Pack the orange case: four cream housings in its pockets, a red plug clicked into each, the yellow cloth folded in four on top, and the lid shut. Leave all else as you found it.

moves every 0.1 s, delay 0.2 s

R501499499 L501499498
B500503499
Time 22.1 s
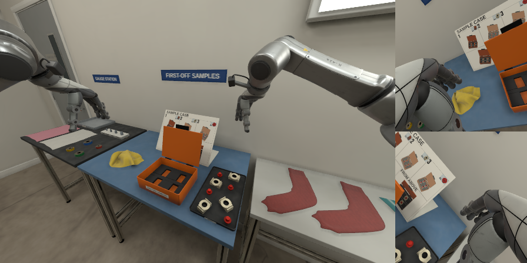C524 R548546377500600500510500600104t509490633i525612635m507613635r489613631e616524308 L413539359500600500490500400104t509510633i525388635m507387635r489387631e362543284 E506524

R501499498 B501509496
B502518491
B503528486
B504538482
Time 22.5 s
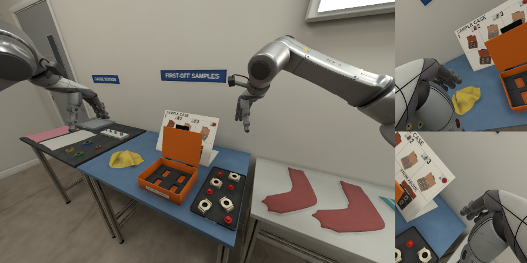C524 R548546377500600500510500600104t509490633i525612635m507613635r489613631e616524309 L413538359500600500490500400104t509510633i525388635m507387635r489387631e361543283 E506524

B506546479
B507553475
B507558472
B508563469
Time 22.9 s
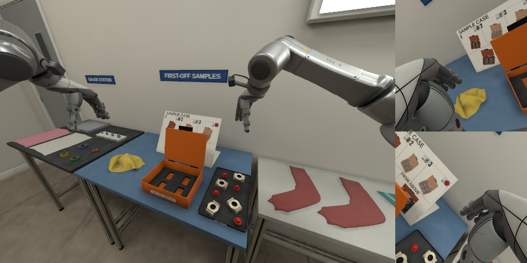C524 R548546377500600500510500600104t509490633i525612635m507613635r489613631e618524309 L413538359500600500490500400104t509510633i525388635m507387635r489387631e363543282 E506524

B509567468
B509569467
B509570467
B509570466
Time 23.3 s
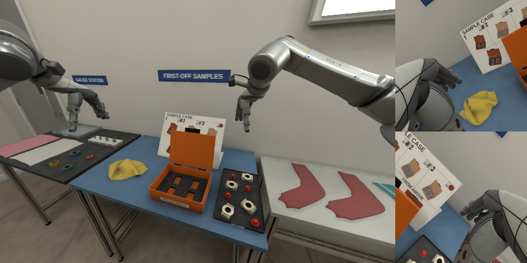C524 R548546377500600500510500600104t509490633i525612635m507613635r489613631e618524309 L413538359500600500490500400104t509510633i525388635m507387635r489387631e364543282 E506524

B509568467
B508565469
B507560472
B506554474
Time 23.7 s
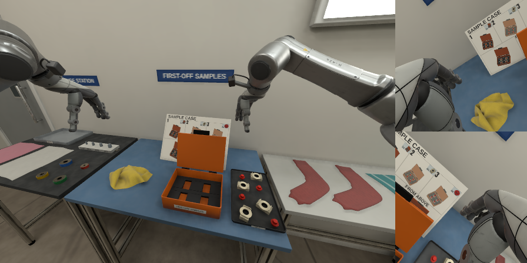C524 R548546377500600500510500600104t509490633i525612635m507613635r489613631e619524309 L414539359500600499490500400104t509510633i525388635m507387635r489387631e365543282 E506524

B506547478
B505540481
B504531485
B502521490
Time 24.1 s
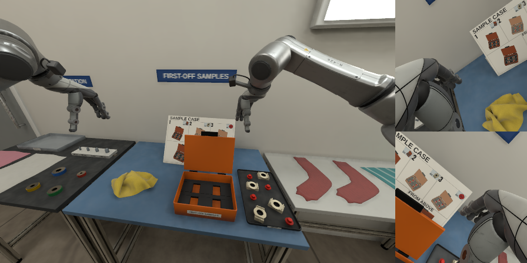C524 R548546376500600500510500600104t509490633i525612635m507613635r489613631e619524308 L414539358500600500490500400104t509510633i525388635m507387635r489387631e364543283 E506524

B501511495
hold
hold
hold
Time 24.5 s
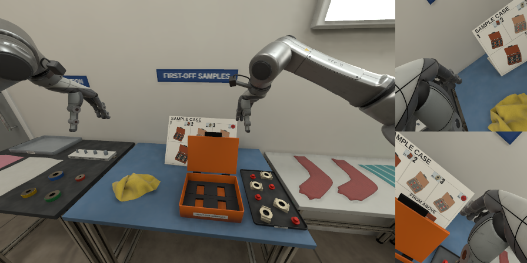C524 R548546376500600500510500600104t509490633i525612635m507613635r489613631e618524308 L414539358500600499490499400104t509510633i525388635m507387635r489387631e363543284 E506524

hold
hold
hold
hold
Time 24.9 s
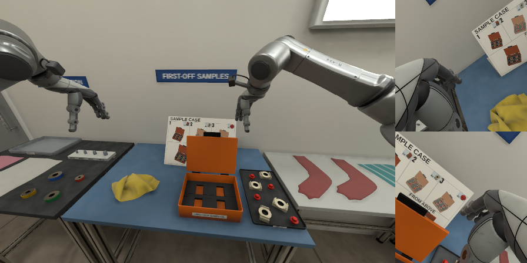C524 R548546376500600500510500600104t509490633i525612635m507613635r489613631e616524308 L413539359500600500490500400104t509510633i525388635m507387635r489387631e361543284 E506524

hold
hold
L501499499
E499502
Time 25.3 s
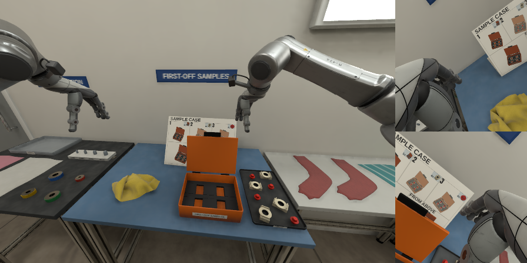C524 R548546376500600500510500600104t509490633i525612635m507613635r489613631e616524308 L414539358500600500490500400104t509510633i525388635m507387635r489387631e361543284 E506524

E494518
L501499498 E486544
E478567
E476572
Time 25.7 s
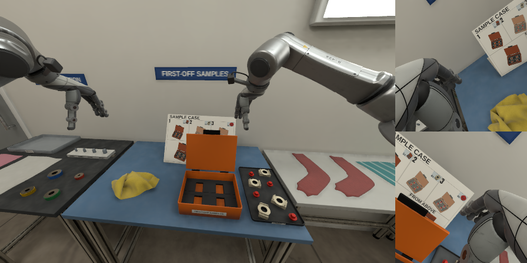C526 R546546377500600500509500600104t509490633i525612635m507613635r489613631e615523310 L412538358500600500491500400104t509510633i525388635m507387635r489387631e361542282 E506526

E482555
hold
hold
hold
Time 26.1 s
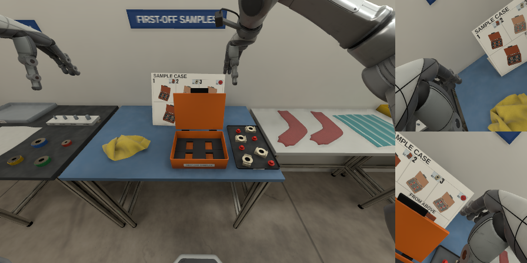C541 R533541382500600500500500600104t509490633i525612635m507613635r489613631e608518321 L401533351500600500500500400104t509510633i525388635m507387635r489387631e357537271 E501541

hold
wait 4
Rr499483501
Rr499454491
Ri501500500r500433460
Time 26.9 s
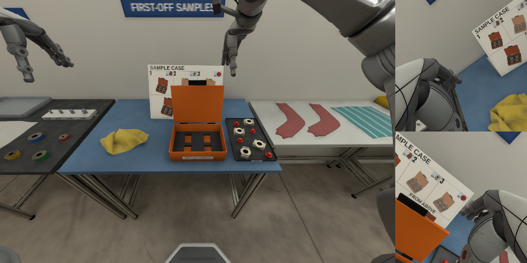C543 R532540382500600500499500600104t509490633i525612635m507613635r489613631e607518322 L400533350500600500501500400104t509510633i525388635m507387635r489387631e357537270 E500543

Rr501449443
Rr502477451
hold
Rr501501493
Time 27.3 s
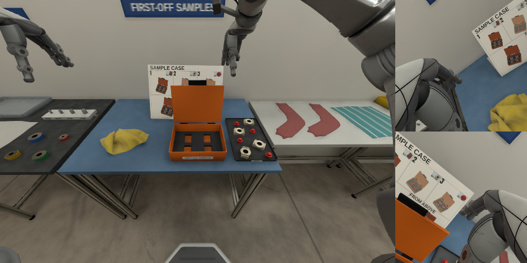C543 R532540382500600500499500600104t509490633i526612635m507613635r488543586e607518322 L400533350500600500501500400104t509510633i525388635m507387635r489387631e357537270 E500543

Rr500500498
R501500498
R499501496499499502500
R497502494498498504500
R495504490497497507500e505503498
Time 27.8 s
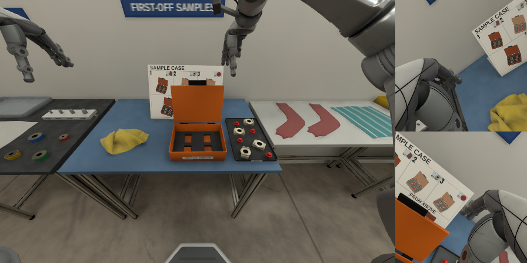C543 R532540382500600500499500600104t509490633i526612635m507613635r489543572e607518322 L400533350500600500501500400104t509510633i525388635m507387635r489387631e357537270 E500543

R492505487495496509500e509503496
R489505483493495513500e510505496
R487505479492494516500e513508495
R486504475490494518500e515510494
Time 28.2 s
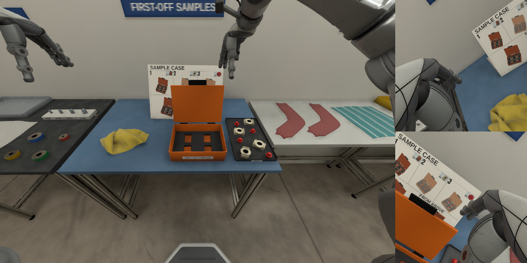C543 R529542379492600495495504600104t509490633i526612635m507613635r489543572e610519321 L400532350500600499501499400104t509510633i525388635m507387635r489387631e357537271 E500543

R485500472488495521500e517510492
R483496469486496524500e519512491
R484490467484497527500e521513489
R486483466482499530500e522513487
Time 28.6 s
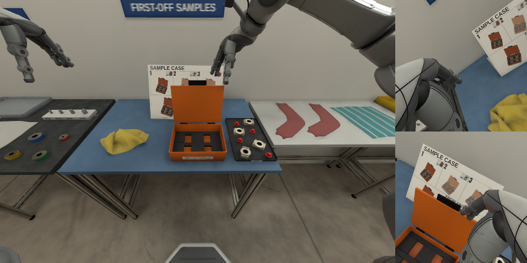C543 R521544369469593480485515598104t509490633i526612635m506613635r489543572e616522318 L400533350500600500501500400104t509510633i525388635m507387635r489387631e357537270 E500543

R489476468479501533500e523514485
R493468473476504535500e524514483
R499461481474507536500e524513481
R506456490472510537500e523513480
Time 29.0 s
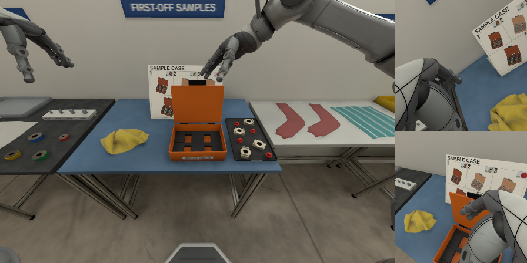C543 R514536354437567460474530592104t509490633i526612635m506613635r489543572e625526313 L400533350500600500501500400104t509510633i525388635m507387635r489387631e357537270 E500543

R514455502469514537500e524514478
R524456515466517537500e524513476
R534461528463520537500e523513475
R544470540460523536500e521510474
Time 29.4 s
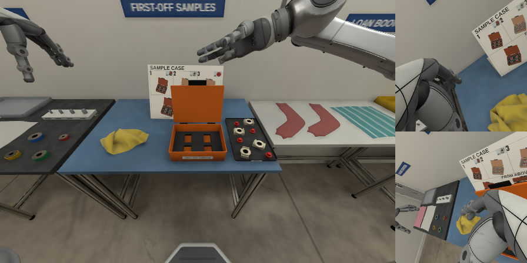C543 R514517350411511455466549580104t509490633i526612635m506613635r489543572e635530304 L400532350500600500501500400104t509510633i525388635m507387635r489387631e357537271 E500543

R550480547457525534500e519509475
R553489549453525534500e515507478
R552495546448522536500e512506482
R547501539444518538500e508504487
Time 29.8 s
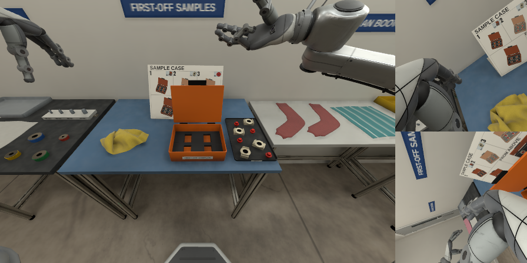C543 R530501367413451496458570558104t509490633i526612635m506613635r489543572e643532293 L400533350500600500501500400104t509510633i525388635m507387635r489387631e356537271 E500543

R538506531442514541500e505503492
R529514523440512542500e503502495
R521525515439510542500e502502497
R516537508439510539500e501501498
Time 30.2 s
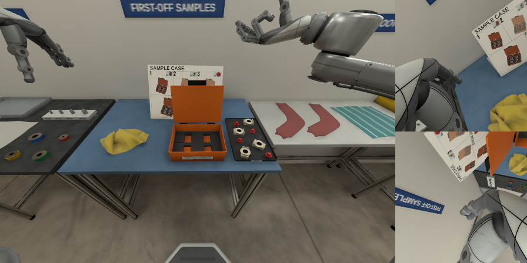C543 R550501387451438561430570514104t509490633i526612635m506613635r489543572e647534287 L400533350500600500501500400104t509510633i525388635m507387635r489387631e356537271 E500543

R514549501441511534500e501502498
R513561492442512529500e502501496
R513569483444513522500e503501494
R513571474447514517500e503499493
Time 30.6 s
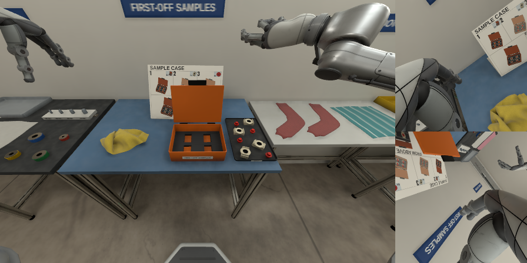C543 R559518393484494599403520486104t509490633i526612635m506613635r489543572e648534285 L400532350500600500501500400104t509510633i525388635m507387635r489387631e356537271 E500543

R513571466449514512500e503500493
R513565459453512508500e503500493
R511557455457511505500e503500493
R509547454461510503500e502500495
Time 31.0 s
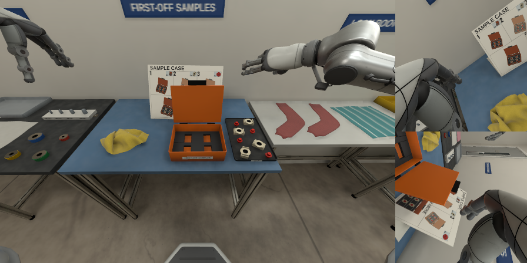C543 R565550383495563578401487504104t509490633i526612635m506613635r489543572e650534281 L400533350500600500501500400104t509510633i525388635m507387635r489387631e356537271 E500543

R507538455465508502500e501500497
R506529458470506501500e501501498
R505522463475505500500
R504516470480504500500
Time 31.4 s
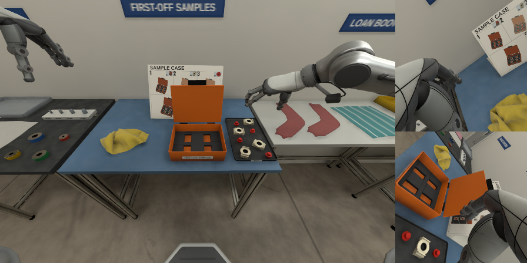C543 R569572363499594533404490525104t509490633i526612635m506613635r489543572e652534277 L400532351500600500501500400104t509510633i525388635m507387635r489387631e356537271 E500543

R502510478486503500500
R502505486491501500500
R501502493
hold
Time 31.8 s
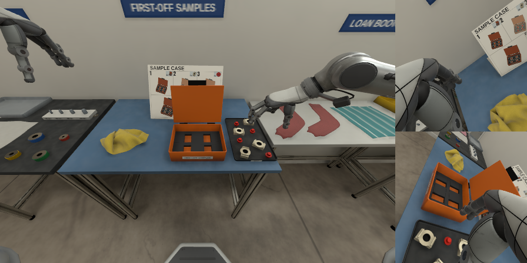C543 R571580349500600504406498533104t509490633i526612635m506613635r489543572e653534275 L400533351500600500501500400104t509510633i525388635m507387635r489387631e356537271 E500543

R500499499500500499500
hold
R500499499
R496506499t501505501i500496501m500497500
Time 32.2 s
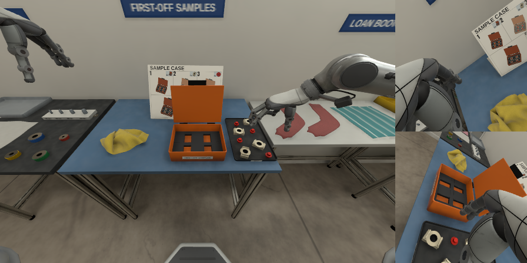C543 R571581347500600500406500533104t509490633i526612635m506613635r489543572e653534275 L400533351500600500501500400104t509510633i525388635m507387635r489387631e356537271 E500543

R489518500t501509501i500493501m500493500
R482529501t502511500i500490500m500490500
R478537501t502511500i500490500m500489500
R478541501500499500500t502509500i500491499m500489500
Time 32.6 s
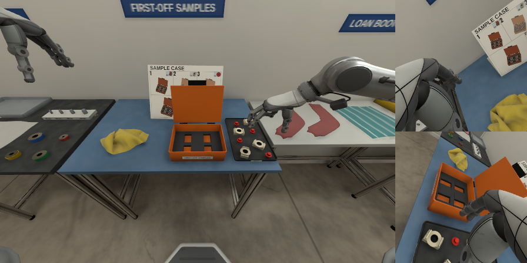C543 R569584347500600500406500533098t509495634i526608636m506610635r489543572e652535277 L400532351500600500501500400104t509510633i525388635m507387635r489387631e356537271 E500543

R483543501t502510500i500491500m500489500
R489540500t502510500i500490500m500489500
R495532499501500501500t500501500i500499500m500499500
R498521499t500510500i499494500m500495500r500500498
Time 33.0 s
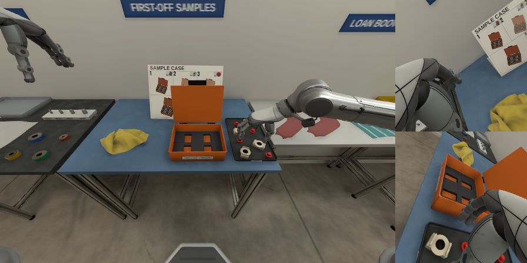C543 R561601348501600499405501532073t511507634i526596635m506596635r489543572e650545284 L400533351500600500501500400104t509510633i525388635m507387635r489387631e356537271 E500543

Rt500501500i500499500m500499500r500501500
Rt501504500i500495500m500495500r500501500
Rt500505500i500497500m500496500r500500501
Rt501520497i499490499m500490498r500500497
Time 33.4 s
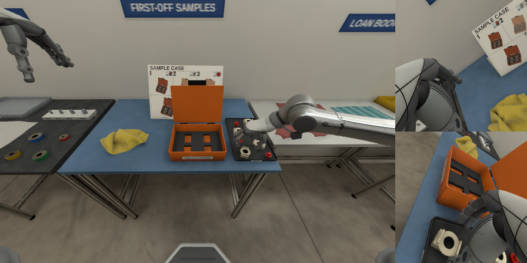C543 R559611348500600499405500532058t513516634i525589636m506590635r489543570e650551286 L400532350500600500501500400104t509510633i525388635m507387635r489387631e356537271 E500543

Rt500499500i500499500m500499500r500499500
hold
R501499498t498489501r500500502
hold
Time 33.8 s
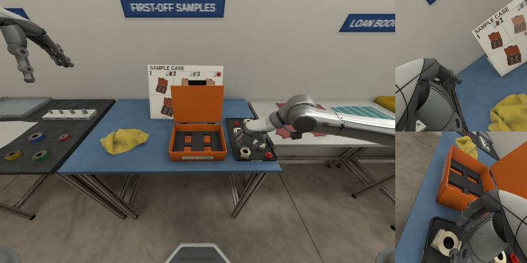C543 R559611348500600500405500532039t515527633i525582635m506582634r489544569e650550285 L400533350500600500501500400104t509510633i525388635m507387635r489387631e356537271 E500543

hold
hold
R500506499
R500513498
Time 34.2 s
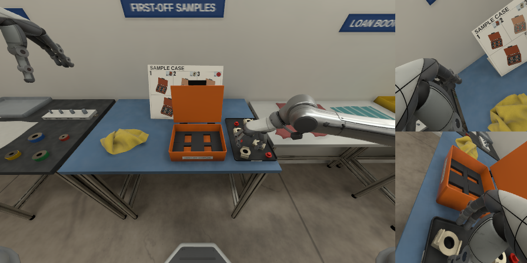C543 R559610348500600500405500532054t513516634i525586636m506586635r489544571e650550285 L400533351500600500501500400104t509510633i525388635m507387635r489387631e356537271 E500543

R501517498
R501516498
R500515499
R500514499
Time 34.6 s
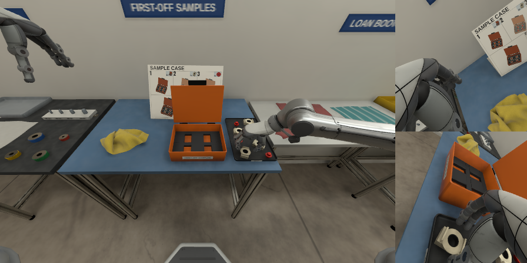C543 R559615347500600499405500532054t513516634i525586636m506587635r489544571e650553285 L400533351500600500501500400104t509510633i525388635m507387635r489387631e356537271 E500543

R500509499
hold
hold
Rm501500500
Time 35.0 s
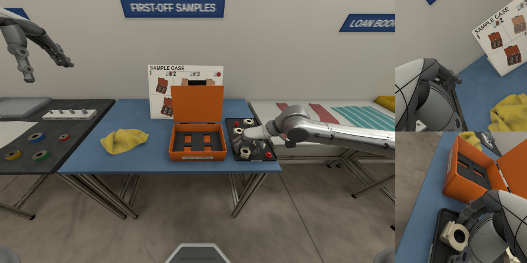C543 R559620348500600500405500532054t513516634i525586635m506586635r489544571e650556286 L400533351500600500501500400104t509510633i525388635m507387635r489387631e356537271 E500543

hold
R501497498
R501493498
R500493499
R500495499
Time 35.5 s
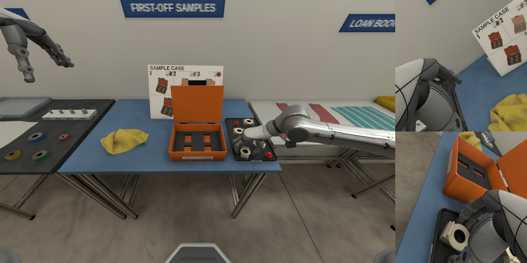C543 R559619347500600500405500532054t513516634i525586636m507586635r489544571e650556285 L400533351500600500501500400104t509510633i525388635m507387635r489387631e356537271 E500543

hold
hold
Rt500502500i500498500m499499500
Rt501505500i500495500m499495500
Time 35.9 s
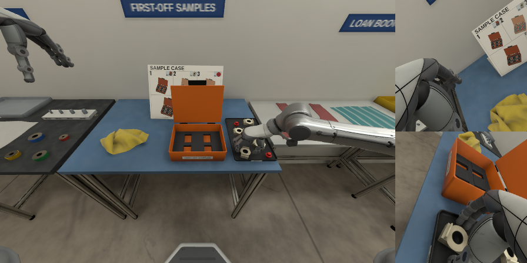C543 R559618347500600500405500532054t513516634i525586636m507586635r489544571e650555285 L400533351500600500501500400104t509510633i525388635m507387635r489387631e356537271 E500543

Rt501508500i500491500m500492500
Rt502510500i500489500m500489500
Rt502510500i500489500m500489500
Rt500500499i500499500m500501500
Rt500505499i499498499m500501499r500500499
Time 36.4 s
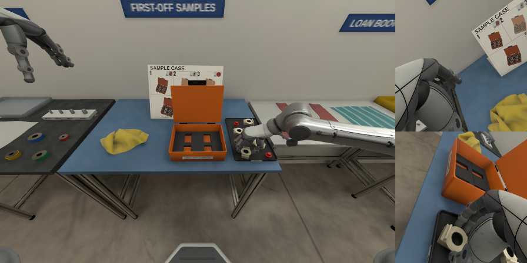C543 R559618347500600500405500532040t514522634i526578636m507578635r489544571e650555285 L400533351500600500501500400104t509510633i525388635m507387635r489387631e356537271 E500543

Rt501511497i499497498m500499498r500500497
Rt501512498i499495498m500496498
Rt501512498i499493499m500495499r500500497
Rt500510499m500495499r500500497
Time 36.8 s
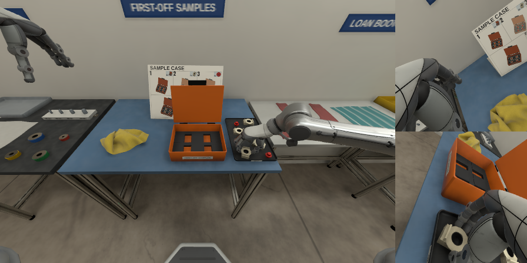C543 R559618347500600500405500532039t514523634i526579635m507578635r489544570e650555285 L400533351500600500501500400104t509510633i525388635m507387635r489387631e356537271 E500543

Rt500510498r500500497
Rt500510498r500500497
R500497499t500511498r500501497
R499483499500499500500t500511498r500501497
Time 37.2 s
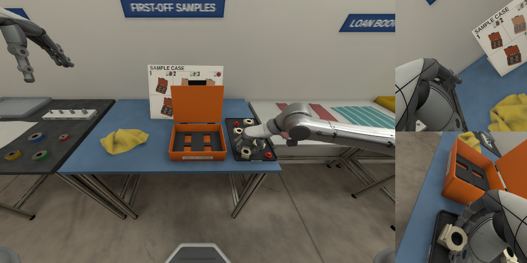C543 R559618347500600500405500532039t514523634i525578636m507577635r489544566e650555285 L400533351500600500501500400104t509510633i525388635m507387635r489387631e356537271 E500543

R495467501500497500500t500511498r500501497e497483505
R484459504500495500500t500511498r500501497
R472460508500493500500t500511498
R460470512500492500500t500511498r500501498
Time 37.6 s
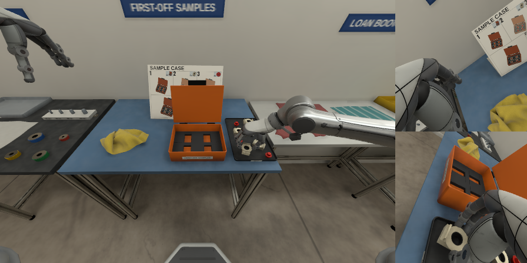C543 R558609348500600500405500530039t514523634i525578636m507577635r489545562e649551286 L400532350500600500501500400104t509510633i525388635m507387635r489387631e356537271 E500543

R452480515500493500500t500511498r500501499
R449491516500493500500t500511498
R448496516500493500500t500511498e462507545
R447498515500493500500t500511498e459507542
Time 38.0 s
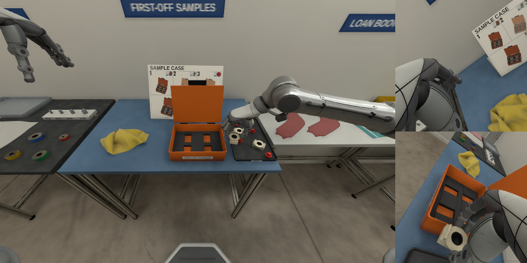C543 R541599353500600500402500520039t514523634i525578636m507577635r489546560e641550300 L400533351500600500501500400104t509510633i525388635m507387635r489387631e356537271 E500543

R447499515501494500500t500511498
R448500515501494501500t500511498
R448500516501494501500t500511498
R448500516501493501500t500511498
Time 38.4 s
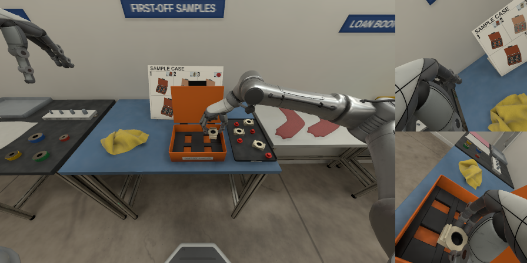C543 R519599360501600499400501510039t514523634i525578636m507577635r489546560e623554318 L400533350500600499501499400104t509510633i525388635m507387635r489387631e356537270 E500543

R450503515501493501500t500511498
R461513512501495501500t500511498
R474523508t500511498e473514510
R488529504501499501500t500511498e486516504
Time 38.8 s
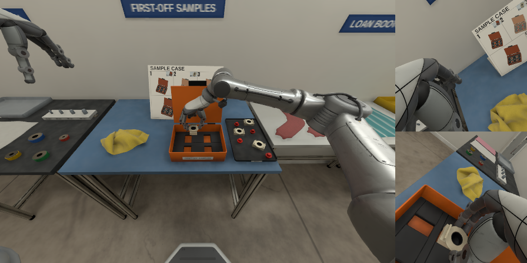C543 R497600366500600499400500500039t514523634i525578636m507577635r489546560e603556330 L400533350500600499501499400104t509510633i525388635m507387635r489387631e357537270 E500543

R497527501t500511498e494514501
R501517500t500511498e499511499
Rt500511498
Rt500511498
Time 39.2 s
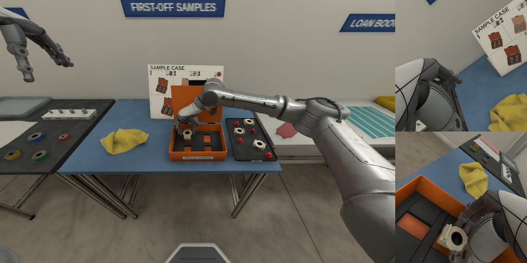C543 R492610368500600499400500498039t514523634i525578636m507577635r489546560e595561332 L401532350500600500501500400104t509510633i525388635m507387635r489387631e357536270 E500543

Rt500511498
R502500499t500511498
R502503499500501500500t500511498
R502506500500502500500t499511498
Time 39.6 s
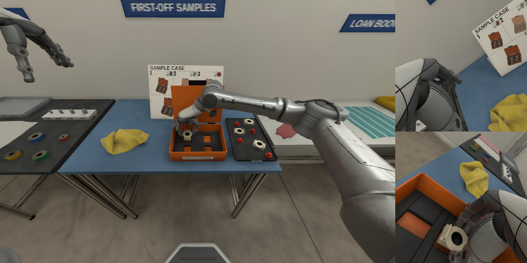C543 R492611368500600500400500498039t514523634i525578636m507577635r489546560e596562332 L400533350500600500501500400104t509510633i525388635m507387635r489387631e357537270 E500543

R502507500t499511498
R501506499t499511498
R501505499t499511498
R501505499t499508499i500495499m500497500
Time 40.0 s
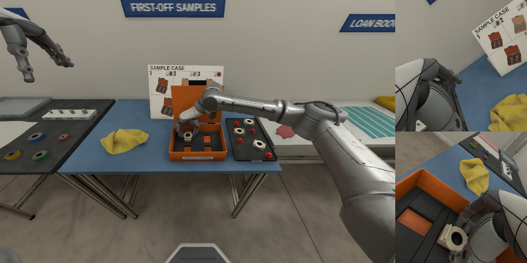C543 R492613369500600500400500500039t514523634i525578636m507577635r489546560e596564332 L400533350500600500501500400104t509510633i525388635m507387635r489387631e357537270 E500543

R501504499t500503500i500498500m500499500
Rt500499500i500501500m500501500
hold
Ri500501500m500501500
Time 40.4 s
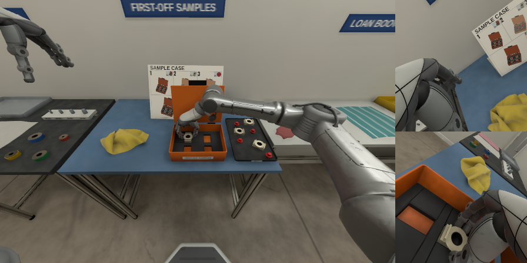C543 R492616369500600500400500500040t514522634i526579636m507577635r489546560e596565332 L400533350500600500501500400104t509510633i525388635m507387635r489387631e357537270 E500543

Rt500499500i500501500m500501500
Rt500497500i500503500m500503500
Rt499493500i500508500m500507500r500499503
Rt499495500i500507500r500498506
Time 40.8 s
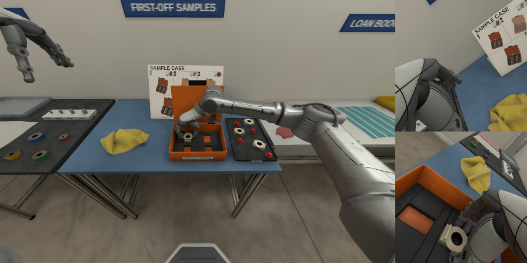C543 R492616369500600500400500500043t514521634i526580636m507579635r489546560e596565332 L400533350500600500501500400104t509510633i525388635m507387635r489387631e357537270 E500543

Ri500504500r500498508
Rr500498507
Ri500499500r500499505
hold
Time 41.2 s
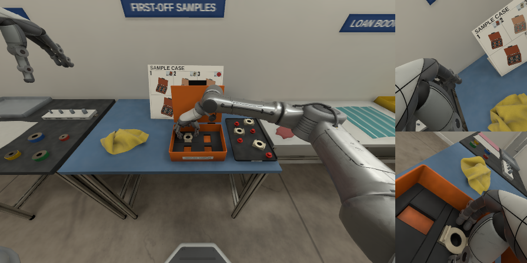C543 R492616369500600500400500500055t513515634i526587636m507586635r489544567e596565332 L400533350500600500501500400104t509510633i525388635m507387635r489387631e357537270 E500543

Rr500500502
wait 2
R501483499
R503467499
R512460497501497500500
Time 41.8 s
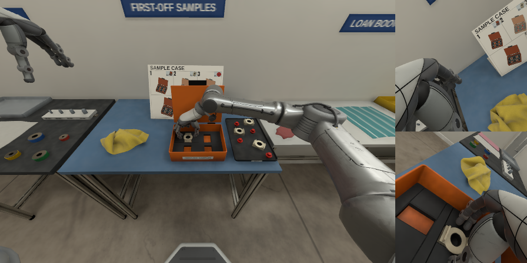C543 R492616369500600500400500500055t513515634i526586636m507586635r489543571e596565332 L400533350500600500501500400104t509510633i525388635m507387635r489387631e357537270 E500543

R524464496500493500500
R538477495500488500500
R548490494499485500500
R554498493499483500500e527499487
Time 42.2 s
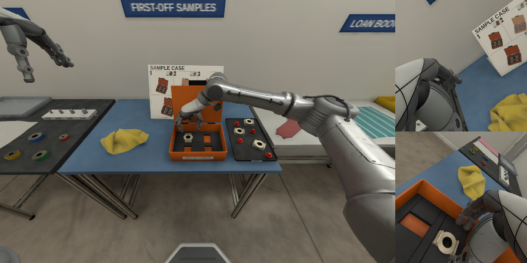C543 R497602368500600501400500496055t513515634i526586636m507586635r489543571e600558331 L401533350500600500501500400104t509510633i525388635m507387635r489387631e357537270 E500543

R555500493499483500500e526500486
R555499493499483499500e524499486
R555500493499482499500e522500486
R554501493499482499500e519501487
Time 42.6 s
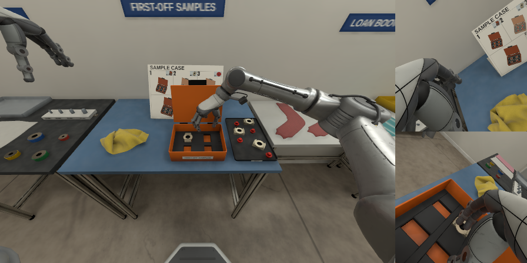C543 R517599366499600501404500473055t513515634i526586636m507586635r489543571e612557325 L400533350500600500501499400104t509510633i525388635m507387635r489387631e357537270 E500543

R555502494499483499500e518501487
R555504493499483499500e516500488
R555507493499482499500e516502487
R554509493499482499500e514502488
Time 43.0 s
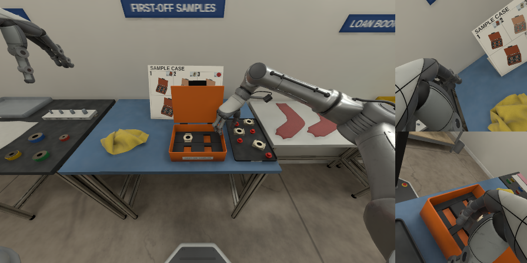C543 R539600364500600501413500450055t513515634i526586636m507586635r489543571e621557319 L400533350500600500501500400104t509510633i525388635m507387635r489387631e356537270 E500543

R553511493499483499500e513503488
R553514493500483499500e511503490
R551515493500483499500e511504489
R540514494499486499500e505505495
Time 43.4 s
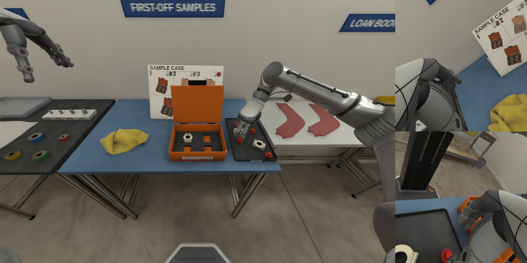C543 R561603361499600500428500431055t513515634i526586636m507586635r489543571e629557313 L400533350500600500501500400104t509510633i525388635m507387635r489387631e356537270 E500543

R527512496499490499500e502506497
R514509498499494499500e499505500
Re497501503
hold
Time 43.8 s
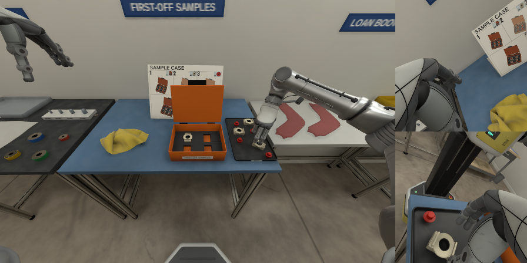C543 R577609359499600500443500418055t513515634i526586636m507586635r489543571e633559309 L400532350500600500501500400104t509510633i525388635m507387635r489387631e356537271 E500543

hold
R500508498
R500516497501501500500
R500519497
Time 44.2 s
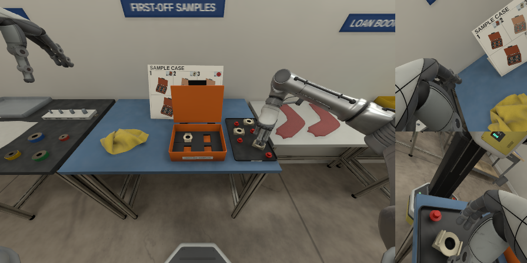C543 R578610359500600499445500417055t513515634i526586636m507586635r489543571e633559309 L400533350500600500501500400104t509510633i525388635m507387635r489387631e356537270 E500543

R500515498t500502500i500498499m500498500
R500509499t501505500i500494499m500495500
R500504499t501508500i500491500m500492500
Rt502511500i500490500m500490500
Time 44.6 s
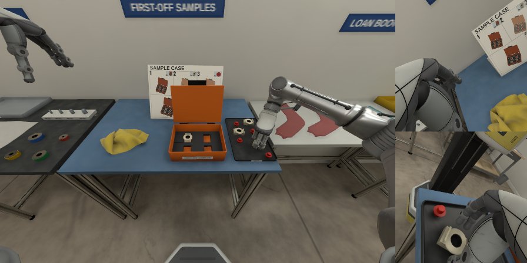C543 R578617359500600500444500417054t513515634i526586636m507586635r489543571e633562308 L400533350500600500501500400104t509510633i525388635m507387635r489387631e356537270 E500543

Rt502511500i500489500m500489500
Rt500501500i499500500m500500499
Rt500505499i499499500m500499499r500500499
R500497499t501511498i499498499m500498498r500500497
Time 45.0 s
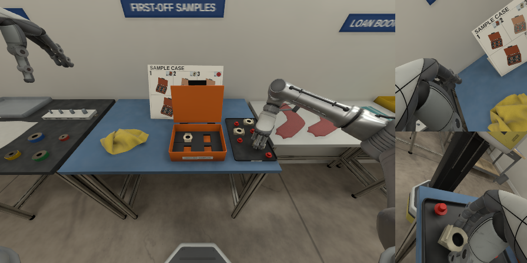C543 R578618359500600500444500417040t514521635i526577636m507577636r489543571e633563308 L400533350500600500501500400104t509510633i525388635m507387635r489387631e356537271 E500543

R498483499500504500500t501512498i500495499m500496499
R495468500500509500500t501513497i499492498m500493498r500500497
R484465502500514500500t501512498r500500497
R472472504500518500500t501511498m500494499r500500497
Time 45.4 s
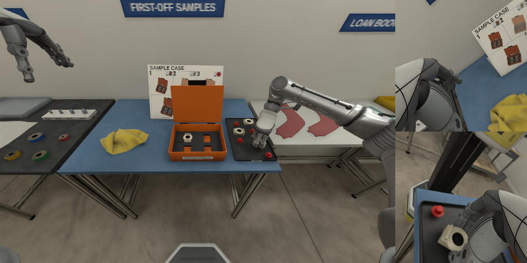C543 R577614359500600500441500419039t514523634i526578636m507578635r489543569e633562308 L400533350500600499501499400104t509510633i525388635m507387635r489387631e356537270 E500543

R462480506500519500500t501512498m500496500r500500497e492492509
R457485507500519501500t500512498i499491499m500498500r500501497e490493511
R455488506500519501500t500512498r500501497
R455489506500520501500t500512498r500501497
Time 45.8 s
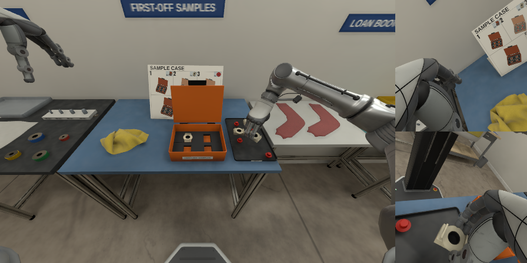C543 R565603361501600500423501436037t514523634i526578635m507574635r489543565e632557310 L400533350500600500501500400104t509510633i525388635m507387635r489387631e356537271 E500543

R453490507501520501500t500511498
R452493507501519501500t500511498r500501498
R450495507501519501500t500511498
R449497508501519501500t500511498r500502499e480499516
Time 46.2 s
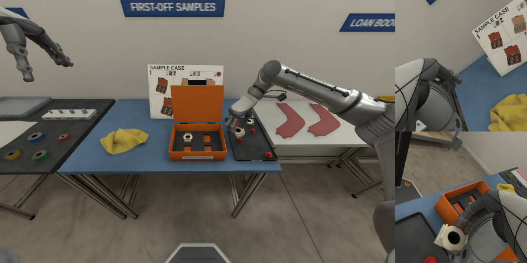C543 R546599364501600500408501460037t514524634i526579636m507574635r489545562e627555314 L400532350500600500501500400104t509510633i525388635m507387635r489387631e357536271 E500543

R450500507501519501500t500511498e479499516
R453504507501519501500t500511498e480501514
R464513505501515501500t500511498
R476522503501509501500t500511498i499490498
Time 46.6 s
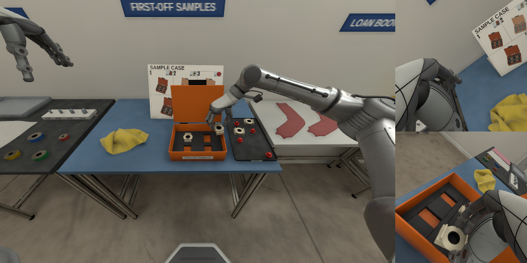C543 R525598367501600499401501486037t514524634i526578636m507574635r489547560e619554321 L400532350500600500501500400104t509510633i525388635m507387635r489387631e357536271 E500543

R488529500t500511498
R496528500t500511498
R501518499t500511498
Rt500511498
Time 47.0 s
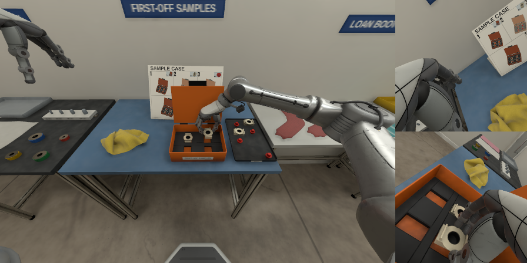C543 R516608369501600499400501498037t514523634i526578636m507574635r489547560e614559324 L400533350500600500501500400104t509510633i525388635m507387635r489387631e357537270 E500543

Rt500511498
Rt500511498
R501500500t500511498
R501502502496501501500t500511498m500499500
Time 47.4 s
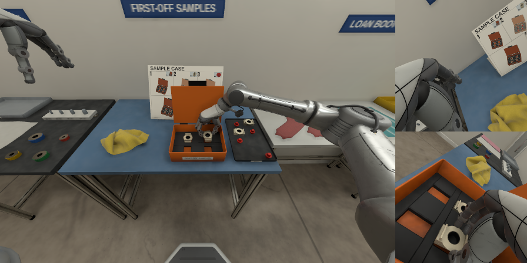C543 R516612369500600500400500498037t514523634i526578636m507574635r489547560e614562324 L400533350500600500501500400104t509510633i525388635m507387635r489387631e356537270 E500543

R501503504491502502500t500511498
R500504505489502502500t500511498
R500504504491502502500t500511498
R501504502495501501500t499511498
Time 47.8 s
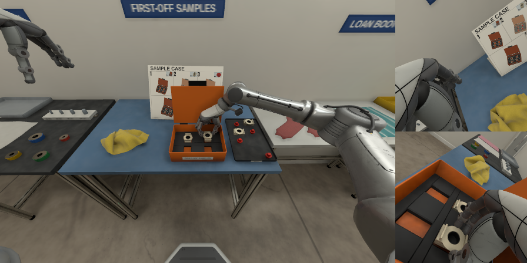C543 R516613370499600491400499499037t514524634i526578636m507575635r489547560e612563324 L400533350500600500501500400104t509510633i525388635m507387635r489387631e356537270 E500543

R501504500t499511498
R501505498500500500500t499511498
R501506498t500508498i499493498
Rt500503500i500498500m500499500
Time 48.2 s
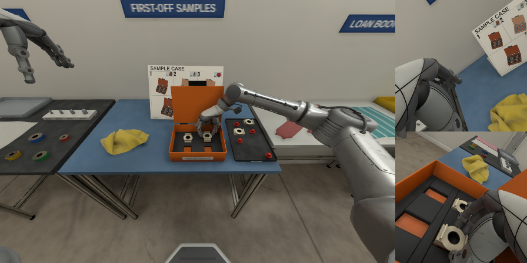C543 R516614371497599485400497501037t514524634i526578636m507575635r489547560e610565325 L400533350500600500501500400104t509510633i525388635m507387635r489387631e356537270 E500543

R502506499t500499500i500501500m500501500
R502506499
R502506499i500501500m500502500
Rt500499500i500501500m500502500
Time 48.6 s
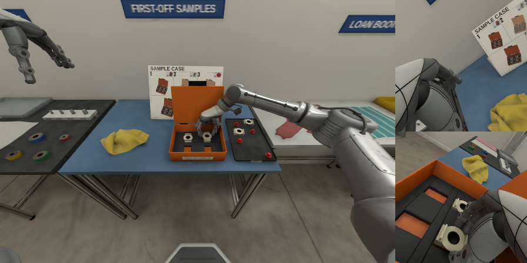C543 R516615371497599486400497501039t514522634i526579636m507575635r489546560e610566326 L400533351500600500501500400104t509510633i525388635m507387635r489387631e357537271 E500543

Rt500497500i500503500m500504500
Rt499493500i500506500m500508500r500499504
Rt499493500i499506500m500509500r500498505
Rt499496500i499504499r500498511
Rt500499500r500499511
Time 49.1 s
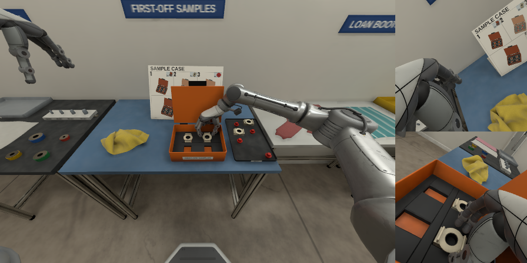C543 R516615371497599487400497500046t513519634i526583636m507580635r489546560e610566326 L400533351500600500501500400104t509510633i525388635m507387635r489387631e357537271 E500543

Rr500500510
Rr500500508
Rr500502508
hold
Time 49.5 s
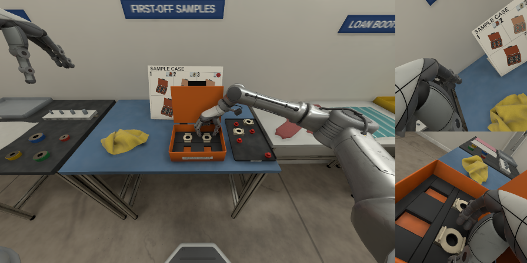C543 R516615371496599487400496501055t513515634i525587635m507586635r489542569e610566326 L400533351500600500501500400104t509510633i525388635m507387635r489387631e356537271 E500543

Ri500499500r499504507
Rr499504504
hold
Rr500503502
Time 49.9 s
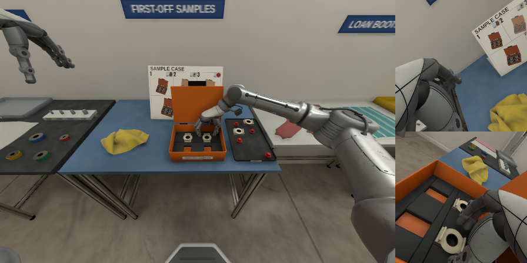C543 R516615371496599487400496501055t513515634i525587635m507586635r489542574e611566325 L400533351500600500501500400104t509510633i525388635m507387635r489387631e356537271 E500543

hold
R500495499500500497500r501501501
R500478499505500497500r501501500e502482502
R508464494508503497500r501499497e515471495
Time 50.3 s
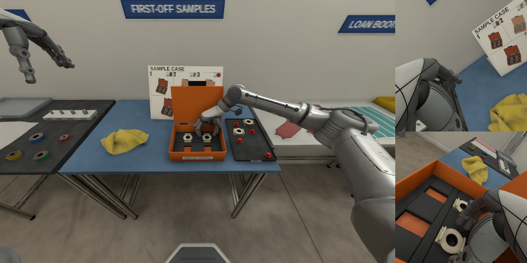C543 R516615371496599488400496501055t513515634i525586635m507586635r488544576e611566325 L400533351500600500501500400104t509510633i525388635m507387635r489387631e356537271 E500543

R523460485509507497500r500499496e531471483
R538471477507510498500r500498496
R548487474503513499500
R552498474500514500500
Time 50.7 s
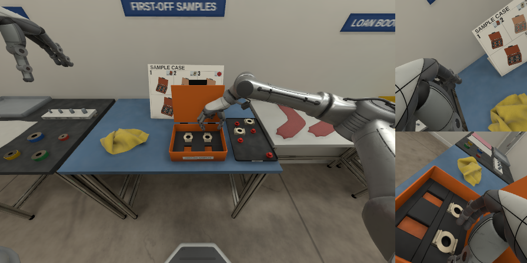C543 R522601368500600499400500507055t513515634i525586635m507586635r489544573e618556321 L400532350500600500501500400104t509510633i525388635m507387635r489387631e357536270 E500543

R553501474499514500500
R552502479499515500500
R550503486499517500500
R539504495499519500500
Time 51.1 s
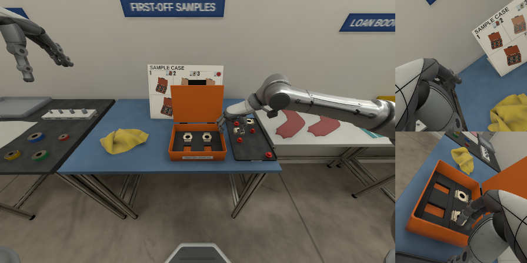C543 R543599358500600501404500527055t513515634i525586635m507586635r489543572e637551304 L400532350500600500501500400104t509510633i525388635m507387635r489387631e356536271 E500543

R523504502499520500500
R510503506499520500500
R506503508500520499500
R505503509500520499500
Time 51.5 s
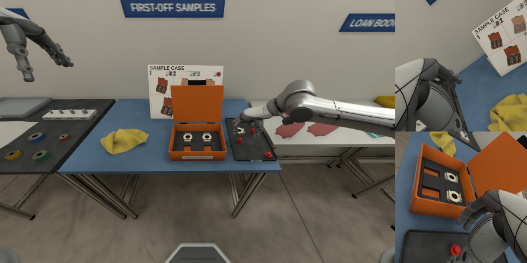C543 R556601357499600500415500552055t513515634i525586635m507586635r489543572e647548290 L400532351500600500501500400104t509510633i525388635m507387635r489387631e356537271 E500543

R504503510501519500500
R504503512501519500500e497507507
R503504513500520500500
R502504515500520500500
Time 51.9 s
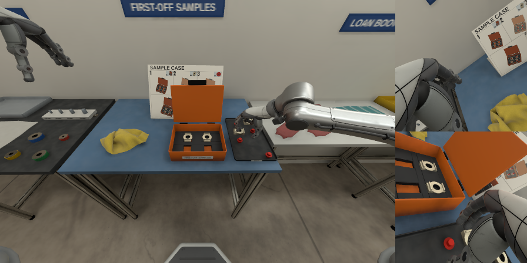C543 R558602361500600500433500574055t513515634i525586635m507586635r489543572e647550290 L400532350500600500501500400104t509510633i525388635m507387635r489387631e357537271 E500543

R501506516501520500500
R501505517501520499500
R501504517501520499500
R500504517500519499500
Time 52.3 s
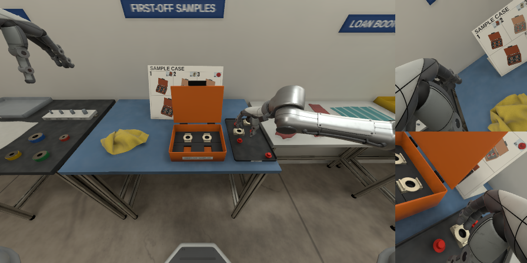C543 R559605368499600500457500590055t513515634i525586635m507586635r489543572e645555294 L400533350500600500501500400104t509510633i525388635m507387635r489387631e356537270 E500543

R500504517500519500500
R501504517501520500500
R501504516501520499500
R500506514500518499500
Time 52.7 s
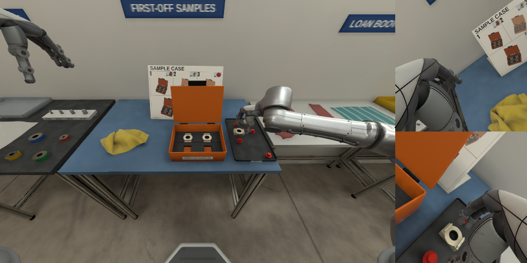C543 R559607375499600499484501599055t513515634i525586635m507586635r489543572e640561300 L400533350500600500501500400104t509510633i525388635m507387635r489387631e356537270 E500543

R500508511500515499500
R501507506501509499500
hold
R501500499500501500500
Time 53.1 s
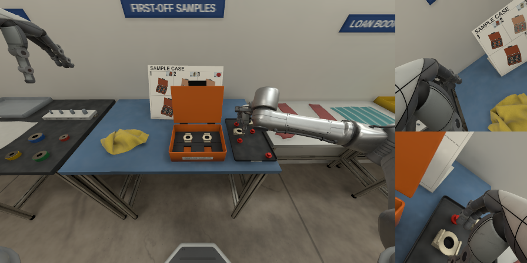C543 R559610381500600500508500600055t513515634i525586635m507586635r489543572e634565307 L400533350500600500501500400104t509510633i525388635m507387635r489387631e356537270 E500543

hold
hold
R501505500e499501501
R501513499500502500500e499504501
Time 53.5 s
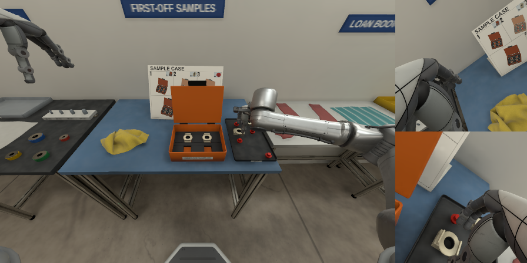C543 R559611381500600500510500600055t513515634i525586635m507586635r489543572e633566308 L400533350500600500501500400104t509510633i525388635m507387635r489387631e356537270 E500543

R501517499e499508500
R501516499t500501500e498510500
R501511499t501504500i500496500m500496500
R501507498t501507500i500493500m500493500
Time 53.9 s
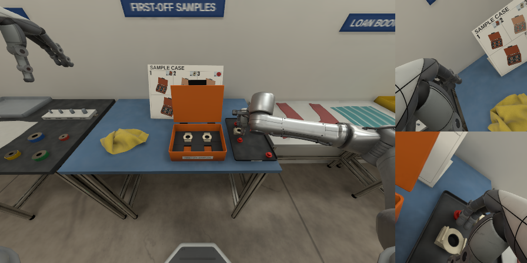C543 R560615381500600500511500599055t513515634i525586635m507586635r489543572e633567307 L400532350500600500501500400104t509510633i525388635m507387635r489387631e357537271 E500543

Rt502510500i500490500m500490500
Rt502511500i500489500m500489500
Rt501507500m500489500
Rt500503499i500499499m500501499r500500499
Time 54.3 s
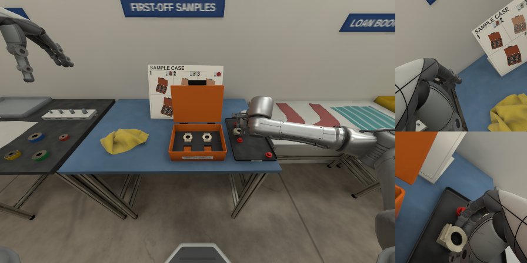C543 R560618381500600500511500599041t514522634i526579635m507578635r489543572e633569307 L400532350500600500501500400104t509510633i525388635m507387635r489387631e357537271 E500543

Rt501509498i499499499m500501499r500500497
R500492499500497500500t501513497i499498499m500500498
R499478499501491500500t501511498i499495499m500497499r500500497
R496469497501485500500t501511498i499492499m500494498r500500497
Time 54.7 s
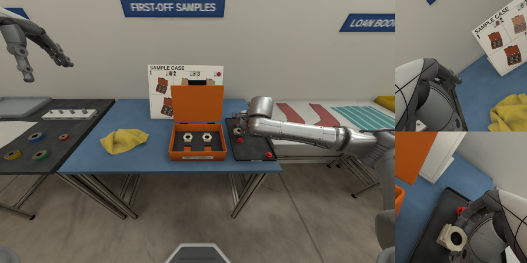C543 R560618381500600499511501599039t514523634i526579635m507578635r489543570e633569307 L400532350500600500501500400104t509510633i525388635m507387635r489387631e357537271 E500543

R492468495500482500500t500510498r500500497
R486472492500481500500t500510499r500500497
R483477491500481501500t500511498r500501497
R479482489500480501500t500511498r500501497
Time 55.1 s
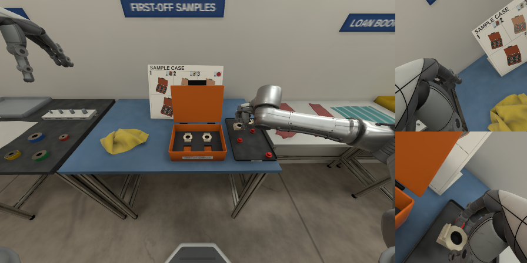C543 R557606380500600500490500599038t514524634i526579636m507577635r489543566e635562306 L400532350500600500501500400104t509510633i525388635m507387635r489387631e356537271 E500543

R477485488499480500500t501512498r500501497
R475489487500481500500t501512498
R472492486500481501500t501512498r500501498
R470496485500481501500t500512498
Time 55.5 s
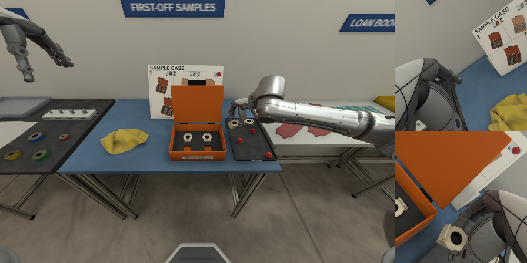C543 R548599376501600500462500593038t514523634i526578636m507576635r489544562e635558307 L400532350500600500501500400104t509510633i525388635m507387635r489387631e356537271 E500543

R470497484500480500500t500512498m500496500r500501499e491496510
R470498484500480500500t500512498r500502499
R469499484499481501500t500511498
R469499484499481501500t500511498
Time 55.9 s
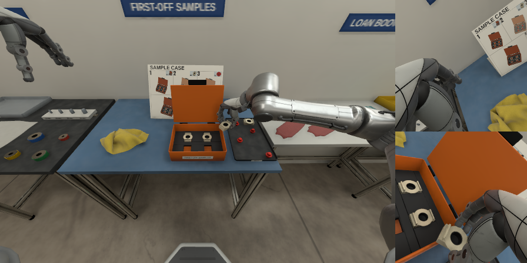C543 R536597370501600501438500578038t514523634i526578636m507576635r489545561e632556310 L400532350500600500501500400104t509510633i525388635m507387635r489387631e357536271 E500543

R469500484500481501500t500511498
R469499484500480500500t500511498
R469499484500480500500t500511498
R470499484500481501500t500511498
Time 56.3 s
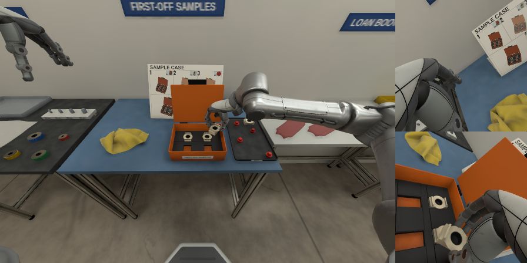C543 R522597363500600500419500558038t514523634i526578636m507576636r489547560e626555315 L400532350500600500501500400104t509510633i525388635m507387635r489387631e357536271 E500543

R470499484499481501500t500511498
R469499484499481501500t500511498
R469499485500480500500t500511498
R471500485500480500500t500511498
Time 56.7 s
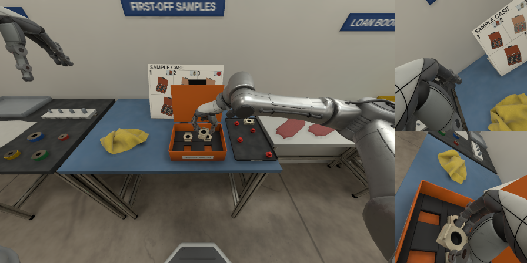C543 R511597358500600500407500537038t514523634i526578636m507576636r489547560e618555321 L400532350500600500501500400104t509510633i525388635m507387635r489387631e357536271 E500543

R473502485500481500500t500511498
R477509487500484501500t500511498
R482519490500489501500t500511498
R489525493500494501500t500511498e488513504
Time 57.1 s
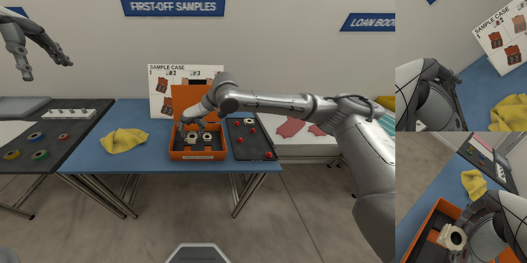C543 R497598351501600500400501506038t514523634i526578636m507576636r489547560e608556328 L400532350500600500501500400104t509510633i525388635m507387635r489387631e357536271 E500543

R496528496t500511498e493514501
R500521498t500511498e498513499
Rt500511498e499510499
R501501499t500511498
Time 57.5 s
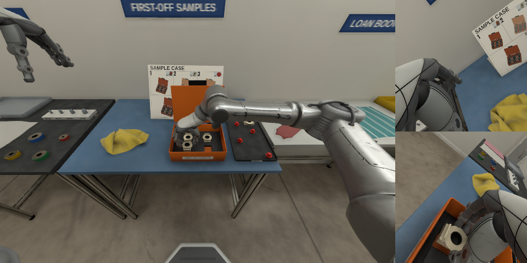C543 R493610349500600500400500498038t514523634i526578636m507576636r489547560e603561329 L400533350500600500501500400104t509510633i525388635m507387635r489387631e357536271 E500543

Rt500511498
Rt500511498
R500501500500501500500t500511498
R499505502t500511498
R499507502500502500500t500511498
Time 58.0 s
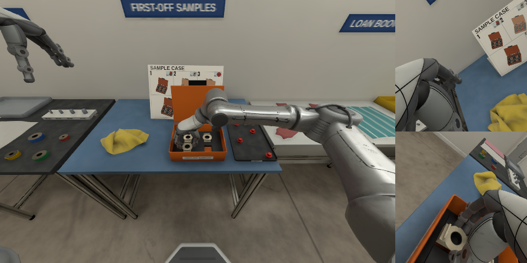C543 R493611349500600500400500498038t514523634i526578636m507576636r489547560e603564329 L400533350500600500501500400104t509510633i525388635m507387635r489387631e357537270 E500543

R500507501500501500500t500511498
R501506499t500511498
R501505499t500511498
R501503499t500505499i500497499m500498499
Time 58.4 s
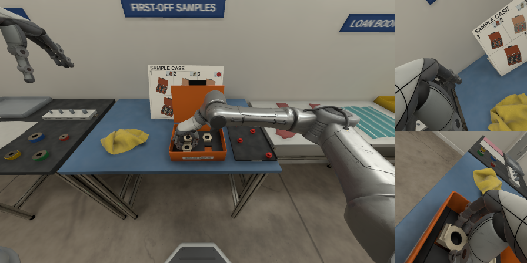C543 R492614350500600500400500500038t514523634i526578636m507576636r489547560e602566329 L400533350500600500501500400104t509510633i525388635m507387635r489387631e357537270 E500543

R501502499t500499500i500501500m500501500
hold
Rm500501500
Rt500499500i500501500m500501500
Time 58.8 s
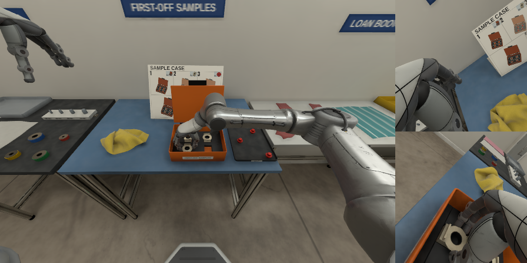C543 R493616350500600500400500500040t514522634i526579635m507577635r489547560e602567329 L400533350500600500501500400104t509510633i525388635m507387635r489387631e357537270 E500543

Rt500499500i500502500m500502500
Rt499495500i500506500m500507500r500499501
Rt499493500i500507500m500510500r500498505
Rt499495500i500505500m500507500r500497507
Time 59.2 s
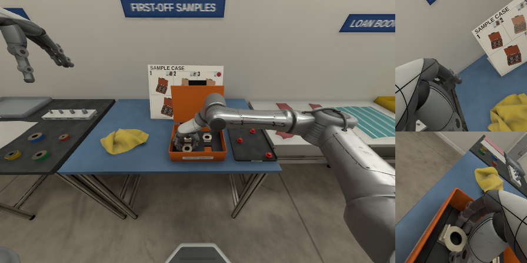C543 R493616350500600500400500500042t514521634i526581636m507578635r489547560e602567329 L400533350500600500501500400104t509510633i525388635m507387635r489387631e357537271 E500543

Ri500501500m500505500r500497507
R501491499r500499506
R501474499r500500504
R505461501500502500500m500499500
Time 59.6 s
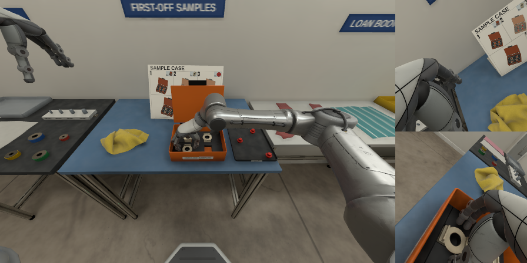C543 R493616350500600500400500500055t513515634i526587636m507587635r489544567e602567329 L400533350500600500501500400104t509510633i525388635m507387635r489387631e357537271 E500543

R515461504500507500500
R527471509500512500500m500498500r500500501
R536485512500516500500
R541495514500519500500
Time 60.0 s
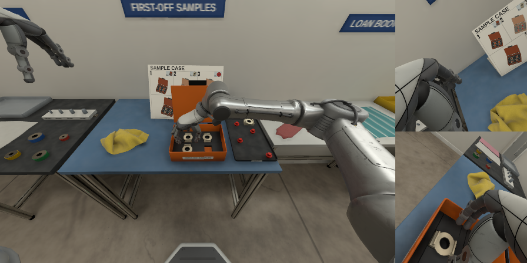C543 R495603351500600500400500504056t513515634i526586636m507587635r489544571e605559329 L400533350500600500501500400104t509510633i525388635m507387635r489387631e357537270 E500543

R543500516500520500500
R542500516500520500500
R542499516500520500500
R543499515500520499500e525495480
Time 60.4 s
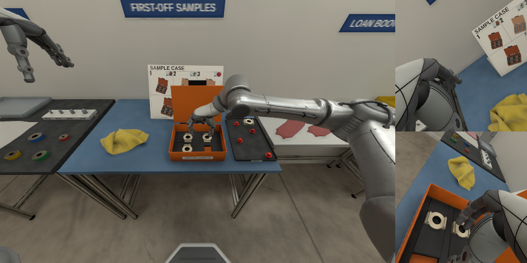C543 R510600357500600500404500529055t513515634i526586636m507586635r489544571e618557322 L400533350500600500501500400104t509510633i525388635m507387635r489387631e357537271 E500543

R543500515500520499500e522494481
R543500516500520500500
R543500516500520500500
R542500517501520499500
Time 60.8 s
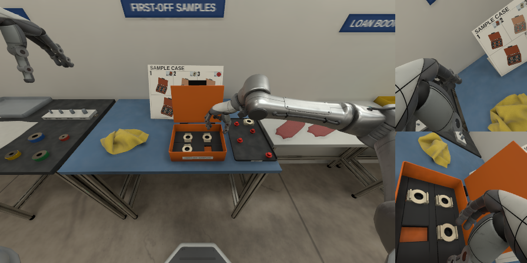C543 R528600364500600500417500555055t513515634i526586636m507586635r489544571e629556313 L400533350500600500501500400104t509510633i525388635m507387635r489387631e357537270 E500543

R540501518501520499500
R539503520500520500500
R537504522500520500500
R536505524500520499500
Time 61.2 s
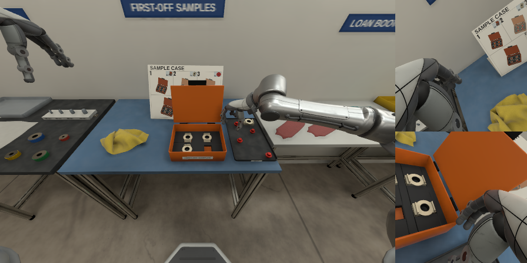C543 R545600372500600500436500577055t513515634i526586636m507586635r489544571e636555305 L400533350500600500501500400104t509510633i525388635m507387635r489387631e356537271 E500543

R534506526501520499500
R533508528501520499500
R531509529501520500500
R530509531500520500500e493506508
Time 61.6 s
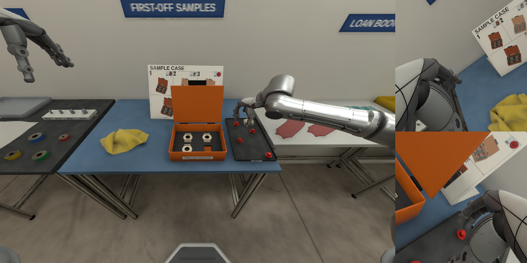C543 R560602382500600500461500592055t513515634i526586636m507586635r489544571e639556302 L400533350500600500501500400104t509510633i525388635m507387635r489387631e356537271 E500543

R530510531500521499500
R527510528501519499500
R519511520501515499500
R512508511501510499500
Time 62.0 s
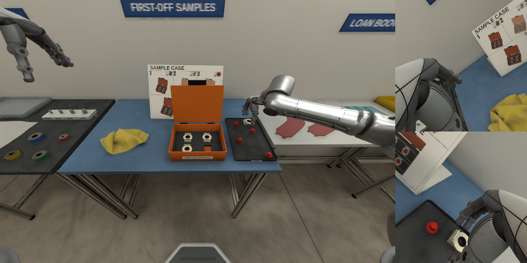C543 R572606395499600499489501599055t513515634i526586636m507586635r489544571e637559304 L400532350500600500501500400104t509510633i525388635m507387635r489387631e356537271 E500543

R504504504
hold
hold
R500499499
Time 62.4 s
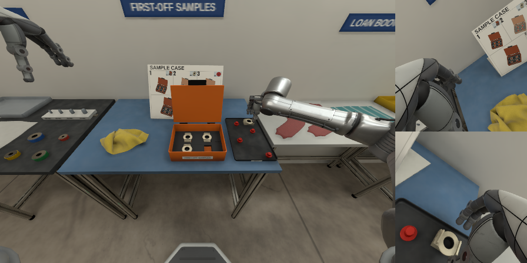C543 R578610401500600500505500600055t513515634i526586636m507586635r489544571e635562306 L400532350500600500501500400104t509510633i525388635m507387635r489387631e356536270 E500543

R500503499500501500500
R501511499500502500500
R501517499
R500517499
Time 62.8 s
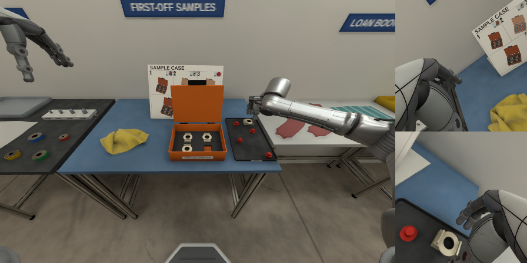C543 R578610401500600500505500600055t513515634i526586636m507586635r489544571e634562307 L400532350500600500501500400104t509510633i525388635m507387635r489387631e356536271 E500543

R500513499t501503500i500497500m500497500
R500507499t501507500i500493500m500493500
R501503499t502510500i500490500m500490500
Rt502511500i500489500m500489500
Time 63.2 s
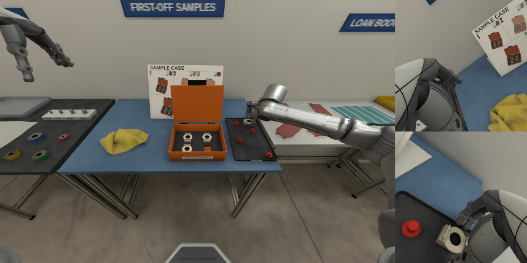C543 R578616401500600500507500600055t513515634i526586636m507586635r489544571e634566306 L400532350500600500501500400104t509510633i525388635m507387635r489387631e356536271 E500543

Rt502511500i500489500m500489500
Rt500503499i499498499m500500499
Rt500508498i499497498m500500498r500500497
R500494499500498500500t501510497
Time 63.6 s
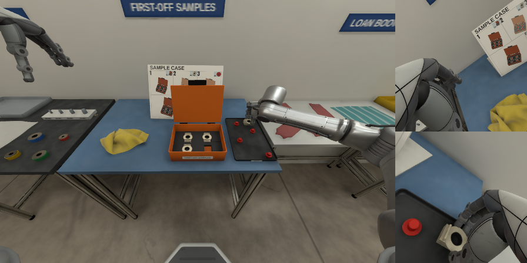C543 R578618402500600500506500600039t514522635i526577636m507576636r489544571e634566306 L400532350500600500501500400104t509510633i525388635m507387635r489387631e356536271 E500543

R499481498500492500500t501508498r500500497
R497471496500487500500t500508498i499493499m500496499r500500497
R492471491500483500500t500508499m500495499r500500497e506480496
R485476487500482501500t500509499i499492499r500500497e504482498
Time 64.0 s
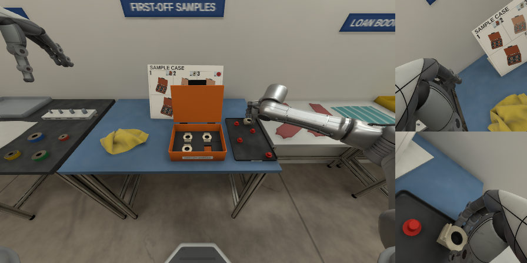C543 R578615401500600500502500600039t514523634i526579635m507578635r489544568e634564306 L400532350500600499501499400104t509510633i525388635m507387635r489387631e356536270 E500543

R480483482500481501500t501511498m500495499r500500497
R476488479500481500500t501513498r500501497
R474491478500481500500t501513498r500501497
R474492477500481501500t501513498i499493499r500501497
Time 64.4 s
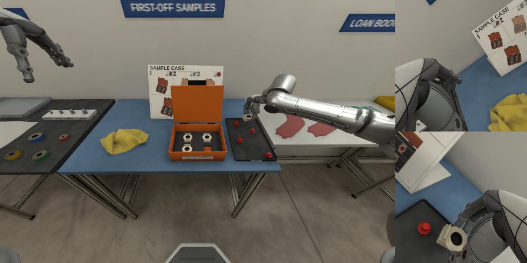C543 R572605397500600500477500597039t514522634i526577635m507576635r489544565e637557304 L400532350500600500501500400104t509510633i525388635m507387635r489387631e356537271 E500543

R474492477499480501500t501512498r500501498
R474492477499481500500t501512498
R473492477500481500500t501512498r500502499
R473493476500481501500t501512498
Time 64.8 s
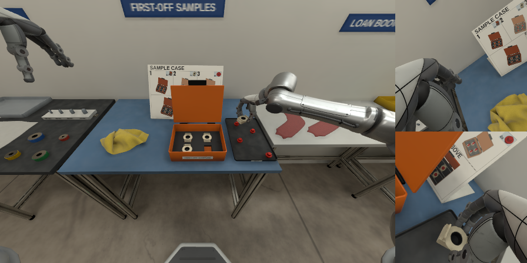C543 R562602388500600500451500587038t514523634i526578636m507576635r489545561e638555303 L400532350500600500501500400104t509510633i525388635m507387635r489387631e356537271 E500543

R473494476499481501500t501512498
R473495477499481501500t501512498
R472496476499481500500t501512498
R473496476500481500500t501512498
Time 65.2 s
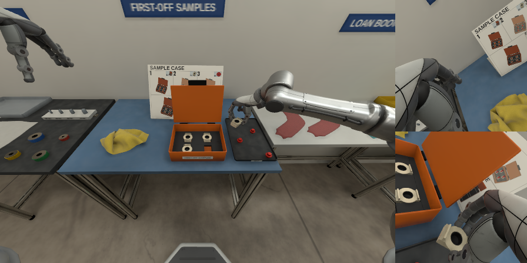C543 R551600378500600501430500571038t514523634i526578636m507576635r489547560e637553304 L400532350500600500501500400104t509510633i525388635m507387635r489387631e356537271 E500543

R472497475500480500500t501512498e490497511
R472498476499481501500t501512498
R472498476499481501500t501512498
R472499475499481500500t501512498
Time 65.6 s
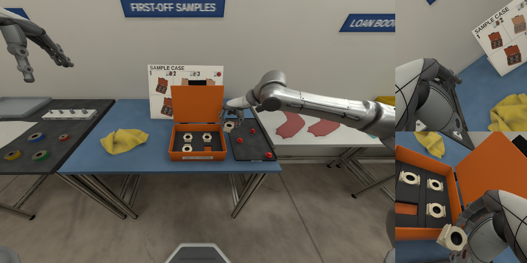C543 R539599369501600501413500549038t514523634i526578636m507576635r489547560e634553307 L400533350500600499501499400104t509510633i525388635m507387635r489387631e356537270 E500543

R472499475500481500500t501512498
R473500476500481500500t500512498
R475502478499481501500t500512498
R479508481499484501500t500512498
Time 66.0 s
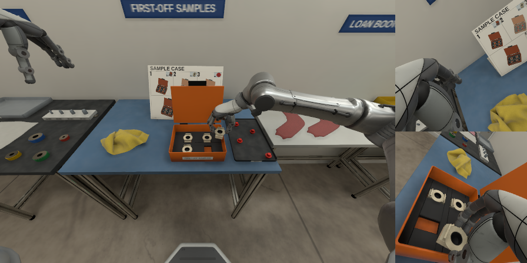C543 R527599359501600500403500523038t514523634i526578636m507576635r489547560e629554313 L400533350500600500501500400104t509510633i525388635m507387635r489387631e356537270 E500543

R484517484500489500500t500512498
R489525489500493500500t500510498m500497499
R495527494t500508499i499494499m500498500
R499522497t500508499
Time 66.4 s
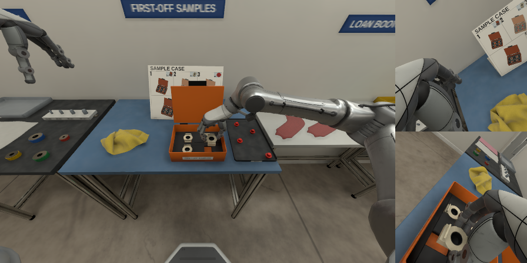C543 R518603351500600500400500501038t514523634i526578636m507576635r489547560e623557317 L400533350500600500501500400104t509510633i525388635m507387635r489387631e357537270 E500543

R502512498t500508499
Rt500509499
R501499499t500509499
Rt500509498
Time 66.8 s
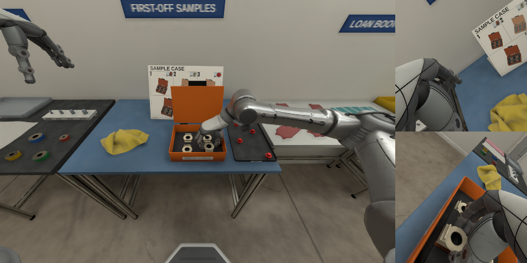C543 R517612349500600500400500498039t514522634i526578636m507577635r489547560e622563318 L400533350500600500501500400104t509510633i525388635m507387635r489387631e356537270 E500543

R500501500500501500500t500509498r500499501
R499504502500502500500t500509498
R499507502500502500500t500509499
R500507500t500509499
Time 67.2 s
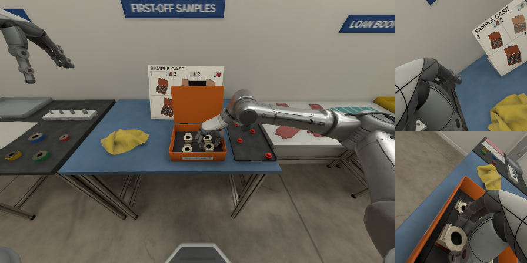C543 R517612350500600500400500499039t514523634i526578636m507577636r489547560e622563318 L400533350500600500501500400104t509510633i525388635m507387635r489387631e356537270 E500543

R500506499t500509499
R501505499t500509499e499501501
R501505499t500505499i499497499m500498499e499501501
Rt500501500i500499500m500499500e500502500
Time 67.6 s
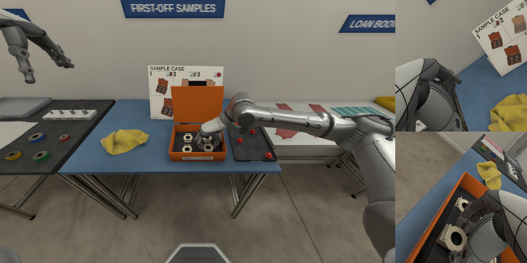C543 R516615350500600500400500500039t514522634i526578636m507577636r489546561e622565318 L400533350500600500501500400104t509510633i525388635m507387635r489387631e356537270 E500543

Rt500499500i500501500m500501500
R501500499
Rt500499500i500501500m500502500
Rt500499500i500501500
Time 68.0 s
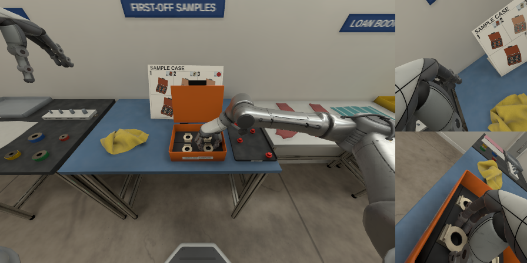C543 R516616350500600500400500500040t514521634i526579636m507577636r489546561e622565318 L400533350500600500501500400104t509510633i525388635m507387635r489387631e357537270 E500543

Rt499495500i500505500m500505500
Rt499494500i500509500m500510500r500498504
Rt499496500i499509500m500511500r500498507
Ri499507499m499509499r500498507
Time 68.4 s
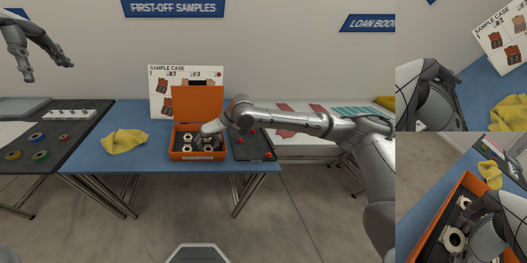C543 R516616350500600500400500500044t513520634i526580636m507579635r489546561e622565318 L400533350500600500501500400104t509510633i525388635m507387635r489387631e357537270 E500543

R501497499t501504500i500498500m499500500r500499507
R501483499t501508500i500492500m500492500
R503466500t502510499i500488500m500489500
R515460504t502511500i500488500m500489500
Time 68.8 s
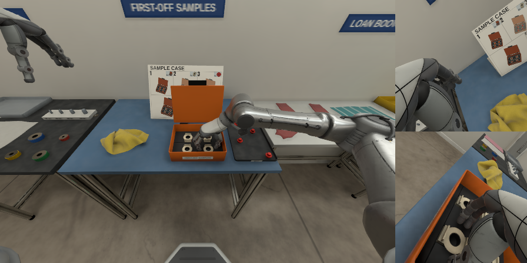C543 R516616350500600500400500500057t513516634i525589635m506590635r489543569e622565318 L400533350500600500501500400104t509510633i525388635m507387635r489387631e357537270 E500543

R531464509t502509500i500489500m500489500
R545478514t500502500i500495500m500490500
R553491518t500502500i500495500m500495500
R557501519499499500500i500498500m500500499e523494478
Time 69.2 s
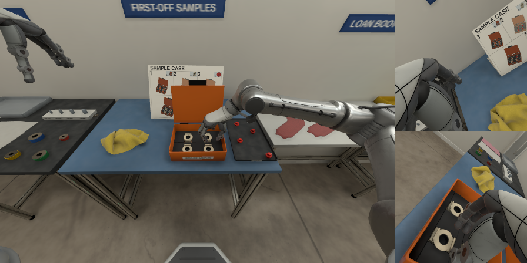C543 R522602352500600500400500500031t515528634i526575636m507576635r489543571e626556316 L400533350500600500501500400104t509510633i525388635m507387635r489387631e357537270 E500543

R556505519t500506499i500496499m500500499r500500498
R552515518t500501500i500499500m500499500r500501500
R546525515500499500500t500501500i500499500m500500501r500501500
R531523509500499503500t500504499i500497500m500498500r500500499
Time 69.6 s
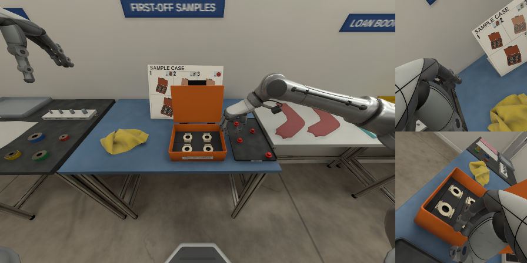C543 R544600361499600500400499499024t515530634i526570635m507572634r489543571e635553307 L400533350500600500501500400104t509510633i525388635m507387635r489387631e356537271 E500543

R516512504500500506500t500500501i500501500m500499500r500499500
Rt500499500i500501500
R501500499r500500501
R499500499501500500500t500499500
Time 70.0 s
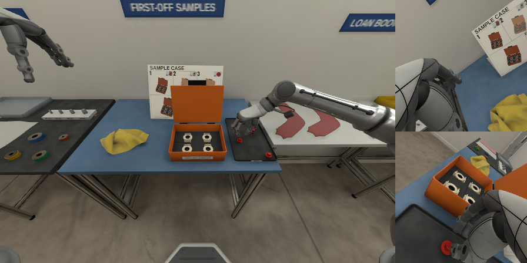C543 R557609365494600499400494499019t516534634i526568635m507570635r489544570e639558301 L400533350500600500501500400104t509510633i525388635m507387635r489387631e356537270 E500543

R500500499
hold
R501500499
R500507499
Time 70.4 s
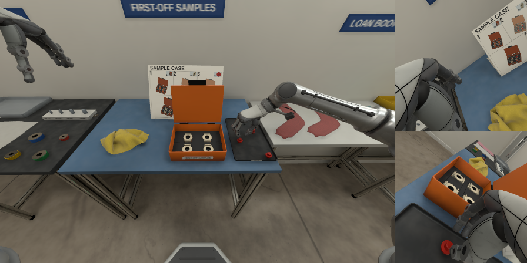C543 R557609365493600500400493499022t515531634i526570635m507570635r489543571e640558301 L400533350500600500501500400104t509510633i525388635m507387635r489387631e356537271 E500543

R500515499
R501518499
R501515499t500502500i500499500m500499500
R500509499t501505500i500495500m500496500
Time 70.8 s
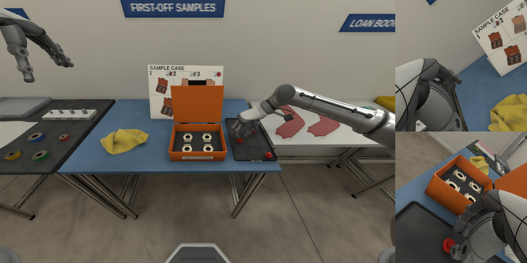C543 R557612365493600500400493499022t515531634i526570635m507570635r489543571e640560301 L400533350500600500501500400104t509510633i525388635m507387635r489387631e356537271 E500543

R500504499500500500500t501505500
Rt501505500i500495500m500496500
R501500499t501504500i500495500m500496500
Rt501504500i500495500m500496500e499497502
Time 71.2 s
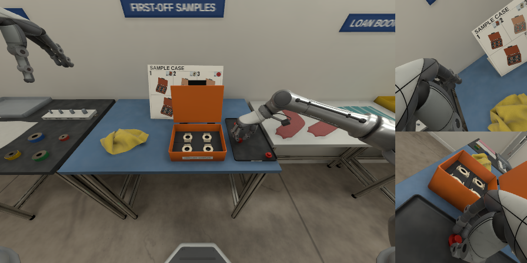C543 R557617365493600500400493499015t516535634i526566635m507567635r489543571e639562301 L400533350500600500501500400104t509510633i525388635m507387635r489387631e356537271 E500543

Rt501504500i500495500m500496500
Rt500501500i500494500m500495500
Rt500502499i500498499m500499499
R500497499t501508497i499497498m500498498r500500499
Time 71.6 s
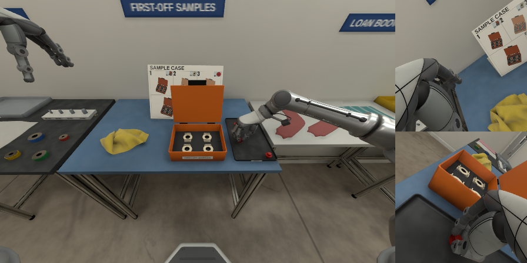C543 R557617365493600500400493499007t517539635i526561636m507563635r489543571e639561301 L400532350500600500501500400104t509510633i525388635m507387635r489387631e356537271 E500543

R499484499500500497500t502514495i498496497m500496497r500500497
R495467499500500494500t502516495i498494498m500494498
R483457500500500495500t501514496m500494498r500500497
R469457500500500497500t501513496r500500497
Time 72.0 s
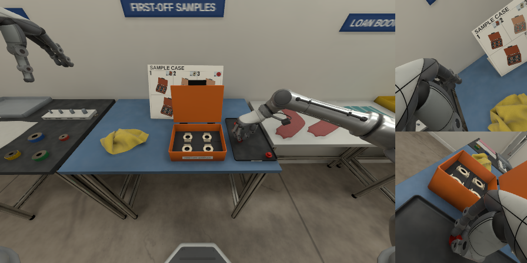C543 R557614365495600500400495499005t517540634i526560635m507562635r489544570e639560301 L400532350500600500501500400104t509510633i525388635m507387635r489387631e356537271 E500543

R457470501t501512496m499493497r500500497
R448483502t501512496i499493497r500500497e471496530
R444494502t501512496r500501497e467501531
R443497501t501512496r500501497e465503530
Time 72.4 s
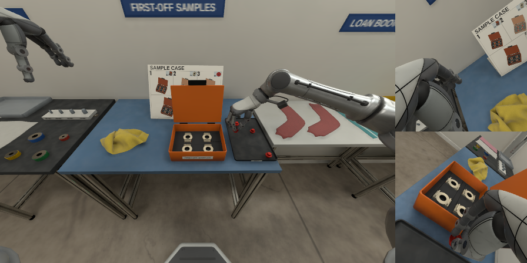C543 R546599366500600500400500499004t517541634i525560636m507563635r489544566e633553309 L400532350500600500501500400104t509510633i525388635m507387635r489387631e357537271 E500543

R443500500t501512496r500501497e461504530
R443499501t501512496e460502528
R442499502t500512496i498495498r500501498
R443500502t500512496
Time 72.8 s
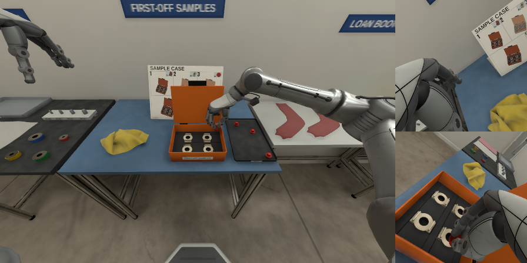C543 R523598367501600499400501499003t517541634i526559635m506562635r489545562e619553321 L400533350500600500501500400104t509510633i525388635m507387635r489387631e356537270 E500543

R450508501501500502500t500512496r500502499
R460517501501500504500t500512496
R477525500501500506500t500512496
R492528499501500506500t500512496
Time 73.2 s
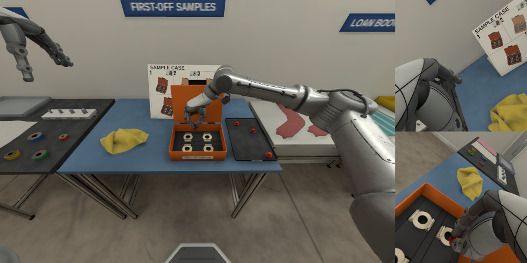C543 R500598367500600499400500498003t517541634i525559635m506562635r489546561e602554330 L400532350500600499501499400104t509510633i525388635m507387635r489387631e357536271 E500543

R500520499t500512496
Rt500512496
R501500499500500501500t500512496
R501499498500500501500t500512496
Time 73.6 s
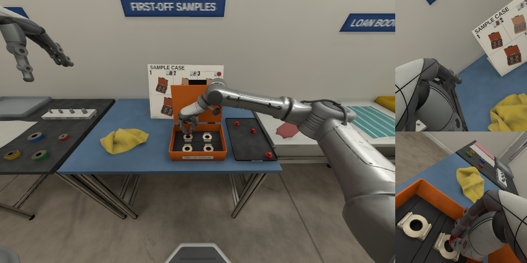C543 R493608368494600500400494498003t517541634i525559635m506562635r489547560e599563331 L401532350500600500501500400104t509510633i525388635m507387635r489387631e357536271 E500543

R501500499t499512496
R502503499t499512496
R502507499t499512496
R502509499t499512496
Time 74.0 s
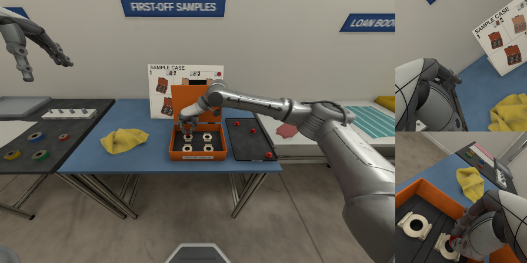C543 R493608368493600500400493498003t517541634i525559635m506562635r489547560e599563331 L400532350500600500501500400104t509510633i525388635m507387635r489387631e357536271 E500543

R501510499t499512496
R501510499t499512496
R502511498t499512496
R502512499t499512496e498504500
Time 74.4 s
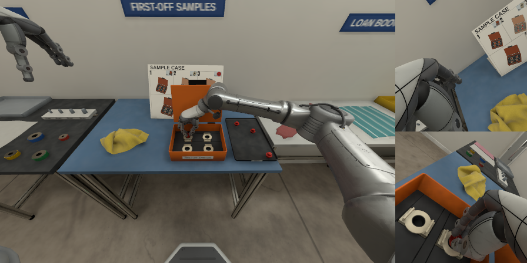C543 R493611368493600500400493498003t517541634i525559635m506562635r489547560e599565330 L400532350500600500501500400104t509510633i525388635m507387635r489387631e357536271 E500543

R502513499t499512496
R501511499t498512496
R501509499t501512496i499494498m500494498
R501504499t501512496
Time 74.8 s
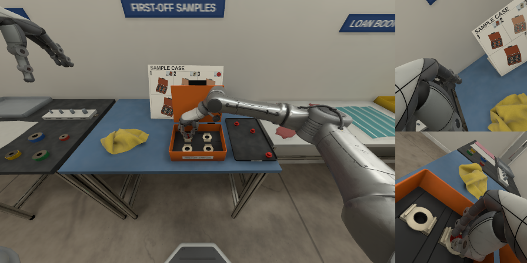C543 R493614368493600500400493498003t517542634i525559635m506562635r489547560e599566331 L400532350500600500501500400104t509510633i525388635m507387635r489387631e357537271 E500543

R501499499t501512496
R501496499t501512496
R501495498t501512496
R501495498t501512496
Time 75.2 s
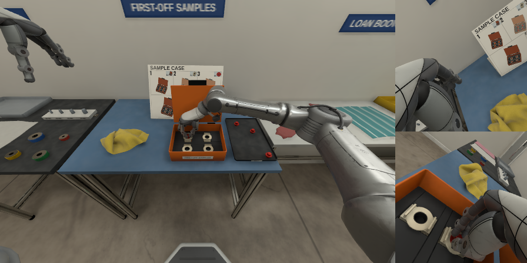C543 R493614368493600500400493498003t517542634i526559635m506562635r489547560e599566331 L400533351500600500501500400104t509510633i525388635m507387635r489387631e357537271 E500543

Rt501512496
Rt501512496m500494497
Rt501512496
R501500499t501512496
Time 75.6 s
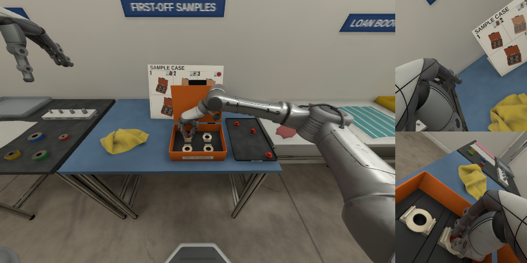C543 R493613368493600500400493498003t517542634i526559635m506562635r489547560e599565330 L400532350500600500501500400104t509510633i525388635m507387635r489387631e357536271 E500543

R501503499t501512496
R501507499t501512496
R501507499t501512496
R501505499t501510496i499495498m500495498
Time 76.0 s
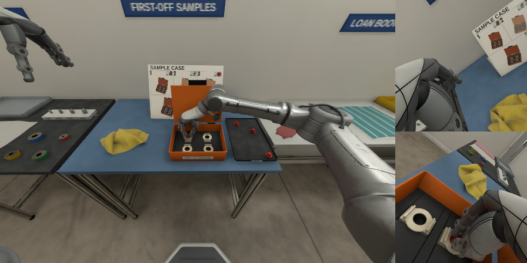C543 R493613368493600500400493498003t517542634i526559635m506562635r489547560e599566330 L400532350500600500501500400104t509510633i525388635m507387635r489387631e357536271 E500543

R501504499t500504499i500498500m500498500
R501501499t500499500i500501500m500500501
R501500499m500501500
R501499499t500499500i500502500m500501500
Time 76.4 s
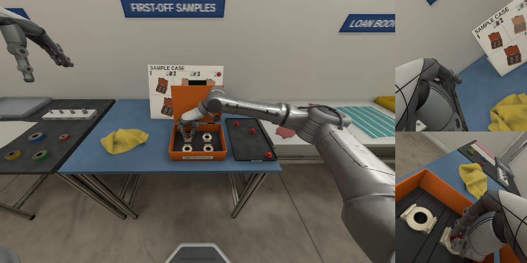C543 R493614368493600500400493498003t517541634i526559635m506562635r489547560e599567331 L400532350500600500501500400104t509510633i525388635m507387635r489387631e357537271 E500543

Rt500499500m500502500
Rt500498500i500503500m500503500
Rt499493500i500508500m500508500r500499503
Rt499493500i500510500m501508500r500497506
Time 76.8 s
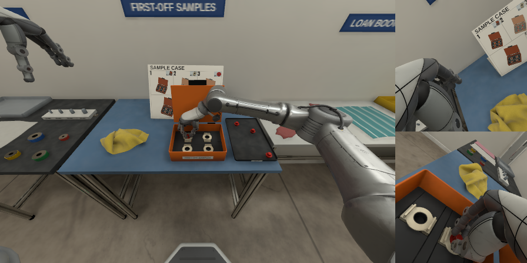C543 R493614368493600500400493498007t517539634i526561635m506564635r489547560e599566330 L400532350500600500501500400104t509510633i525388635m507387635r489387631e357537271 E500543

Rt499493500i500507500m501505500r500497507
Rt499495500i500502500m501500500r500498507
R501497498t500498500m500498500
R502483498500500498500r500500503
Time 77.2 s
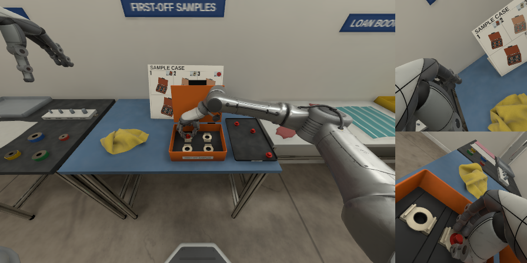C543 R493614368493600500400493498023t516532634i526570635m507572635r489544567e599566330 L400532350500600500501500400104t509510633i525388635m507387635r489387631e357536271 E500543

R504466499500500495500t500501500r500500502
R519462499501500495500
R537469498500500496500
R552483498e534485485
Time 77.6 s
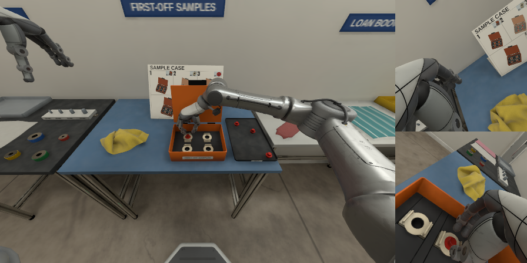C543 R494605368497600500400497498023t515531634i526570635m507570635r489543571e599562331 L400532350500600500501500400104t509510633i525388635m507387635r489387631e357536270 E500543

R558493497
R561499497
R561500498
R560501500
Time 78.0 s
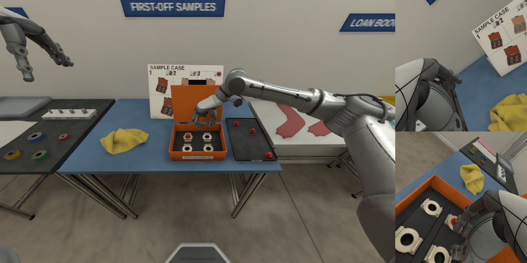C543 R515599367499600500400499499022t515532634i526570635m507570635r489543571e612554325 L401532350500600500501500400104t509510633i525388635m507387635r489387631e357536271 E500543

R559502503e529497476
R557505514e519497483
R552508525 Le501500503
R542512537
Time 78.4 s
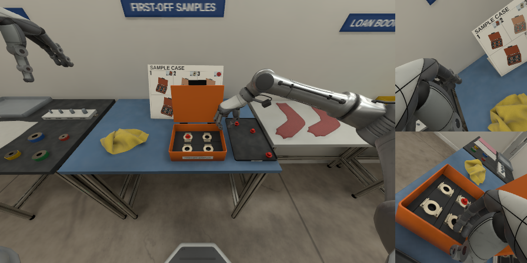C543 R539600369499600500400499498022t515532634i526570635m507570635r489543571e628555314 L400533350500600500501500400104t509510633i525388635m507387635r489387631e357537271 E500543

R532514546500500499500
R525514551
R521514550e468506525
R514510534501500502500
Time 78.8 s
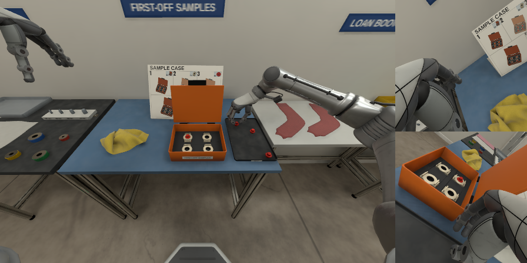C543 R555605385499600499400499498022t515532634i526569635m507570635r489543571e627557314 L400532350500600500501500400104t509510633i525388635m507387635r489387631e356536270 E500543

R508505515501500506500
R504501503
R502500500501501502500
hold
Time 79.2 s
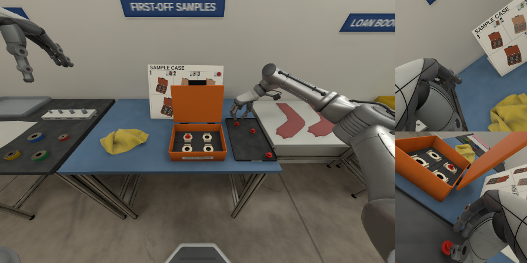C543 R560609397494600499400494498022t515532634i526569635m507570635r489543571e619560320 L400533350500600500501500400104t509510633i525388635m507387635r489387631e357536270 E500543

hold
hold
hold
R501507498
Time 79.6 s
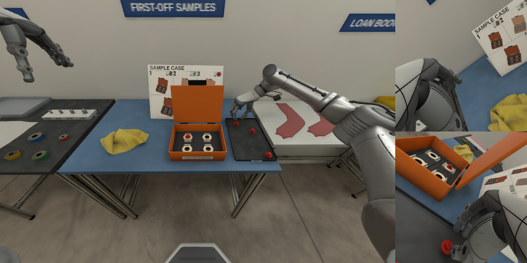C543 R560609397493600500400493499022t515532634i526569635m507570635r489543571e620560320 L400533350500600500501500400104t509510633i525388635m507387635r489387631e357536270 E500543

R501516498
R501519498
R500515499i500499500m500499500
R500509499t501504500i500496500m500495500
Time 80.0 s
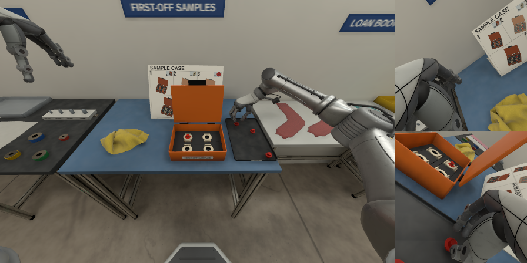C543 R560613397493600500400493499022t515532634i526569635m507570635r489543571e619562320 L400532350500600500501500400104t509510633i525388635m507387635r489387631e356536270 E500543

R500504499
Ri500495500m500495500
Rt500503500i500495500m500495500
Rt500503500i500495500m500495500
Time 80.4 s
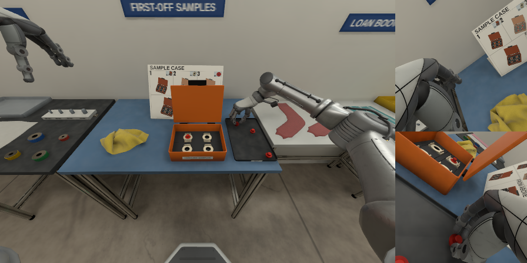C543 R560617397493600500400493499015t516535634i526566635m507565635r489543571e619565320 L400532350500600500501500400104t509510633i525388635m507387635r489387631e356536270 E500543

Ri499495500m500495500
Rt500503500i499495500m500495500
Rt500499500i500495500m500500499
R501497498500499500500t500501500m500499499
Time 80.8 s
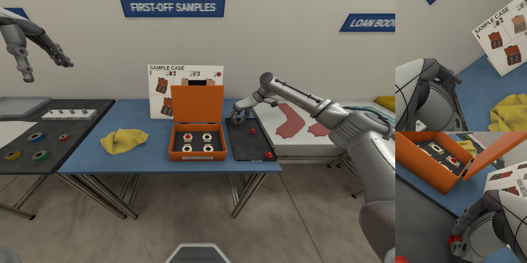C543 R560617397493600500400493499008t516537634i526560635m507561636r489543571e619565320 L400532350500600500501500400104t509510633i525388635m507387635r489387631e356536270 E500543

R500484497500499497500t501506498i500498499m500497498r500500499
R499469493500500494500t501513496i499497498m500494498r500500497e502478501
R497463478500500495500t501512496
R496467463500500497500t501511497r500500497
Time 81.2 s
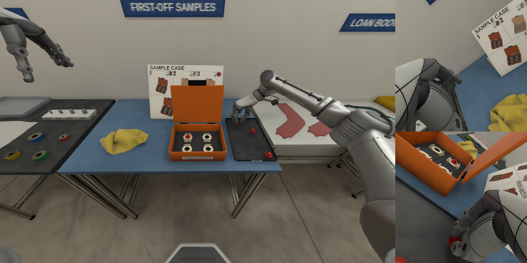C543 R560613397496600500400496498006t516537634i526558636m507560635r489543571e619563320 L400532350500600499501499400104t509510633i525388635m507387635r489387631e356536270 E500543

R492474454t501511497i498495498m499494497r500500497
R486479454t501512497m499493497r500500497
R472486461t501512496i498494497m499492496r500500497e509491492
R459492472t501512496r500501497
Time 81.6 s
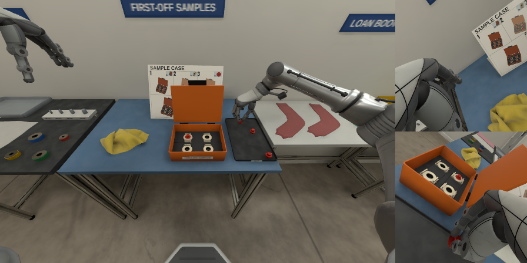C543 R557600382501600501400501498004t517539634i526558635m507560635r489544567e628555314 L400532350500600500501500400104t509510633i525388635m507387635r489387631e356536270 E500543

R449497482t501512496i499494498m500493497r500501497
R446498488t501512496r500501497
R446499490t501510497i499495499m500494498
R448501491t501512496i498495498m500493497r500501498e472502522
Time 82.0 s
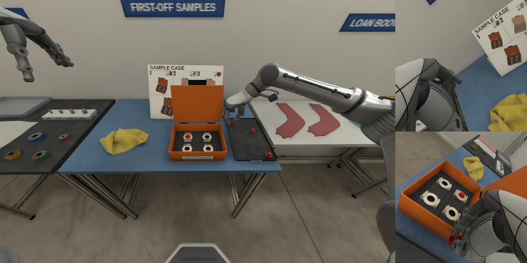C543 R540597372501600500400501498004t517539634i526558635m506559635r489544563e628552314 L400532350500600499501499400104t509510633i525388635m507387635r489387631e357536271 E500543

R456510492500500502500t501512496i498494498
R467519493500500504500t501512496r500502499
R482525496501500506500t501512496
R495525498501500506500t501512496
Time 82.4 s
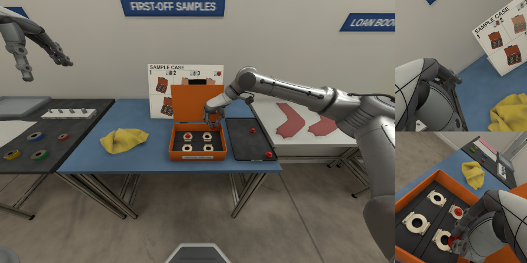C543 R520599369500600499400500498004t517539634i525558635m507559636r489546561e618553322 L400532350500600500501500400104t509510633i525388635m507387635r489387631e357536271 E500543

R501516499t501512496m499492496
Rt500508498i499496498m500494497
Rt500508498
R501499499500500501500t500508497
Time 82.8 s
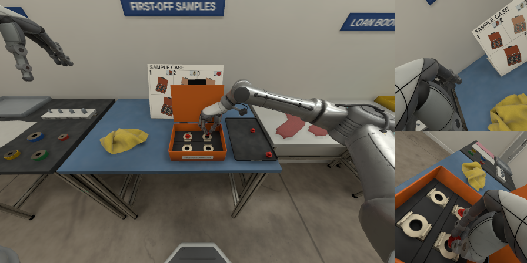C543 R516608368494600500400494498004t517539634i525558635m506559635r489547560e616561322 L400532350500600500501500400104t509510633i525388635m507387635r489387631e357536271 E500543

Rt500509497i499497499
Rt500509497
R501499499t500509497
Rt500509497
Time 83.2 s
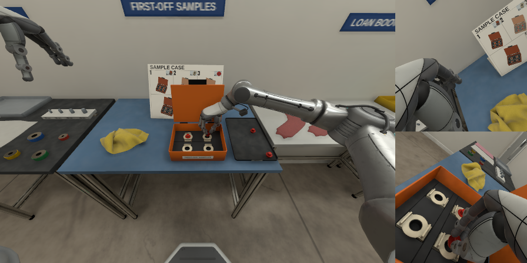C543 R516608368493600500400493498005t516538634i525558635m507559635r489547560e617561322 L400532350500600500501500400104t509510633i525388635m507387635r489387631e357536271 E500543

R500502499t500509497
R500506499t500509497m499494497
R501509500t500510498
R501510500t500510498
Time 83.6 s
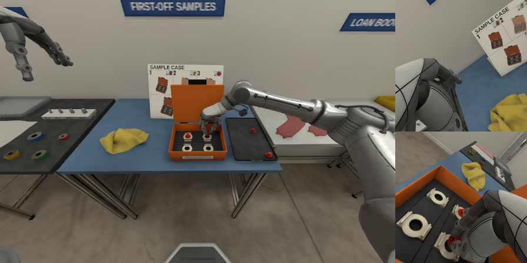C543 R516608368493600500400493498005t517538634i525558635m507559635r489547560e617561322 L400532350500600500501500400104t509510633i525388635m507387635r489387631e357536271 E500543

R501510499t500510497
R501511498t500510497i499495499m500493497
R501512498t500512496i499495498m500493496
R501514498t500513496i499495498m500492496
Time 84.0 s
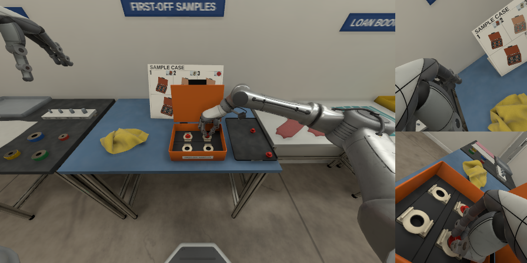C543 R516612369493600500400493498004t517538634i525558635m506559635r489547560e617563322 L400532350500600500501500400104t509510633i525388635m507387635r489387631e357536271 E500543

R501513498t500513496
Rt501513496i499494498m499493498
R501507499t501513496
R501501499t501513496m499493497
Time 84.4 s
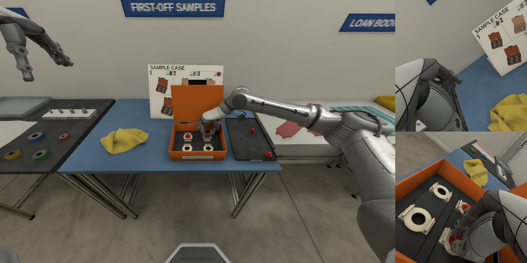C543 R516614369493600500400493498004t517539634i525558635m507560635r489547560e616565322 L400532351500600500501500400104t509510633i525388635m507387635r489387631e357536272 E500543

R501497498t501512496
R501495498t501513496
R501495498t501513496
Rt500508497i499496498m500495498
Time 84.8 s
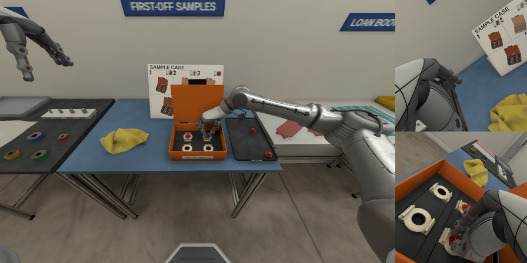C543 R516613368493600500400493498004t517539634i526558635m506559635r489547560e616564321 L400532351500600499501499400104t509510633i525388635m507387635r489387631e357536271 E500543

Rt500508497
Rt500508498
Rt501509498
hold
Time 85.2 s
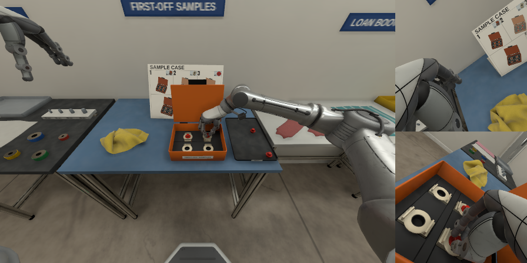C543 R516612368493600500400493498004t517538634i526558635m506559635r489547560e617564322 L400532350500600500501500400104t509510633i525388635m507387635r489387631e357536271 E500543

R501499499
hold
R501503499
R501508499e497503501
R501508499e499501500
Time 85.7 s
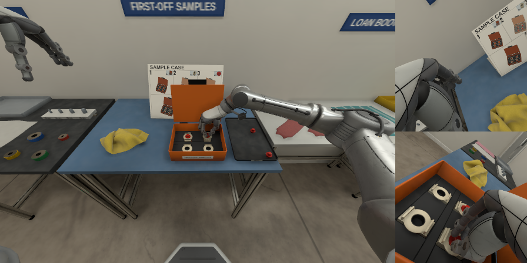C543 R516612368493600500400493498004t517538634i526558635m506559635r489547560e617564321 L400532350500600500501500400104t509510633i525388635m507387635r489387631e357536271 E500543

R501506499t500507498i499497499m500496498e499502500
R501504499t500503499i500499499m500499499
R501502499t500499500i500501500m500501500
R501500499
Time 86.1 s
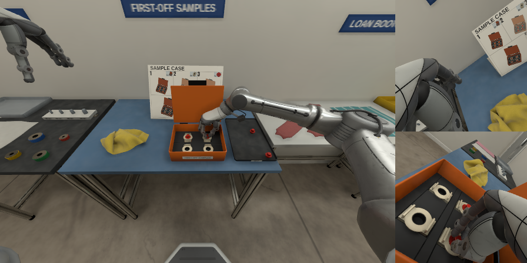C543 R516614369493600500400493498004t517539634i526558635m506559635r489547560e616565322 L400532350500600500501500400104t509510633i525388635m507387635r489387631e357537271 E500543

R501499499t500499500i500501500m500501500
Rt500499500i500501500m500501500
Rt500497500i500503500m500503500
Rt499493500i500509500m500509500r500499503
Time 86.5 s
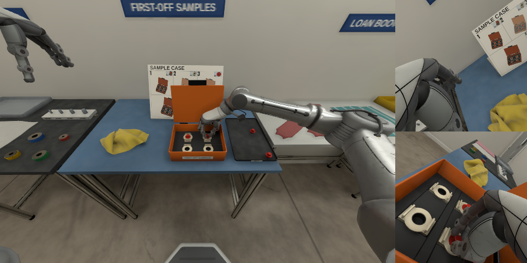C543 R516614368493600500400493498007t516537634i526560635m506561635r489547560e617565322 L400533350500600500501500400104t509510633i525388635m507387635r489387631e357536271 E500543

Rt499492500i500509500m500510500r500498506
Rt499492500m500506500r500497507
Rr500498507
R501497499t500499500r500499505
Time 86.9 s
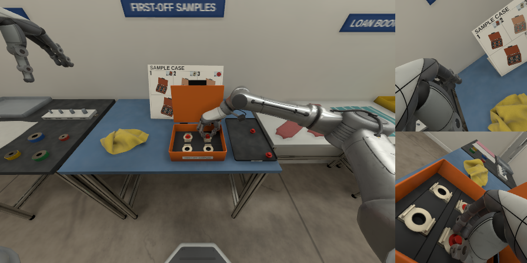C543 R516614368493600500400493498022t515531634i526568635m506570635r489545564e617565321 L400532350500600500501500400104t509510633i525388635m507387635r489387631e357536270 E500543

R501484499500500498500t500503500
R502470499500500496500t501504500
R514464501501500495500r500500501
R529468504500500496500
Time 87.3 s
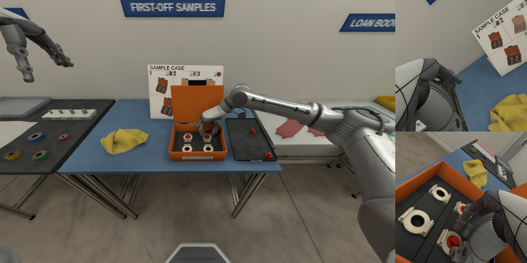C543 R516610368495600500400495498025t515529634i526570635m506570635r489544570e616563322 L400532350500600500501500400104t509510633i525388635m507387635r489387631e356536270 E500543

R544479507500500497500
R552492508e523492483
R555501509e524496481
R554504509e521499482
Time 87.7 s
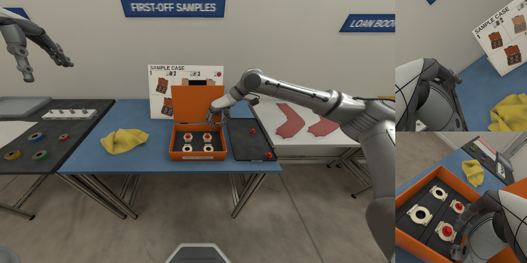C543 R530599371500600501400500498022t515532634i526570635m506570635r489544571e621555320 L400533350500600500501500400104t509510633i525388635m507387635r489387631e357536270 E500543

R552505510e516503485
R553507511e515502485
R552511511 Le501503504
R551513512
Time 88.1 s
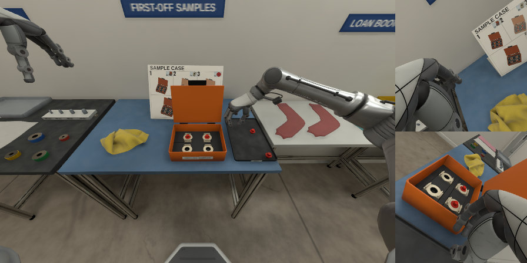C543 R551602375500600500400500498022t515532634i526570635m506570635r489544571e630555312 L400533350500600500501500400104t509510633i525388635m507387635r489387631e356537270 E500543

R551514512
R548513512500500500500e504504495
R532510507500500503500e503504496
R514503502500500506500
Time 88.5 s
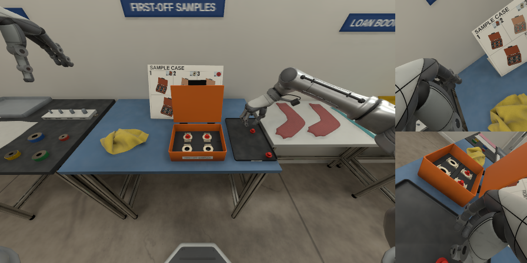C543 R572607381499600500400499498022t515532634i526570635m506570635r489544571e635556306 L400532350500600500501500400104t509510633i525388635m507387635r489387631e356537270 E500543

R503500499500500505500
R500499499
hold
hold
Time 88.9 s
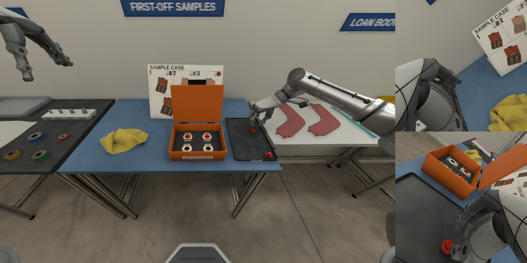C543 R578608382493600500400493498022t515532634i526570635m506570635r489544571e636557305 L400532350500600500501500400104t509510633i525388635m507387635r489387631e356536271 E500543

R500508499
R500516499
R501518499
R501514499m500499500
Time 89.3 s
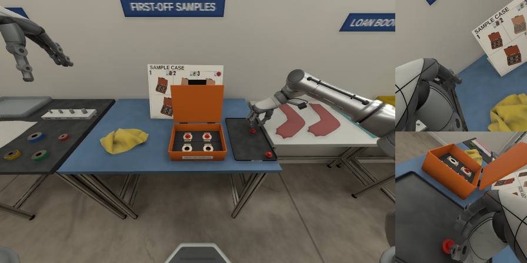C543 R578610382493600500400493498022t515532634i526570635m506570635r489544571e636558305 L400532350500600500501500400104t509510633i525388635m507387635r489387631e357536271 E500543

R500509498t501504500i499496500m500496500
R499504498
R500501499m500496500
R500500499t500503500i500496500m500496500
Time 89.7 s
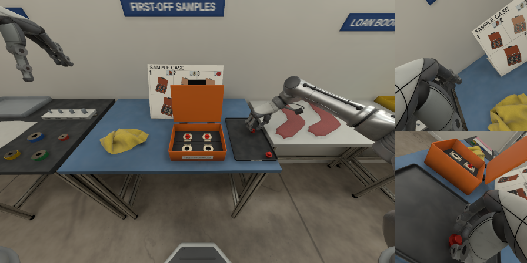C543 R578616382493600500400493498019t516533634i526568635m506568635r489544571e636561305 L400532350500600500501500400104t509510633i525388635m507387635r489387631e356536271 E500543

Rt500503500m500496500
Ri500496500m501496500
Rt500503500i500496500m501495500
Rt500501500i500496500m501500500
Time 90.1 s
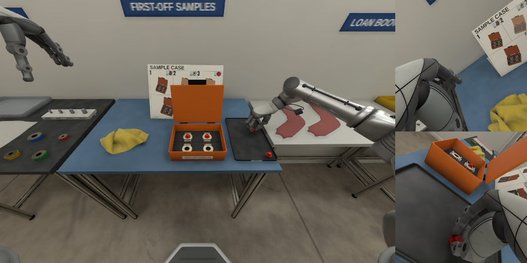C543 R578616382493600500400493498010t516537634i525563635m506563635r489544571e636562305 L400532350500600500501500400104t509510633i525388635m507387635r489387631e356536271 E500543

Rt500499500i500496500m500501500
Ri500496500
Rt500501500i500499500m499499500
Rt501506499i499499499m499497499r500500499
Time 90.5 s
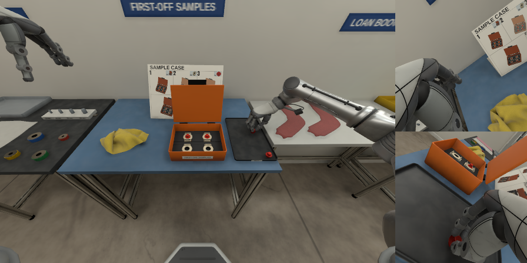C543 R578616382493600500400493498008t516537634i526559635m507563636r489544571e636562305 L400532350500600500501500400104t509510633i525388635m507387635r489387631e357536271 E500543

Rt501508498i499499499m500496498r500500497
Rt501507498i499498499
Rt500507498i499496499m500496498r500500497
R500496499500500499500t500508497i499495498m499495498r500500497
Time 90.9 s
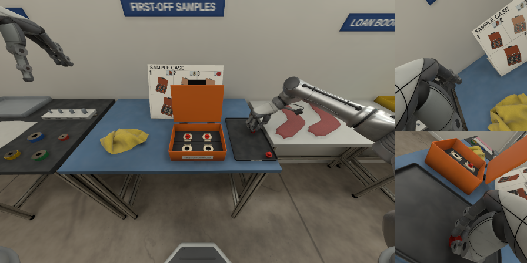C543 R578616382493600500400493498006t517538634i525559635m507562635r489544569e636562305 L400532350500600500501500400104t509510633i525388635m507387635r489387631e356536271 E500543

R497482498500500496500t500508497r500500497
R491468496500500494500t500509497r500500497
R476465490500500495500t500509498r500501497e497480505
R462470484t500510498r500501497e496482506
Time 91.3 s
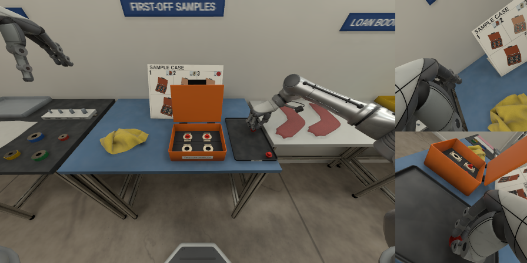C543 R577612382496600500400496498005t517539634i525558635m506561635r489544566e636560305 L400532350500600499501499400104t509510633i525388635m507387635r489387631e356536271 E500543

R452478480t500510497m500495498r500501497
R449484479500500500500t500511497
R448487479t500512495i499494498m500494497r500501498
R448489479t500512496m500493497
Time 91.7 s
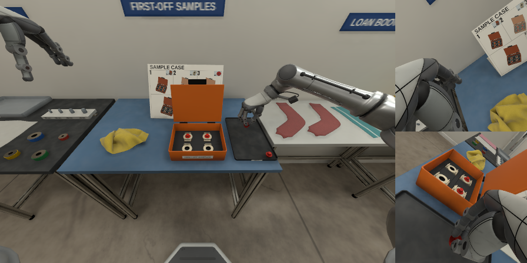C543 R561600376500600500400500498004t517539634i525558635m506561635r489545562e635552307 L400532350500600500501500400104t509510633i525388635m507387635r489387631e357536271 E500543

R447492478t500513496r499501499
R447495478t500512496r499501499e482499517
R447498478t500513496
R447498479t500513496
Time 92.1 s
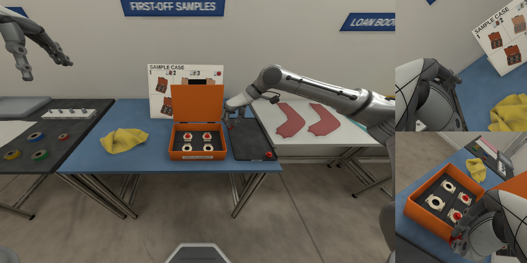C543 R539597367501600500400501498004t517539634i525558635m507561635r489546561e630551312 L400532350500600499501499400104t509510633i525388635m507387635r489387631e357536271 E500543

R447500479t499513496
R447499479t499512496
R448499478t499512496
R449500478t499512496e467503520
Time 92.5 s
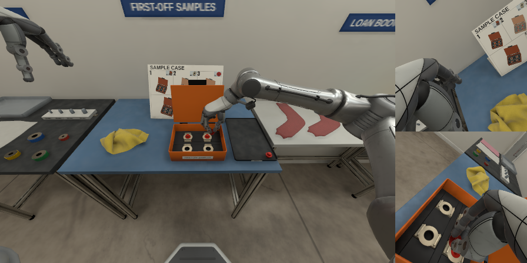C543 R517597358501600500400501498004t517540634i525558635m507561635r488546560e621552320 L400532350500600500501500400104t509510633i525388635m507387635r489387631e357536271 E500543

R455509481500500503500t499513496e471508516
R464518484500500504500t499513496
R481526491500500505500t499513496
R494526496501500506500t499513495
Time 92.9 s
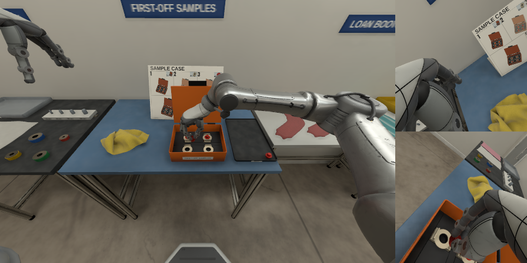C543 R497600350499600499400499498004t517540634i525558635m507561635r488547560e608554328 L400533350500600500501500400104t509510633i525388635m507387635r489387631e357536271 E500543

R501518498t499512495
Rt499512495
R501500499500500501500t499512496
Rt498512496
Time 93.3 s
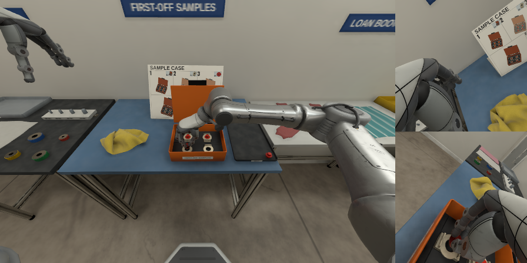C543 R493608348494600500400494498004t517540634i525558635m507561635r488547560e606563328 L401533350500600500501500400104t509510633i525388635m507387635r489387631e357537271 E500543

Rt498512496i499495498
Rt498513496
Rt498513496
Rt498511497i499496499m500494498
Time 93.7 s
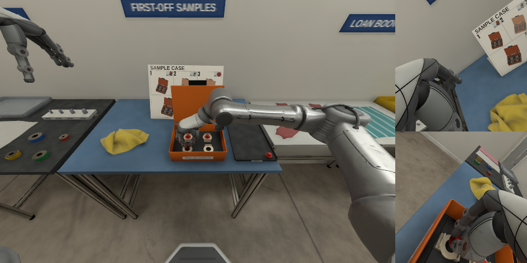C543 R493609348493600500400493498004t517539634i525558635m507561635r488547560e606563328 L400533350500600500501500400104t509510633i525388635m507387635r489387631e357537271 E500543

R502499499t498508497i499497499m500495498
Rt497508497
Rt497508498
Rt497509497
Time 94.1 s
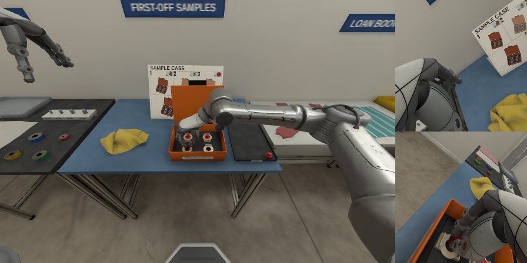C543 R493609349493600500400493498004t517539634i525558635m507561635r488547560e606563328 L400533350500600500501500400104t509510633i525388635m507387635r489387631e357537271 E500543

Rt497509497
R500501500t497509497
R500505500t497509497
R501509500t497509497
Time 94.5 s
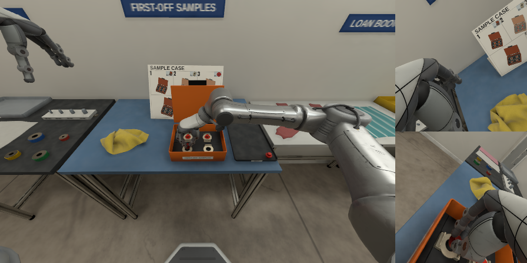C543 R493609349493600500400493498005t517539634i525558635m507561635r488547560e607563328 L400533350500600500501500400104t509510633i525388635m507387635r489387631e357537271 E500543

R501510499t497509497
R501510499t497509497
R501510499t497509497
R502513499t497510497m499494497
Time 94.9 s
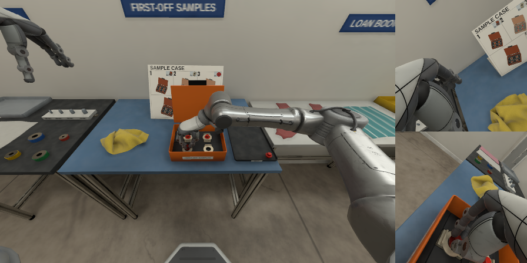C543 R493612349493600500400493498004t517539634i525558635m507561635r488547560e606565327 L400533350500600500501500400104t509510633i525388635m507387635r489387631e357537271 E500543

R502516499t501512497i499495498m499493497
R502518499t501513496i499494498
Rt501513496
R501506499t501512496
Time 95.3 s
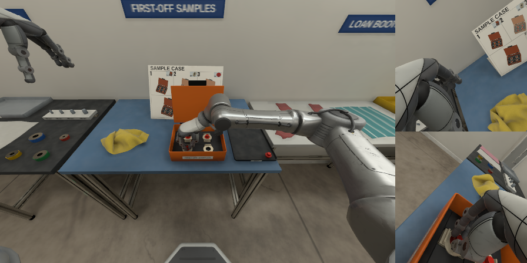C543 R493614349493600500400493498004t517540634i526558635m506561635r488547560e606567328 L400533351500600500501500400104t509510633i525388635m507387635r489387631e357537271 E500543

R501500499t501512496
R501497499t501512496
R501495499t501512496
R501494499t501510497i498495498
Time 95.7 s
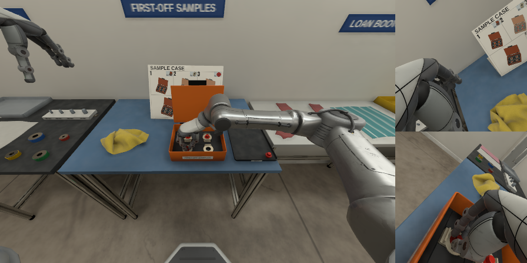C543 R493614349493600500400493498003t517540633i526558635m506561635r488547560e606567327 L400533351500600500501500400104t509510633i525388635m507387635r489387631e357537271 E500543

Rt500508498i499496499m500495498
Rt501508498
Rt501509498
Rt501509497
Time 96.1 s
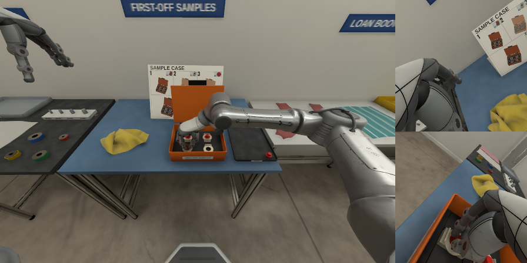C543 R493613349493600500400493498004t517540634i526558635m506561635r488547560e606566327 L400533350500600500501500400104t509510633i525388635m507387635r489387631e357537271 E500543

R501502499
R501507498
R501508498
R501506499
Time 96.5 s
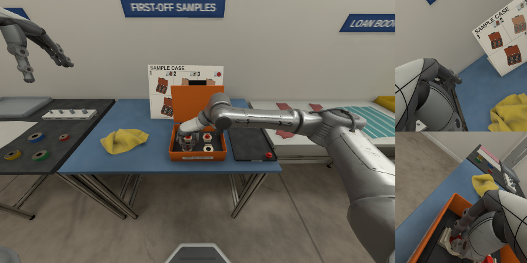C543 R493614349493600500400493498004t517540634i526558635m506562635r488547560e606566327 L400533350500600500501500400104t509510633i525388635m507387635r489387631e357537271 E500543

R501504499t500504499i499498499m500497499
R502502499t500500501i500501500m500500501
R501500499t500499500m500501500
R501499499i500501500m500501500
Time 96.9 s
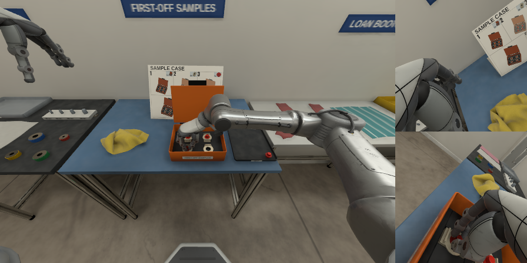C543 R493614349493600500400493498004t517540634i526558635m506561635r488547560e606567327 L400533350500600500501500400104t509510633i525388635m507387635r489387631e357537271 E500543

Rt500499500i500501500m500501500
Rt500499500i500502500m500502500
Rt499495500i500506500m500505500r500500501
Rt499491500i501512500m500509500r500498505
Rt498490500i500509500m500506500r501497507
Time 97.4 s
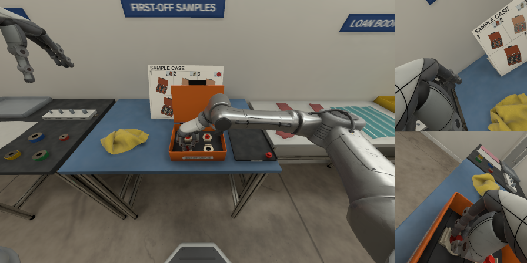C543 R493614349493600500400493498008t517538634i526560635m506563636r488547560e606567327 L400533350500600500501500400104t509510633i525388635m507387635r489387631e357537271 E500543

Rt499491500m501502500r501497507
Rt500497500i499500500r500499506
R501490499500500499500t500502500r500500504
R502473499500500496500t501504500r500500503
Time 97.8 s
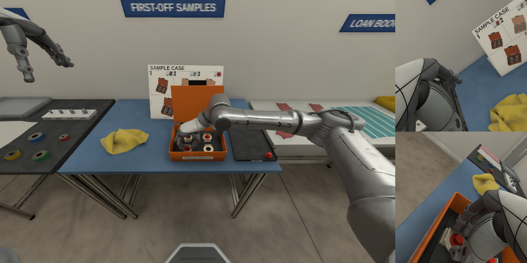C543 R493614349493600499400493498026t515528634i526570635m506571635r489544566e606567327 L400533350500600500501500400104t509510633i525388635m507387635r489387631e357537271 E500543

R511463498501500495500
R527465497501500495500
R543476496500500497500
R554488495e540486476
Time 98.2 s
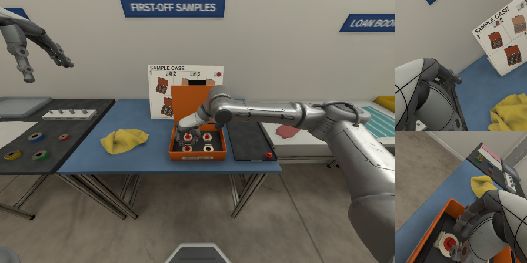C543 R495606349497600500400497498023t515531634i526570635m507570635r489543571e606560328 L400533350500600500501500400104t509510633i525388635m507387635r489387631e357537270 E500543

R558497495e545489470
R558500495
R558501495
R558500495
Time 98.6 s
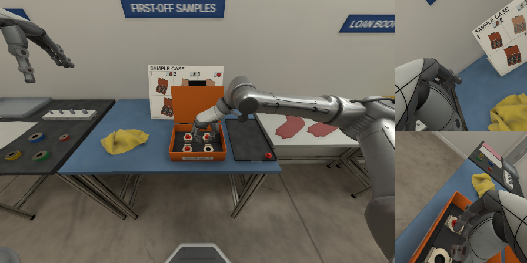C543 R515600348499600501400499498022t515531634i526569635m507570635r489543571e622553319 L400533350500600500501500400104t509510633i525388635m507387635r489387631e356537271 E500543

R558502495
R558503494
R558506495
R558508495e524490462
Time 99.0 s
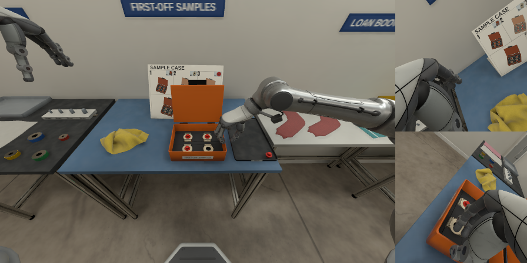C543 R538599346499600501400499498022t515531634i526569635m507570635r489543571e638550303 L400532350500600500501500400104t509510633i525388635m507387635r489387631e357537271 E500543

R557510495e520489464
R557512495
R556513495
R556513495
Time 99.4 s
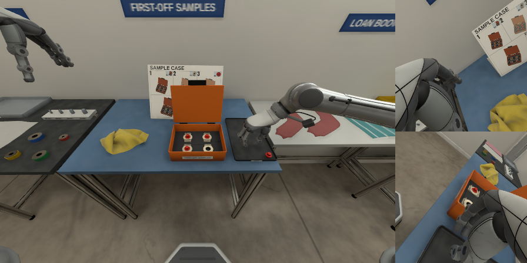C543 R561602345499600501400499498022t515531634i526569635m507570635r489543571e649546287 L400532350500600500501500400104t509510633i525388635m507387635r489387631e356537271 E500543

R545511496499500501500
R525507498499500505500
R508503499500500506500
hold
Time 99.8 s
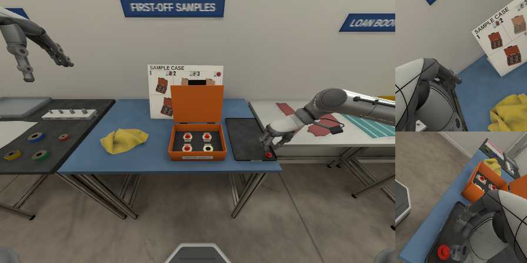C543 R583608343498600500400498498022t515531634i526569635m507570635r489543571e654543274 L400532351500600500501500400104t509510633i525388635m507387635r489387631e356537271 E500543

hold
hold
hold
hold
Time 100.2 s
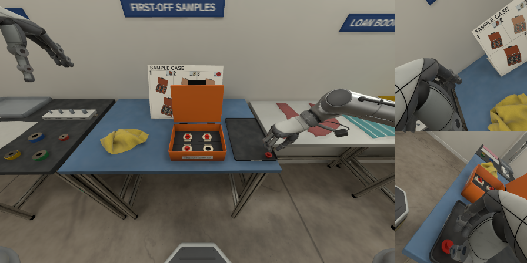C543 R585608343493600500400493498022t515531634i526569635m507570635r489543571e655544272 L400532351500600500501500400104t509510633i525388635m507387635r489387631e356537271 E500543

R499499499
hold
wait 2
R500508499
R500517499
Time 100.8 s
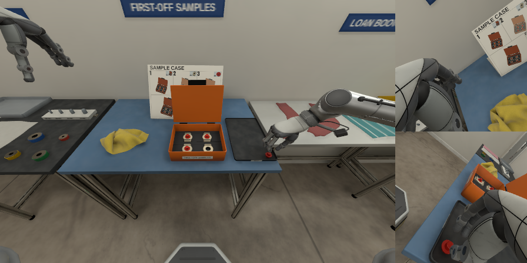C543 R584608343493600500400493498022t515531634i526569635m507570635r489543571e655544273 L400532351500600500501500400104t509510633i525388635m507387635r489387631e356537271 E500543

R500519498
R500515499i500498500m500498500
R500509499t501504500i500495500m500495500
R500504499m500495500
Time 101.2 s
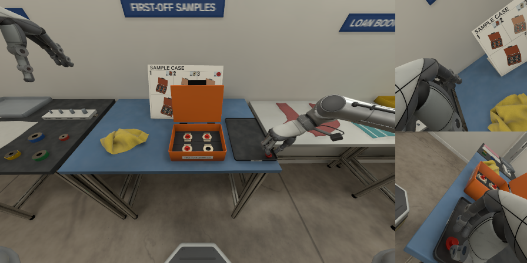C543 R584614343493600500400493498022t515531634i526569635m507570635r489543571e655546273 L400532351500600500501500400104t509510633i525388635m507387635r489387631e356537271 E500543

Ri500495500m500495500
Rt500503501i500495500m500495500
Rt500503501i500495500m500495500
Rt501504500i500495500m500494500
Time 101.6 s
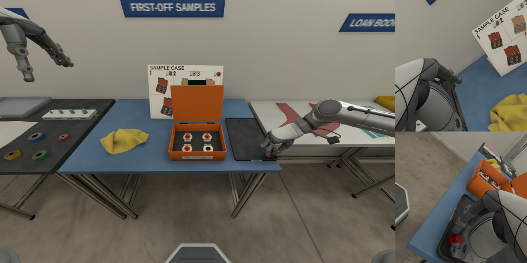C543 R584616343493600500400493498014t516535634i526565635m507564635r489543571e655547274 L400532351500600500501500400104t509510633i525388635m507387635r489387631e356537271 E500543

Rt500501500i500494500m500499500
Rt500503499i500496500m500498499
R499497499t501508498i499498499m499496498
R496483499500500496500t502514496i499498498m499494497r500500497e498490504
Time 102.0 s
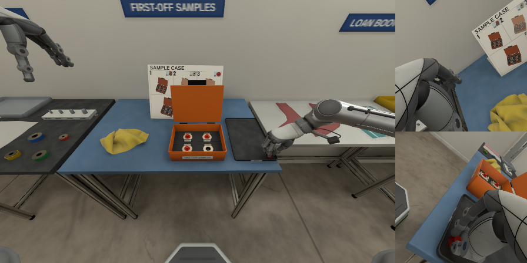C543 R584616343493600500400493498007t516536635i526559636m507560636r489543571e655547274 L400532351500600500501500400104t509510633i525388635m507387635r489387631e356537271 E500543

R490468500500500493500t501513496
R474465501t501512496i499496498m500494497r500500497
R458472503500500498500t501510497r500500497
R448480505t500510497m500493497r500500497
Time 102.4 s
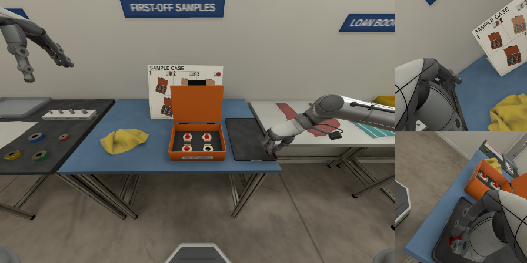C543 R583610343498600500400498498005t517539634i526559635m507560636r489543569e654544275 L400532351500600500501500400104t509510633i525388635m507387635r489387631e356537271 E500543

R445484505t500509497r500500497
R444487504t500510497r500501497e479506540
R444489504t500512496i499495498m499492496r500501497
R443491504t501513496i498494498r500501497
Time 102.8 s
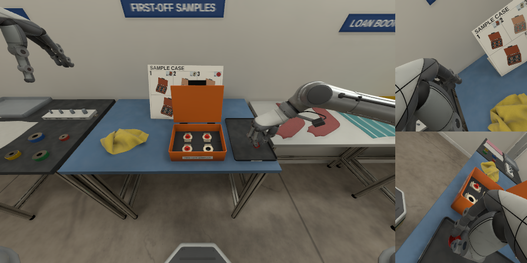C543 R563601345500600500400500498004t517539634i526558635m507560636r489543565e649546287 L400533351500600499501499400104t509510633i525388635m507387635r489387631e356537271 E500543

R443494504t501514496
R443497504t500514496r500501498
R445500505t500514495m500492496
R452509504501500502500t500513495r500502499e468512531
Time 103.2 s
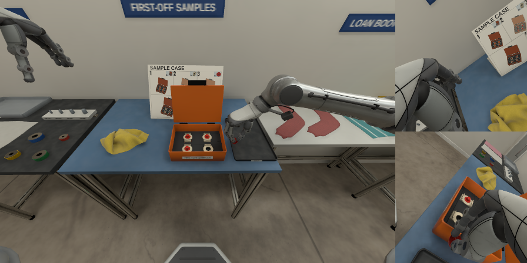C543 R540598347501600499400501498004t517539634i525558635m507560635r489544562e638549303 L400532350500600500501500400104t509510633i525388635m507387635r489387631e357537271 E500543

R462518503501500504500t500513495e476518521
R478525501501500506500t500513495e488522509
R493527500501500506500t500513496
R501518499t500514496
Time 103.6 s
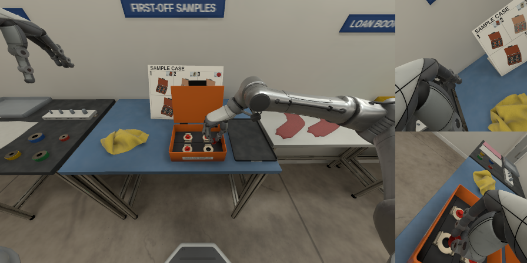C543 R520601349499600499400499498004t517539634i525558635m507560635r489546560e625554316 L400533350500600499501499400104t509510633i525388635m507387635r489387631e357537270 E500543

R502507499500501502500t499511497i499495498m499493497
Rt499509497i500496498m499494497
R500500499500500501500t499509497
Rt499510497i499497499
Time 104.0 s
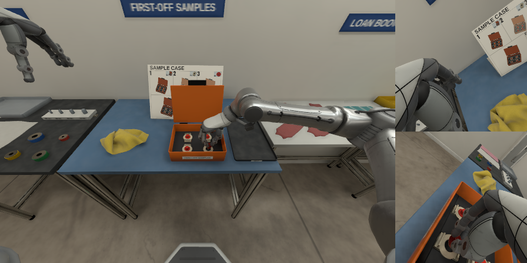C543 R517608349494600500400494498004t517539634i525558635m507560635r489546560e625559316 L400532350500600500501500400104t509510633i525388635m507387635r489387631e356537271 E500543

Rt499510497i499497499
Rt499510497
Rt499509497
R502499499t498509497
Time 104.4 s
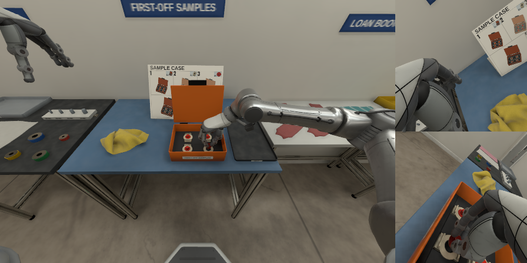C543 R517609349493600499400493498004t517539634i525558635m506560635r489546560e625560316 L400533350500600500501500400104t509510633i525388635m507387635r489387631e357537271 E500543

Rt498509498
Rt498509498
Rt498510497
Rt498510497
Rt498510497
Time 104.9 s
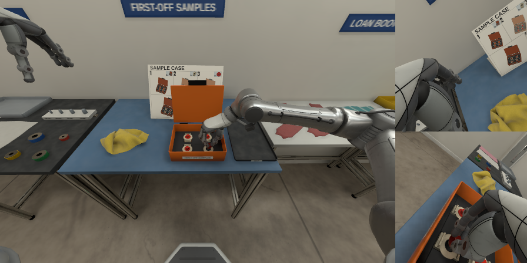C543 R517608349493600500400493498004t517539635i526558635m506560635r489546560e625560316 L400533350500600500501500400104t509510633i525388635m507387635r489387631e357537271 E500543

R501501499t498509497
R501505499t498509497
R501509499t498509497
R501510499t498509497
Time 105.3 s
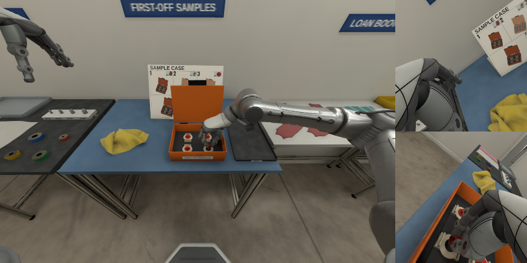C543 R517609349493600500400493498004t517539634i526558635m506560635r489546560e626560316 L400533350500600500501500400104t509510633i525388635m507387635r489387631e357537271 E500543

R501511499t497509497
R502511499t497510497
R502512499t497511496i499496499m500493497
R502513499t498513496m500492497
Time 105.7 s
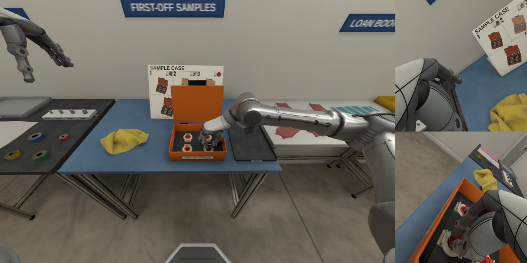C543 R517612349493600500400493498004t517539634i526558635m506560635r489546560e625562315 L400533350500600500501500400104t509510633i525388635m507387635r489387631e357537271 E500543

R502512499t497513495i499495498
Rt501514496
R502507499t501514496i498494498
R502501499t501514496
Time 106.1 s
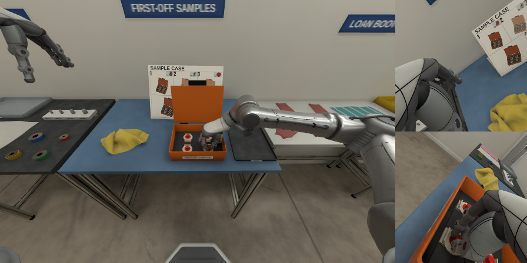C543 R517614350492600500400492498004t517540634i526558635m507561635r489546560e625564316 L400533351500600500501500400104t509510633i525388635m507387635r489387631e357537271 E500543

R502497499t501513496
R502495499t501513495
R501495499t501513495
R501496498t501509497i499496498m500493497
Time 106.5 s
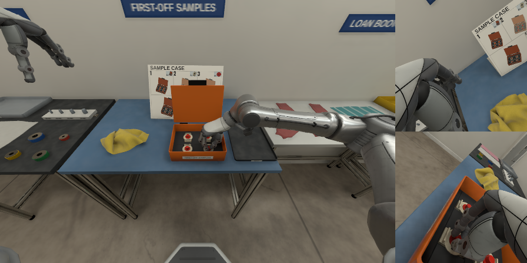C543 R517614349493600499400493498004t517540634i525559635m507561636r489546560e625563315 L400533351500600499501499400104t509510633i525388635m507387635r489387631e357537271 E500543

Rt501509497
Rt501509497
Rt501510497
R501502499
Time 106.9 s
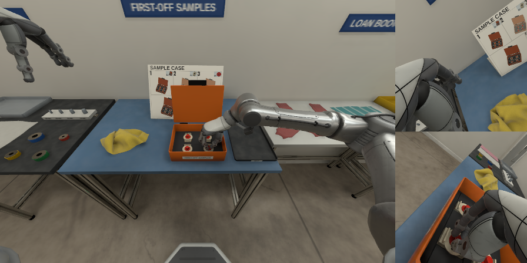C543 R517613349493600500400493498004t517540634i525559635m507561636r489546560e625563315 L400532350500600500501500400104t509510633i525388635m507387635r489387631e357537271 E500543

R501507499
R502509498
R502506499t501512496i499495498m499492496
R502505499t500506498i499498499m499496498
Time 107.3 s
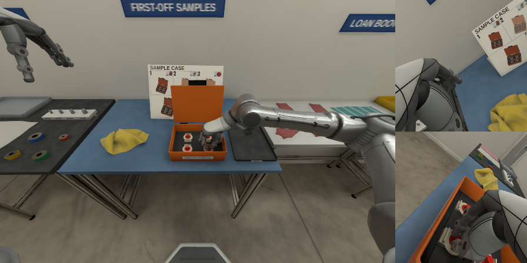C543 R517614349493600500400493498004t517540634i525559635m507561636r489546560e625563315 L400533350500600500501500400104t509510633i525388635m507387635r489387631e357537271 E500543

R502502499t500499500i499500500m500499500
R501500499i500501500m501500500
R501499499t500498500m501501500
Ri500501500
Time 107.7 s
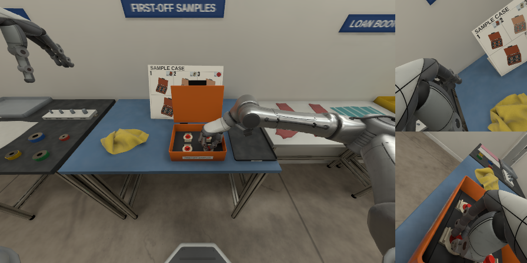C543 R517614350493600500400493498005t517540634i525559635m507562635r489546560e625564316 L400533351500600500501500400104t509510633i525388635m507387635r489387631e357537271 E500543

Rt500499500i500501500m500502500
Rt499495500i500506500m500505500
Rt499493500i500510500m499509500r500498505
Ri500510500m499509500r500499506
Ri500505500m500504500r500499506
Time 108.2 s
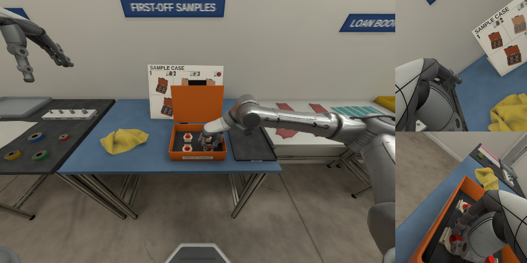C543 R517614349493600500400493498010t516537634i526562635m507564636r489546560e625563315 L400532350500600500501500400104t509510633i525388635m507387635r489387631e357537271 E500543

R501490499m500499500r500499506 L505503500500502500500t500497501i500503501m500503500r500504500
R501473499i500499500 L512512503500505500500t501493501i500507501m500507500r500507500
R503461500501501500500t499496500i500503500m500503500r500499504 L518519506501508500500t502490500i500510500m500510500r500510500
R506458503500504500500t499493500i500507500m500508500e502474500 L520521507501510500500t502489500i500510500m500511500r500510500
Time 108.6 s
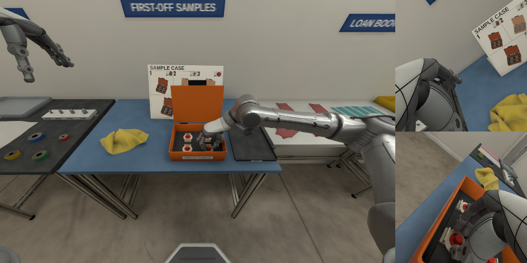C543 R517613349493600499400493498024t515531634i526571635m507571636r489545567e625563315 L401533351500600500500500400104t509510633i525388635m507388635r489387631e357537271 E500543

R508466504500509500500t499492500i500508500m500508500e504477497 L521522507501510500500t501491499i500509499m500511500r500511500
R507478504499514500500 L522523508500510500500t501491500i500509500m500511500r500511500
R507489502499518500500 L522525508500511499500t502491500i500510500m500511500r500511500
R507491503500519500500 L523524509501511499500t502490500i500511500m500511500r500511500
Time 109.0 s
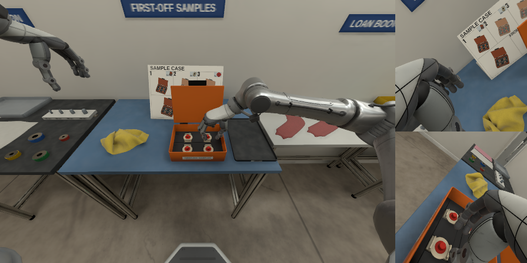C543 R519598351493600501400493505035t514525634i526576635m507577635r489544571e627553314 L408542354500600500487500401080t511497634i525401636m506401635r489400631e357543274 E500543

R507492503500519499500 L522524508501511500500t502489500i500511500m500511500r500511500
R507492504500519499500 L522524508501511500500t502489500i500511500m500510500r500510500
R508493504500519500500 L522525508501511499500i500505500m500505500r500505500
R509494504500519500500 L522524508501510499500t500498500i500504500m500504500r500503500
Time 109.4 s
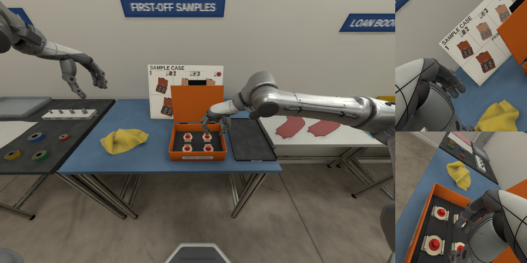C543 R521594352494600501404494527040t514523634i526579635m507578636r489544571e630550312 L416551358500600501474501403058t512487634i525412636m506413635r489412631e359550279 E500543

R510494505500520500500 L523524508500510500500t500498500
R509494505500520499500 L522524508500511500500t500495499i500505499m500503499
R509494505500519499500 L522525509501511499500t500501500i500501500m500501500r500501500
R508493504500519499500 L522525509501511499500t500499500i500501500
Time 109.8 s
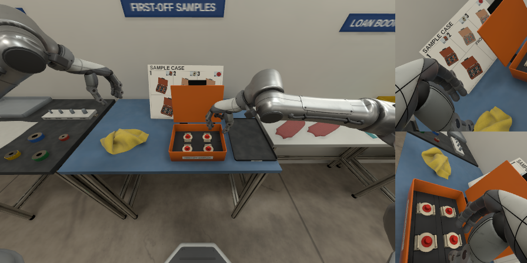C543 R525591355495600502417494556040t514523634i526579635m507578636r489544571e632550310 L426563362501600501458501409042t514479634i525421636m506421635r489420631e361558285 E500543

R509493504500519500500 L522524508501511500500t500501501i500498501m500499501
R509493504500519500500 L522524508501511500500i500499500m500499500
R509494505500519499500 L522524508501510499500
R508494505500519499500 L522524508501510499500
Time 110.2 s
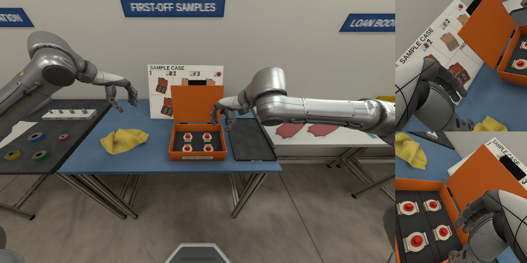C543 R529588357496600503436495577040t514523634i526579635m507578636r489544571e632550310 L435573366501600501444502418039t514477634i525422635m506422635r489421631e365565290 E500543

R508494505500519499500 L521523508501510500500
R509493504500519499500 L520522507501510500500
R509493504500518499500e492493507 L518519507501509500500
R507494504500516499500e493492507 L516517506501508500500
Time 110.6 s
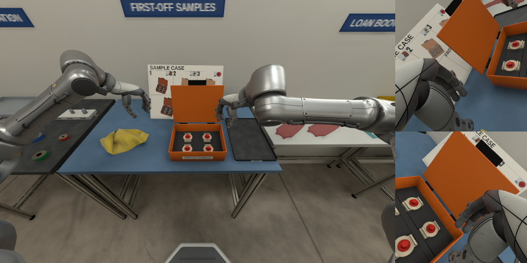C543 R532586360497600503460496591040t514523634i526579635m507578636r489544571e630549312 L444584370502600502432503427039t514477634i525421635m506421635r489421631e370573295 E500543

R505496502500512499500e494495506 L512513503501506500500
Re495499504
R501499499 L501500499
R501499499500500500500
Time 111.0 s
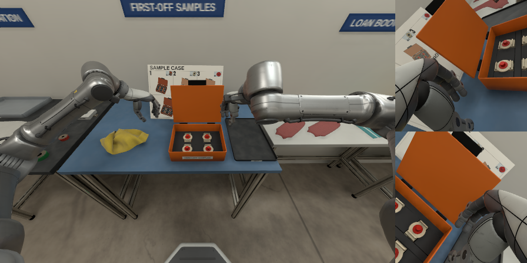C543 R535584362499600504481496598040t514523634i526579635m507578636r489544571e627546314 L450591373502600502424503435039t514477634i525421635m506421635r489421631e374578299 E500543

hold
hold
hold
hold
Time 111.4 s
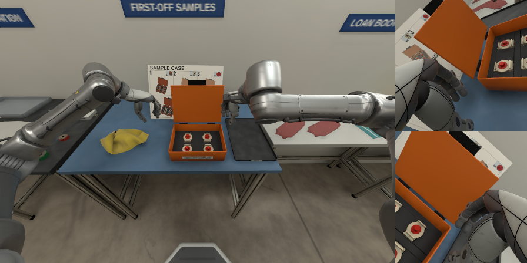C543 R535584362499600504483496598040t514523634i526579635m507578636r489544571e627546314 L451591373502600503424503436039t514477634i525421635m506421635r489421631e374578299 E500543

L501498498
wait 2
L500499499
hold
B499506500
B497516500
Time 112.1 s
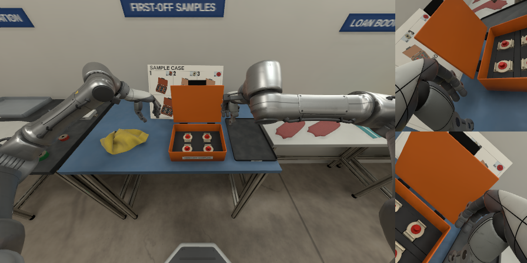C543 R535584362499600503483496598040t514523634i526579635m507578636r489544571e627546314 L451591373502600503424503436039t514477634i525421635m506421635r489421631e374578299 E500543

B494528501
L495500498500500499500 B492538501
B490548501
B489556501
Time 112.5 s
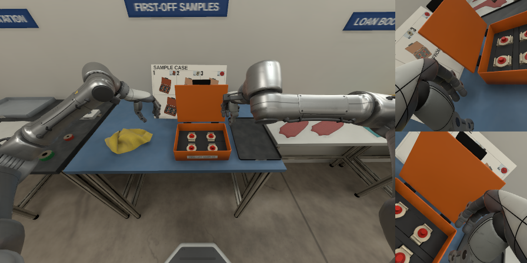C543 R535584361499600503483496598040t514523634i526579635m507578636r489544571e628546314 L450591373502600502424503436039t514477634i525421635m506421635r489421631e375578299 E500543

B487562502
R499499499 B486566502
B486568502
B487568502
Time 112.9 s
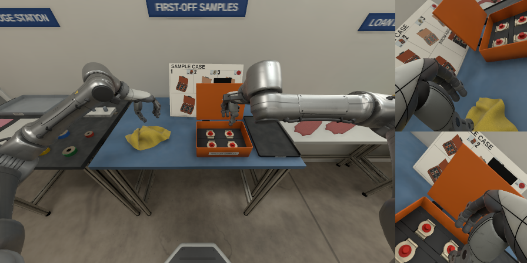C543 R535584362499600503483496598040t514523634i526579635m507578636r489544571e630546315 L450591373503600502424503436039t514477634i525421635m506421635r489421631e377578299 E500543

B487565502
B488560501
B489553501
B491545501
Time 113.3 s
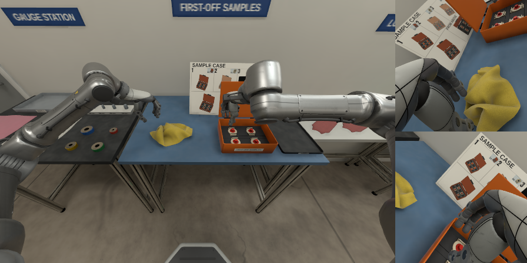C543 R535584362499600503483496598040t514523634i526579635m507578636r489544571e631546315 L451592373503600502424504436039t514477634i525421635m506421635r489421631e378578299 E500543

B493535501
B495524501
B497512501
hold
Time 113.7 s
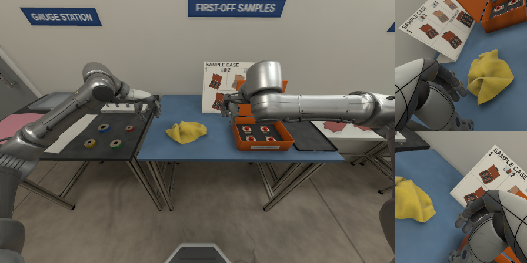C543 R536584362500600504483496598040t514523634i526579635m507578636r489544571e630546314 L451591373503600502424504436039t514477634i525421635m506421635r489421631e377578299 E500543

hold
hold
hold
hold
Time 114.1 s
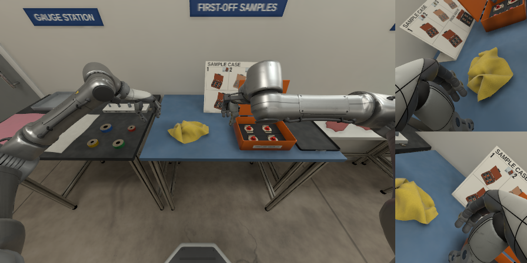C543 R535584362499600503483496598040t514523634i526579635m507578636r489544571e627546314 L451591373503600502424503436039t514477634i525421635m506421635r489421631e374578299 E500543

hold
hold
hold
Lt500502500i500497501m500502499
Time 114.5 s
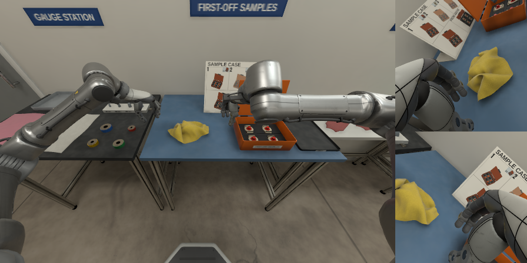C543 R535584362499600504483496598040t514523634i526579635m507578636r489544571e627546314 L451591373503600502424504436039t514477634i525421635m506421635r489421631e374578299 E500543

Lt498510501i498488502m499514491r499509496
Lt496522501i495478501m499529471r499528480
Lt496528499i493472498m500529459r500536457
Lt497524497i494479497m501515460r501525450
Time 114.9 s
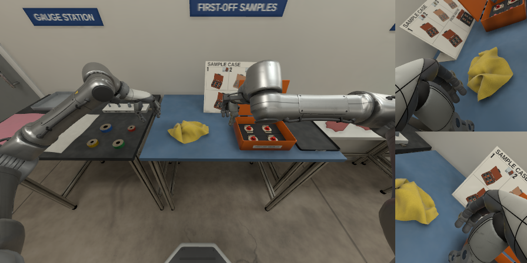C543 R535584362499600503483496598040t514523634i526579635m507578636r489544571e627546314 L451591373503600502424504436044t513482635i524414637m506430630r488426629e374578299 E500543

Li496488497r501508461
Lt499506499i498496499m501501489
Lm500501494
hold
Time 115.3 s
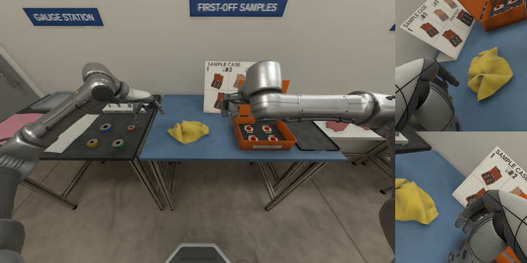C543 R535584362499600503483496598040t514523634i526579635m507578636r489544571e627546314 L451591373503600502424504436073t509509633i517389634m506452585r489457575e374578299 E500543

hold
Rt500499501i500502501m500499499
Rt498491502i498511502m499487492
Rt497480502i496521502m499476476
Rt496474499i495528499m500471457
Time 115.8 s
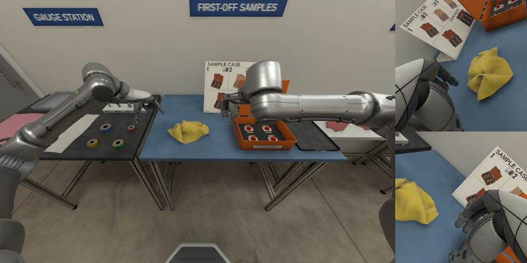C543 R535584362499600503483496598040t514522634i526579635m507578635r489544571e627546314 L451591373503600502424504436074t509510633i516388634m506453581r489456572e374578299 E500543

Rt496476497i494523497m500483458
Ri497513497m501493473
Ri496504498m501498490
Rm500499494
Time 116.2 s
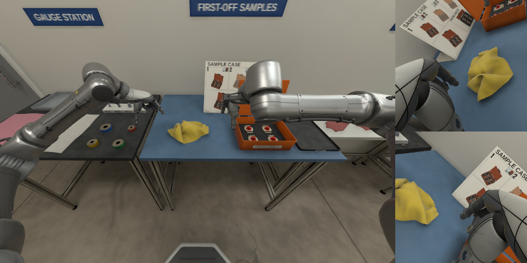C543 R535584362499600503483496598065t510497635i521608636m506548594r489544571e627546314 L451591373503600502424504436073t509510633i516388634m506453581r489456572e374578299 E500543

hold
hold
hold
hold
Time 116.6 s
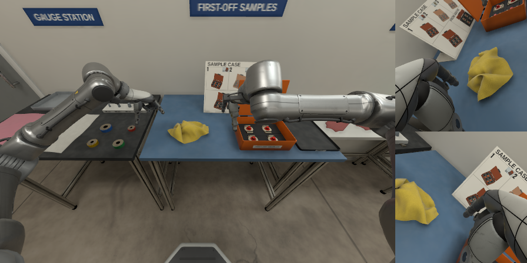C543 R535584362499600503483496598073t509490633i517612634m506547581r489544571e627546314 L451591373503600502424504436073t509510633i516388634m506453581r489456572e374578299 E500543

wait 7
R497503503500501500500t501505501i500493502 L504501500500507500500t501496501i500506501
R494506506t501508501i499489502 L507504501500514500500t501493501i500509501
R493509508500502500500t502511501i500487501 L509506502500518500500t502490501i500511501
R493509509t502511500i500488500 L509506502500519500500t502490500i500510500
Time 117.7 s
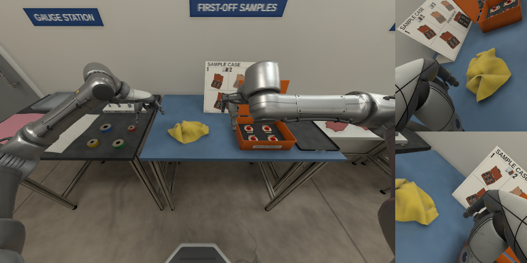C543 R534585363499600503483496599069t509492633i517609635m506547580r489544571e627547315 L451592373503600502420504441070t509508634i516392635m506453581r489456572e375578299 E500543

R493508508501502500500t502510500i500490500 L509505501500519500500t502491500i500511500
R493508508500502500500t502510500i500491500 L509505501500519500500t502491500i500511500
R492508509500502500500t502510500i500490500 L510505501500519500500t502490500i500511500
R491509510500502500500t502511500i500489500 L510505502500519500500t502490500i500511500
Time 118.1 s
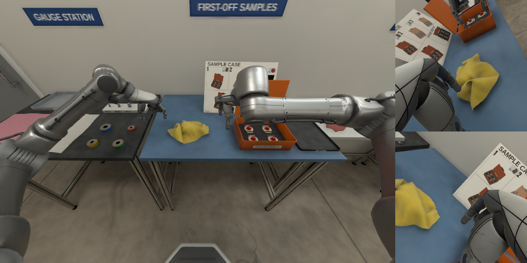C543 R531589366500600503486497599048t511506634i516593636m506547580r489544571e623550318 L455595374503600501407503464050t511496634i516405635m506453581r489456572e378578303 E500543

R491510511501503500500t502510500i500489500 L510505502500519500500t502490500i500511500
R491511511501503500500t502509500i500489500 L509506502500519500500t502491500i500511500
R491511510501502500500t501508500i500494500 L509506501500519500500t502492500i500511500
R492510510501502500500t501507500i500496500 L509505501500519500500t501493500i500505500
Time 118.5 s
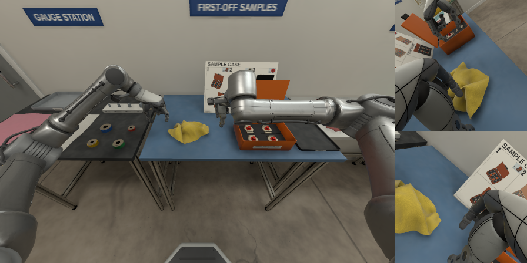C543 R528592370500600503489497599031t513517634i516582636m506547580r489544571e618553321 L458597375504600500401504488034t513485634i516417636m506453581r489456572e384578309 E500543

R491510510500503501500t499500500i500494499 L510505502500519500500t501492500i499505500
R491510510i500498500 L510505502500519500500t500499499i500504499r500500499
R491510511500502500500t500501500 L510506501500519500500t501487497i502517495m500500498r500500497
R492510511501503500500i500499500 L509506501501519501500t500499500i500501500m501500500r500500499
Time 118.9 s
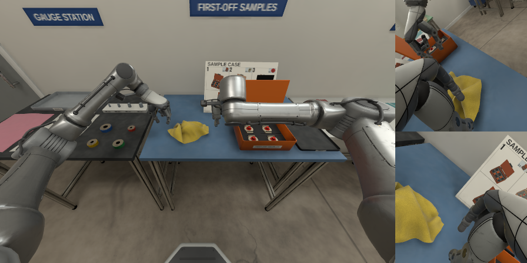C543 R524597376499600503493497600020t514524634i517574635m506547580r489544571e613556324 L463600376504600499402504519019t514475634i516427636m506453580r489456572e391578315 E500543

R491510510501503500500t501509499i501493498m500500498r500500498 L510505501501520501500t500498501m500500501
R492510510501502500500t500502500i499501500m500501500r500499500 L510505502500520501500t499500500i499497501m500500501
R493508508500502500500 L510505502500519500500t501485496i502514495m500500497r500500498e523489515
R494507507m500500501r500500501 L510506501500519500500t500499500i500498500m500500499r500500501e520483514
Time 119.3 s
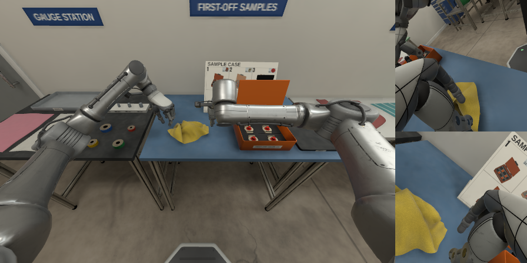C543 R520602381500600503496497600015t515528634i517570635m506547579r489544570e608560327 L466603377503600499411504546014t515472634i517430635m507453581r489456571e400577321 E500543

R494505506501501500500t500499500 L509505501500519501500e521481514
R494506506501502500500 L509505501500519501500m500500502e523481514
R494506506 L508504501500517500500i499496501e521482512
R495505505 L507503501501514500500e518483510
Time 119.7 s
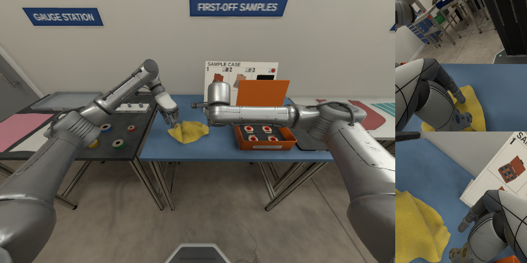C543 R517605384500600503499497600018t515527634i516575636m506547580r489543571e603562329 L470606378503600497428504569010t515468634i517431635m507453579r489456571e408571326 E500543

R497503503500501500500 L504502500501508500500
L502500499
hold
L500499499500500500500
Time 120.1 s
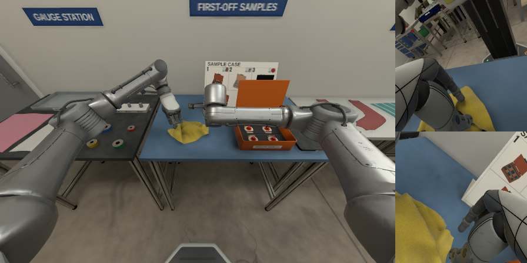C543 R515608386500600503501497600018t515527634i516575636m506547580r489544571e600563330 L472607379503600497440504580013t515470634i516429635m507453580r489456572e414565330 E500543

hold
hold
hold
hold
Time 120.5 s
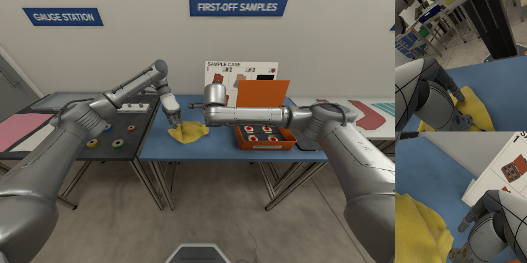C543 R515608386500600503501497600018t515527634i516575636m506547580r489544571e600563330 L472607379503600497440504580013t515470634i516429635m507453580r489456572e414565330 E500543

hold
R499499498
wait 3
R500510499e500504499 L500510497e502500502
R500521499 L501521496e500500500
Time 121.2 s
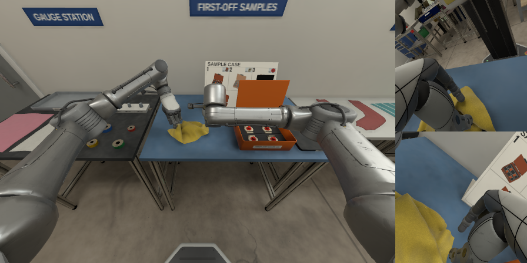C543 R515607386500600503501497600018t515527634i516575636m506547580r489544571e600563330 L472607379503600497440504580013t515470634i516429635m507453580r489456572e414565330 E500543

R501525499 L500525496
R501522498 L500521497
R500519498 L500519498
R500516498 L501515498
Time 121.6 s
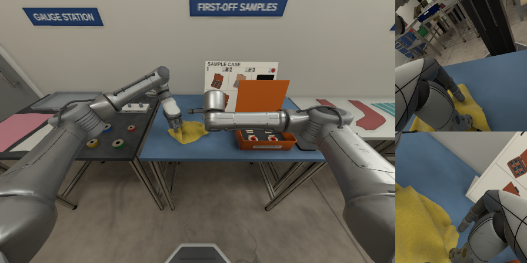C543 R515614386500600503501497600018t515527634i516575636m506547580r489544571e600566329 L473614378502600497440504580013t515470634i516429635m507453580r489456572e413566330 E500543

R500509499 L500509498
L500503498
R500502500
Lt500500501
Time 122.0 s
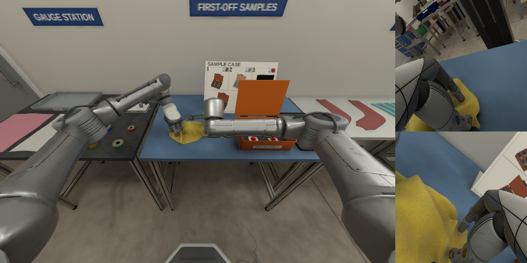C543 R515621386500600503501497600018t515527634i516575636m506547580r489544571e600571329 L473620378502600498440503580013t515470634i516429635m507453580r489456572e414569329 E500543

Rt500502501i500495500 Lt500498500i500503500
Rt500504501i500494500 Lt500496500i500505500
Ri500493499 Lt501496500
Rt501506500i500493500 Li501505500
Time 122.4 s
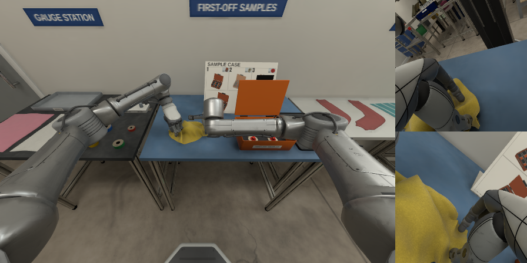C543 R515621386500600503501497600018t515527634i516574636m506547580r489544571e600571329 L473620378502600498440503580013t515470634i516429635m507453580r489456572e414569329 E500543

Rt501506500i500494500 Lt501496500i501505500
Rt501507499 Li501505500
Rt501506500i501494500 Lt500496500i500506500
Rt501506500i501494500 Lt500496500i500506500
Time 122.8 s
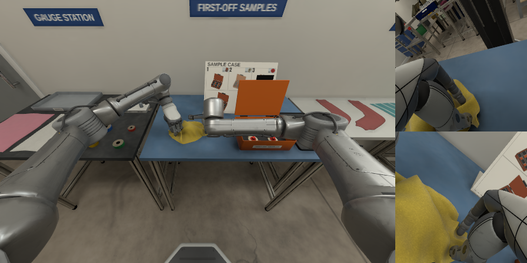C543 R515620386500600503501497600009t515531635i517566636m506547580r489544571e600571329 L472620379502600498440503580007t516467634i517434636m507453580r489456572e414569330 E500543

Ri501493500 Lt501496500i501506499
Rt501506500i501493499 Lt501495500i501507499
Rt501506500i501493499 Lt501495500i501507499
Rt501506500i501493498 Lt500499500
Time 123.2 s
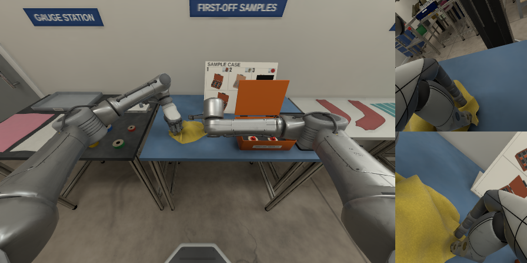C543 R515620386500600503501497600000t516537635i517560636m506547580r489544571e600571329 L472620379502600498440503580002t516465634i517440636m507453580r489456572e414569330 E500543

Rt500503499i500497499 Li501506499
Rt501511497i501490497m500500499r500500499 Lt501494498i501506498
Rt502518494i503484494m500500497r500500497 Lt502487496i502511496m500500497r500500497
Rt503522492i504480492 Lt502481494i503516493
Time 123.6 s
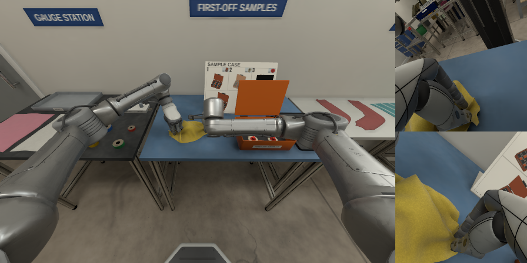C543 R515620386500600503501497600000t517539636i518556636m506547580r489544571e600571329 L473620379502600498440503580000t516464635i518444636m507453580r489456572e414569330 E500543

Rt502521493m500500496r500500497 Lt502481494i503517493m500500496r500500497
Rt503521493m500500497r500500497 Lt502481494m500500497r500500497
Rt503522493m500500497r500500497 Lt502482494m500500497r500500497
Rt503522492m500500497r500500497 Lt502482494m500500497r500500497
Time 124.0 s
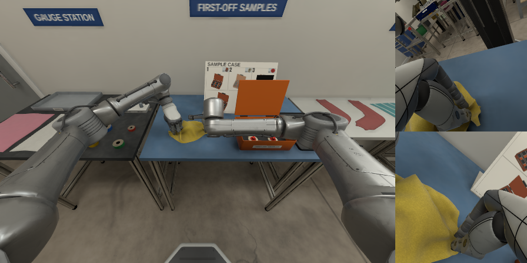C543 R515620386500600503501497600000t517540635i518555635m506547577r489544568e600571329 L473620378502600498440503580000t517462634i518446635m507453577r489456569e414569330 E500543

Rt503522492i504480491m501500497r500501497 Lt502482494m500500497r500499497
R501494497t503522492m501500497r500501497 L500494497500498500500t502482494m500500497r500499497
R502479493t503522492m500500497r500501497 L499478494500494500500t502482494m500500497r500499497
R503464489t503522492i504479491m500500497e507479501 L497460491500490500500t502482494m500500497r500499497
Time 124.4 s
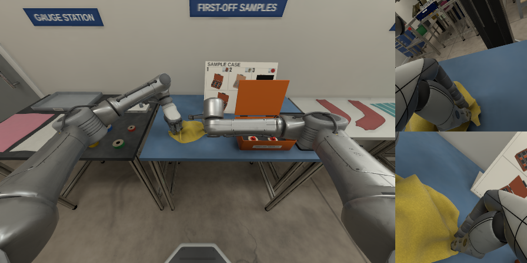C543 R515620386500600503501497600000t517540635i518555636m507547573r489544564e600571329 L473620378502600498440503580000t517462634i518446635m507453573r489456565e414569330 E500543

R504454485t502521492m500501497r500501498e507473501 L495448487500487500500t502482494m500500497e476475494
R505451482t502521492e506472501 L494447484499485500500t502482494m500499498r500499498
R505451480t502521492m500502499r500501499e508473499 L494450484499483499500t502482494m500499498r500499499
R506453477t502521492r500501499e507472499 L494455483499482499500t502482494
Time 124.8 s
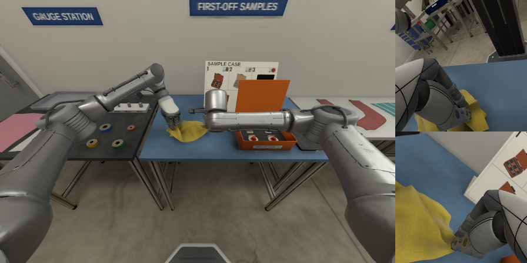C543 R516608382500600504501496600000t517541635i518556636m507547569r489545561e602563329 L472607375502600498430503572000t517461634i518446635m507453570r489455561e406563326 E500543

R508454475t502521492e508473498 L493458481500481499500t502482494m500499499
R508455473t502521492 L492458479500480500500t502482494
R508454472t502521492 L492457479499481499500t502482494
R508456471t502521492e507471495 L493459478499481499500t502482494
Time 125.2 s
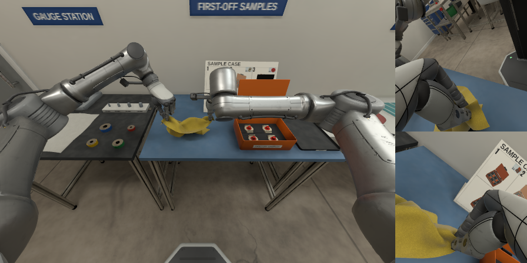C543 R519589374500600504501496600000t517541635i518556636m507549568r489546560e606552328 L469588368503600499415503552000t517461634i518446635m507452568r489454560e393554320 E500543

R508455472t502521492e507469494 L493459479499481499500t502482494
R509456472t502521492e509460490 L493458480500481499500t502482494
R509457472t502521492e509456487 L493458479500481499500t502482494
R508459473t503521492e508459486 L493461480500482500500t502482494i503518493
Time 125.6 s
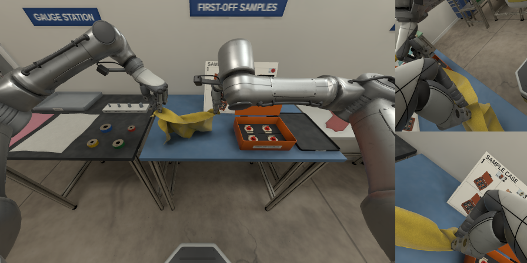C543 R522572363500600504501496600000t517541635i518556636m507549568r489546560e610541326 L466571360503600499404503526000t517461634i518445635m507451567r489454560e382545312 E500543

R507465477t503521492e507462485 L494467483499485500500t502482493
R505475484t503521492e506469486 L497477489499490500500t502481493i503518492
R503487492t502521492e503483492 L499489495t502479493i503519492
Rt503521492 L500498498500499500500t502479493i503518492
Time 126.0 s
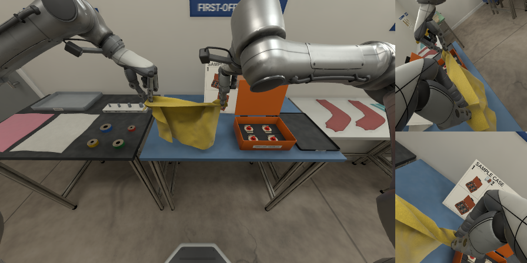C543 R525556353500600504501496600000t517541635i518556636m507549568r489546560e613524320 L463555353503600500400503501000t517461635i518446635m507451567r489454560e375535303 E500543

Rt503521492 L500500500t502479493
Rt503521492 Lt502479493
Rt502521492 Lt502480493
Rt502521492 Lt502480493
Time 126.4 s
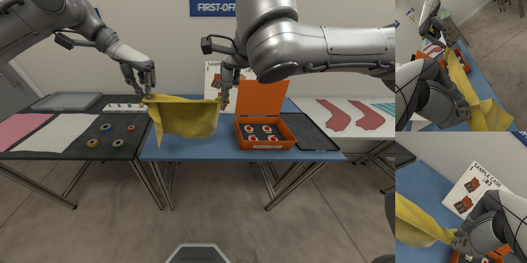C543 R526553351500600503501497600000t517541635i518556636m507549568r489546560e614519318 L463553351503600500400503497000t517460635i520446635m507451567r489454560e374533301 E500543

Rt503521492 Lt502480493
Rt503521492 Lt502480493
Rt502521492 Lt502480493
Rt502521492 Lt502480493
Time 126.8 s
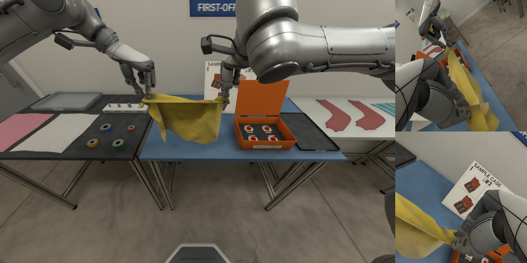C543 R526553351500600503501497600000t517541635i518556636m507549568r489546560e614519318 L463553351503600500400503497000t517460635i519446636m507451567r489454560e374533301 E500543

Rt502521492 Lt502480493
Rt503521492 Lt502480493
Rt503521492 Lt502480493
Rt503521492 Lt502480493
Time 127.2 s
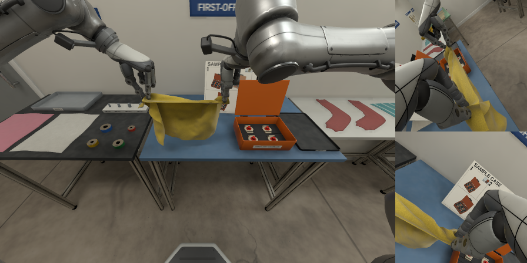C543 R526553351500600503501497600000t517541635i518556636m507549568r489546560e614519318 L463553351503600500400503497000t517460635i519445636m507451567r489454560e374533301 E500543

Rt502521492 Lt502480493
Rt502521492 Lt502480493
Rt503521492 Lt502480493
Rt503521492 Lt502480493
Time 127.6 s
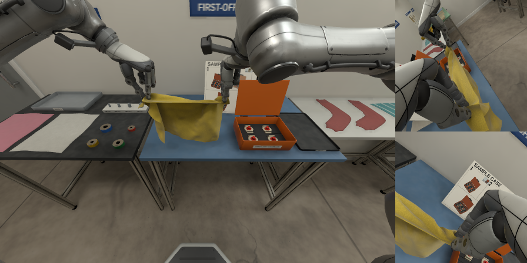C543 R526553351500600503501497600000t517541635i518556636m507549568r489546560e614519318 L463553351503600500400503497000t517460635i519445636m507451567r489454560e374533301 E500543

Rt503521492 Lt502480493
Rt502521492 Lt502480493
Rt502521492 Lt502480493
Rt503521492 Lt502480493
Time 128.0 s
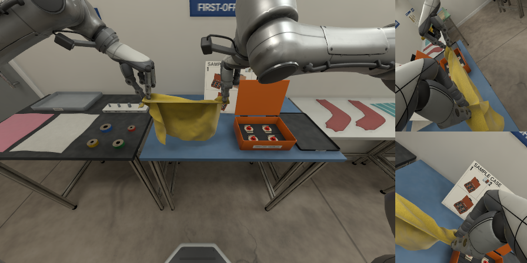C543 R526553351500600503501497600000t517541635i518556636m507549568r489546560e614519318 L463553351503600500400503497000t517460635i519445636m507451567r489454560e374533301 E500543

Rt503521492 Lt502480493
Rt503521492 Lt502480493
Rt502521492 Lt502480493
Rt502521492 Lt502480493
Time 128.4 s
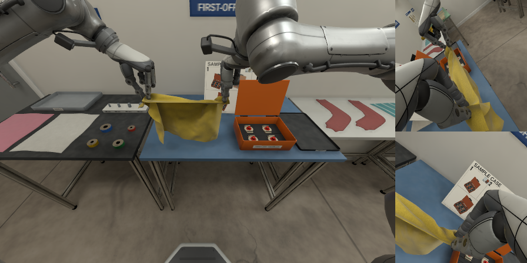C543 R526553351500600503501497600000t517541635i518556636m507549568r489546560e614519318 L463553351503600500400503497000t517460635i519445636m507451567r489454560e374533301 E500543

Rt503521492 Lt502480493
Rt503521492 Lt502480493
Rt503521492 Lt502480493
Rt502521492 Lt502480493
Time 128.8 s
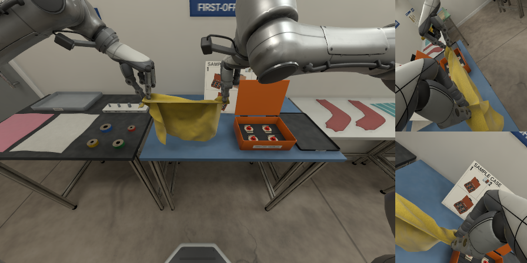C543 R526553351500600503501497600000t517541635i518556636m507549568r489546560e614519318 L463553351503600500400503497000t517460635i519445636m507451567r489454560e374533301 E500543

Rt502521492 Lt502480493
Rt503521492 Lt502480493
Rt503521492 Lt502480493
Rt503521492 Lt502480493
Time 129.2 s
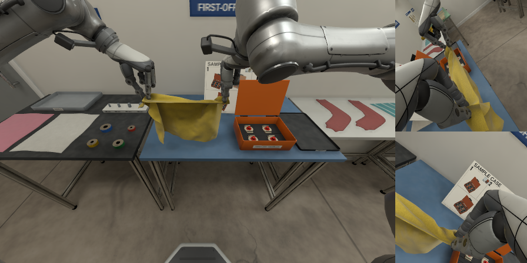C543 R526553351500600503501497600000t517541635i518556636m507549568r489546560e614519318 L463553351503600500400503497000t517460635i519445636m507451567r489454560e374533301 E500543

Rt502521492 Lt502480493
Rt502521492 Lt502480493
Rt503521492 Lt502480493
Rt503521492 Lt502480493
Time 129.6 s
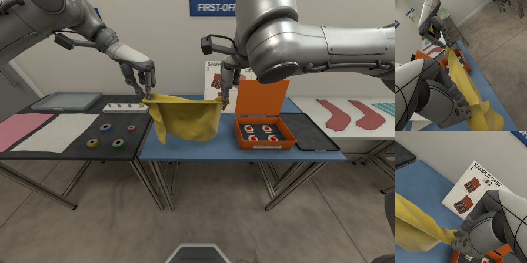C543 R526553351500600503501497600000t517541635i518556636m507549568r489546560e614519318 L463553351503600500400503497000t517460635i519445636m507451567r489454560e374533301 E500543

Rt503521492 Lt502480493
Rt502521492 Lt502480493
Rt502521492 Lt502480493
Rt503521492 Lt502480493
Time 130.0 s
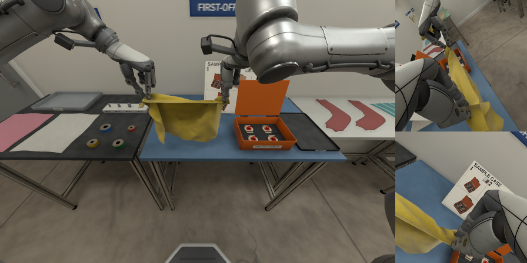C543 R526553351500600503501497600000t517541635i518556636m507549568r489546560e614519318 L463553351503600500400503497000t517460635i519445636m507451567r489454560e374533301 E500543

Rt503521492 Lt502480493
Rt503521492 Lt502480493
Rt502521492 Lt502480493
Rt502521492 Lt502480493
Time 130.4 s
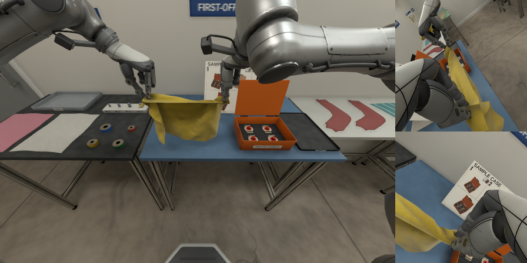C543 R526553351500600503501497600000t517541635i518556636m507549568r489546560e614519318 L463553351503600500400503497000t517460635i519445636m507451567r489454560e374533301 E500543

Rt503521492 Lt502480493
Rt503521492 Lt502480493
Rt503521492 Lt502480493
Rt502521492 Lt502480493
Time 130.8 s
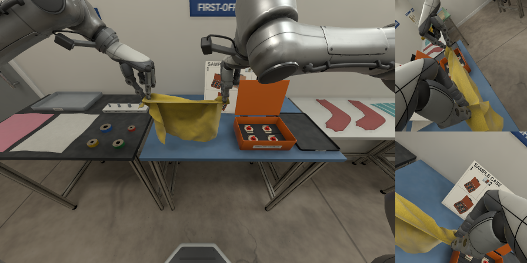C543 R526553351500600503501497600000t517541635i518556636m507549568r489546560e614519318 L463553351503600500400503497000t517460635i519445636m507451567r489454560e374533301 E500543

Rt502521492 Lt502480493
Rt503521492 Lt502480493
Rt503521492 Lt502481493
Rt503521492 Lt502481493
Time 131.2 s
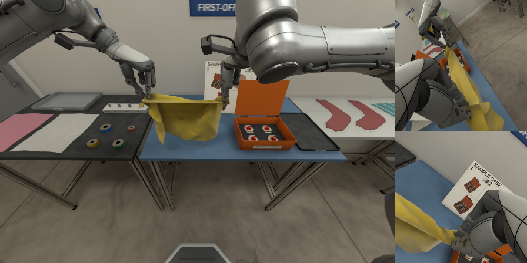C543 R526553351500600503501497600000t517541635i518556636m507549568r489546560e614519318 L463553351503600500400503497000t517460635i519445636m507451567r489454560e374533301 E500543

Rt502521492 Lt502480493
Rt502521492 Lt502480493
Rt503521492 Lt502480493
R505506500t503521492 L505506499t502481493
R515520502t503521492 L513521501t502481493
R521533509t502521492 L519535507t502480493
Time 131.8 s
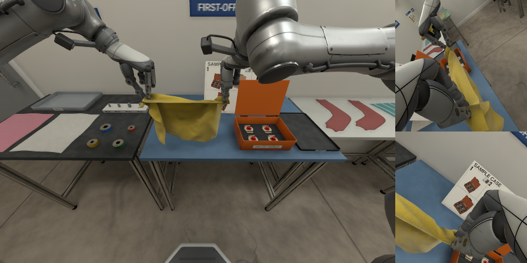C543 R526553351500600503501497600000t517541635i518556636m507549568r489546560e614519318 L463553351503600500400503497000t517460635i519445636m507451567r489454560e374533301 E500543

R521540521t503521492 L520542516t502480493
R515541532t503521492 L516543527t502480493e514524519
R507538541t503521492 L508540537t502481493e518522521
R502535545t503521492 L502536543t502480493e520521521
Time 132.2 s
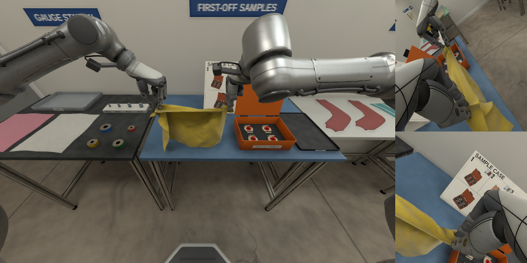C543 R533567357500600503501497600000t517541635i518556636m507549568r489546560e620528317 L469568356503600500400503497000t517460635i519445636m507451567r489454560e376540306 E500543

R500533547t503521492 L500533546t502480493e522520520
R500530548t503521492 L500531547t502480493
R501529549t503521492 L501529549t502480493
R501528550t503521492 L501528550t502480493
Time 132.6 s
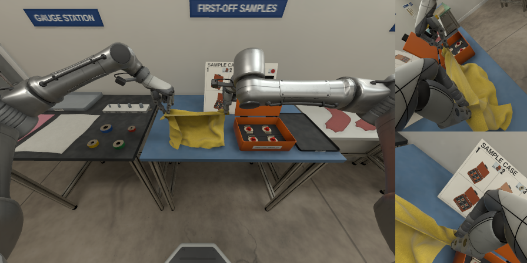C543 R534581373501600502501498600000t517541635i518556636m507549568r489546560e619540320 L471582372503600499400503497000t517460635i519445636m507451567r489454560e384549314 E500543

R501527550t503521492e483518512 L501527550t502480493
R501525547t503521492 L500524546t502480493
R500520540t503521492 L500520539t502480493
R500513527t503521492 L500513527t502480493
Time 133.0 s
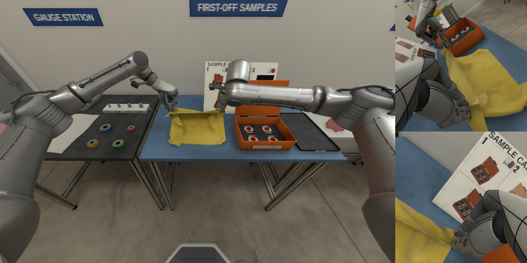C543 R534594397501600502501498600000t517541635i518556636m507549568r489546560e613548324 L471595395504600499400504497000t517460635i519445636m507451567r489454560e397555323 E500543

R500505512t503521492 L500506512t502480493
Rt503521492 Lt502480493
Rt503521492 Lt502480493
Rt503521492 Lt502480493
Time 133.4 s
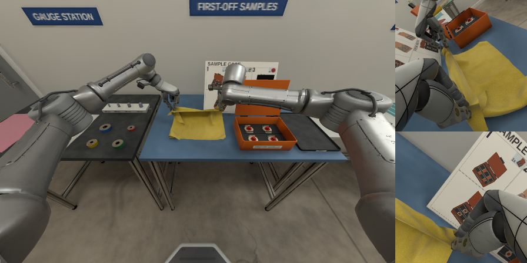C543 R534599406500600502501498600000t517541635i518556636m507549568r489546560e608552327 L471600404504600499400504497000t517460635i519445636m507451567r489454560e408558328 E500543

R500499500t503521492 Lt502480493
Rt503521492 Lt502480493
R500499500t503521492 L500499500t502480493
R499499500t503521492 Lt502480493
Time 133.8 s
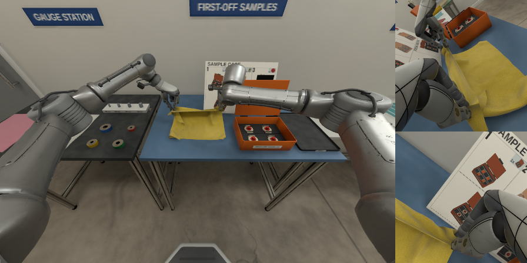C543 R534599407500600503501497600000t517541635i518556636m507549568r489546560e608552327 L471600405503600500400503497000t517460635i519445636m507451567r489454560e407558328 E500543

Rt503521492 Lt502480493
Rt503521492 Lt502480493
Rt503521492 Lt502480493
R501498497t503521492 L500498496t502480493
R499499485t503521492 L498498483t502480493e486499493
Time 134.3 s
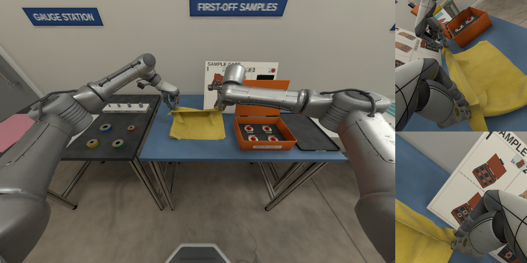C543 R534599407500600503501497600000t517541635i518556636m507549568r489546560e608552327 L471600405503600500400503497000t517460635i519445636m507451567r489454560e408558328 E500543

R496499470t503521492 L497498466t502480493
R493501457t503521492 L495500452t502480493
R493503450t503521492e512503493 L495503445t502480493
R494508448t503521492e512503493 L495508444499502499500t502480493
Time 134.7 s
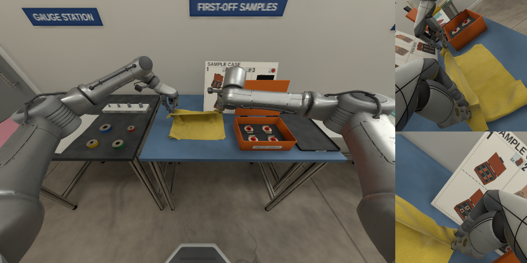C543 R533599399500600504501496600000t517541635i518556636m507549568r489546560e610552326 L470600396503600501400503497000t517460635i519445636m507451567r489454560e401558324 E500543

R495512450t503521492 L497513445499504499500t502480493e468506475
R496517451t503521492 L497518446499505500500t502480493
R497517453t503521492 L498519448499505500500t502480493
R499523457t503521492 L499525455499504500500t502480493
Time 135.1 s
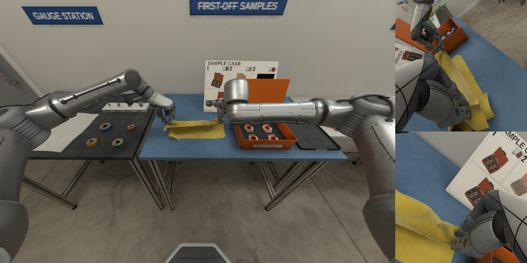C543 R531602379500600504501496600000t517541635i518556636m507549568r489546560e616553323 L468603374503600501400503500000t517460635i519445636m507451567r489454560e385560314 E500543

R500524466t503521492 L500525466499503499500t502480493
R501524480t503521492 L503526481t502480493
R502523492t503521492 L504525492t502481493
R501515498t503521492 L503516499t501487495i501513495m500501502r500501502
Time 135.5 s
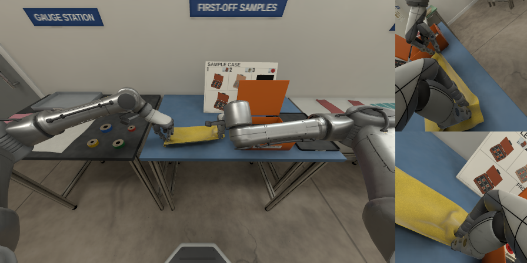C543 R531612364500600504501496600000t517541635i518556636m507549568r489546560e619560321 L468614358503600501400503505000t517460635i519445636m507451567r489454560e376563305 E500543

R501505499t503521492 Lt499501498i498496499m500501506r500501506
Rt503521492 Lt498511499i496481501m500501511r500503510
Rt503521492 Lt498512500i497477501m500500508
Rt503521492 Lt498512501i498483500m500500503r500501505
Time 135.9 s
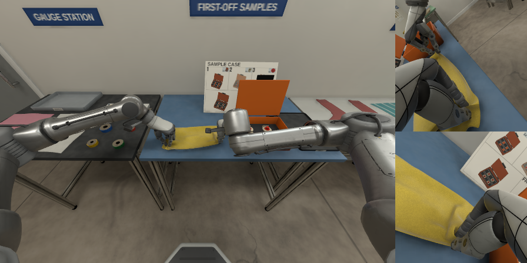C543 R531617363500600503501497600000t517541635i518556636m507549568r489546560e619564319 L469620357504600500400504506000t517461634i518444635m507452571r489455564e376567304 E500543

Rt503521492 Lt499505500i500495499m500500502
Rt503521492 Li500501499
Rt503521492
Rt503521492 L499499499m499500502
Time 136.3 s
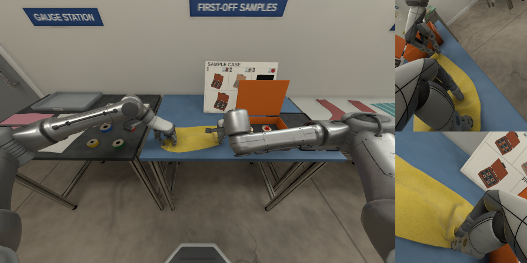C543 R531617363500600503501497600000t517541635i518556636m507549568r489546560e619564319 L469619357504600500400504506017t515472634i516425635m507453578r489456571e376567305 E500543

Rt503521492 L498499499
Rt503521492 L496500499
Rt503521492 L494500499t500496499i500505499m500500499
Rt503521492 L491499499t500491498i501509498m500500497r500500497
Rt503521492 L488499499t501488497i502512497m500500496
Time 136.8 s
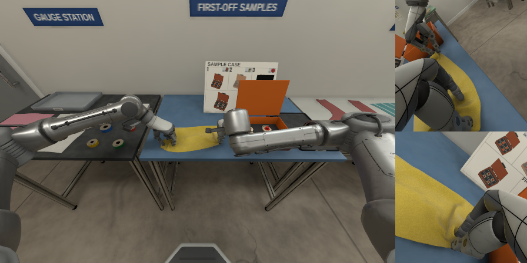C543 R531617363500600503501497600000t517541635i518556636m507549568r489546560e619564319 L468620357504600500400504506017t515472634i516426635m506453580r489456571e376567304 E500543

Rt503521492 L482499499t499503501i499497501m500500502r500500501
Rt503521492 L477499499i499493502m500500502
Rt503521492 L473499499e490494489
Rt503521492 L472498500t499504501m500500501e490492489
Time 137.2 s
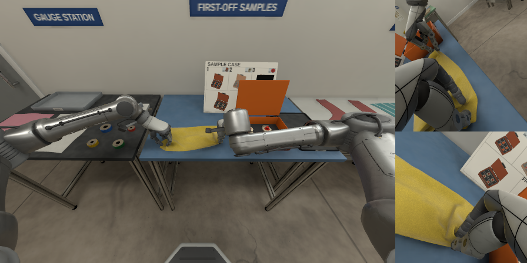C543 R531617363500600503501497600000t517541635i518556636m507549568r489546560e619564319 L463620357504600500400504506004t516464632i518434633m507453577r489456569e373567301 E500543

Rt503521492 L476487502t499505500i500496500
Rt503521492 L483476504t499505500i500495500
Rt503521492 L491476504500494501500
Rt503521492 L498483503500487500500
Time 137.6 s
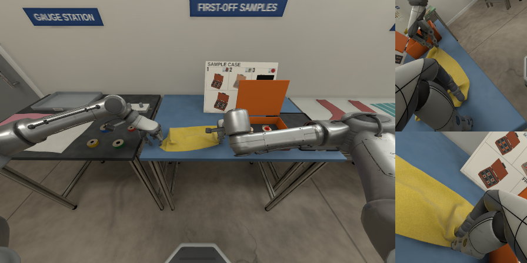C543 R531617363500600503501497600000t517541635i518556636m507549568r489546560e619564319 L452618357504600500400504505017t515473634i517426636m507453580r489456571e369563296 E500543

Rt503521492 L502488502500483500500t500501500
Rt503521492 L504488502500483500500
Rt503521492 L505488502500483500500
Rt503521492 L505488502500483500500
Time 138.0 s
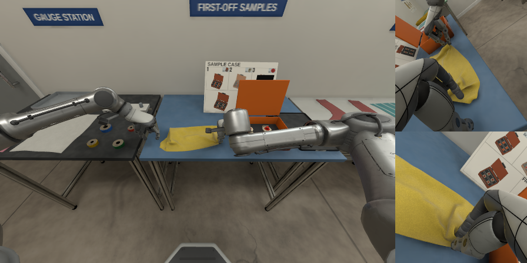C543 R531617363500600503501497600000t517541635i518556636m507549568r489546560e619564319 L450610359504600501401504491023t514477634i517422636m507453580r489456571e366558293 E500543

Rt503521492 L505489502500482500500
Rt503521492 L505489502500483500500
Rt503521492 L504490502501485500500e499493499
Rt503521492 L503492501501489500500
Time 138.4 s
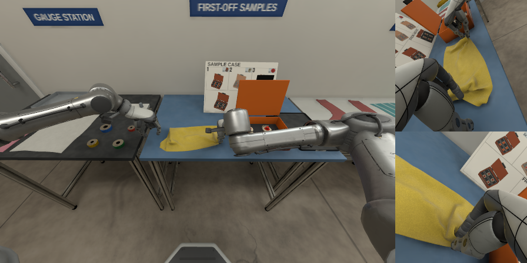C543 R531617363500600503501497600000t517541635i518556636m507549568r489546560e619564319 L451606361503600501406503466023t514477634i517422636m507453580r489456571e365555291 E500543

Rt503521492 L502495500500493500500
Rt503521492
Rt503521492
Rt503521492
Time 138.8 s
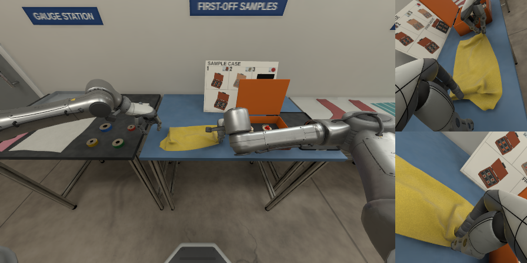C543 R531616363500600503501497600000t517541635i518556636m507549568r489546560e619564320 L453602362503600502413503451023t514477634i517422636m507453580r489456571e364552290 E500543

Rt503521492
Rt503521492
Rt503521492 L501499498
R501499498t503521492
Rt503521492
Rt503521492
Rt503521492
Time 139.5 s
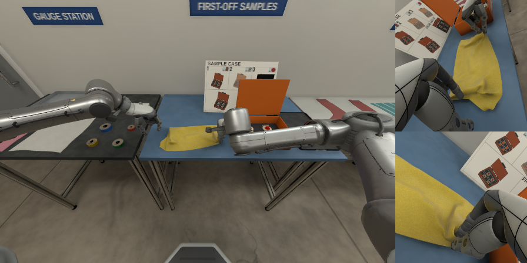C543 R531616363500600503501497600000t517541635i518556636m507549568r489546560e619564320 L453602362503600501413503450023t514477634i517422636m507453580r489456571e364552290 E500543

Rt503521492 L501499499
Rt503521492 L502501499500497500500t501497500i500504500
Rt503521492 L505504499500491500500t500498500i500503500
Rt503521492 L508507498501486500500t500492499i500508499m500500498r500500499
Rt503521492 L509508498501482500500t500498500i499502500m500500501r501500500
Rt503521492 L510508498500481500500t500497499i500504499m500500501
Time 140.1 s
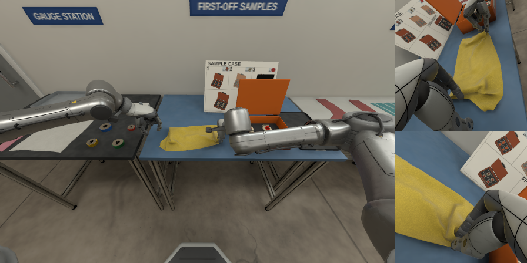C543 R531616363500600503501497600000t517541635i518556636m507549568r489546560e619564320 L453603362503600501416503446020t514475634i517424636m507453580r489456571e364553290 E500543

Rt503521492 L510508498500481500500t500492498i501509498m500500499r500500498
Rt503521492 L510508499501481500500t500500501i500499500m500499500r499500500
Rt503521492 L510508499501480500500r500500501
Rt503521492 L510509498500480500500t499505501m500500501
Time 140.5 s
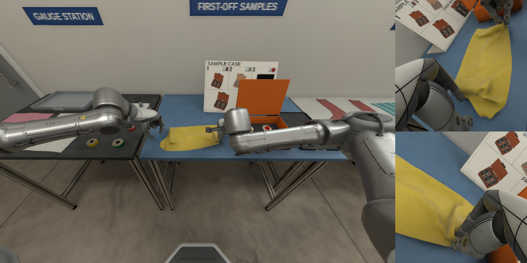C543 R531616363500600503501497600000t517541635i518556636m507549568r489546560e619564320 L457606361502600502433503426013t515470633i517430635m507453580r490456571e366559292 E500543

Rt503521492 L510509498500481500500
Rt503521492 L509509499500481500500
Rt503521492 L509508499501481501500
Rt503521492 L508509499501482501500
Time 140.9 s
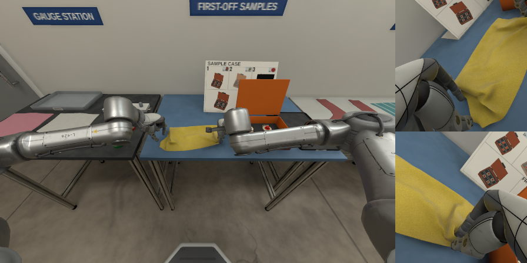C543 R531616363500600503501497600000t517541635i518556636m507549568r489546560e619564320 L461610361502600502457503410016t515472634i517427635m507453580r490456572e370568296 E500543

Rt503521492 L507510498500485501500
Rt503521492 L505513499500489500500
Rt503521492 L504517499
Rt503521492 L502517499
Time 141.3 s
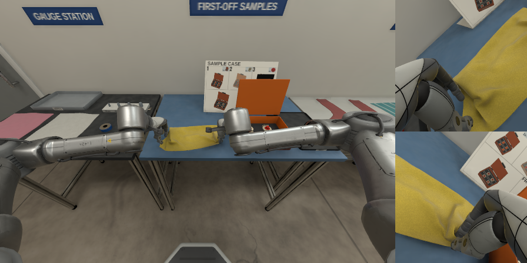C543 R531616363500600503501497600000t517541635i518556636m507549568r489546560e619564320 L464614361501600503481503402017t515473634i517427635m507453580r490456572e376575301 E500543

Rt503521492 L501509499500500501500
Rt503521492
Rt503521492 Lt501497500i500502500
Rt503521492 Lt501496500i500504500
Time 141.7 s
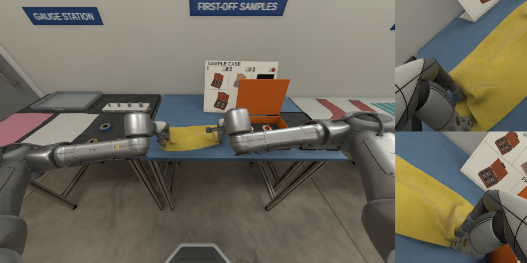C543 R531616363500600503501497600000t517541635i518556636m507549568r489546560e619564320 L465620362501600504486504401016t515473634i517427635m507453580r490456572e378580302 E500543

Rt503521492
Rt503521492 L500502498t501496500i500504500
Rt503521492 Li500505500
Rt503521492 Lt500497500
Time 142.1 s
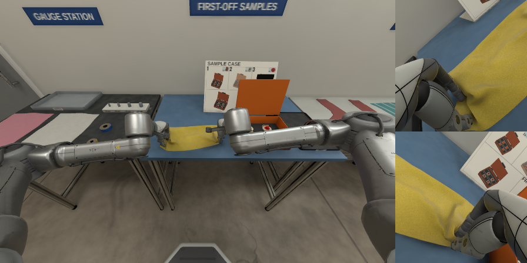C543 R531616363500600503501497600000t517541635i518556636m507549568r489546560e619564320 L465620362500600504486504401012t515469634i516428635m507453580r490456572e378580302 E500543

Rt503521492 Lt500497500i500505500
Rt503521492 Li501506500
Rt503521492 Lt501497501i501506500
Rt503521492 Lt501497501i501507500
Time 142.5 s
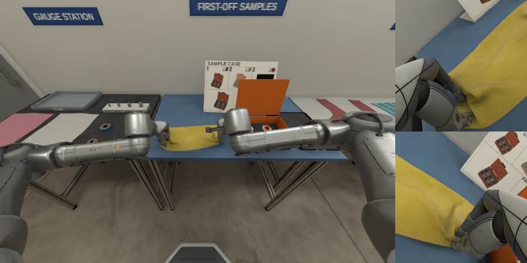C543 R531616363500600503501497600000t517541635i518556636m507549568r489546560e619564320 L465620362500600504486504401008t516466634i516431636m507453580r490456572e378580302 E500543

Rt503521492 Lt501496500i501507499
Rt503521492 Lt501494500i501508500
Rt503521492 Lt501494500i501507500
Rt503521492 Li500501499
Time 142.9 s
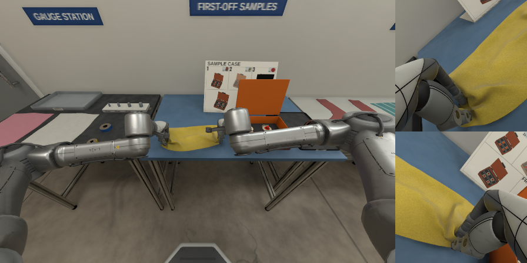C543 R531616363500600503501497600000t517541635i518556636m507549568r489546560e619564320 L465619362500600504486504401002t516463635i517437636m507453580r490456572e378580302 E500543

Rt503521492 Lt501495500
Rt503521492 Lt501494500
Rt503521492 Lt501493500
Rt503521492 Lt501494499i500503500
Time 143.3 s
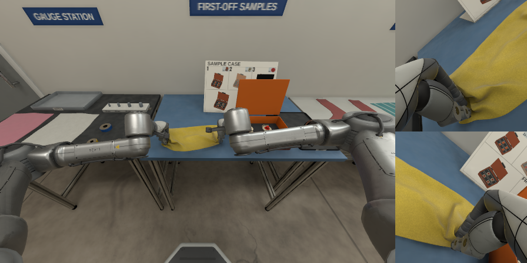C543 R531616363500600503501497600000t517541635i518556636m507549568r489546560e619564320 L465619362500600504486504401000t517458635i517439636m507453580r490456572e378580302 E500543

Rt503521492 Lt501491496i502510497m500500499r500500498
Rt503521492 Lt502485493i503516494m500500496r500500497
Rt503521492 Lt501483493i503519493r500500497
Rt503521492 Lt502484493i503517493m500500496r500500497
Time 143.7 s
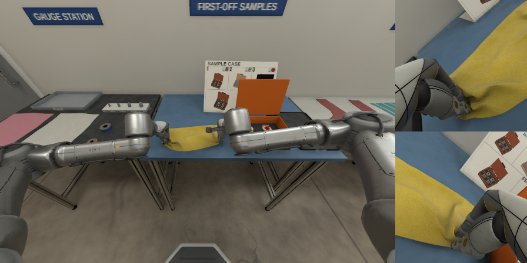C543 R531616363500600503501497600000t517541635i518556636m507549568r489546560e619564320 L465619362500600504486504401000t518451635i517440636m507453580r490456571e378580302 E500543

Rt503521492 Lt501484494m500500497r500500497
Rt503521492 Lt501483493m500500497r500500497
Rt503521492 Lt502483493m500500497r500500497
Rt503521492 Lt501483493m500500497r500500497
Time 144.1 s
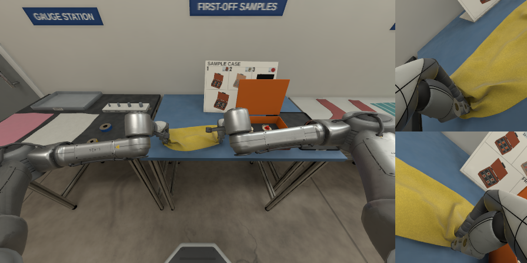C543 R531616363500600503501497600000t517541635i518556636m507549568r489546560e619564320 L465619362500600504486504401000t518451634i518441635m507453575r490456567e378580302 E500543

Rt503521492 L500497498t501483493m500500497r500499497
Rt503521492 L501485498t501483493m500500497r500499497
Rt503521492 L502475498t502483493m500500497e500483506
Rt503521492 L502472497t502483493m500499498r499499498e501480507
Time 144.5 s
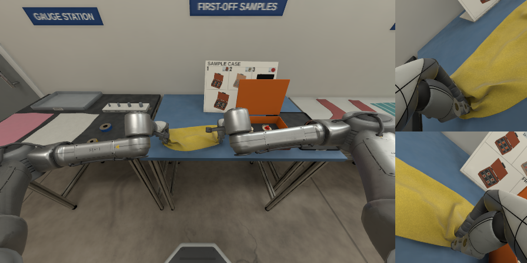C543 R531616363500600503501497600000t517541635i518556636m507549568r489546560e619564320 L465619362500600504486504401000t518452634i519441635m507453571r490456564e378580302 E500543

Rt503521492 L502479497t502483493m500499498
Rt503521492 L501489498t502483493m500499499r499499499
Rt503521492 Lt501485493r500499499
Rt503521492 Lt501485493
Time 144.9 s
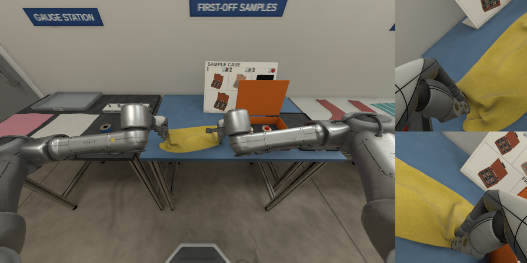C543 R531617363500600503501497600000t517541635i518556636m507549568r489546560e619564320 L465611361500600504486504401000t518452634i519441635m507452568r489455561e378574304 E500543

Rt503521492 Lt501485493
Rt503521492 L500501500500502500500t503488495i502514494m500500501r500500501
Rt503521492 L499504501500506500500t500501498i500502498m500499503r500501504
Rt503521492 L498508501500511500500t497518500i498486500m500503507r500500507
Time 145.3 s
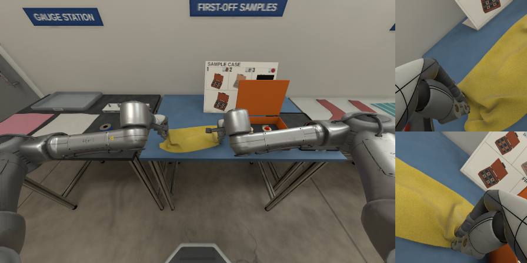C543 R531617363500600503501497600000t517541635i518556636m507549568r489546560e619564319 L465610361500600503485503401000t518452634i519441635m507452568r489454560e378574304 E500543

Rt503521492 L498510500500514500500t496525500i497480501m500503509r500502509
Rt503521492 L498511500500513500500t497521501m500501505r500502508
Rt503521492 L498512501501509499500m500500503r500502504
Rt503521492 L499515500500505499500m500500503r500501502
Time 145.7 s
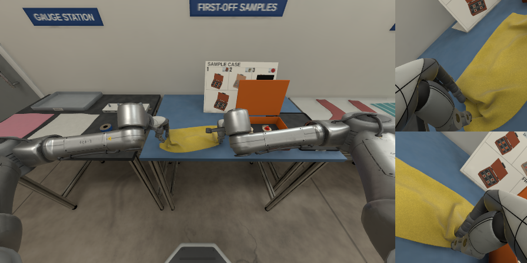C543 R531617363500600503501497600000t517541635i518556636m507549568r489546560e619564319 L465613361500600503472503404007t516465634i517431635m507454574r489455567e375574301 E500543

Rt503521492 L500516499m500500502
Rt503521492 L500513500i500501499m500500502
Rt503521492 L500507499m500499502
Rt503521492 Lt500499500i500501500
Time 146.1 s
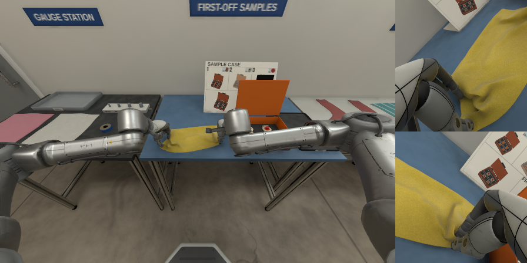C543 R531617363500600503501497600000t517541635i518556636m507549568r489546560e619564319 L464620362501600503464503407023t514477634i516421636m507454579r489457571e374576299 E500543

Rt503521492 L500502499t500498500i500504500
Rt503521492 Lt501496500
Rt503521492 Li500505500
Rt503521492 Li500505500
Rt503521492 Lt500497501i500505500
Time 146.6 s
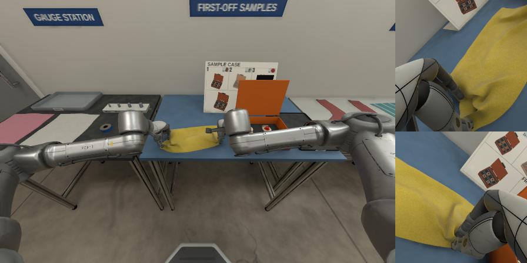C543 R531617363500600503501497600000t517541635i518556636m507549568r489546560e619564320 L464620362501600503464503407021t514475634i516423635m507453580r489457572e374578298 E500543

Rt503521492 Li500506500
Rt503521492 Lt500497501i500506500
Rt503521492 Lt501495500i501507500
Rt503521492 Lt501494500i501507500
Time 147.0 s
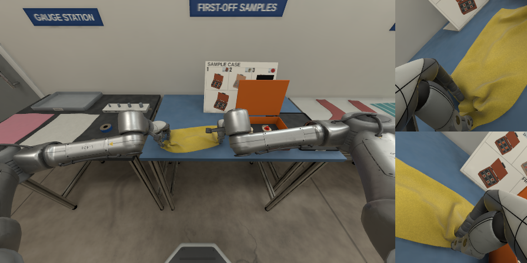C543 R531617363500600503501497600000t517541635i518556636m507549568r489546560e619564320 L464620362501600503464504407015t515472634i516427636m507453580r489457572e374578298 E500543

Rt503521492 Lt501494499i501508499
Rt503521492 Lt501494500i501508500
Rt503521492 Lt501495500i501507500
Rt503521492 Li501507500
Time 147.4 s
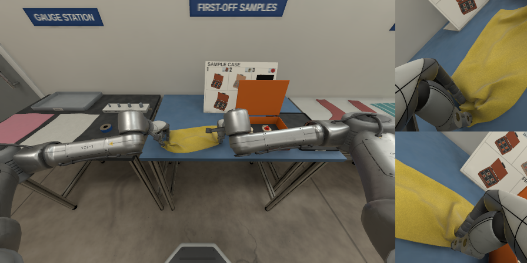C543 R531617363500600503501497600000t517541635i518556636m507549568r489546560e619564320 L464620362501600503464504407007t516466635i517433636m507453580r489457572e374577298 E500543

Rt503521492 Lt501495500i500502499
Rt503521492 Lt501494500
Rt503521492
Rt503521492 Lt501494499
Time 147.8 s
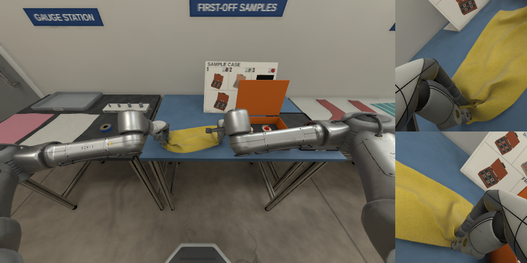C543 R531617363500600503501497600000t517541635i518556636m507549568r489546560e619564320 L464620362502600504464504407000t516462635i517438637m507453580r489457572e374578298 E500543

Rt503521492 Lt501493499
Rt503521492
Rt503521492 Lt500498499i500504499
Rt503521492 L500503499t501492497i502511497m500500499r500500499
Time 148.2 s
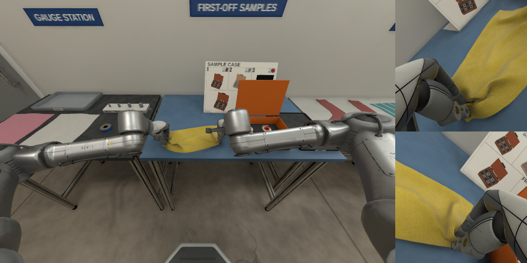C543 R531617363500600503501497600000t517541635i518556636m507549568r489546560e619564320 L464620362501600503464504407000t517457635i517436636m507453581r489457572e374577299 E500543

Rt503521492 Lt502485495i503517495m500500496r500500497
Rt503521492 Lt502481493i504521493
Rt503521492 Lt502482493m500500496r500500497
Rt503521492 Lt502482493i503519492m500500497r500500497
Rt503521492 Lt502482493i502519492m500500497r500500497
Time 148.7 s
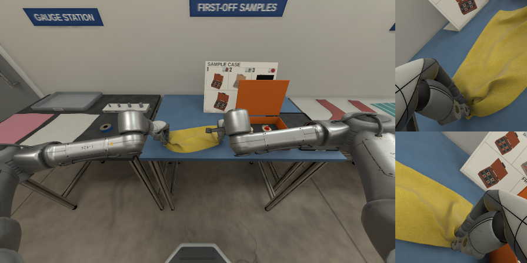C543 R531617363500600503501497600000t517541635i518556636m507549568r489546560e619564320 L464620362501600503464504407000t518455635i518439636m507453577r489457569e374578298 E500543

Rt503521492 Lt502482493m500500497r500500497
Rt503521492 Lt502482493m500500497r500499497
Rt503521492 Lt502482493m500500497r500499497
R500493499t503521492 L500496498t502482493m500500497r500499497
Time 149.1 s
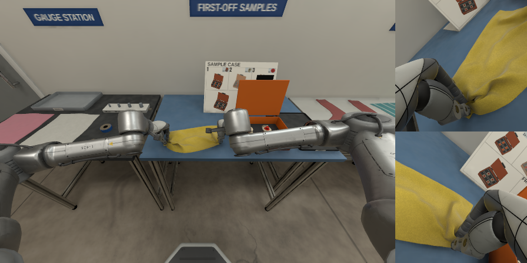C543 R531617363500600503501497600000t517541635i518556636m507549568r489546560e619564320 L464620362501600503464504407000t518455634i518439636m507453574r489457566e374578298 E500543

R500478497t503521492 L500481497500502501500t502482493m500500497r500499497
R499464496t503521492e500476503 L499464496500503500500t502482493m500499497
R499455494t503521492e500468503 L498451494500503500500t502482493r500499499
R499452492t503521492 L498447493500503500500t502482493r500498499
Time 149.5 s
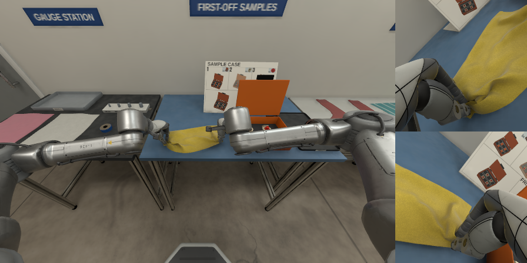C543 R531613362500600503501497600000t517541635i518556636m507549568r489546560e619562319 L464618362501600503463503407000t518455634i519439636m507453570r489455562e373575298 E500543

R499450491t503521492 L498446492500505500500t502482493m500499499
R499451491t503521492 L497447492500506500500t502482493e493460497
R498451490t503521492 L496447490500506500500t502482493
R498451489t503521492 L496446489499506500500t502482493
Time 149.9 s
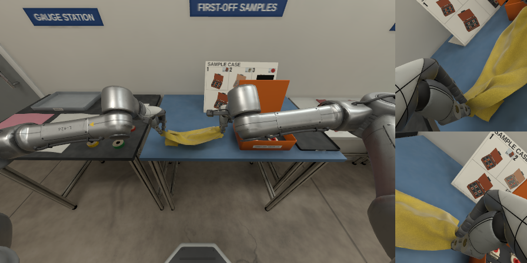C543 R531594360500600504501496600000t517541635i518556636m507549568r489546560e620549320 L463597360501600504458504409000t518455634i519439636m507452568r489453560e371561299 E500543

R498450488t503521492e498464497 L496446489499506500500t502482493
R498451488t503521492 L496447490500506500500t502482493
R498453488t503521492 L496448489500506500500t502482493
R498457489t503521492 L497451490499506500500t502482493
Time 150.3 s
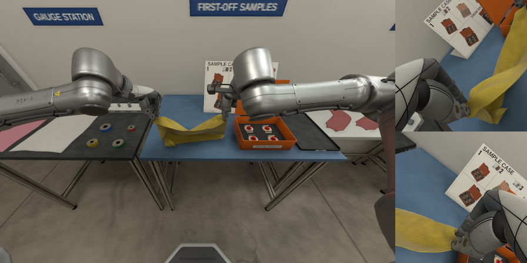C543 R530574356500600504501496600000t517541635i518556636m507549568r489546560e619535320 L462575356502600503450504413000t518455634i519439636m507451567r489453560e368545296 E500543

R499462491t503521492 L497459491499505500500t502482493
R500472493t503521492 L498471494500503500500t502482493
R500486496t503521492 L500486497t502482493
R500496498t503521492 L500496499t502482493
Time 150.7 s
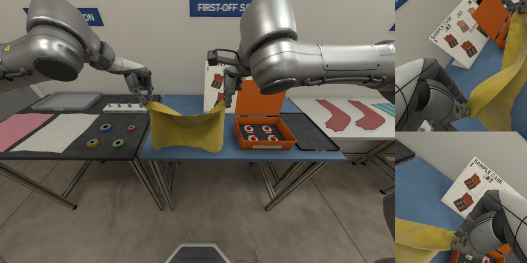C543 R529556352500600503501497600000t517541635i518556636m507549568r489546560e617524318 L460556352502600503443504418000t518455634i518439636m507451567r489453560e368534294 E500543

Rt503521492 Lt502482493
Rt503521492 Lt502482493
Rt503521492 L501499498t502482493
Rt503521492 Lt502482493
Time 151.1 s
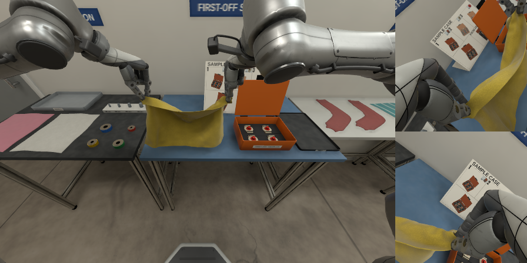C543 R529553351500600503501497600000t517541635i518556636m507549568r489546560e617521317 L460553351502600503443504418000t518455634i518439636m507451567r489453560e368533293 E500543

Rt503521492 L501499499500501500500t502482493
Rt503521492 Lt502482493
Rt503521492 Lt502482493
Rt503521492 Lt502482493
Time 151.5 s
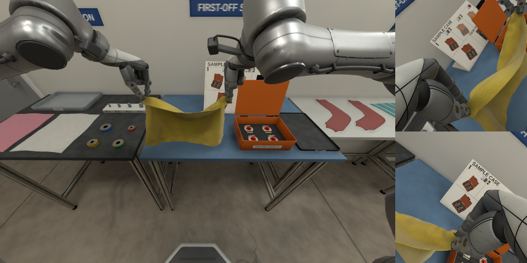C543 R529553351500600503501497600000t517541635i518556636m507549568r489546560e617521317 L460553351502600503442504418000t518455634i518439636m507451567r489453560e368533293 E500543

Rt503521492 Lt502482493
Rt503521492 Lt502482493
Rt503521492 Lt502482493
Rt503521492 Lt502482493
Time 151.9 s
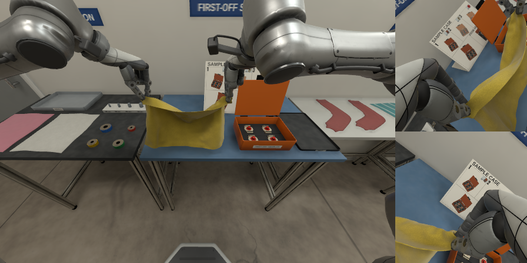C543 R529553351500600503501497600000t517541635i518556636m507549568r489546560e617521317 L460553351502600503442504419000t518455634i518439636m507451567r489453560e368533293 E500543

Rt503521492 Lt502482493
Rt503521492 Lt502482493
Rt503521492 Lt502482493
Rt503521492 Lt502482493
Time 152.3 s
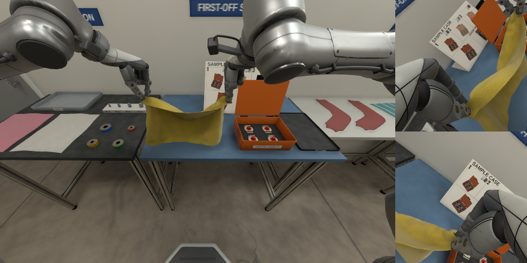C543 R529553351500600503501497600000t517541635i518556636m507549568r489546560e617521317 L460553351502600503442504419000t518455634i518439636m507451567r489453560e368533293 E500543

R501501499t503521492 L501501499t502482493
R505514501t503521492 L502514501t502482493
R510530504t503521492 L503530506t502482493
R512541514t503521492 L503541517t502482493
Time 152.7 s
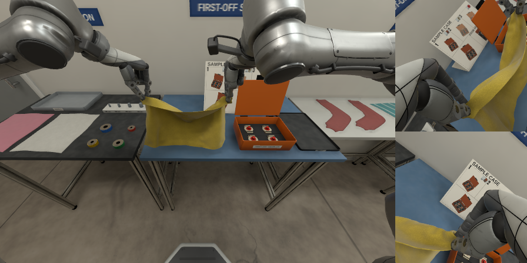C543 R529553351500600503501497600000t517541635i518556636m507549568r489546560e617521317 L460553351502600503442504419000t518455634i518439636m507451567r489453560e368533293 E500543

R510544526t503521492 L503543528t502482493
R506542535t503521492 L502540537t502482493
R503537541t503521492 L501536542t502482493
R501533545t503521492e495525508 L501532545t502482493
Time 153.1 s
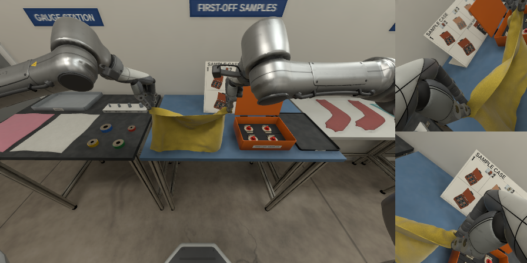C543 R533568357500600503500497600000t517541635i518556636m507549568r489546560e620532318 L460568358502600502442503419000t518455634i518439636m507451567r489453560e369542297 E500543

R501531547t503521492e491523509 L501531547t502482493
R501529547t503521492e488522510 L501528548t502482493
R501527548t503521492e488520510 L501528548t502482493
R501526549t503521492 L501526549t502482493
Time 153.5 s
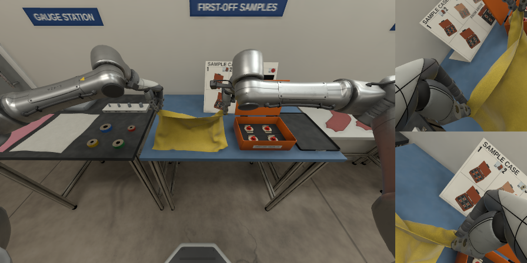C543 R533583375501600502500498600000t517541635i518556636m507549568r489546560e618543321 L461582377502600502442503419000t518455634i518439636m507451567r489453560e375552304 E500543

R501525549t503521492 L501526548t502482493e526515522
R501522543t503521492 L501521542t502482493e524510519
R501517534t503521492 L501517533t502482493
R501509519t503521492 L500508519t502482493
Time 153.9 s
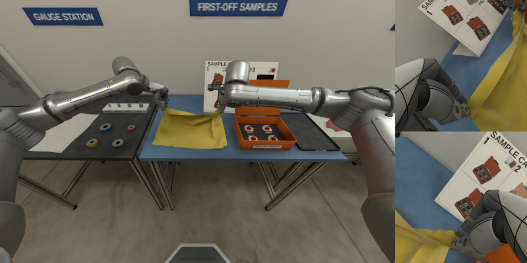C543 R533594395501600502500498600000t517541635i518556636m507549568r489546560e612550325 L461594397502600501442502419000t518455634i518439636m507451567r489453560e384559313 E500543

Rt503521492 L500501507t502482493
Rt503521492 Lt502482493
Rt503521492 Lt502482493
Rt503521492 Lt502482493
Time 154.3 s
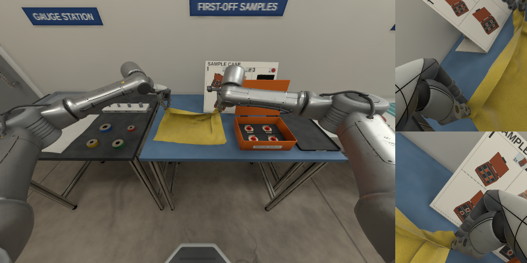C543 R533600405500600502500498600000t517541635i518556636m507549568r489546560e608553327 L461599406502600502442503419000t518455634i518439636m507451567r489453560e389561316 E500543

Rt503521492 Lt502482493
R500499500t503521492 L500499500t502482493
R500499500t503521492 Lt502482493
Rt503521492 Lt502482493
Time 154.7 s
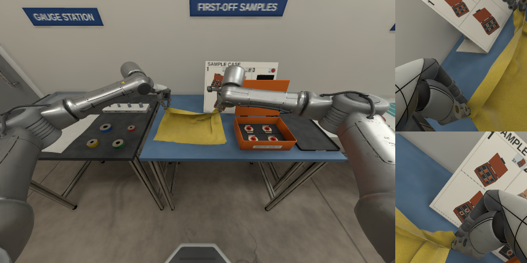C543 R533600405500600503501497600000t517541635i518556636m507549568r489546560e608553327 L461599406502600503442504419000t518455634i518439636m507451567r489453560e389561317 E500543

R500499499t503521492 Lt502482493
Rt503521492 Lt502482493
Rt503521492 Lt502482493
Rt503521492 Lt502482493
Rt503521492 L500499499t502482493
Rt503521492 Lt502482493
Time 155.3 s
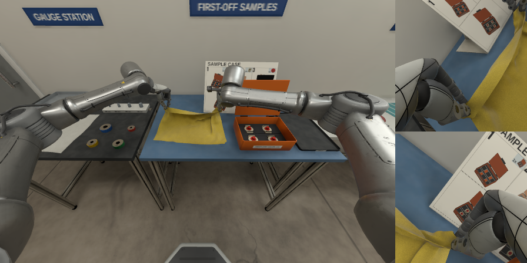C543 R533600405500600503501497600000t517541635i518556636m507549568r489546560e608554327 L461599407502600503442504419000t518455634i518439636m507451567r489453560e389561317 E500543

R499499494t503521492 L499499495t502482493
R495500482t503521492 L494500483t502482493
R492501468t503521492 L490502470t502482493
R490503457t503521492 L488505461t502482493
R489507452t503521492e508506495 L489509458500502500500t502482493
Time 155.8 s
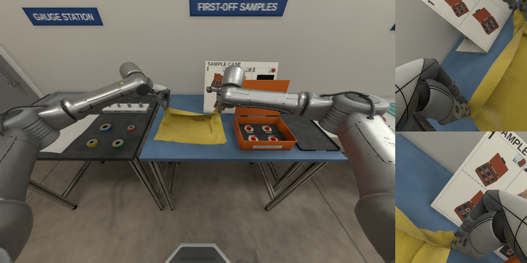C543 R532600402500600503501497600000t517541635i518556636m507549568r489546560e608554326 L460599404502600503442504419000t518455634i518439636m507451567r489453560e387561315 E500543

R491513452t503521492e506507496 L490514457499503500500t502482493
R493518453t503521492e507512495 L493518458499504500500t502482493
R495521455t503521492e506516495 L496521461499504500500t502482493
R498522459t503521492e505516495 L499522467499504500500t502482493
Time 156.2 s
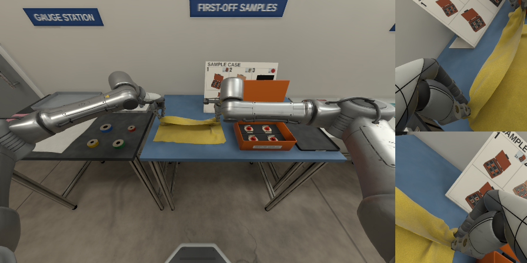C543 R529603385500600504501496600000t517541635i518556636m507549568r489546560e613556325 L455603388502600504440504420000t518455634i518439636m507451567r489453560e376563305 E500543

R502523471t503521492e505515495 L502523475499504500500t502482493
R506525483t503521492e506516494 L505523483t502482493
R508524493t503521492e505515494 L508522491t502482493
R508519498t503521492e506511494 L508518496t502483494i502518493m500500501
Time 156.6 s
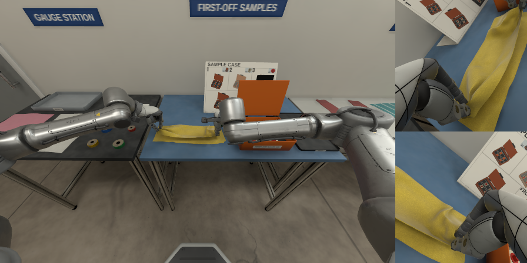C543 R528612369500600504501496600000t517541635i518556636m507549568r489546560e616563322 L454612375502600503436504423000t518455634i518439636m507451567r489453560e370567297 E500543

R505511499t503521492 L505510498t500493497i500509496m500500502r500502503
Rt503521492 Lt498509499i499495499m500501506r500503507
Rt503521492 L500499499t497517500i498488500m500502511r500502506
Rt503521492 Lt497518500i499486500r500502507
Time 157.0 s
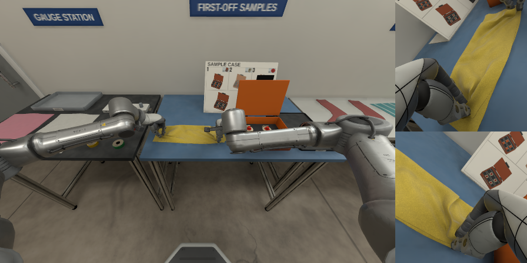C543 R530620367500600503501497600000t517541635i518556636m507549568r489546560e618567320 L457619372502600503436503424000t518455634i518439636m507451568r489454561e370572296 E500543

Rt503521492 Lt498512500i499490500r500501506
Rt503521492 Lm499500502
Rt503521492 Lt500501500
Rt503521492 Lt500499500
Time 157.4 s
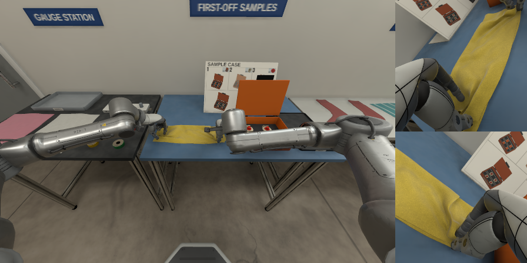C543 R530620367500600503501497600000t517541635i518556636m507549568r489546560e618567320 L457619373502600503436503424016t515472634i516427635m507453579r489457569e371572296 E500543

Rt503521492 L499499499m500500501
Rt503521492 L497499499i500501500
Rt503521492 L495499499
Rt503521492 L493499499
Rt503521492 L490499499
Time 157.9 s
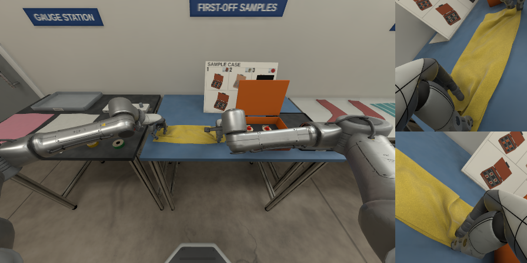C543 R530620367500600503501497600000t517541635i518556636m507549568r489546560e618567320 L456619373502600503436503424017t515472634i516426635m507453580r489457572e370572296 E500543

Rt503521492 L486499500
Rt503521492 L481499500
Rt503521492 L476499499
Rt503521492 L472499499
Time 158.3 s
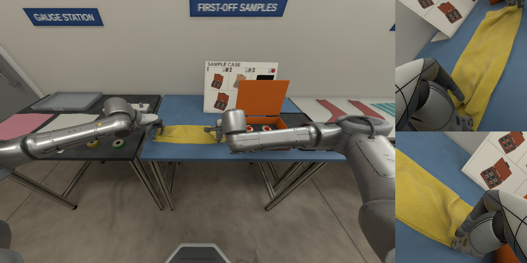C543 R530620367500600503501497600000t517541635i518556636m507549568r489546560e618567320 L452619373502600503436504424016t515472634i517426635m507453580r489457572e368570293 E500543

Rt502520493i503480492 L470499499
Rt501511496i502490496m500499503r500499503 L471499500
Rt499498498i498506499m500498508r500499507 L473495500t499504500i499496500
Rt499491499i497516500m500499507r500497510 L480483499t499505500i500495500
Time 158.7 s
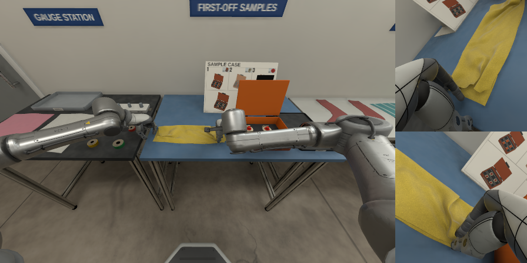C543 R530620367500600503501497600000t517541635i519556636m507549568r489546560e618567320 L441619373502600503436504424016t515472634i517426635m507453580r489457572e364566287 E500543

Rt499490499i497519499m500499508 L487470497500501501500
Ri498514499m500500502r500499505 L491460492500504501500
R501495499500498500500t500500501i499500500m500500502r500500502 L491457485500507500500
R500482499500493500500t500500501i500498500m499500502 L492458476500511500500
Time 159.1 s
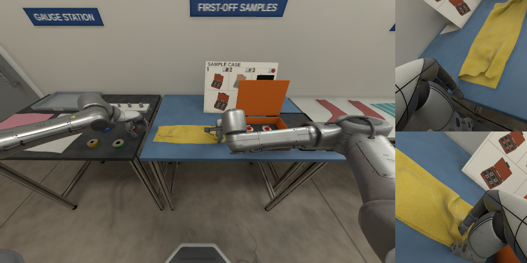C543 R530620367500600503501497600007t516534634i517567635m507547576r489543569e618567320 L432613372502600503435504424023t514476634i517422635m507453580r489457572e360559282 E500543

R498470500501487500500t499497500i500502501 L494461470499515500500
R494470501501483501500t499492499i500507500 L495462467499517500500
R491477503500481501500t499490499i500510500m500500501 L496464469499516500500
R489485504500480500500t498489500i500511500 L497471474499513500500e498480487
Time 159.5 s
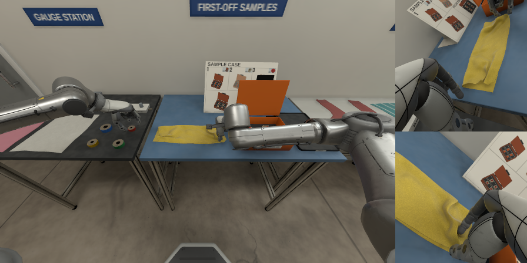C543 R530614368500600504491496600012t515531635i517570635m507547579r489543571e620563319 L428597364502600503425504434023t514477634i517421635m507453580r489457572e357547275 E500543

R488491505500480500500t498489500i500512500 L498479482499509500500
R487494505500481501500t498489500i499511500e498490502 L500489490499505500500
R486496505500481501500t498489500i500511500
R485497505500480501500t498489500i500510500
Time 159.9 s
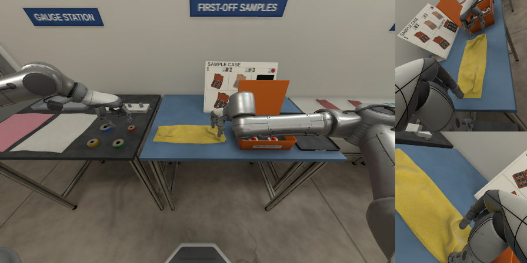C543 R525607369500600504464497593031t513518634i517583635m507547580r489543571e621557319 L427585354503600503414504449023t514477634i517421635m507453580r489457572e356538268 E500543

R485498505500480501500i500507500
R485498505500481501500
R484498505500481501500
R484497505500481500500
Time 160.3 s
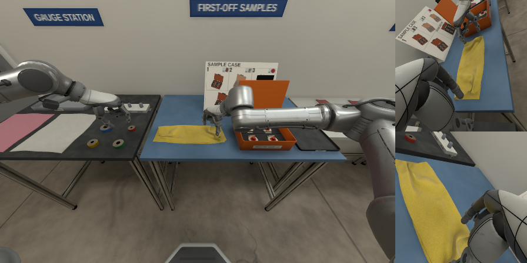C543 R519606372498600503439497579050t511506634i516596635m507547580r489543571e620554320 L427584353503600502413503451023t514477634i517421635m507453580r489457572e356537268 E500543

R484497506500480500500
R484497506500480501500
R485497506500481501500
R485497505500481501500
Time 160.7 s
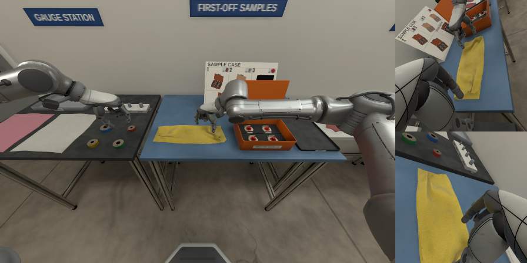C543 R512605374498600502420497559052t511504634i516597635m507547580r489543571e615550324 L427584353503600502413503450023t514477634i517421635m507453580r489457572e356538268 E500543

R485497505500481500500
R484497505500480500500
R485498505501481500500
R487498505501483500500
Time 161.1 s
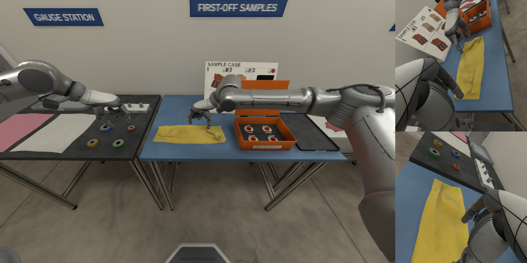C543 R505605377497600501406497535052t511504634i516597635m507547580r489543571e608548327 L427584353503600502413503451023t514477634i517421635m507453580r489457572e356537268 E500543

R490497503500487500500
R495498501500493500500
hold
hold
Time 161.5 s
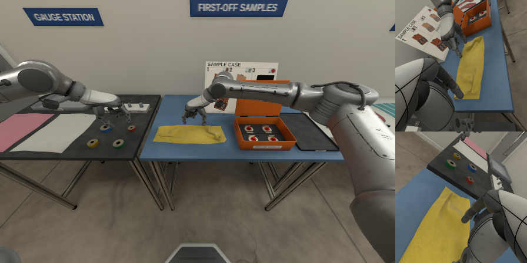C543 R499604379497600500401497511052t511504634i516597635m507547580r489543571e600549331 L427585353503600502413503450023t514477634i517421635m507453580r489457572e356537268 E500543

R501499499
hold
hold
R501499498 L501499498
hold
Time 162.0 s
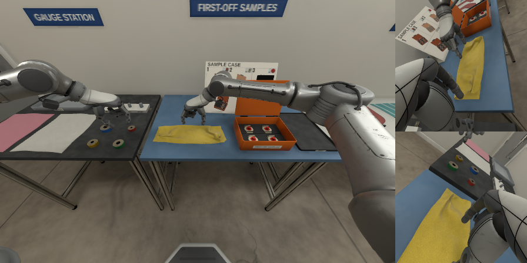C543 R498604379497600500401497509052t511504634i516597635m507547580r489543571e599549332 L427584353503600502413503451023t514477634i517421635m507453580r489457572e356537268 E500543

hold
hold
R496513498500497500500
R491526498500494500500e487515505
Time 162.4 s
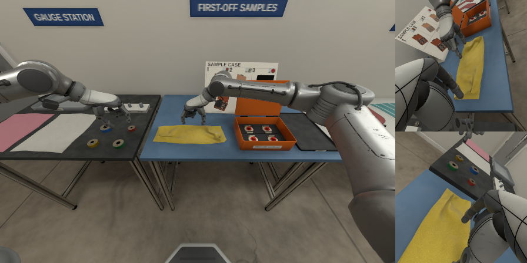C543 R499604379497600500401497510052t511504634i516597635m507547580r489543571e599549332 L427584353503600502413503450023t514477634i517421635m507453580r489457572e356537268 E500543

R491533499500494500500
R493530499500496501500
R497526498
R500522498
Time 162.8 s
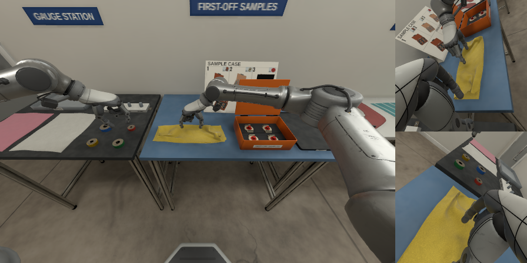C543 R496612379497600500400497503052t511504634i516597635m507547580r489543571e596552333 L427583353503600502413503451023t514477634i517421635m507453580r489457572e356537268 E500543

R501512499
R501505499
Rt500502500i500496500
Rt501506500i500493500
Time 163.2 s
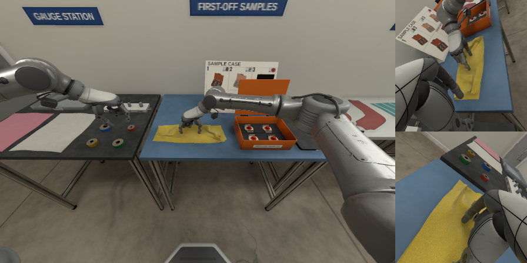C543 R494620379497600500400497502052t511504634i516597635m507547580r489543571e594558333 L427583353503600502413503451023t514477634i517421635m507453580r489457572e356537268 E500543

Rt501510500i500490500
Rt502512500i500489500
Rt502513500i500489500
Rt502513501i500489500
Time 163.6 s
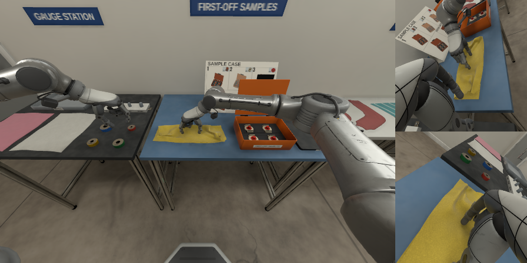C543 R495620379498600500400498502048t511505634i516591635m507547580r489543571e594558334 L427583353503600502413503451023t514477634i517421635m507453580r489457572e356537268 E500543

Rt500502501i500499500
R500504498t501509500i501493499m500500499r500500499
Rt501516499i502488498m500500496r500500497
Rt502520498i502483497
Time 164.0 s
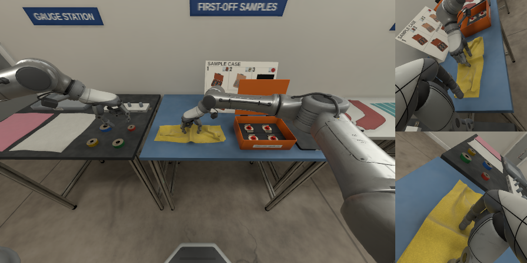C543 R495620379498600501400498502037t512510634i516579636m507547580r489543571e594558334 L427583353503600502413503451023t514477634i517421635m507453580r489457572e356537268 E500543

Rt501519498i501487497m500500497r500500497
Rt501517497i501489497m500500497r500500497
Rt500512498i500492498m500500497r500500497
Rt500509499i501493499m500500497r500500497
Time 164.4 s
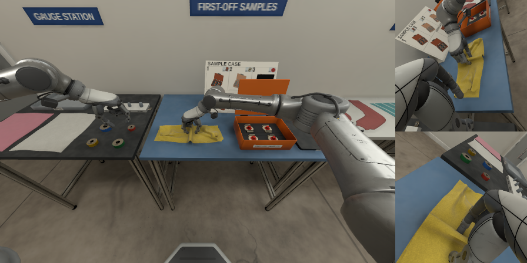C543 R495620379498600500400498502019t514522633i518567633m507547576r489544569e594558334 L427583353503600502413503450023t514477634i517421635m507453580r489457572e356537268 E500543

Rt499506499i500495499m500500497r500501497
Rt499506499i500494499m500500497r500501497
Rt499507499i500494499m500500497r500501497
Rt499506499i501494499m500501497
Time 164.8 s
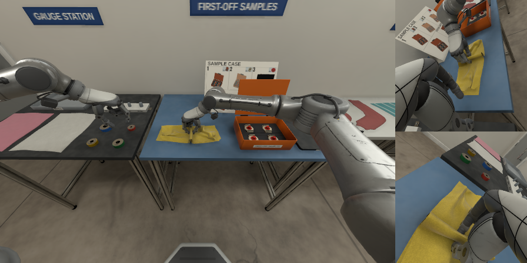C543 R495620379497600500400497502001t516535631i519558631m507547572r489544564e594558333 L427583353503600502413503451023t514477634i517421635m507453580r489457572e356537268 E500543

R501502498500500500500t500508499i501493498r500501498
R501493498t499508499i501492498
R501475499t500508499m500501499r500502499
R500456499t500508498i502491497e500477501
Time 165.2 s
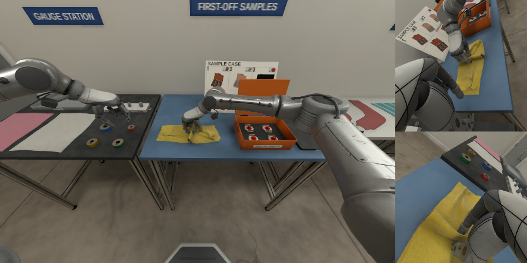C543 R495620379497600500400497502000t517537631i518556632m507548568r489545561e594558333 L427583353503600502413503451023t514477634i517421635m507453580r489457572e356537268 E500543

R501445499500499500500t500510497i502490496e500469501 Le501496503
R501441498t500510497i502489496e499468500
R501443498t500510497e497472500 Le501506504
R502440499t500511497e497472499
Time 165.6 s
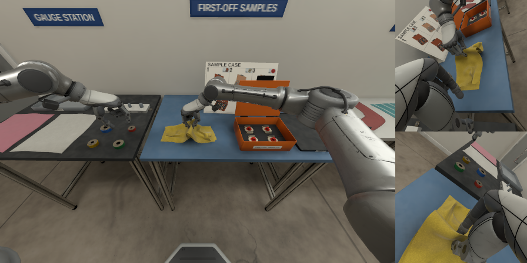C543 R495607379497600500400497502000t517538632i519555633m507548567r489547560e595551333 L427585353503600502413503450023t514477634i517421635m507453580r489457572e356537267 E500543

R505442499499499500500t501512497i502488496e497472498
R516448498t501512497
R534463495500499500500t501512496i502487495
R549479493t501514496i501486495
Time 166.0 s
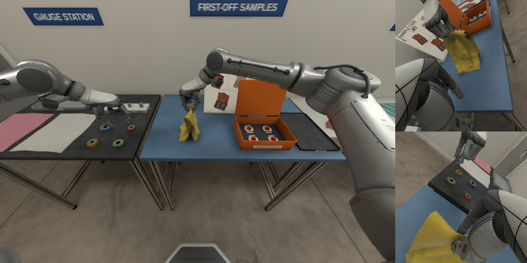C543 R495583378497600500400497501000t517538633i519555634m507548567r489547560e595538332 L427584353503600502413503450023t514477634i517421635m507453580r489457572e356537267 E500543

R557492494t501514495e539501481
R559499494t501515495e539503479
R558502493t502516495i503486494e537504478
R555502494t502517495e533503478
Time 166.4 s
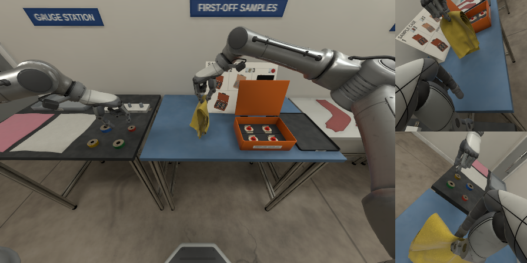C543 R512572377496600501400496500000t516537634i518553634m507548567r489547560e608534326 L427584353503600502413503451023t514477634i517421635m507453580r489457572e356537268 E500543

R547502494t502517495e526502481
R534501496t501516495
R517501498t501515495
R505501499t501515495
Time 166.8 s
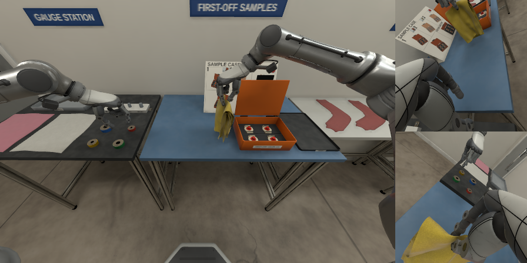C543 R534572375496600501400496500000t517539634i525553635m507549567r489547560e622535317 L427584353503600502413503451023t514477634i517421635m507453580r489457572e355537268 E500543

R500500499t501515495
Rt501515495
Rt501515495
Rt501515495
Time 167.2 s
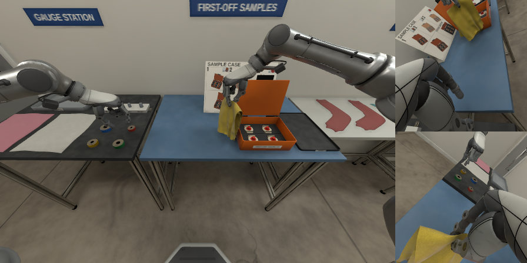C543 R538573375496600500400496500000t517539634i526553635m507549567r489547560e625535315 L427584353503600502413503450023t514477634i517421635m507453580r489457572e356537268 E500543

Rt501515495
Rt501515495
Rt501515495
Rt501515495
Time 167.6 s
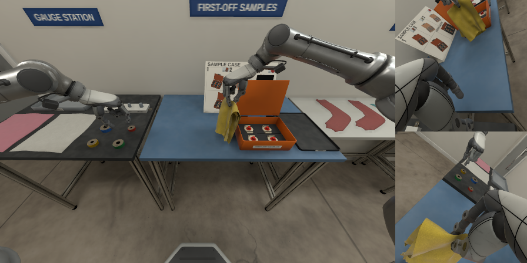C543 R538573375497600500400497500000t517539634i526553635m507548567r489547560e624535315 L427584353503600502413503451023t514477634i517421635m507453580r489457572e355537268 E500543

Rt501515495
Rt501515495
R505502499t501515495
R517511500t501515495i495486494
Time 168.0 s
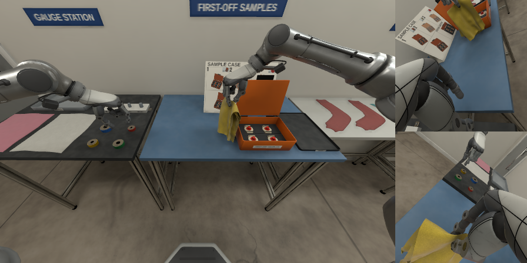C543 R538573375497600500400497500000t517539634i526553635m507548567r489547560e624535315 L427584353503600502413503451023t514477634i517421635m507453580r489457572e355537268 E500543

R530520501t501515495
R540526501t501515495
R544528501t502517494i502483493
R545529501t502517494e516511485
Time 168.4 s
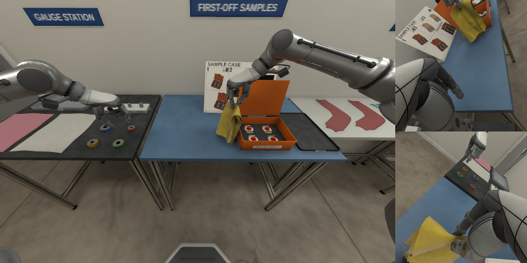C543 R544577375497600500400497500000t517538634i520554635m507549567r489547560e628538313 L427584353503600502413503451023t514477634i517421635m507453580r489457572e356537268 E500543

R545528501t502518494
R546525501t502518494
R547523500t502519494i503483493
R548521499t502519494
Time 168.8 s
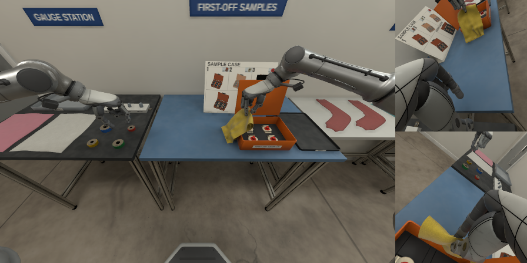C543 R562589376496600500400496500000t516537634i518553635m507548567r489547560e635542306 L427584353503600502413503451023t514477634i517421635m507453580r489457572e355537268 E500543

R548519499t502520494e509506489
R543519498t502521493i502482492
R537518498t502521493i502482492
R531518499t502521493
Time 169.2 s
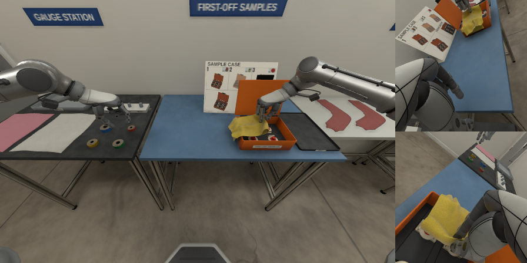C543 R582598377496600500400496500000t516537635i519553635m507549567r489547560e641546299 L427584353503600502413503451023t514477634i517421635m507453580r489457572e355537268 E500543

R527518499t502521493
R523517499t502521493
R519514499t502520493i502483492m500500501
R510507499t501513496i500492496m500499504r500498503
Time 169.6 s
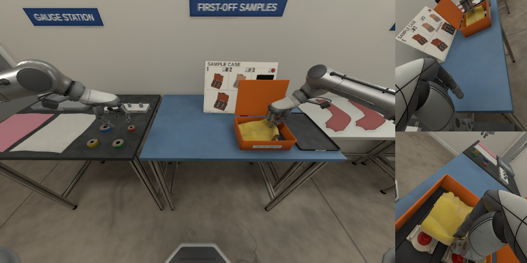C543 R596606377496600500400496500000t516537635i520553635m507548567r489547560e643549296 L427584353503600502413503450023t514477634i517421635m507453580r489457572e355537268 E500543

Rt500502498i498508500m500499509r500497507
Rt499495500i498516501m500500508r500499508
Ri498515500m500500507r500499506
R500499499t499493501i499512500m500500502r500499505
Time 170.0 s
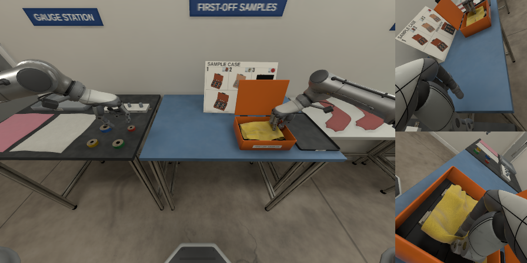C543 R600610377496600500400496500000t516538635i518554635m507548570r489546562e643551296 L427584353503600502413503451023t514477634i517421635m507453580r489457572e355537268 E500543

Rt500497500i500503500m500500502
Rt500499500m500500502
hold
hold
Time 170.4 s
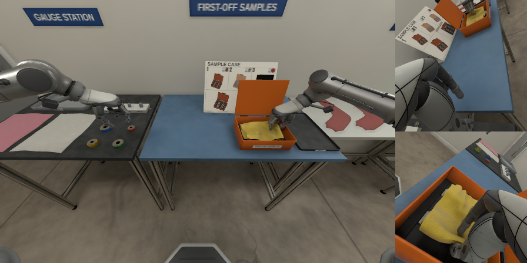C543 R601610377496600500400496500011t515532635i517570635m507548578r489543571e643551296 L427584353503600502413503451023t514477634i517421635m507453580r489457572e355537268 E500543

R495481499t500498500i500502500
R490463500501500500500t500499500i500501500e498484502
R488449503505501500500t499496500i499505500e499477501
R488446506510501499500t499493500i499507500e500476498
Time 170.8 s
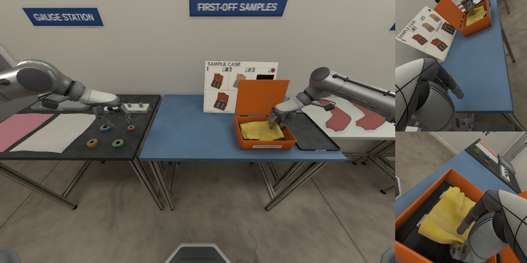C543 R599606377496600500400496500011t515531635i517570635m507548580r489543571e643550296 L427584353503600502413503451023t514477634i517421635m507453580r489457572e355537268 E500543

R488445509514502499500t498490500i499510500
R489444512516502500500t498489500i500511500
R490445514517502500500t498489499i500511500
R490446516518502499500t498489499i500511500
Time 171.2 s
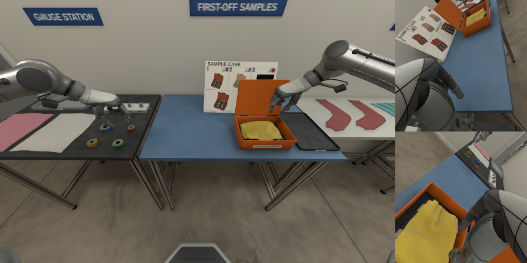C543 R595583381498599515400498502024t514523635i516578636m507548580r489543571e644540293 L427584353503600502413503451023t514477634i517421635m507453580r489457572e355537268 E500543

R488450521518502499500t498489500i500511500e496487503
R487455528518502499500t498488500i500512500e492488509
R487464538517501500500t498488500i500511500
R487474544514500500500t498489500i500511500
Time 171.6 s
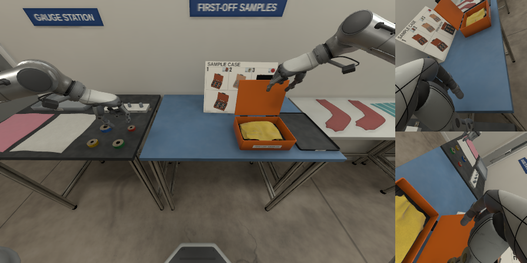C543 R590562390500592539400498504044t512510634i516592636m507548580r489543571e644535292 L427584353503600502413503450023t514477634i517421635m507453580r489457572e355538268 E500543

R489485542511500500500t498490500i500509500
R492492534508500500500i500506500
R496496518505500500500
R499498505
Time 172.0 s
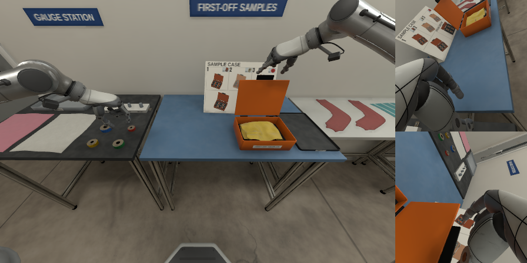C543 R585553408500584555400497504066t510495634i516606636m507548580r489543571e637533301 L427584353503600502413503450023t514477634i517421635m507453580r489457572e355537268 E500543

hold
hold
R500500499
hold
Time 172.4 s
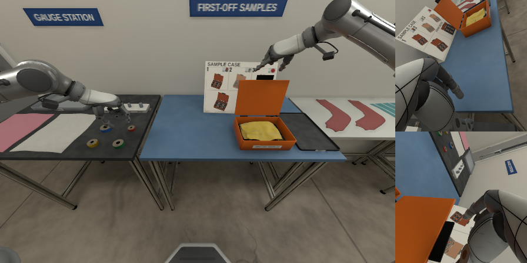C543 R584552411500582557400497503068t509494634i516608636m507548580r489543571e635534305 L427584353503600502413503451023t514477634i517421635m507453580r489457572e355537268 E500543

hold
R500500499
hold
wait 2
R500506498
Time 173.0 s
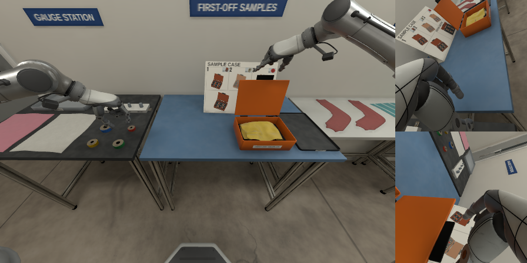C543 R584552411500582557400497503068t509494634i516608636m507548580r489543571e635534305 L427584353503600502413503451023t514477634i517421635m507453580r489457572e355537268 E500543

R500514498
R500518499
R500516499
R500509499
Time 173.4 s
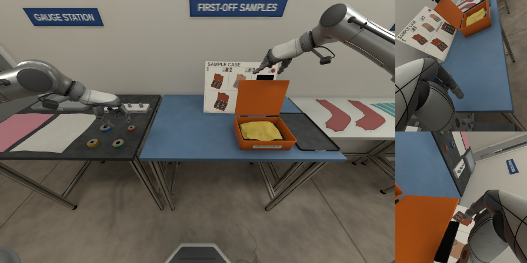C543 R584556411500582557400497504068t509494634i516608636m507548580r489543571e635536304 L427584353503600502413503451023t514477634i517421635m507453580r489457572e355537268 E500543

hold
R500499498
hold
Rt500503500i500496500
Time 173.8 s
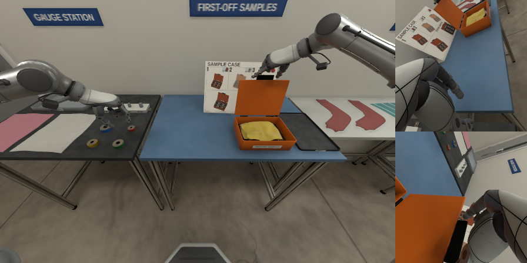C543 R584560411500582557400497503068t509494634i516608636m507548580r489543571e636538304 L427584353503600502413503451023t514477634i517421635m507453580r489457572e355537268 E500543

Rt501507500i500493500
Rt501510500i500490500
Rt501509499i500491499
Rt501508500i500490500
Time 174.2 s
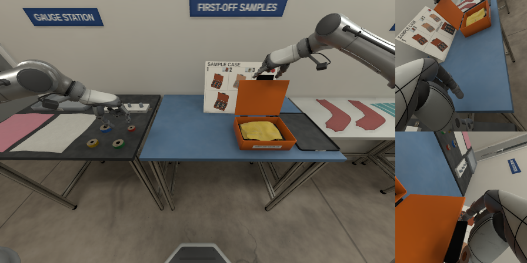C543 R584560411500582557400497503060t510499634i516602636m507548580r489543571e636538304 L427584353503600502413503450023t514477634i517421635m507453580r489457572e355537268 E500543

Rt501509500i500503500
Rt500505501i501494501m500499500r500500499
Rt500513500i501486500m500499497r500500497
Rt500518499i501476499
Rt500518499i501478499m500500496r500500497
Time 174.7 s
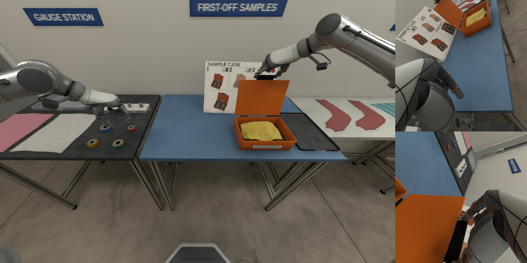C543 R584560411500582557400497504051t511506634i516599636m507548580r489543571e636538304 L427584353503600502413503451023t514477634i517421635m507453580r489457572e355537268 E500543

Rt500520499i501478499m500500497r500500497
Rt500521499m500500497r500500497
Rt500521499m500500497r500500497
Rt500521499m500500497r500501497
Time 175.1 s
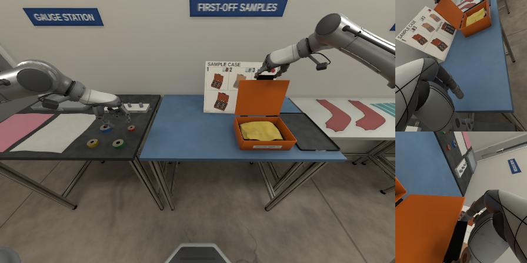C543 R584560411500582557400497503050t511506634i516596636m507547576r489543567e636538304 L427584353503600502413503451023t514477634i517421635m507453580r489457572e355537268 E500543

Rt500521499m500500497r500501497
Rt500521499m500500497r500501497
Rt500521499m500500497
R502498498t500521499m500501497r500501498
Rt500521499
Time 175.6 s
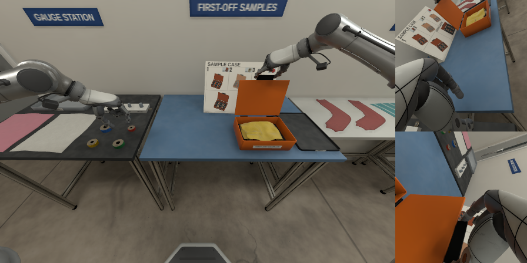C543 R584560411500582557400497503050t511506634i516596636m507547571r489544562e636538304 L427584353503600502413503451023t514477634i517421635m507453580r489457572e355537268 E500543

Rt500520499m500501499r500502499
Rt500520499m500501499
Rt500520499
R501497490499500500500t500520499e502495497
R501494476496500500500t500520499e508490487
R501493461493500500500t500520499
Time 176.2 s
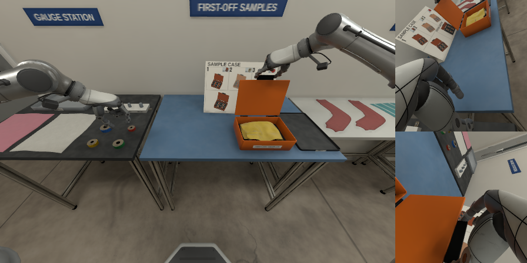C543 R584559411500582557400497504050t511506634i516596636m507549568r489547560e636538304 L427584353503600502413503451023t514477634i517421635m507453580r489457572e355537268 E500543

R501495452491500500500t500520499
R501500448489500500500t500520499
R501505448488500500500t500520499
R501511448488500500500t501520499
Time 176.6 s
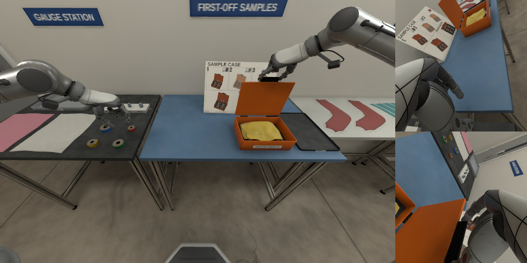C543 R584557397500586550400498504050t511506634i516596635m507549567r489547560e642534296 L427584353503600502413503451023t514477634i517421635m507453580r489457572e355537268 E500543

R501517450488500501500t500520499
R501523452488499501500t500520499e511496475
R501528455488499500500t500520499e509497478
R501533459488500500500t500520499e508501481
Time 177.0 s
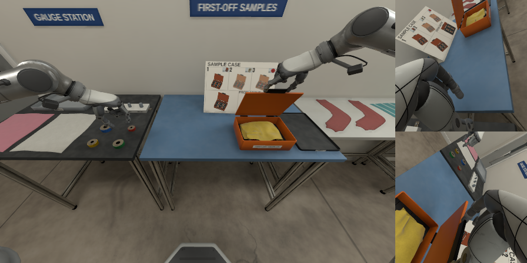C543 R584562376500593537400498505050t511506634i516596635m507549567r489547560e648531284 L427584353503600502413503451023t514477634i517421635m507453580r489457572e356537268 E500543

R501538463488500500500t500520499e506503486
R501542468489499500500t500520499
R501546473489499500500t500519499
R501544479489500500500t500520499
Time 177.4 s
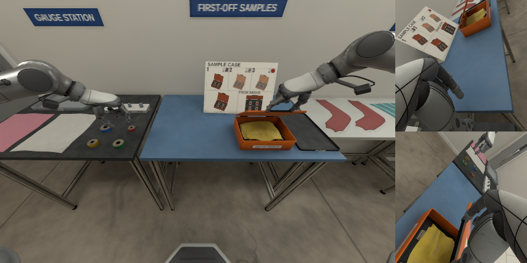C543 R584575360500597522400499505050t511506634i516597635m507549567r489547560e652531274 L427584353503600502413503451023t514477634i517421635m507453580r489457572e355537268 E500543

R501538485491500500500t500519499
R501530491493500500500t500519499
R501526494494500500500t500519499
R501524495495500500500t500519499
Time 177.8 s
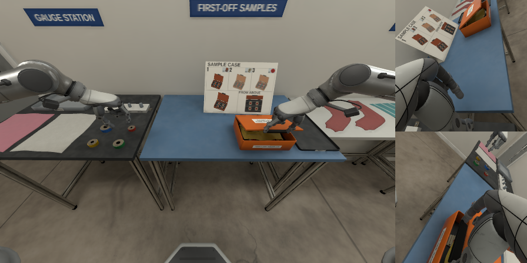C543 R584593350500600509400500505050t511507634i516597635m507549567r489547560e653534273 L427584353503600502413503451023t514477634i517421635m507453580r489457572e355537268 E500543

R501522496496499500500t500519499
R501517496496499500500t500519499
R501510497t500519499
Rt499510500i501489500
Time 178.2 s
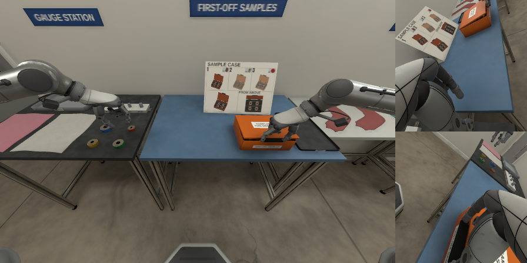C543 R584603348500600502400500505050t511506634i516597635m507549567r489547560e653539275 L427584353503600502413503450023t514477634i517421635m507453580r489457572e355537268 E500543

R501501498500500500500t500501500i501500500
Rt500499500i500501500
R500501498
Rt500499500i500500501
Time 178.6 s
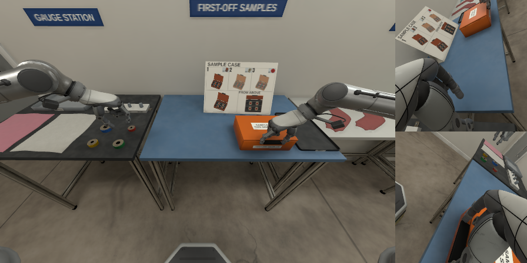C543 R584605348500600500400500505051t511506634i515598635m507549567r489547560e653540276 L427584353503600502413503451023t514477634i517421635m507453580r489457572e355537268 E500543

Rt500499500
Rt499495500i500504500m500500501
R500499499t499494500i501505500m500499506r500498505
Ri500504500r500497507
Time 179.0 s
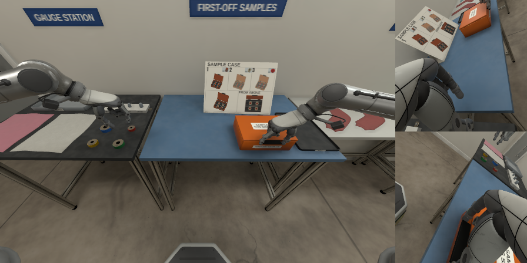C543 R584605348500600500400500505054t511504634i516600636m507549567r489547560e653540276 L427584353503600502413503451023t514477634i517421635m507453580r489457572e355537268 E500543

Ri501501500m500500506r500497507 L500499499
Ri500499500m500500506r500499506
Rm500500506
Rm500499505r500500503
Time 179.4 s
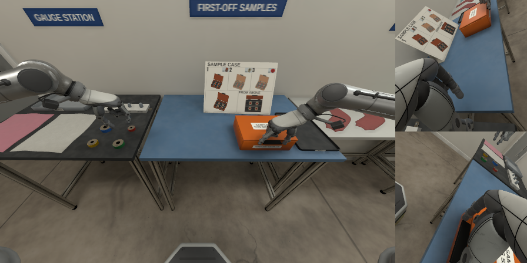C543 R584605348500600500400500505061t510499634i516604636m507548574r489543568e653540276 L427584353503600502413503451023t514477634i517421635m507453580r489457572e355537268 E500543

hold
hold
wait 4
R500482499t499496500i500504500e499490499
R503464498500501500500
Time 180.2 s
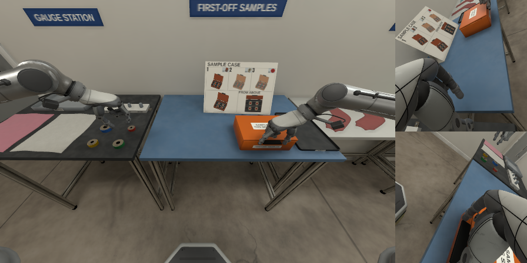C543 R584605348500600500400500505061t510498634i516603636m507547580r489543571e653540276 L427584353503600502413503451023t514477634i517421635m507453580r489457572e355537268 E500543

R511452494501504500500
R521451488500508501500
R529452485500511502500
R533456484500512502500
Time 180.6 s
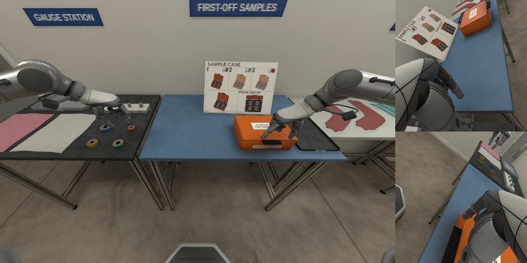C543 R586593347500600500400500507067t509494634i516608636m507547580r489543571e653534272 L427584353503600502413503451023t514477634i517421635m507453580r489457572e355537268 E500543

R530464485500510502500
R524472488499508502500
R513484493
hold
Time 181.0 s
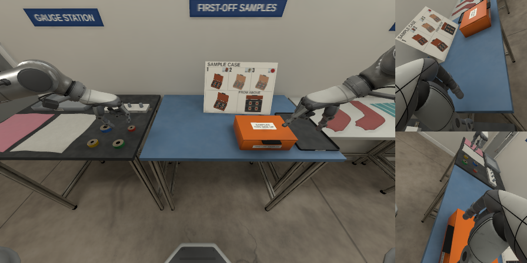C543 R598576342497600501403497522067t509494634i516607636m507547580r489543571e655525257 L427584353503600502413503451023t514477634i517421635m507453580r489457572e355537268 E500543

hold
hold
hold
hold
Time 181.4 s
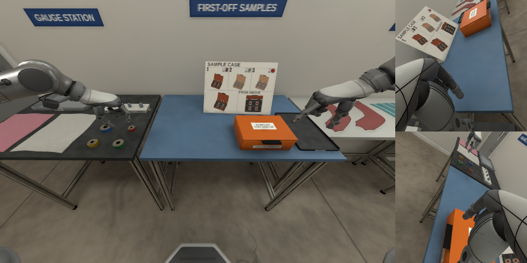C543 R602572340496600501403496526067t509494634i516607636m507547580r489543571e655523254 L427584353503600502413503451023t514477634i517421635m507453580r489457572e355538268 E500543

hold
hold
hold
hold
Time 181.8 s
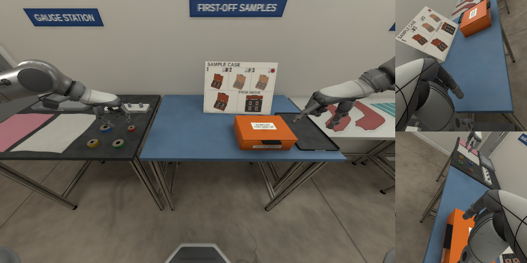C543 R602572340496600500403496526067t509494634i516607636m507547580r489543571e655523254 L427584353503600502413503451023t514477634i517421635m507453580r489457572e355537268 E500543

R500499499
hold
hold
hold
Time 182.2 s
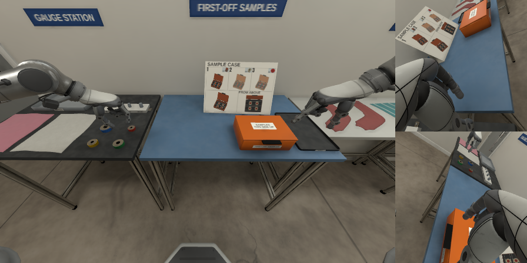C543 R602572340496600500403496526067t509494634i516607636m507547580r489543571e655523254 L427584353503600502413503451023t514477634i517421635m507453580r489457572e355537268 E500543

hold
hold
hold
hold
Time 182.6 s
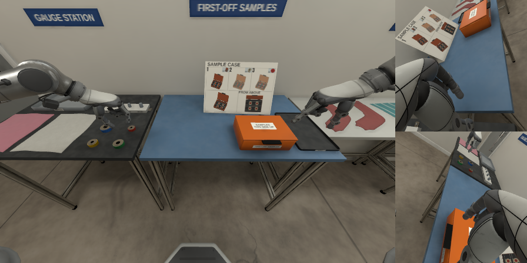C543 R602572340496600500403496526067t509494634i516607636m507547580r489543571e655523254 L427584353503600502413503451023t514477634i517421635m507453580r489457572e355537268 E500543

done
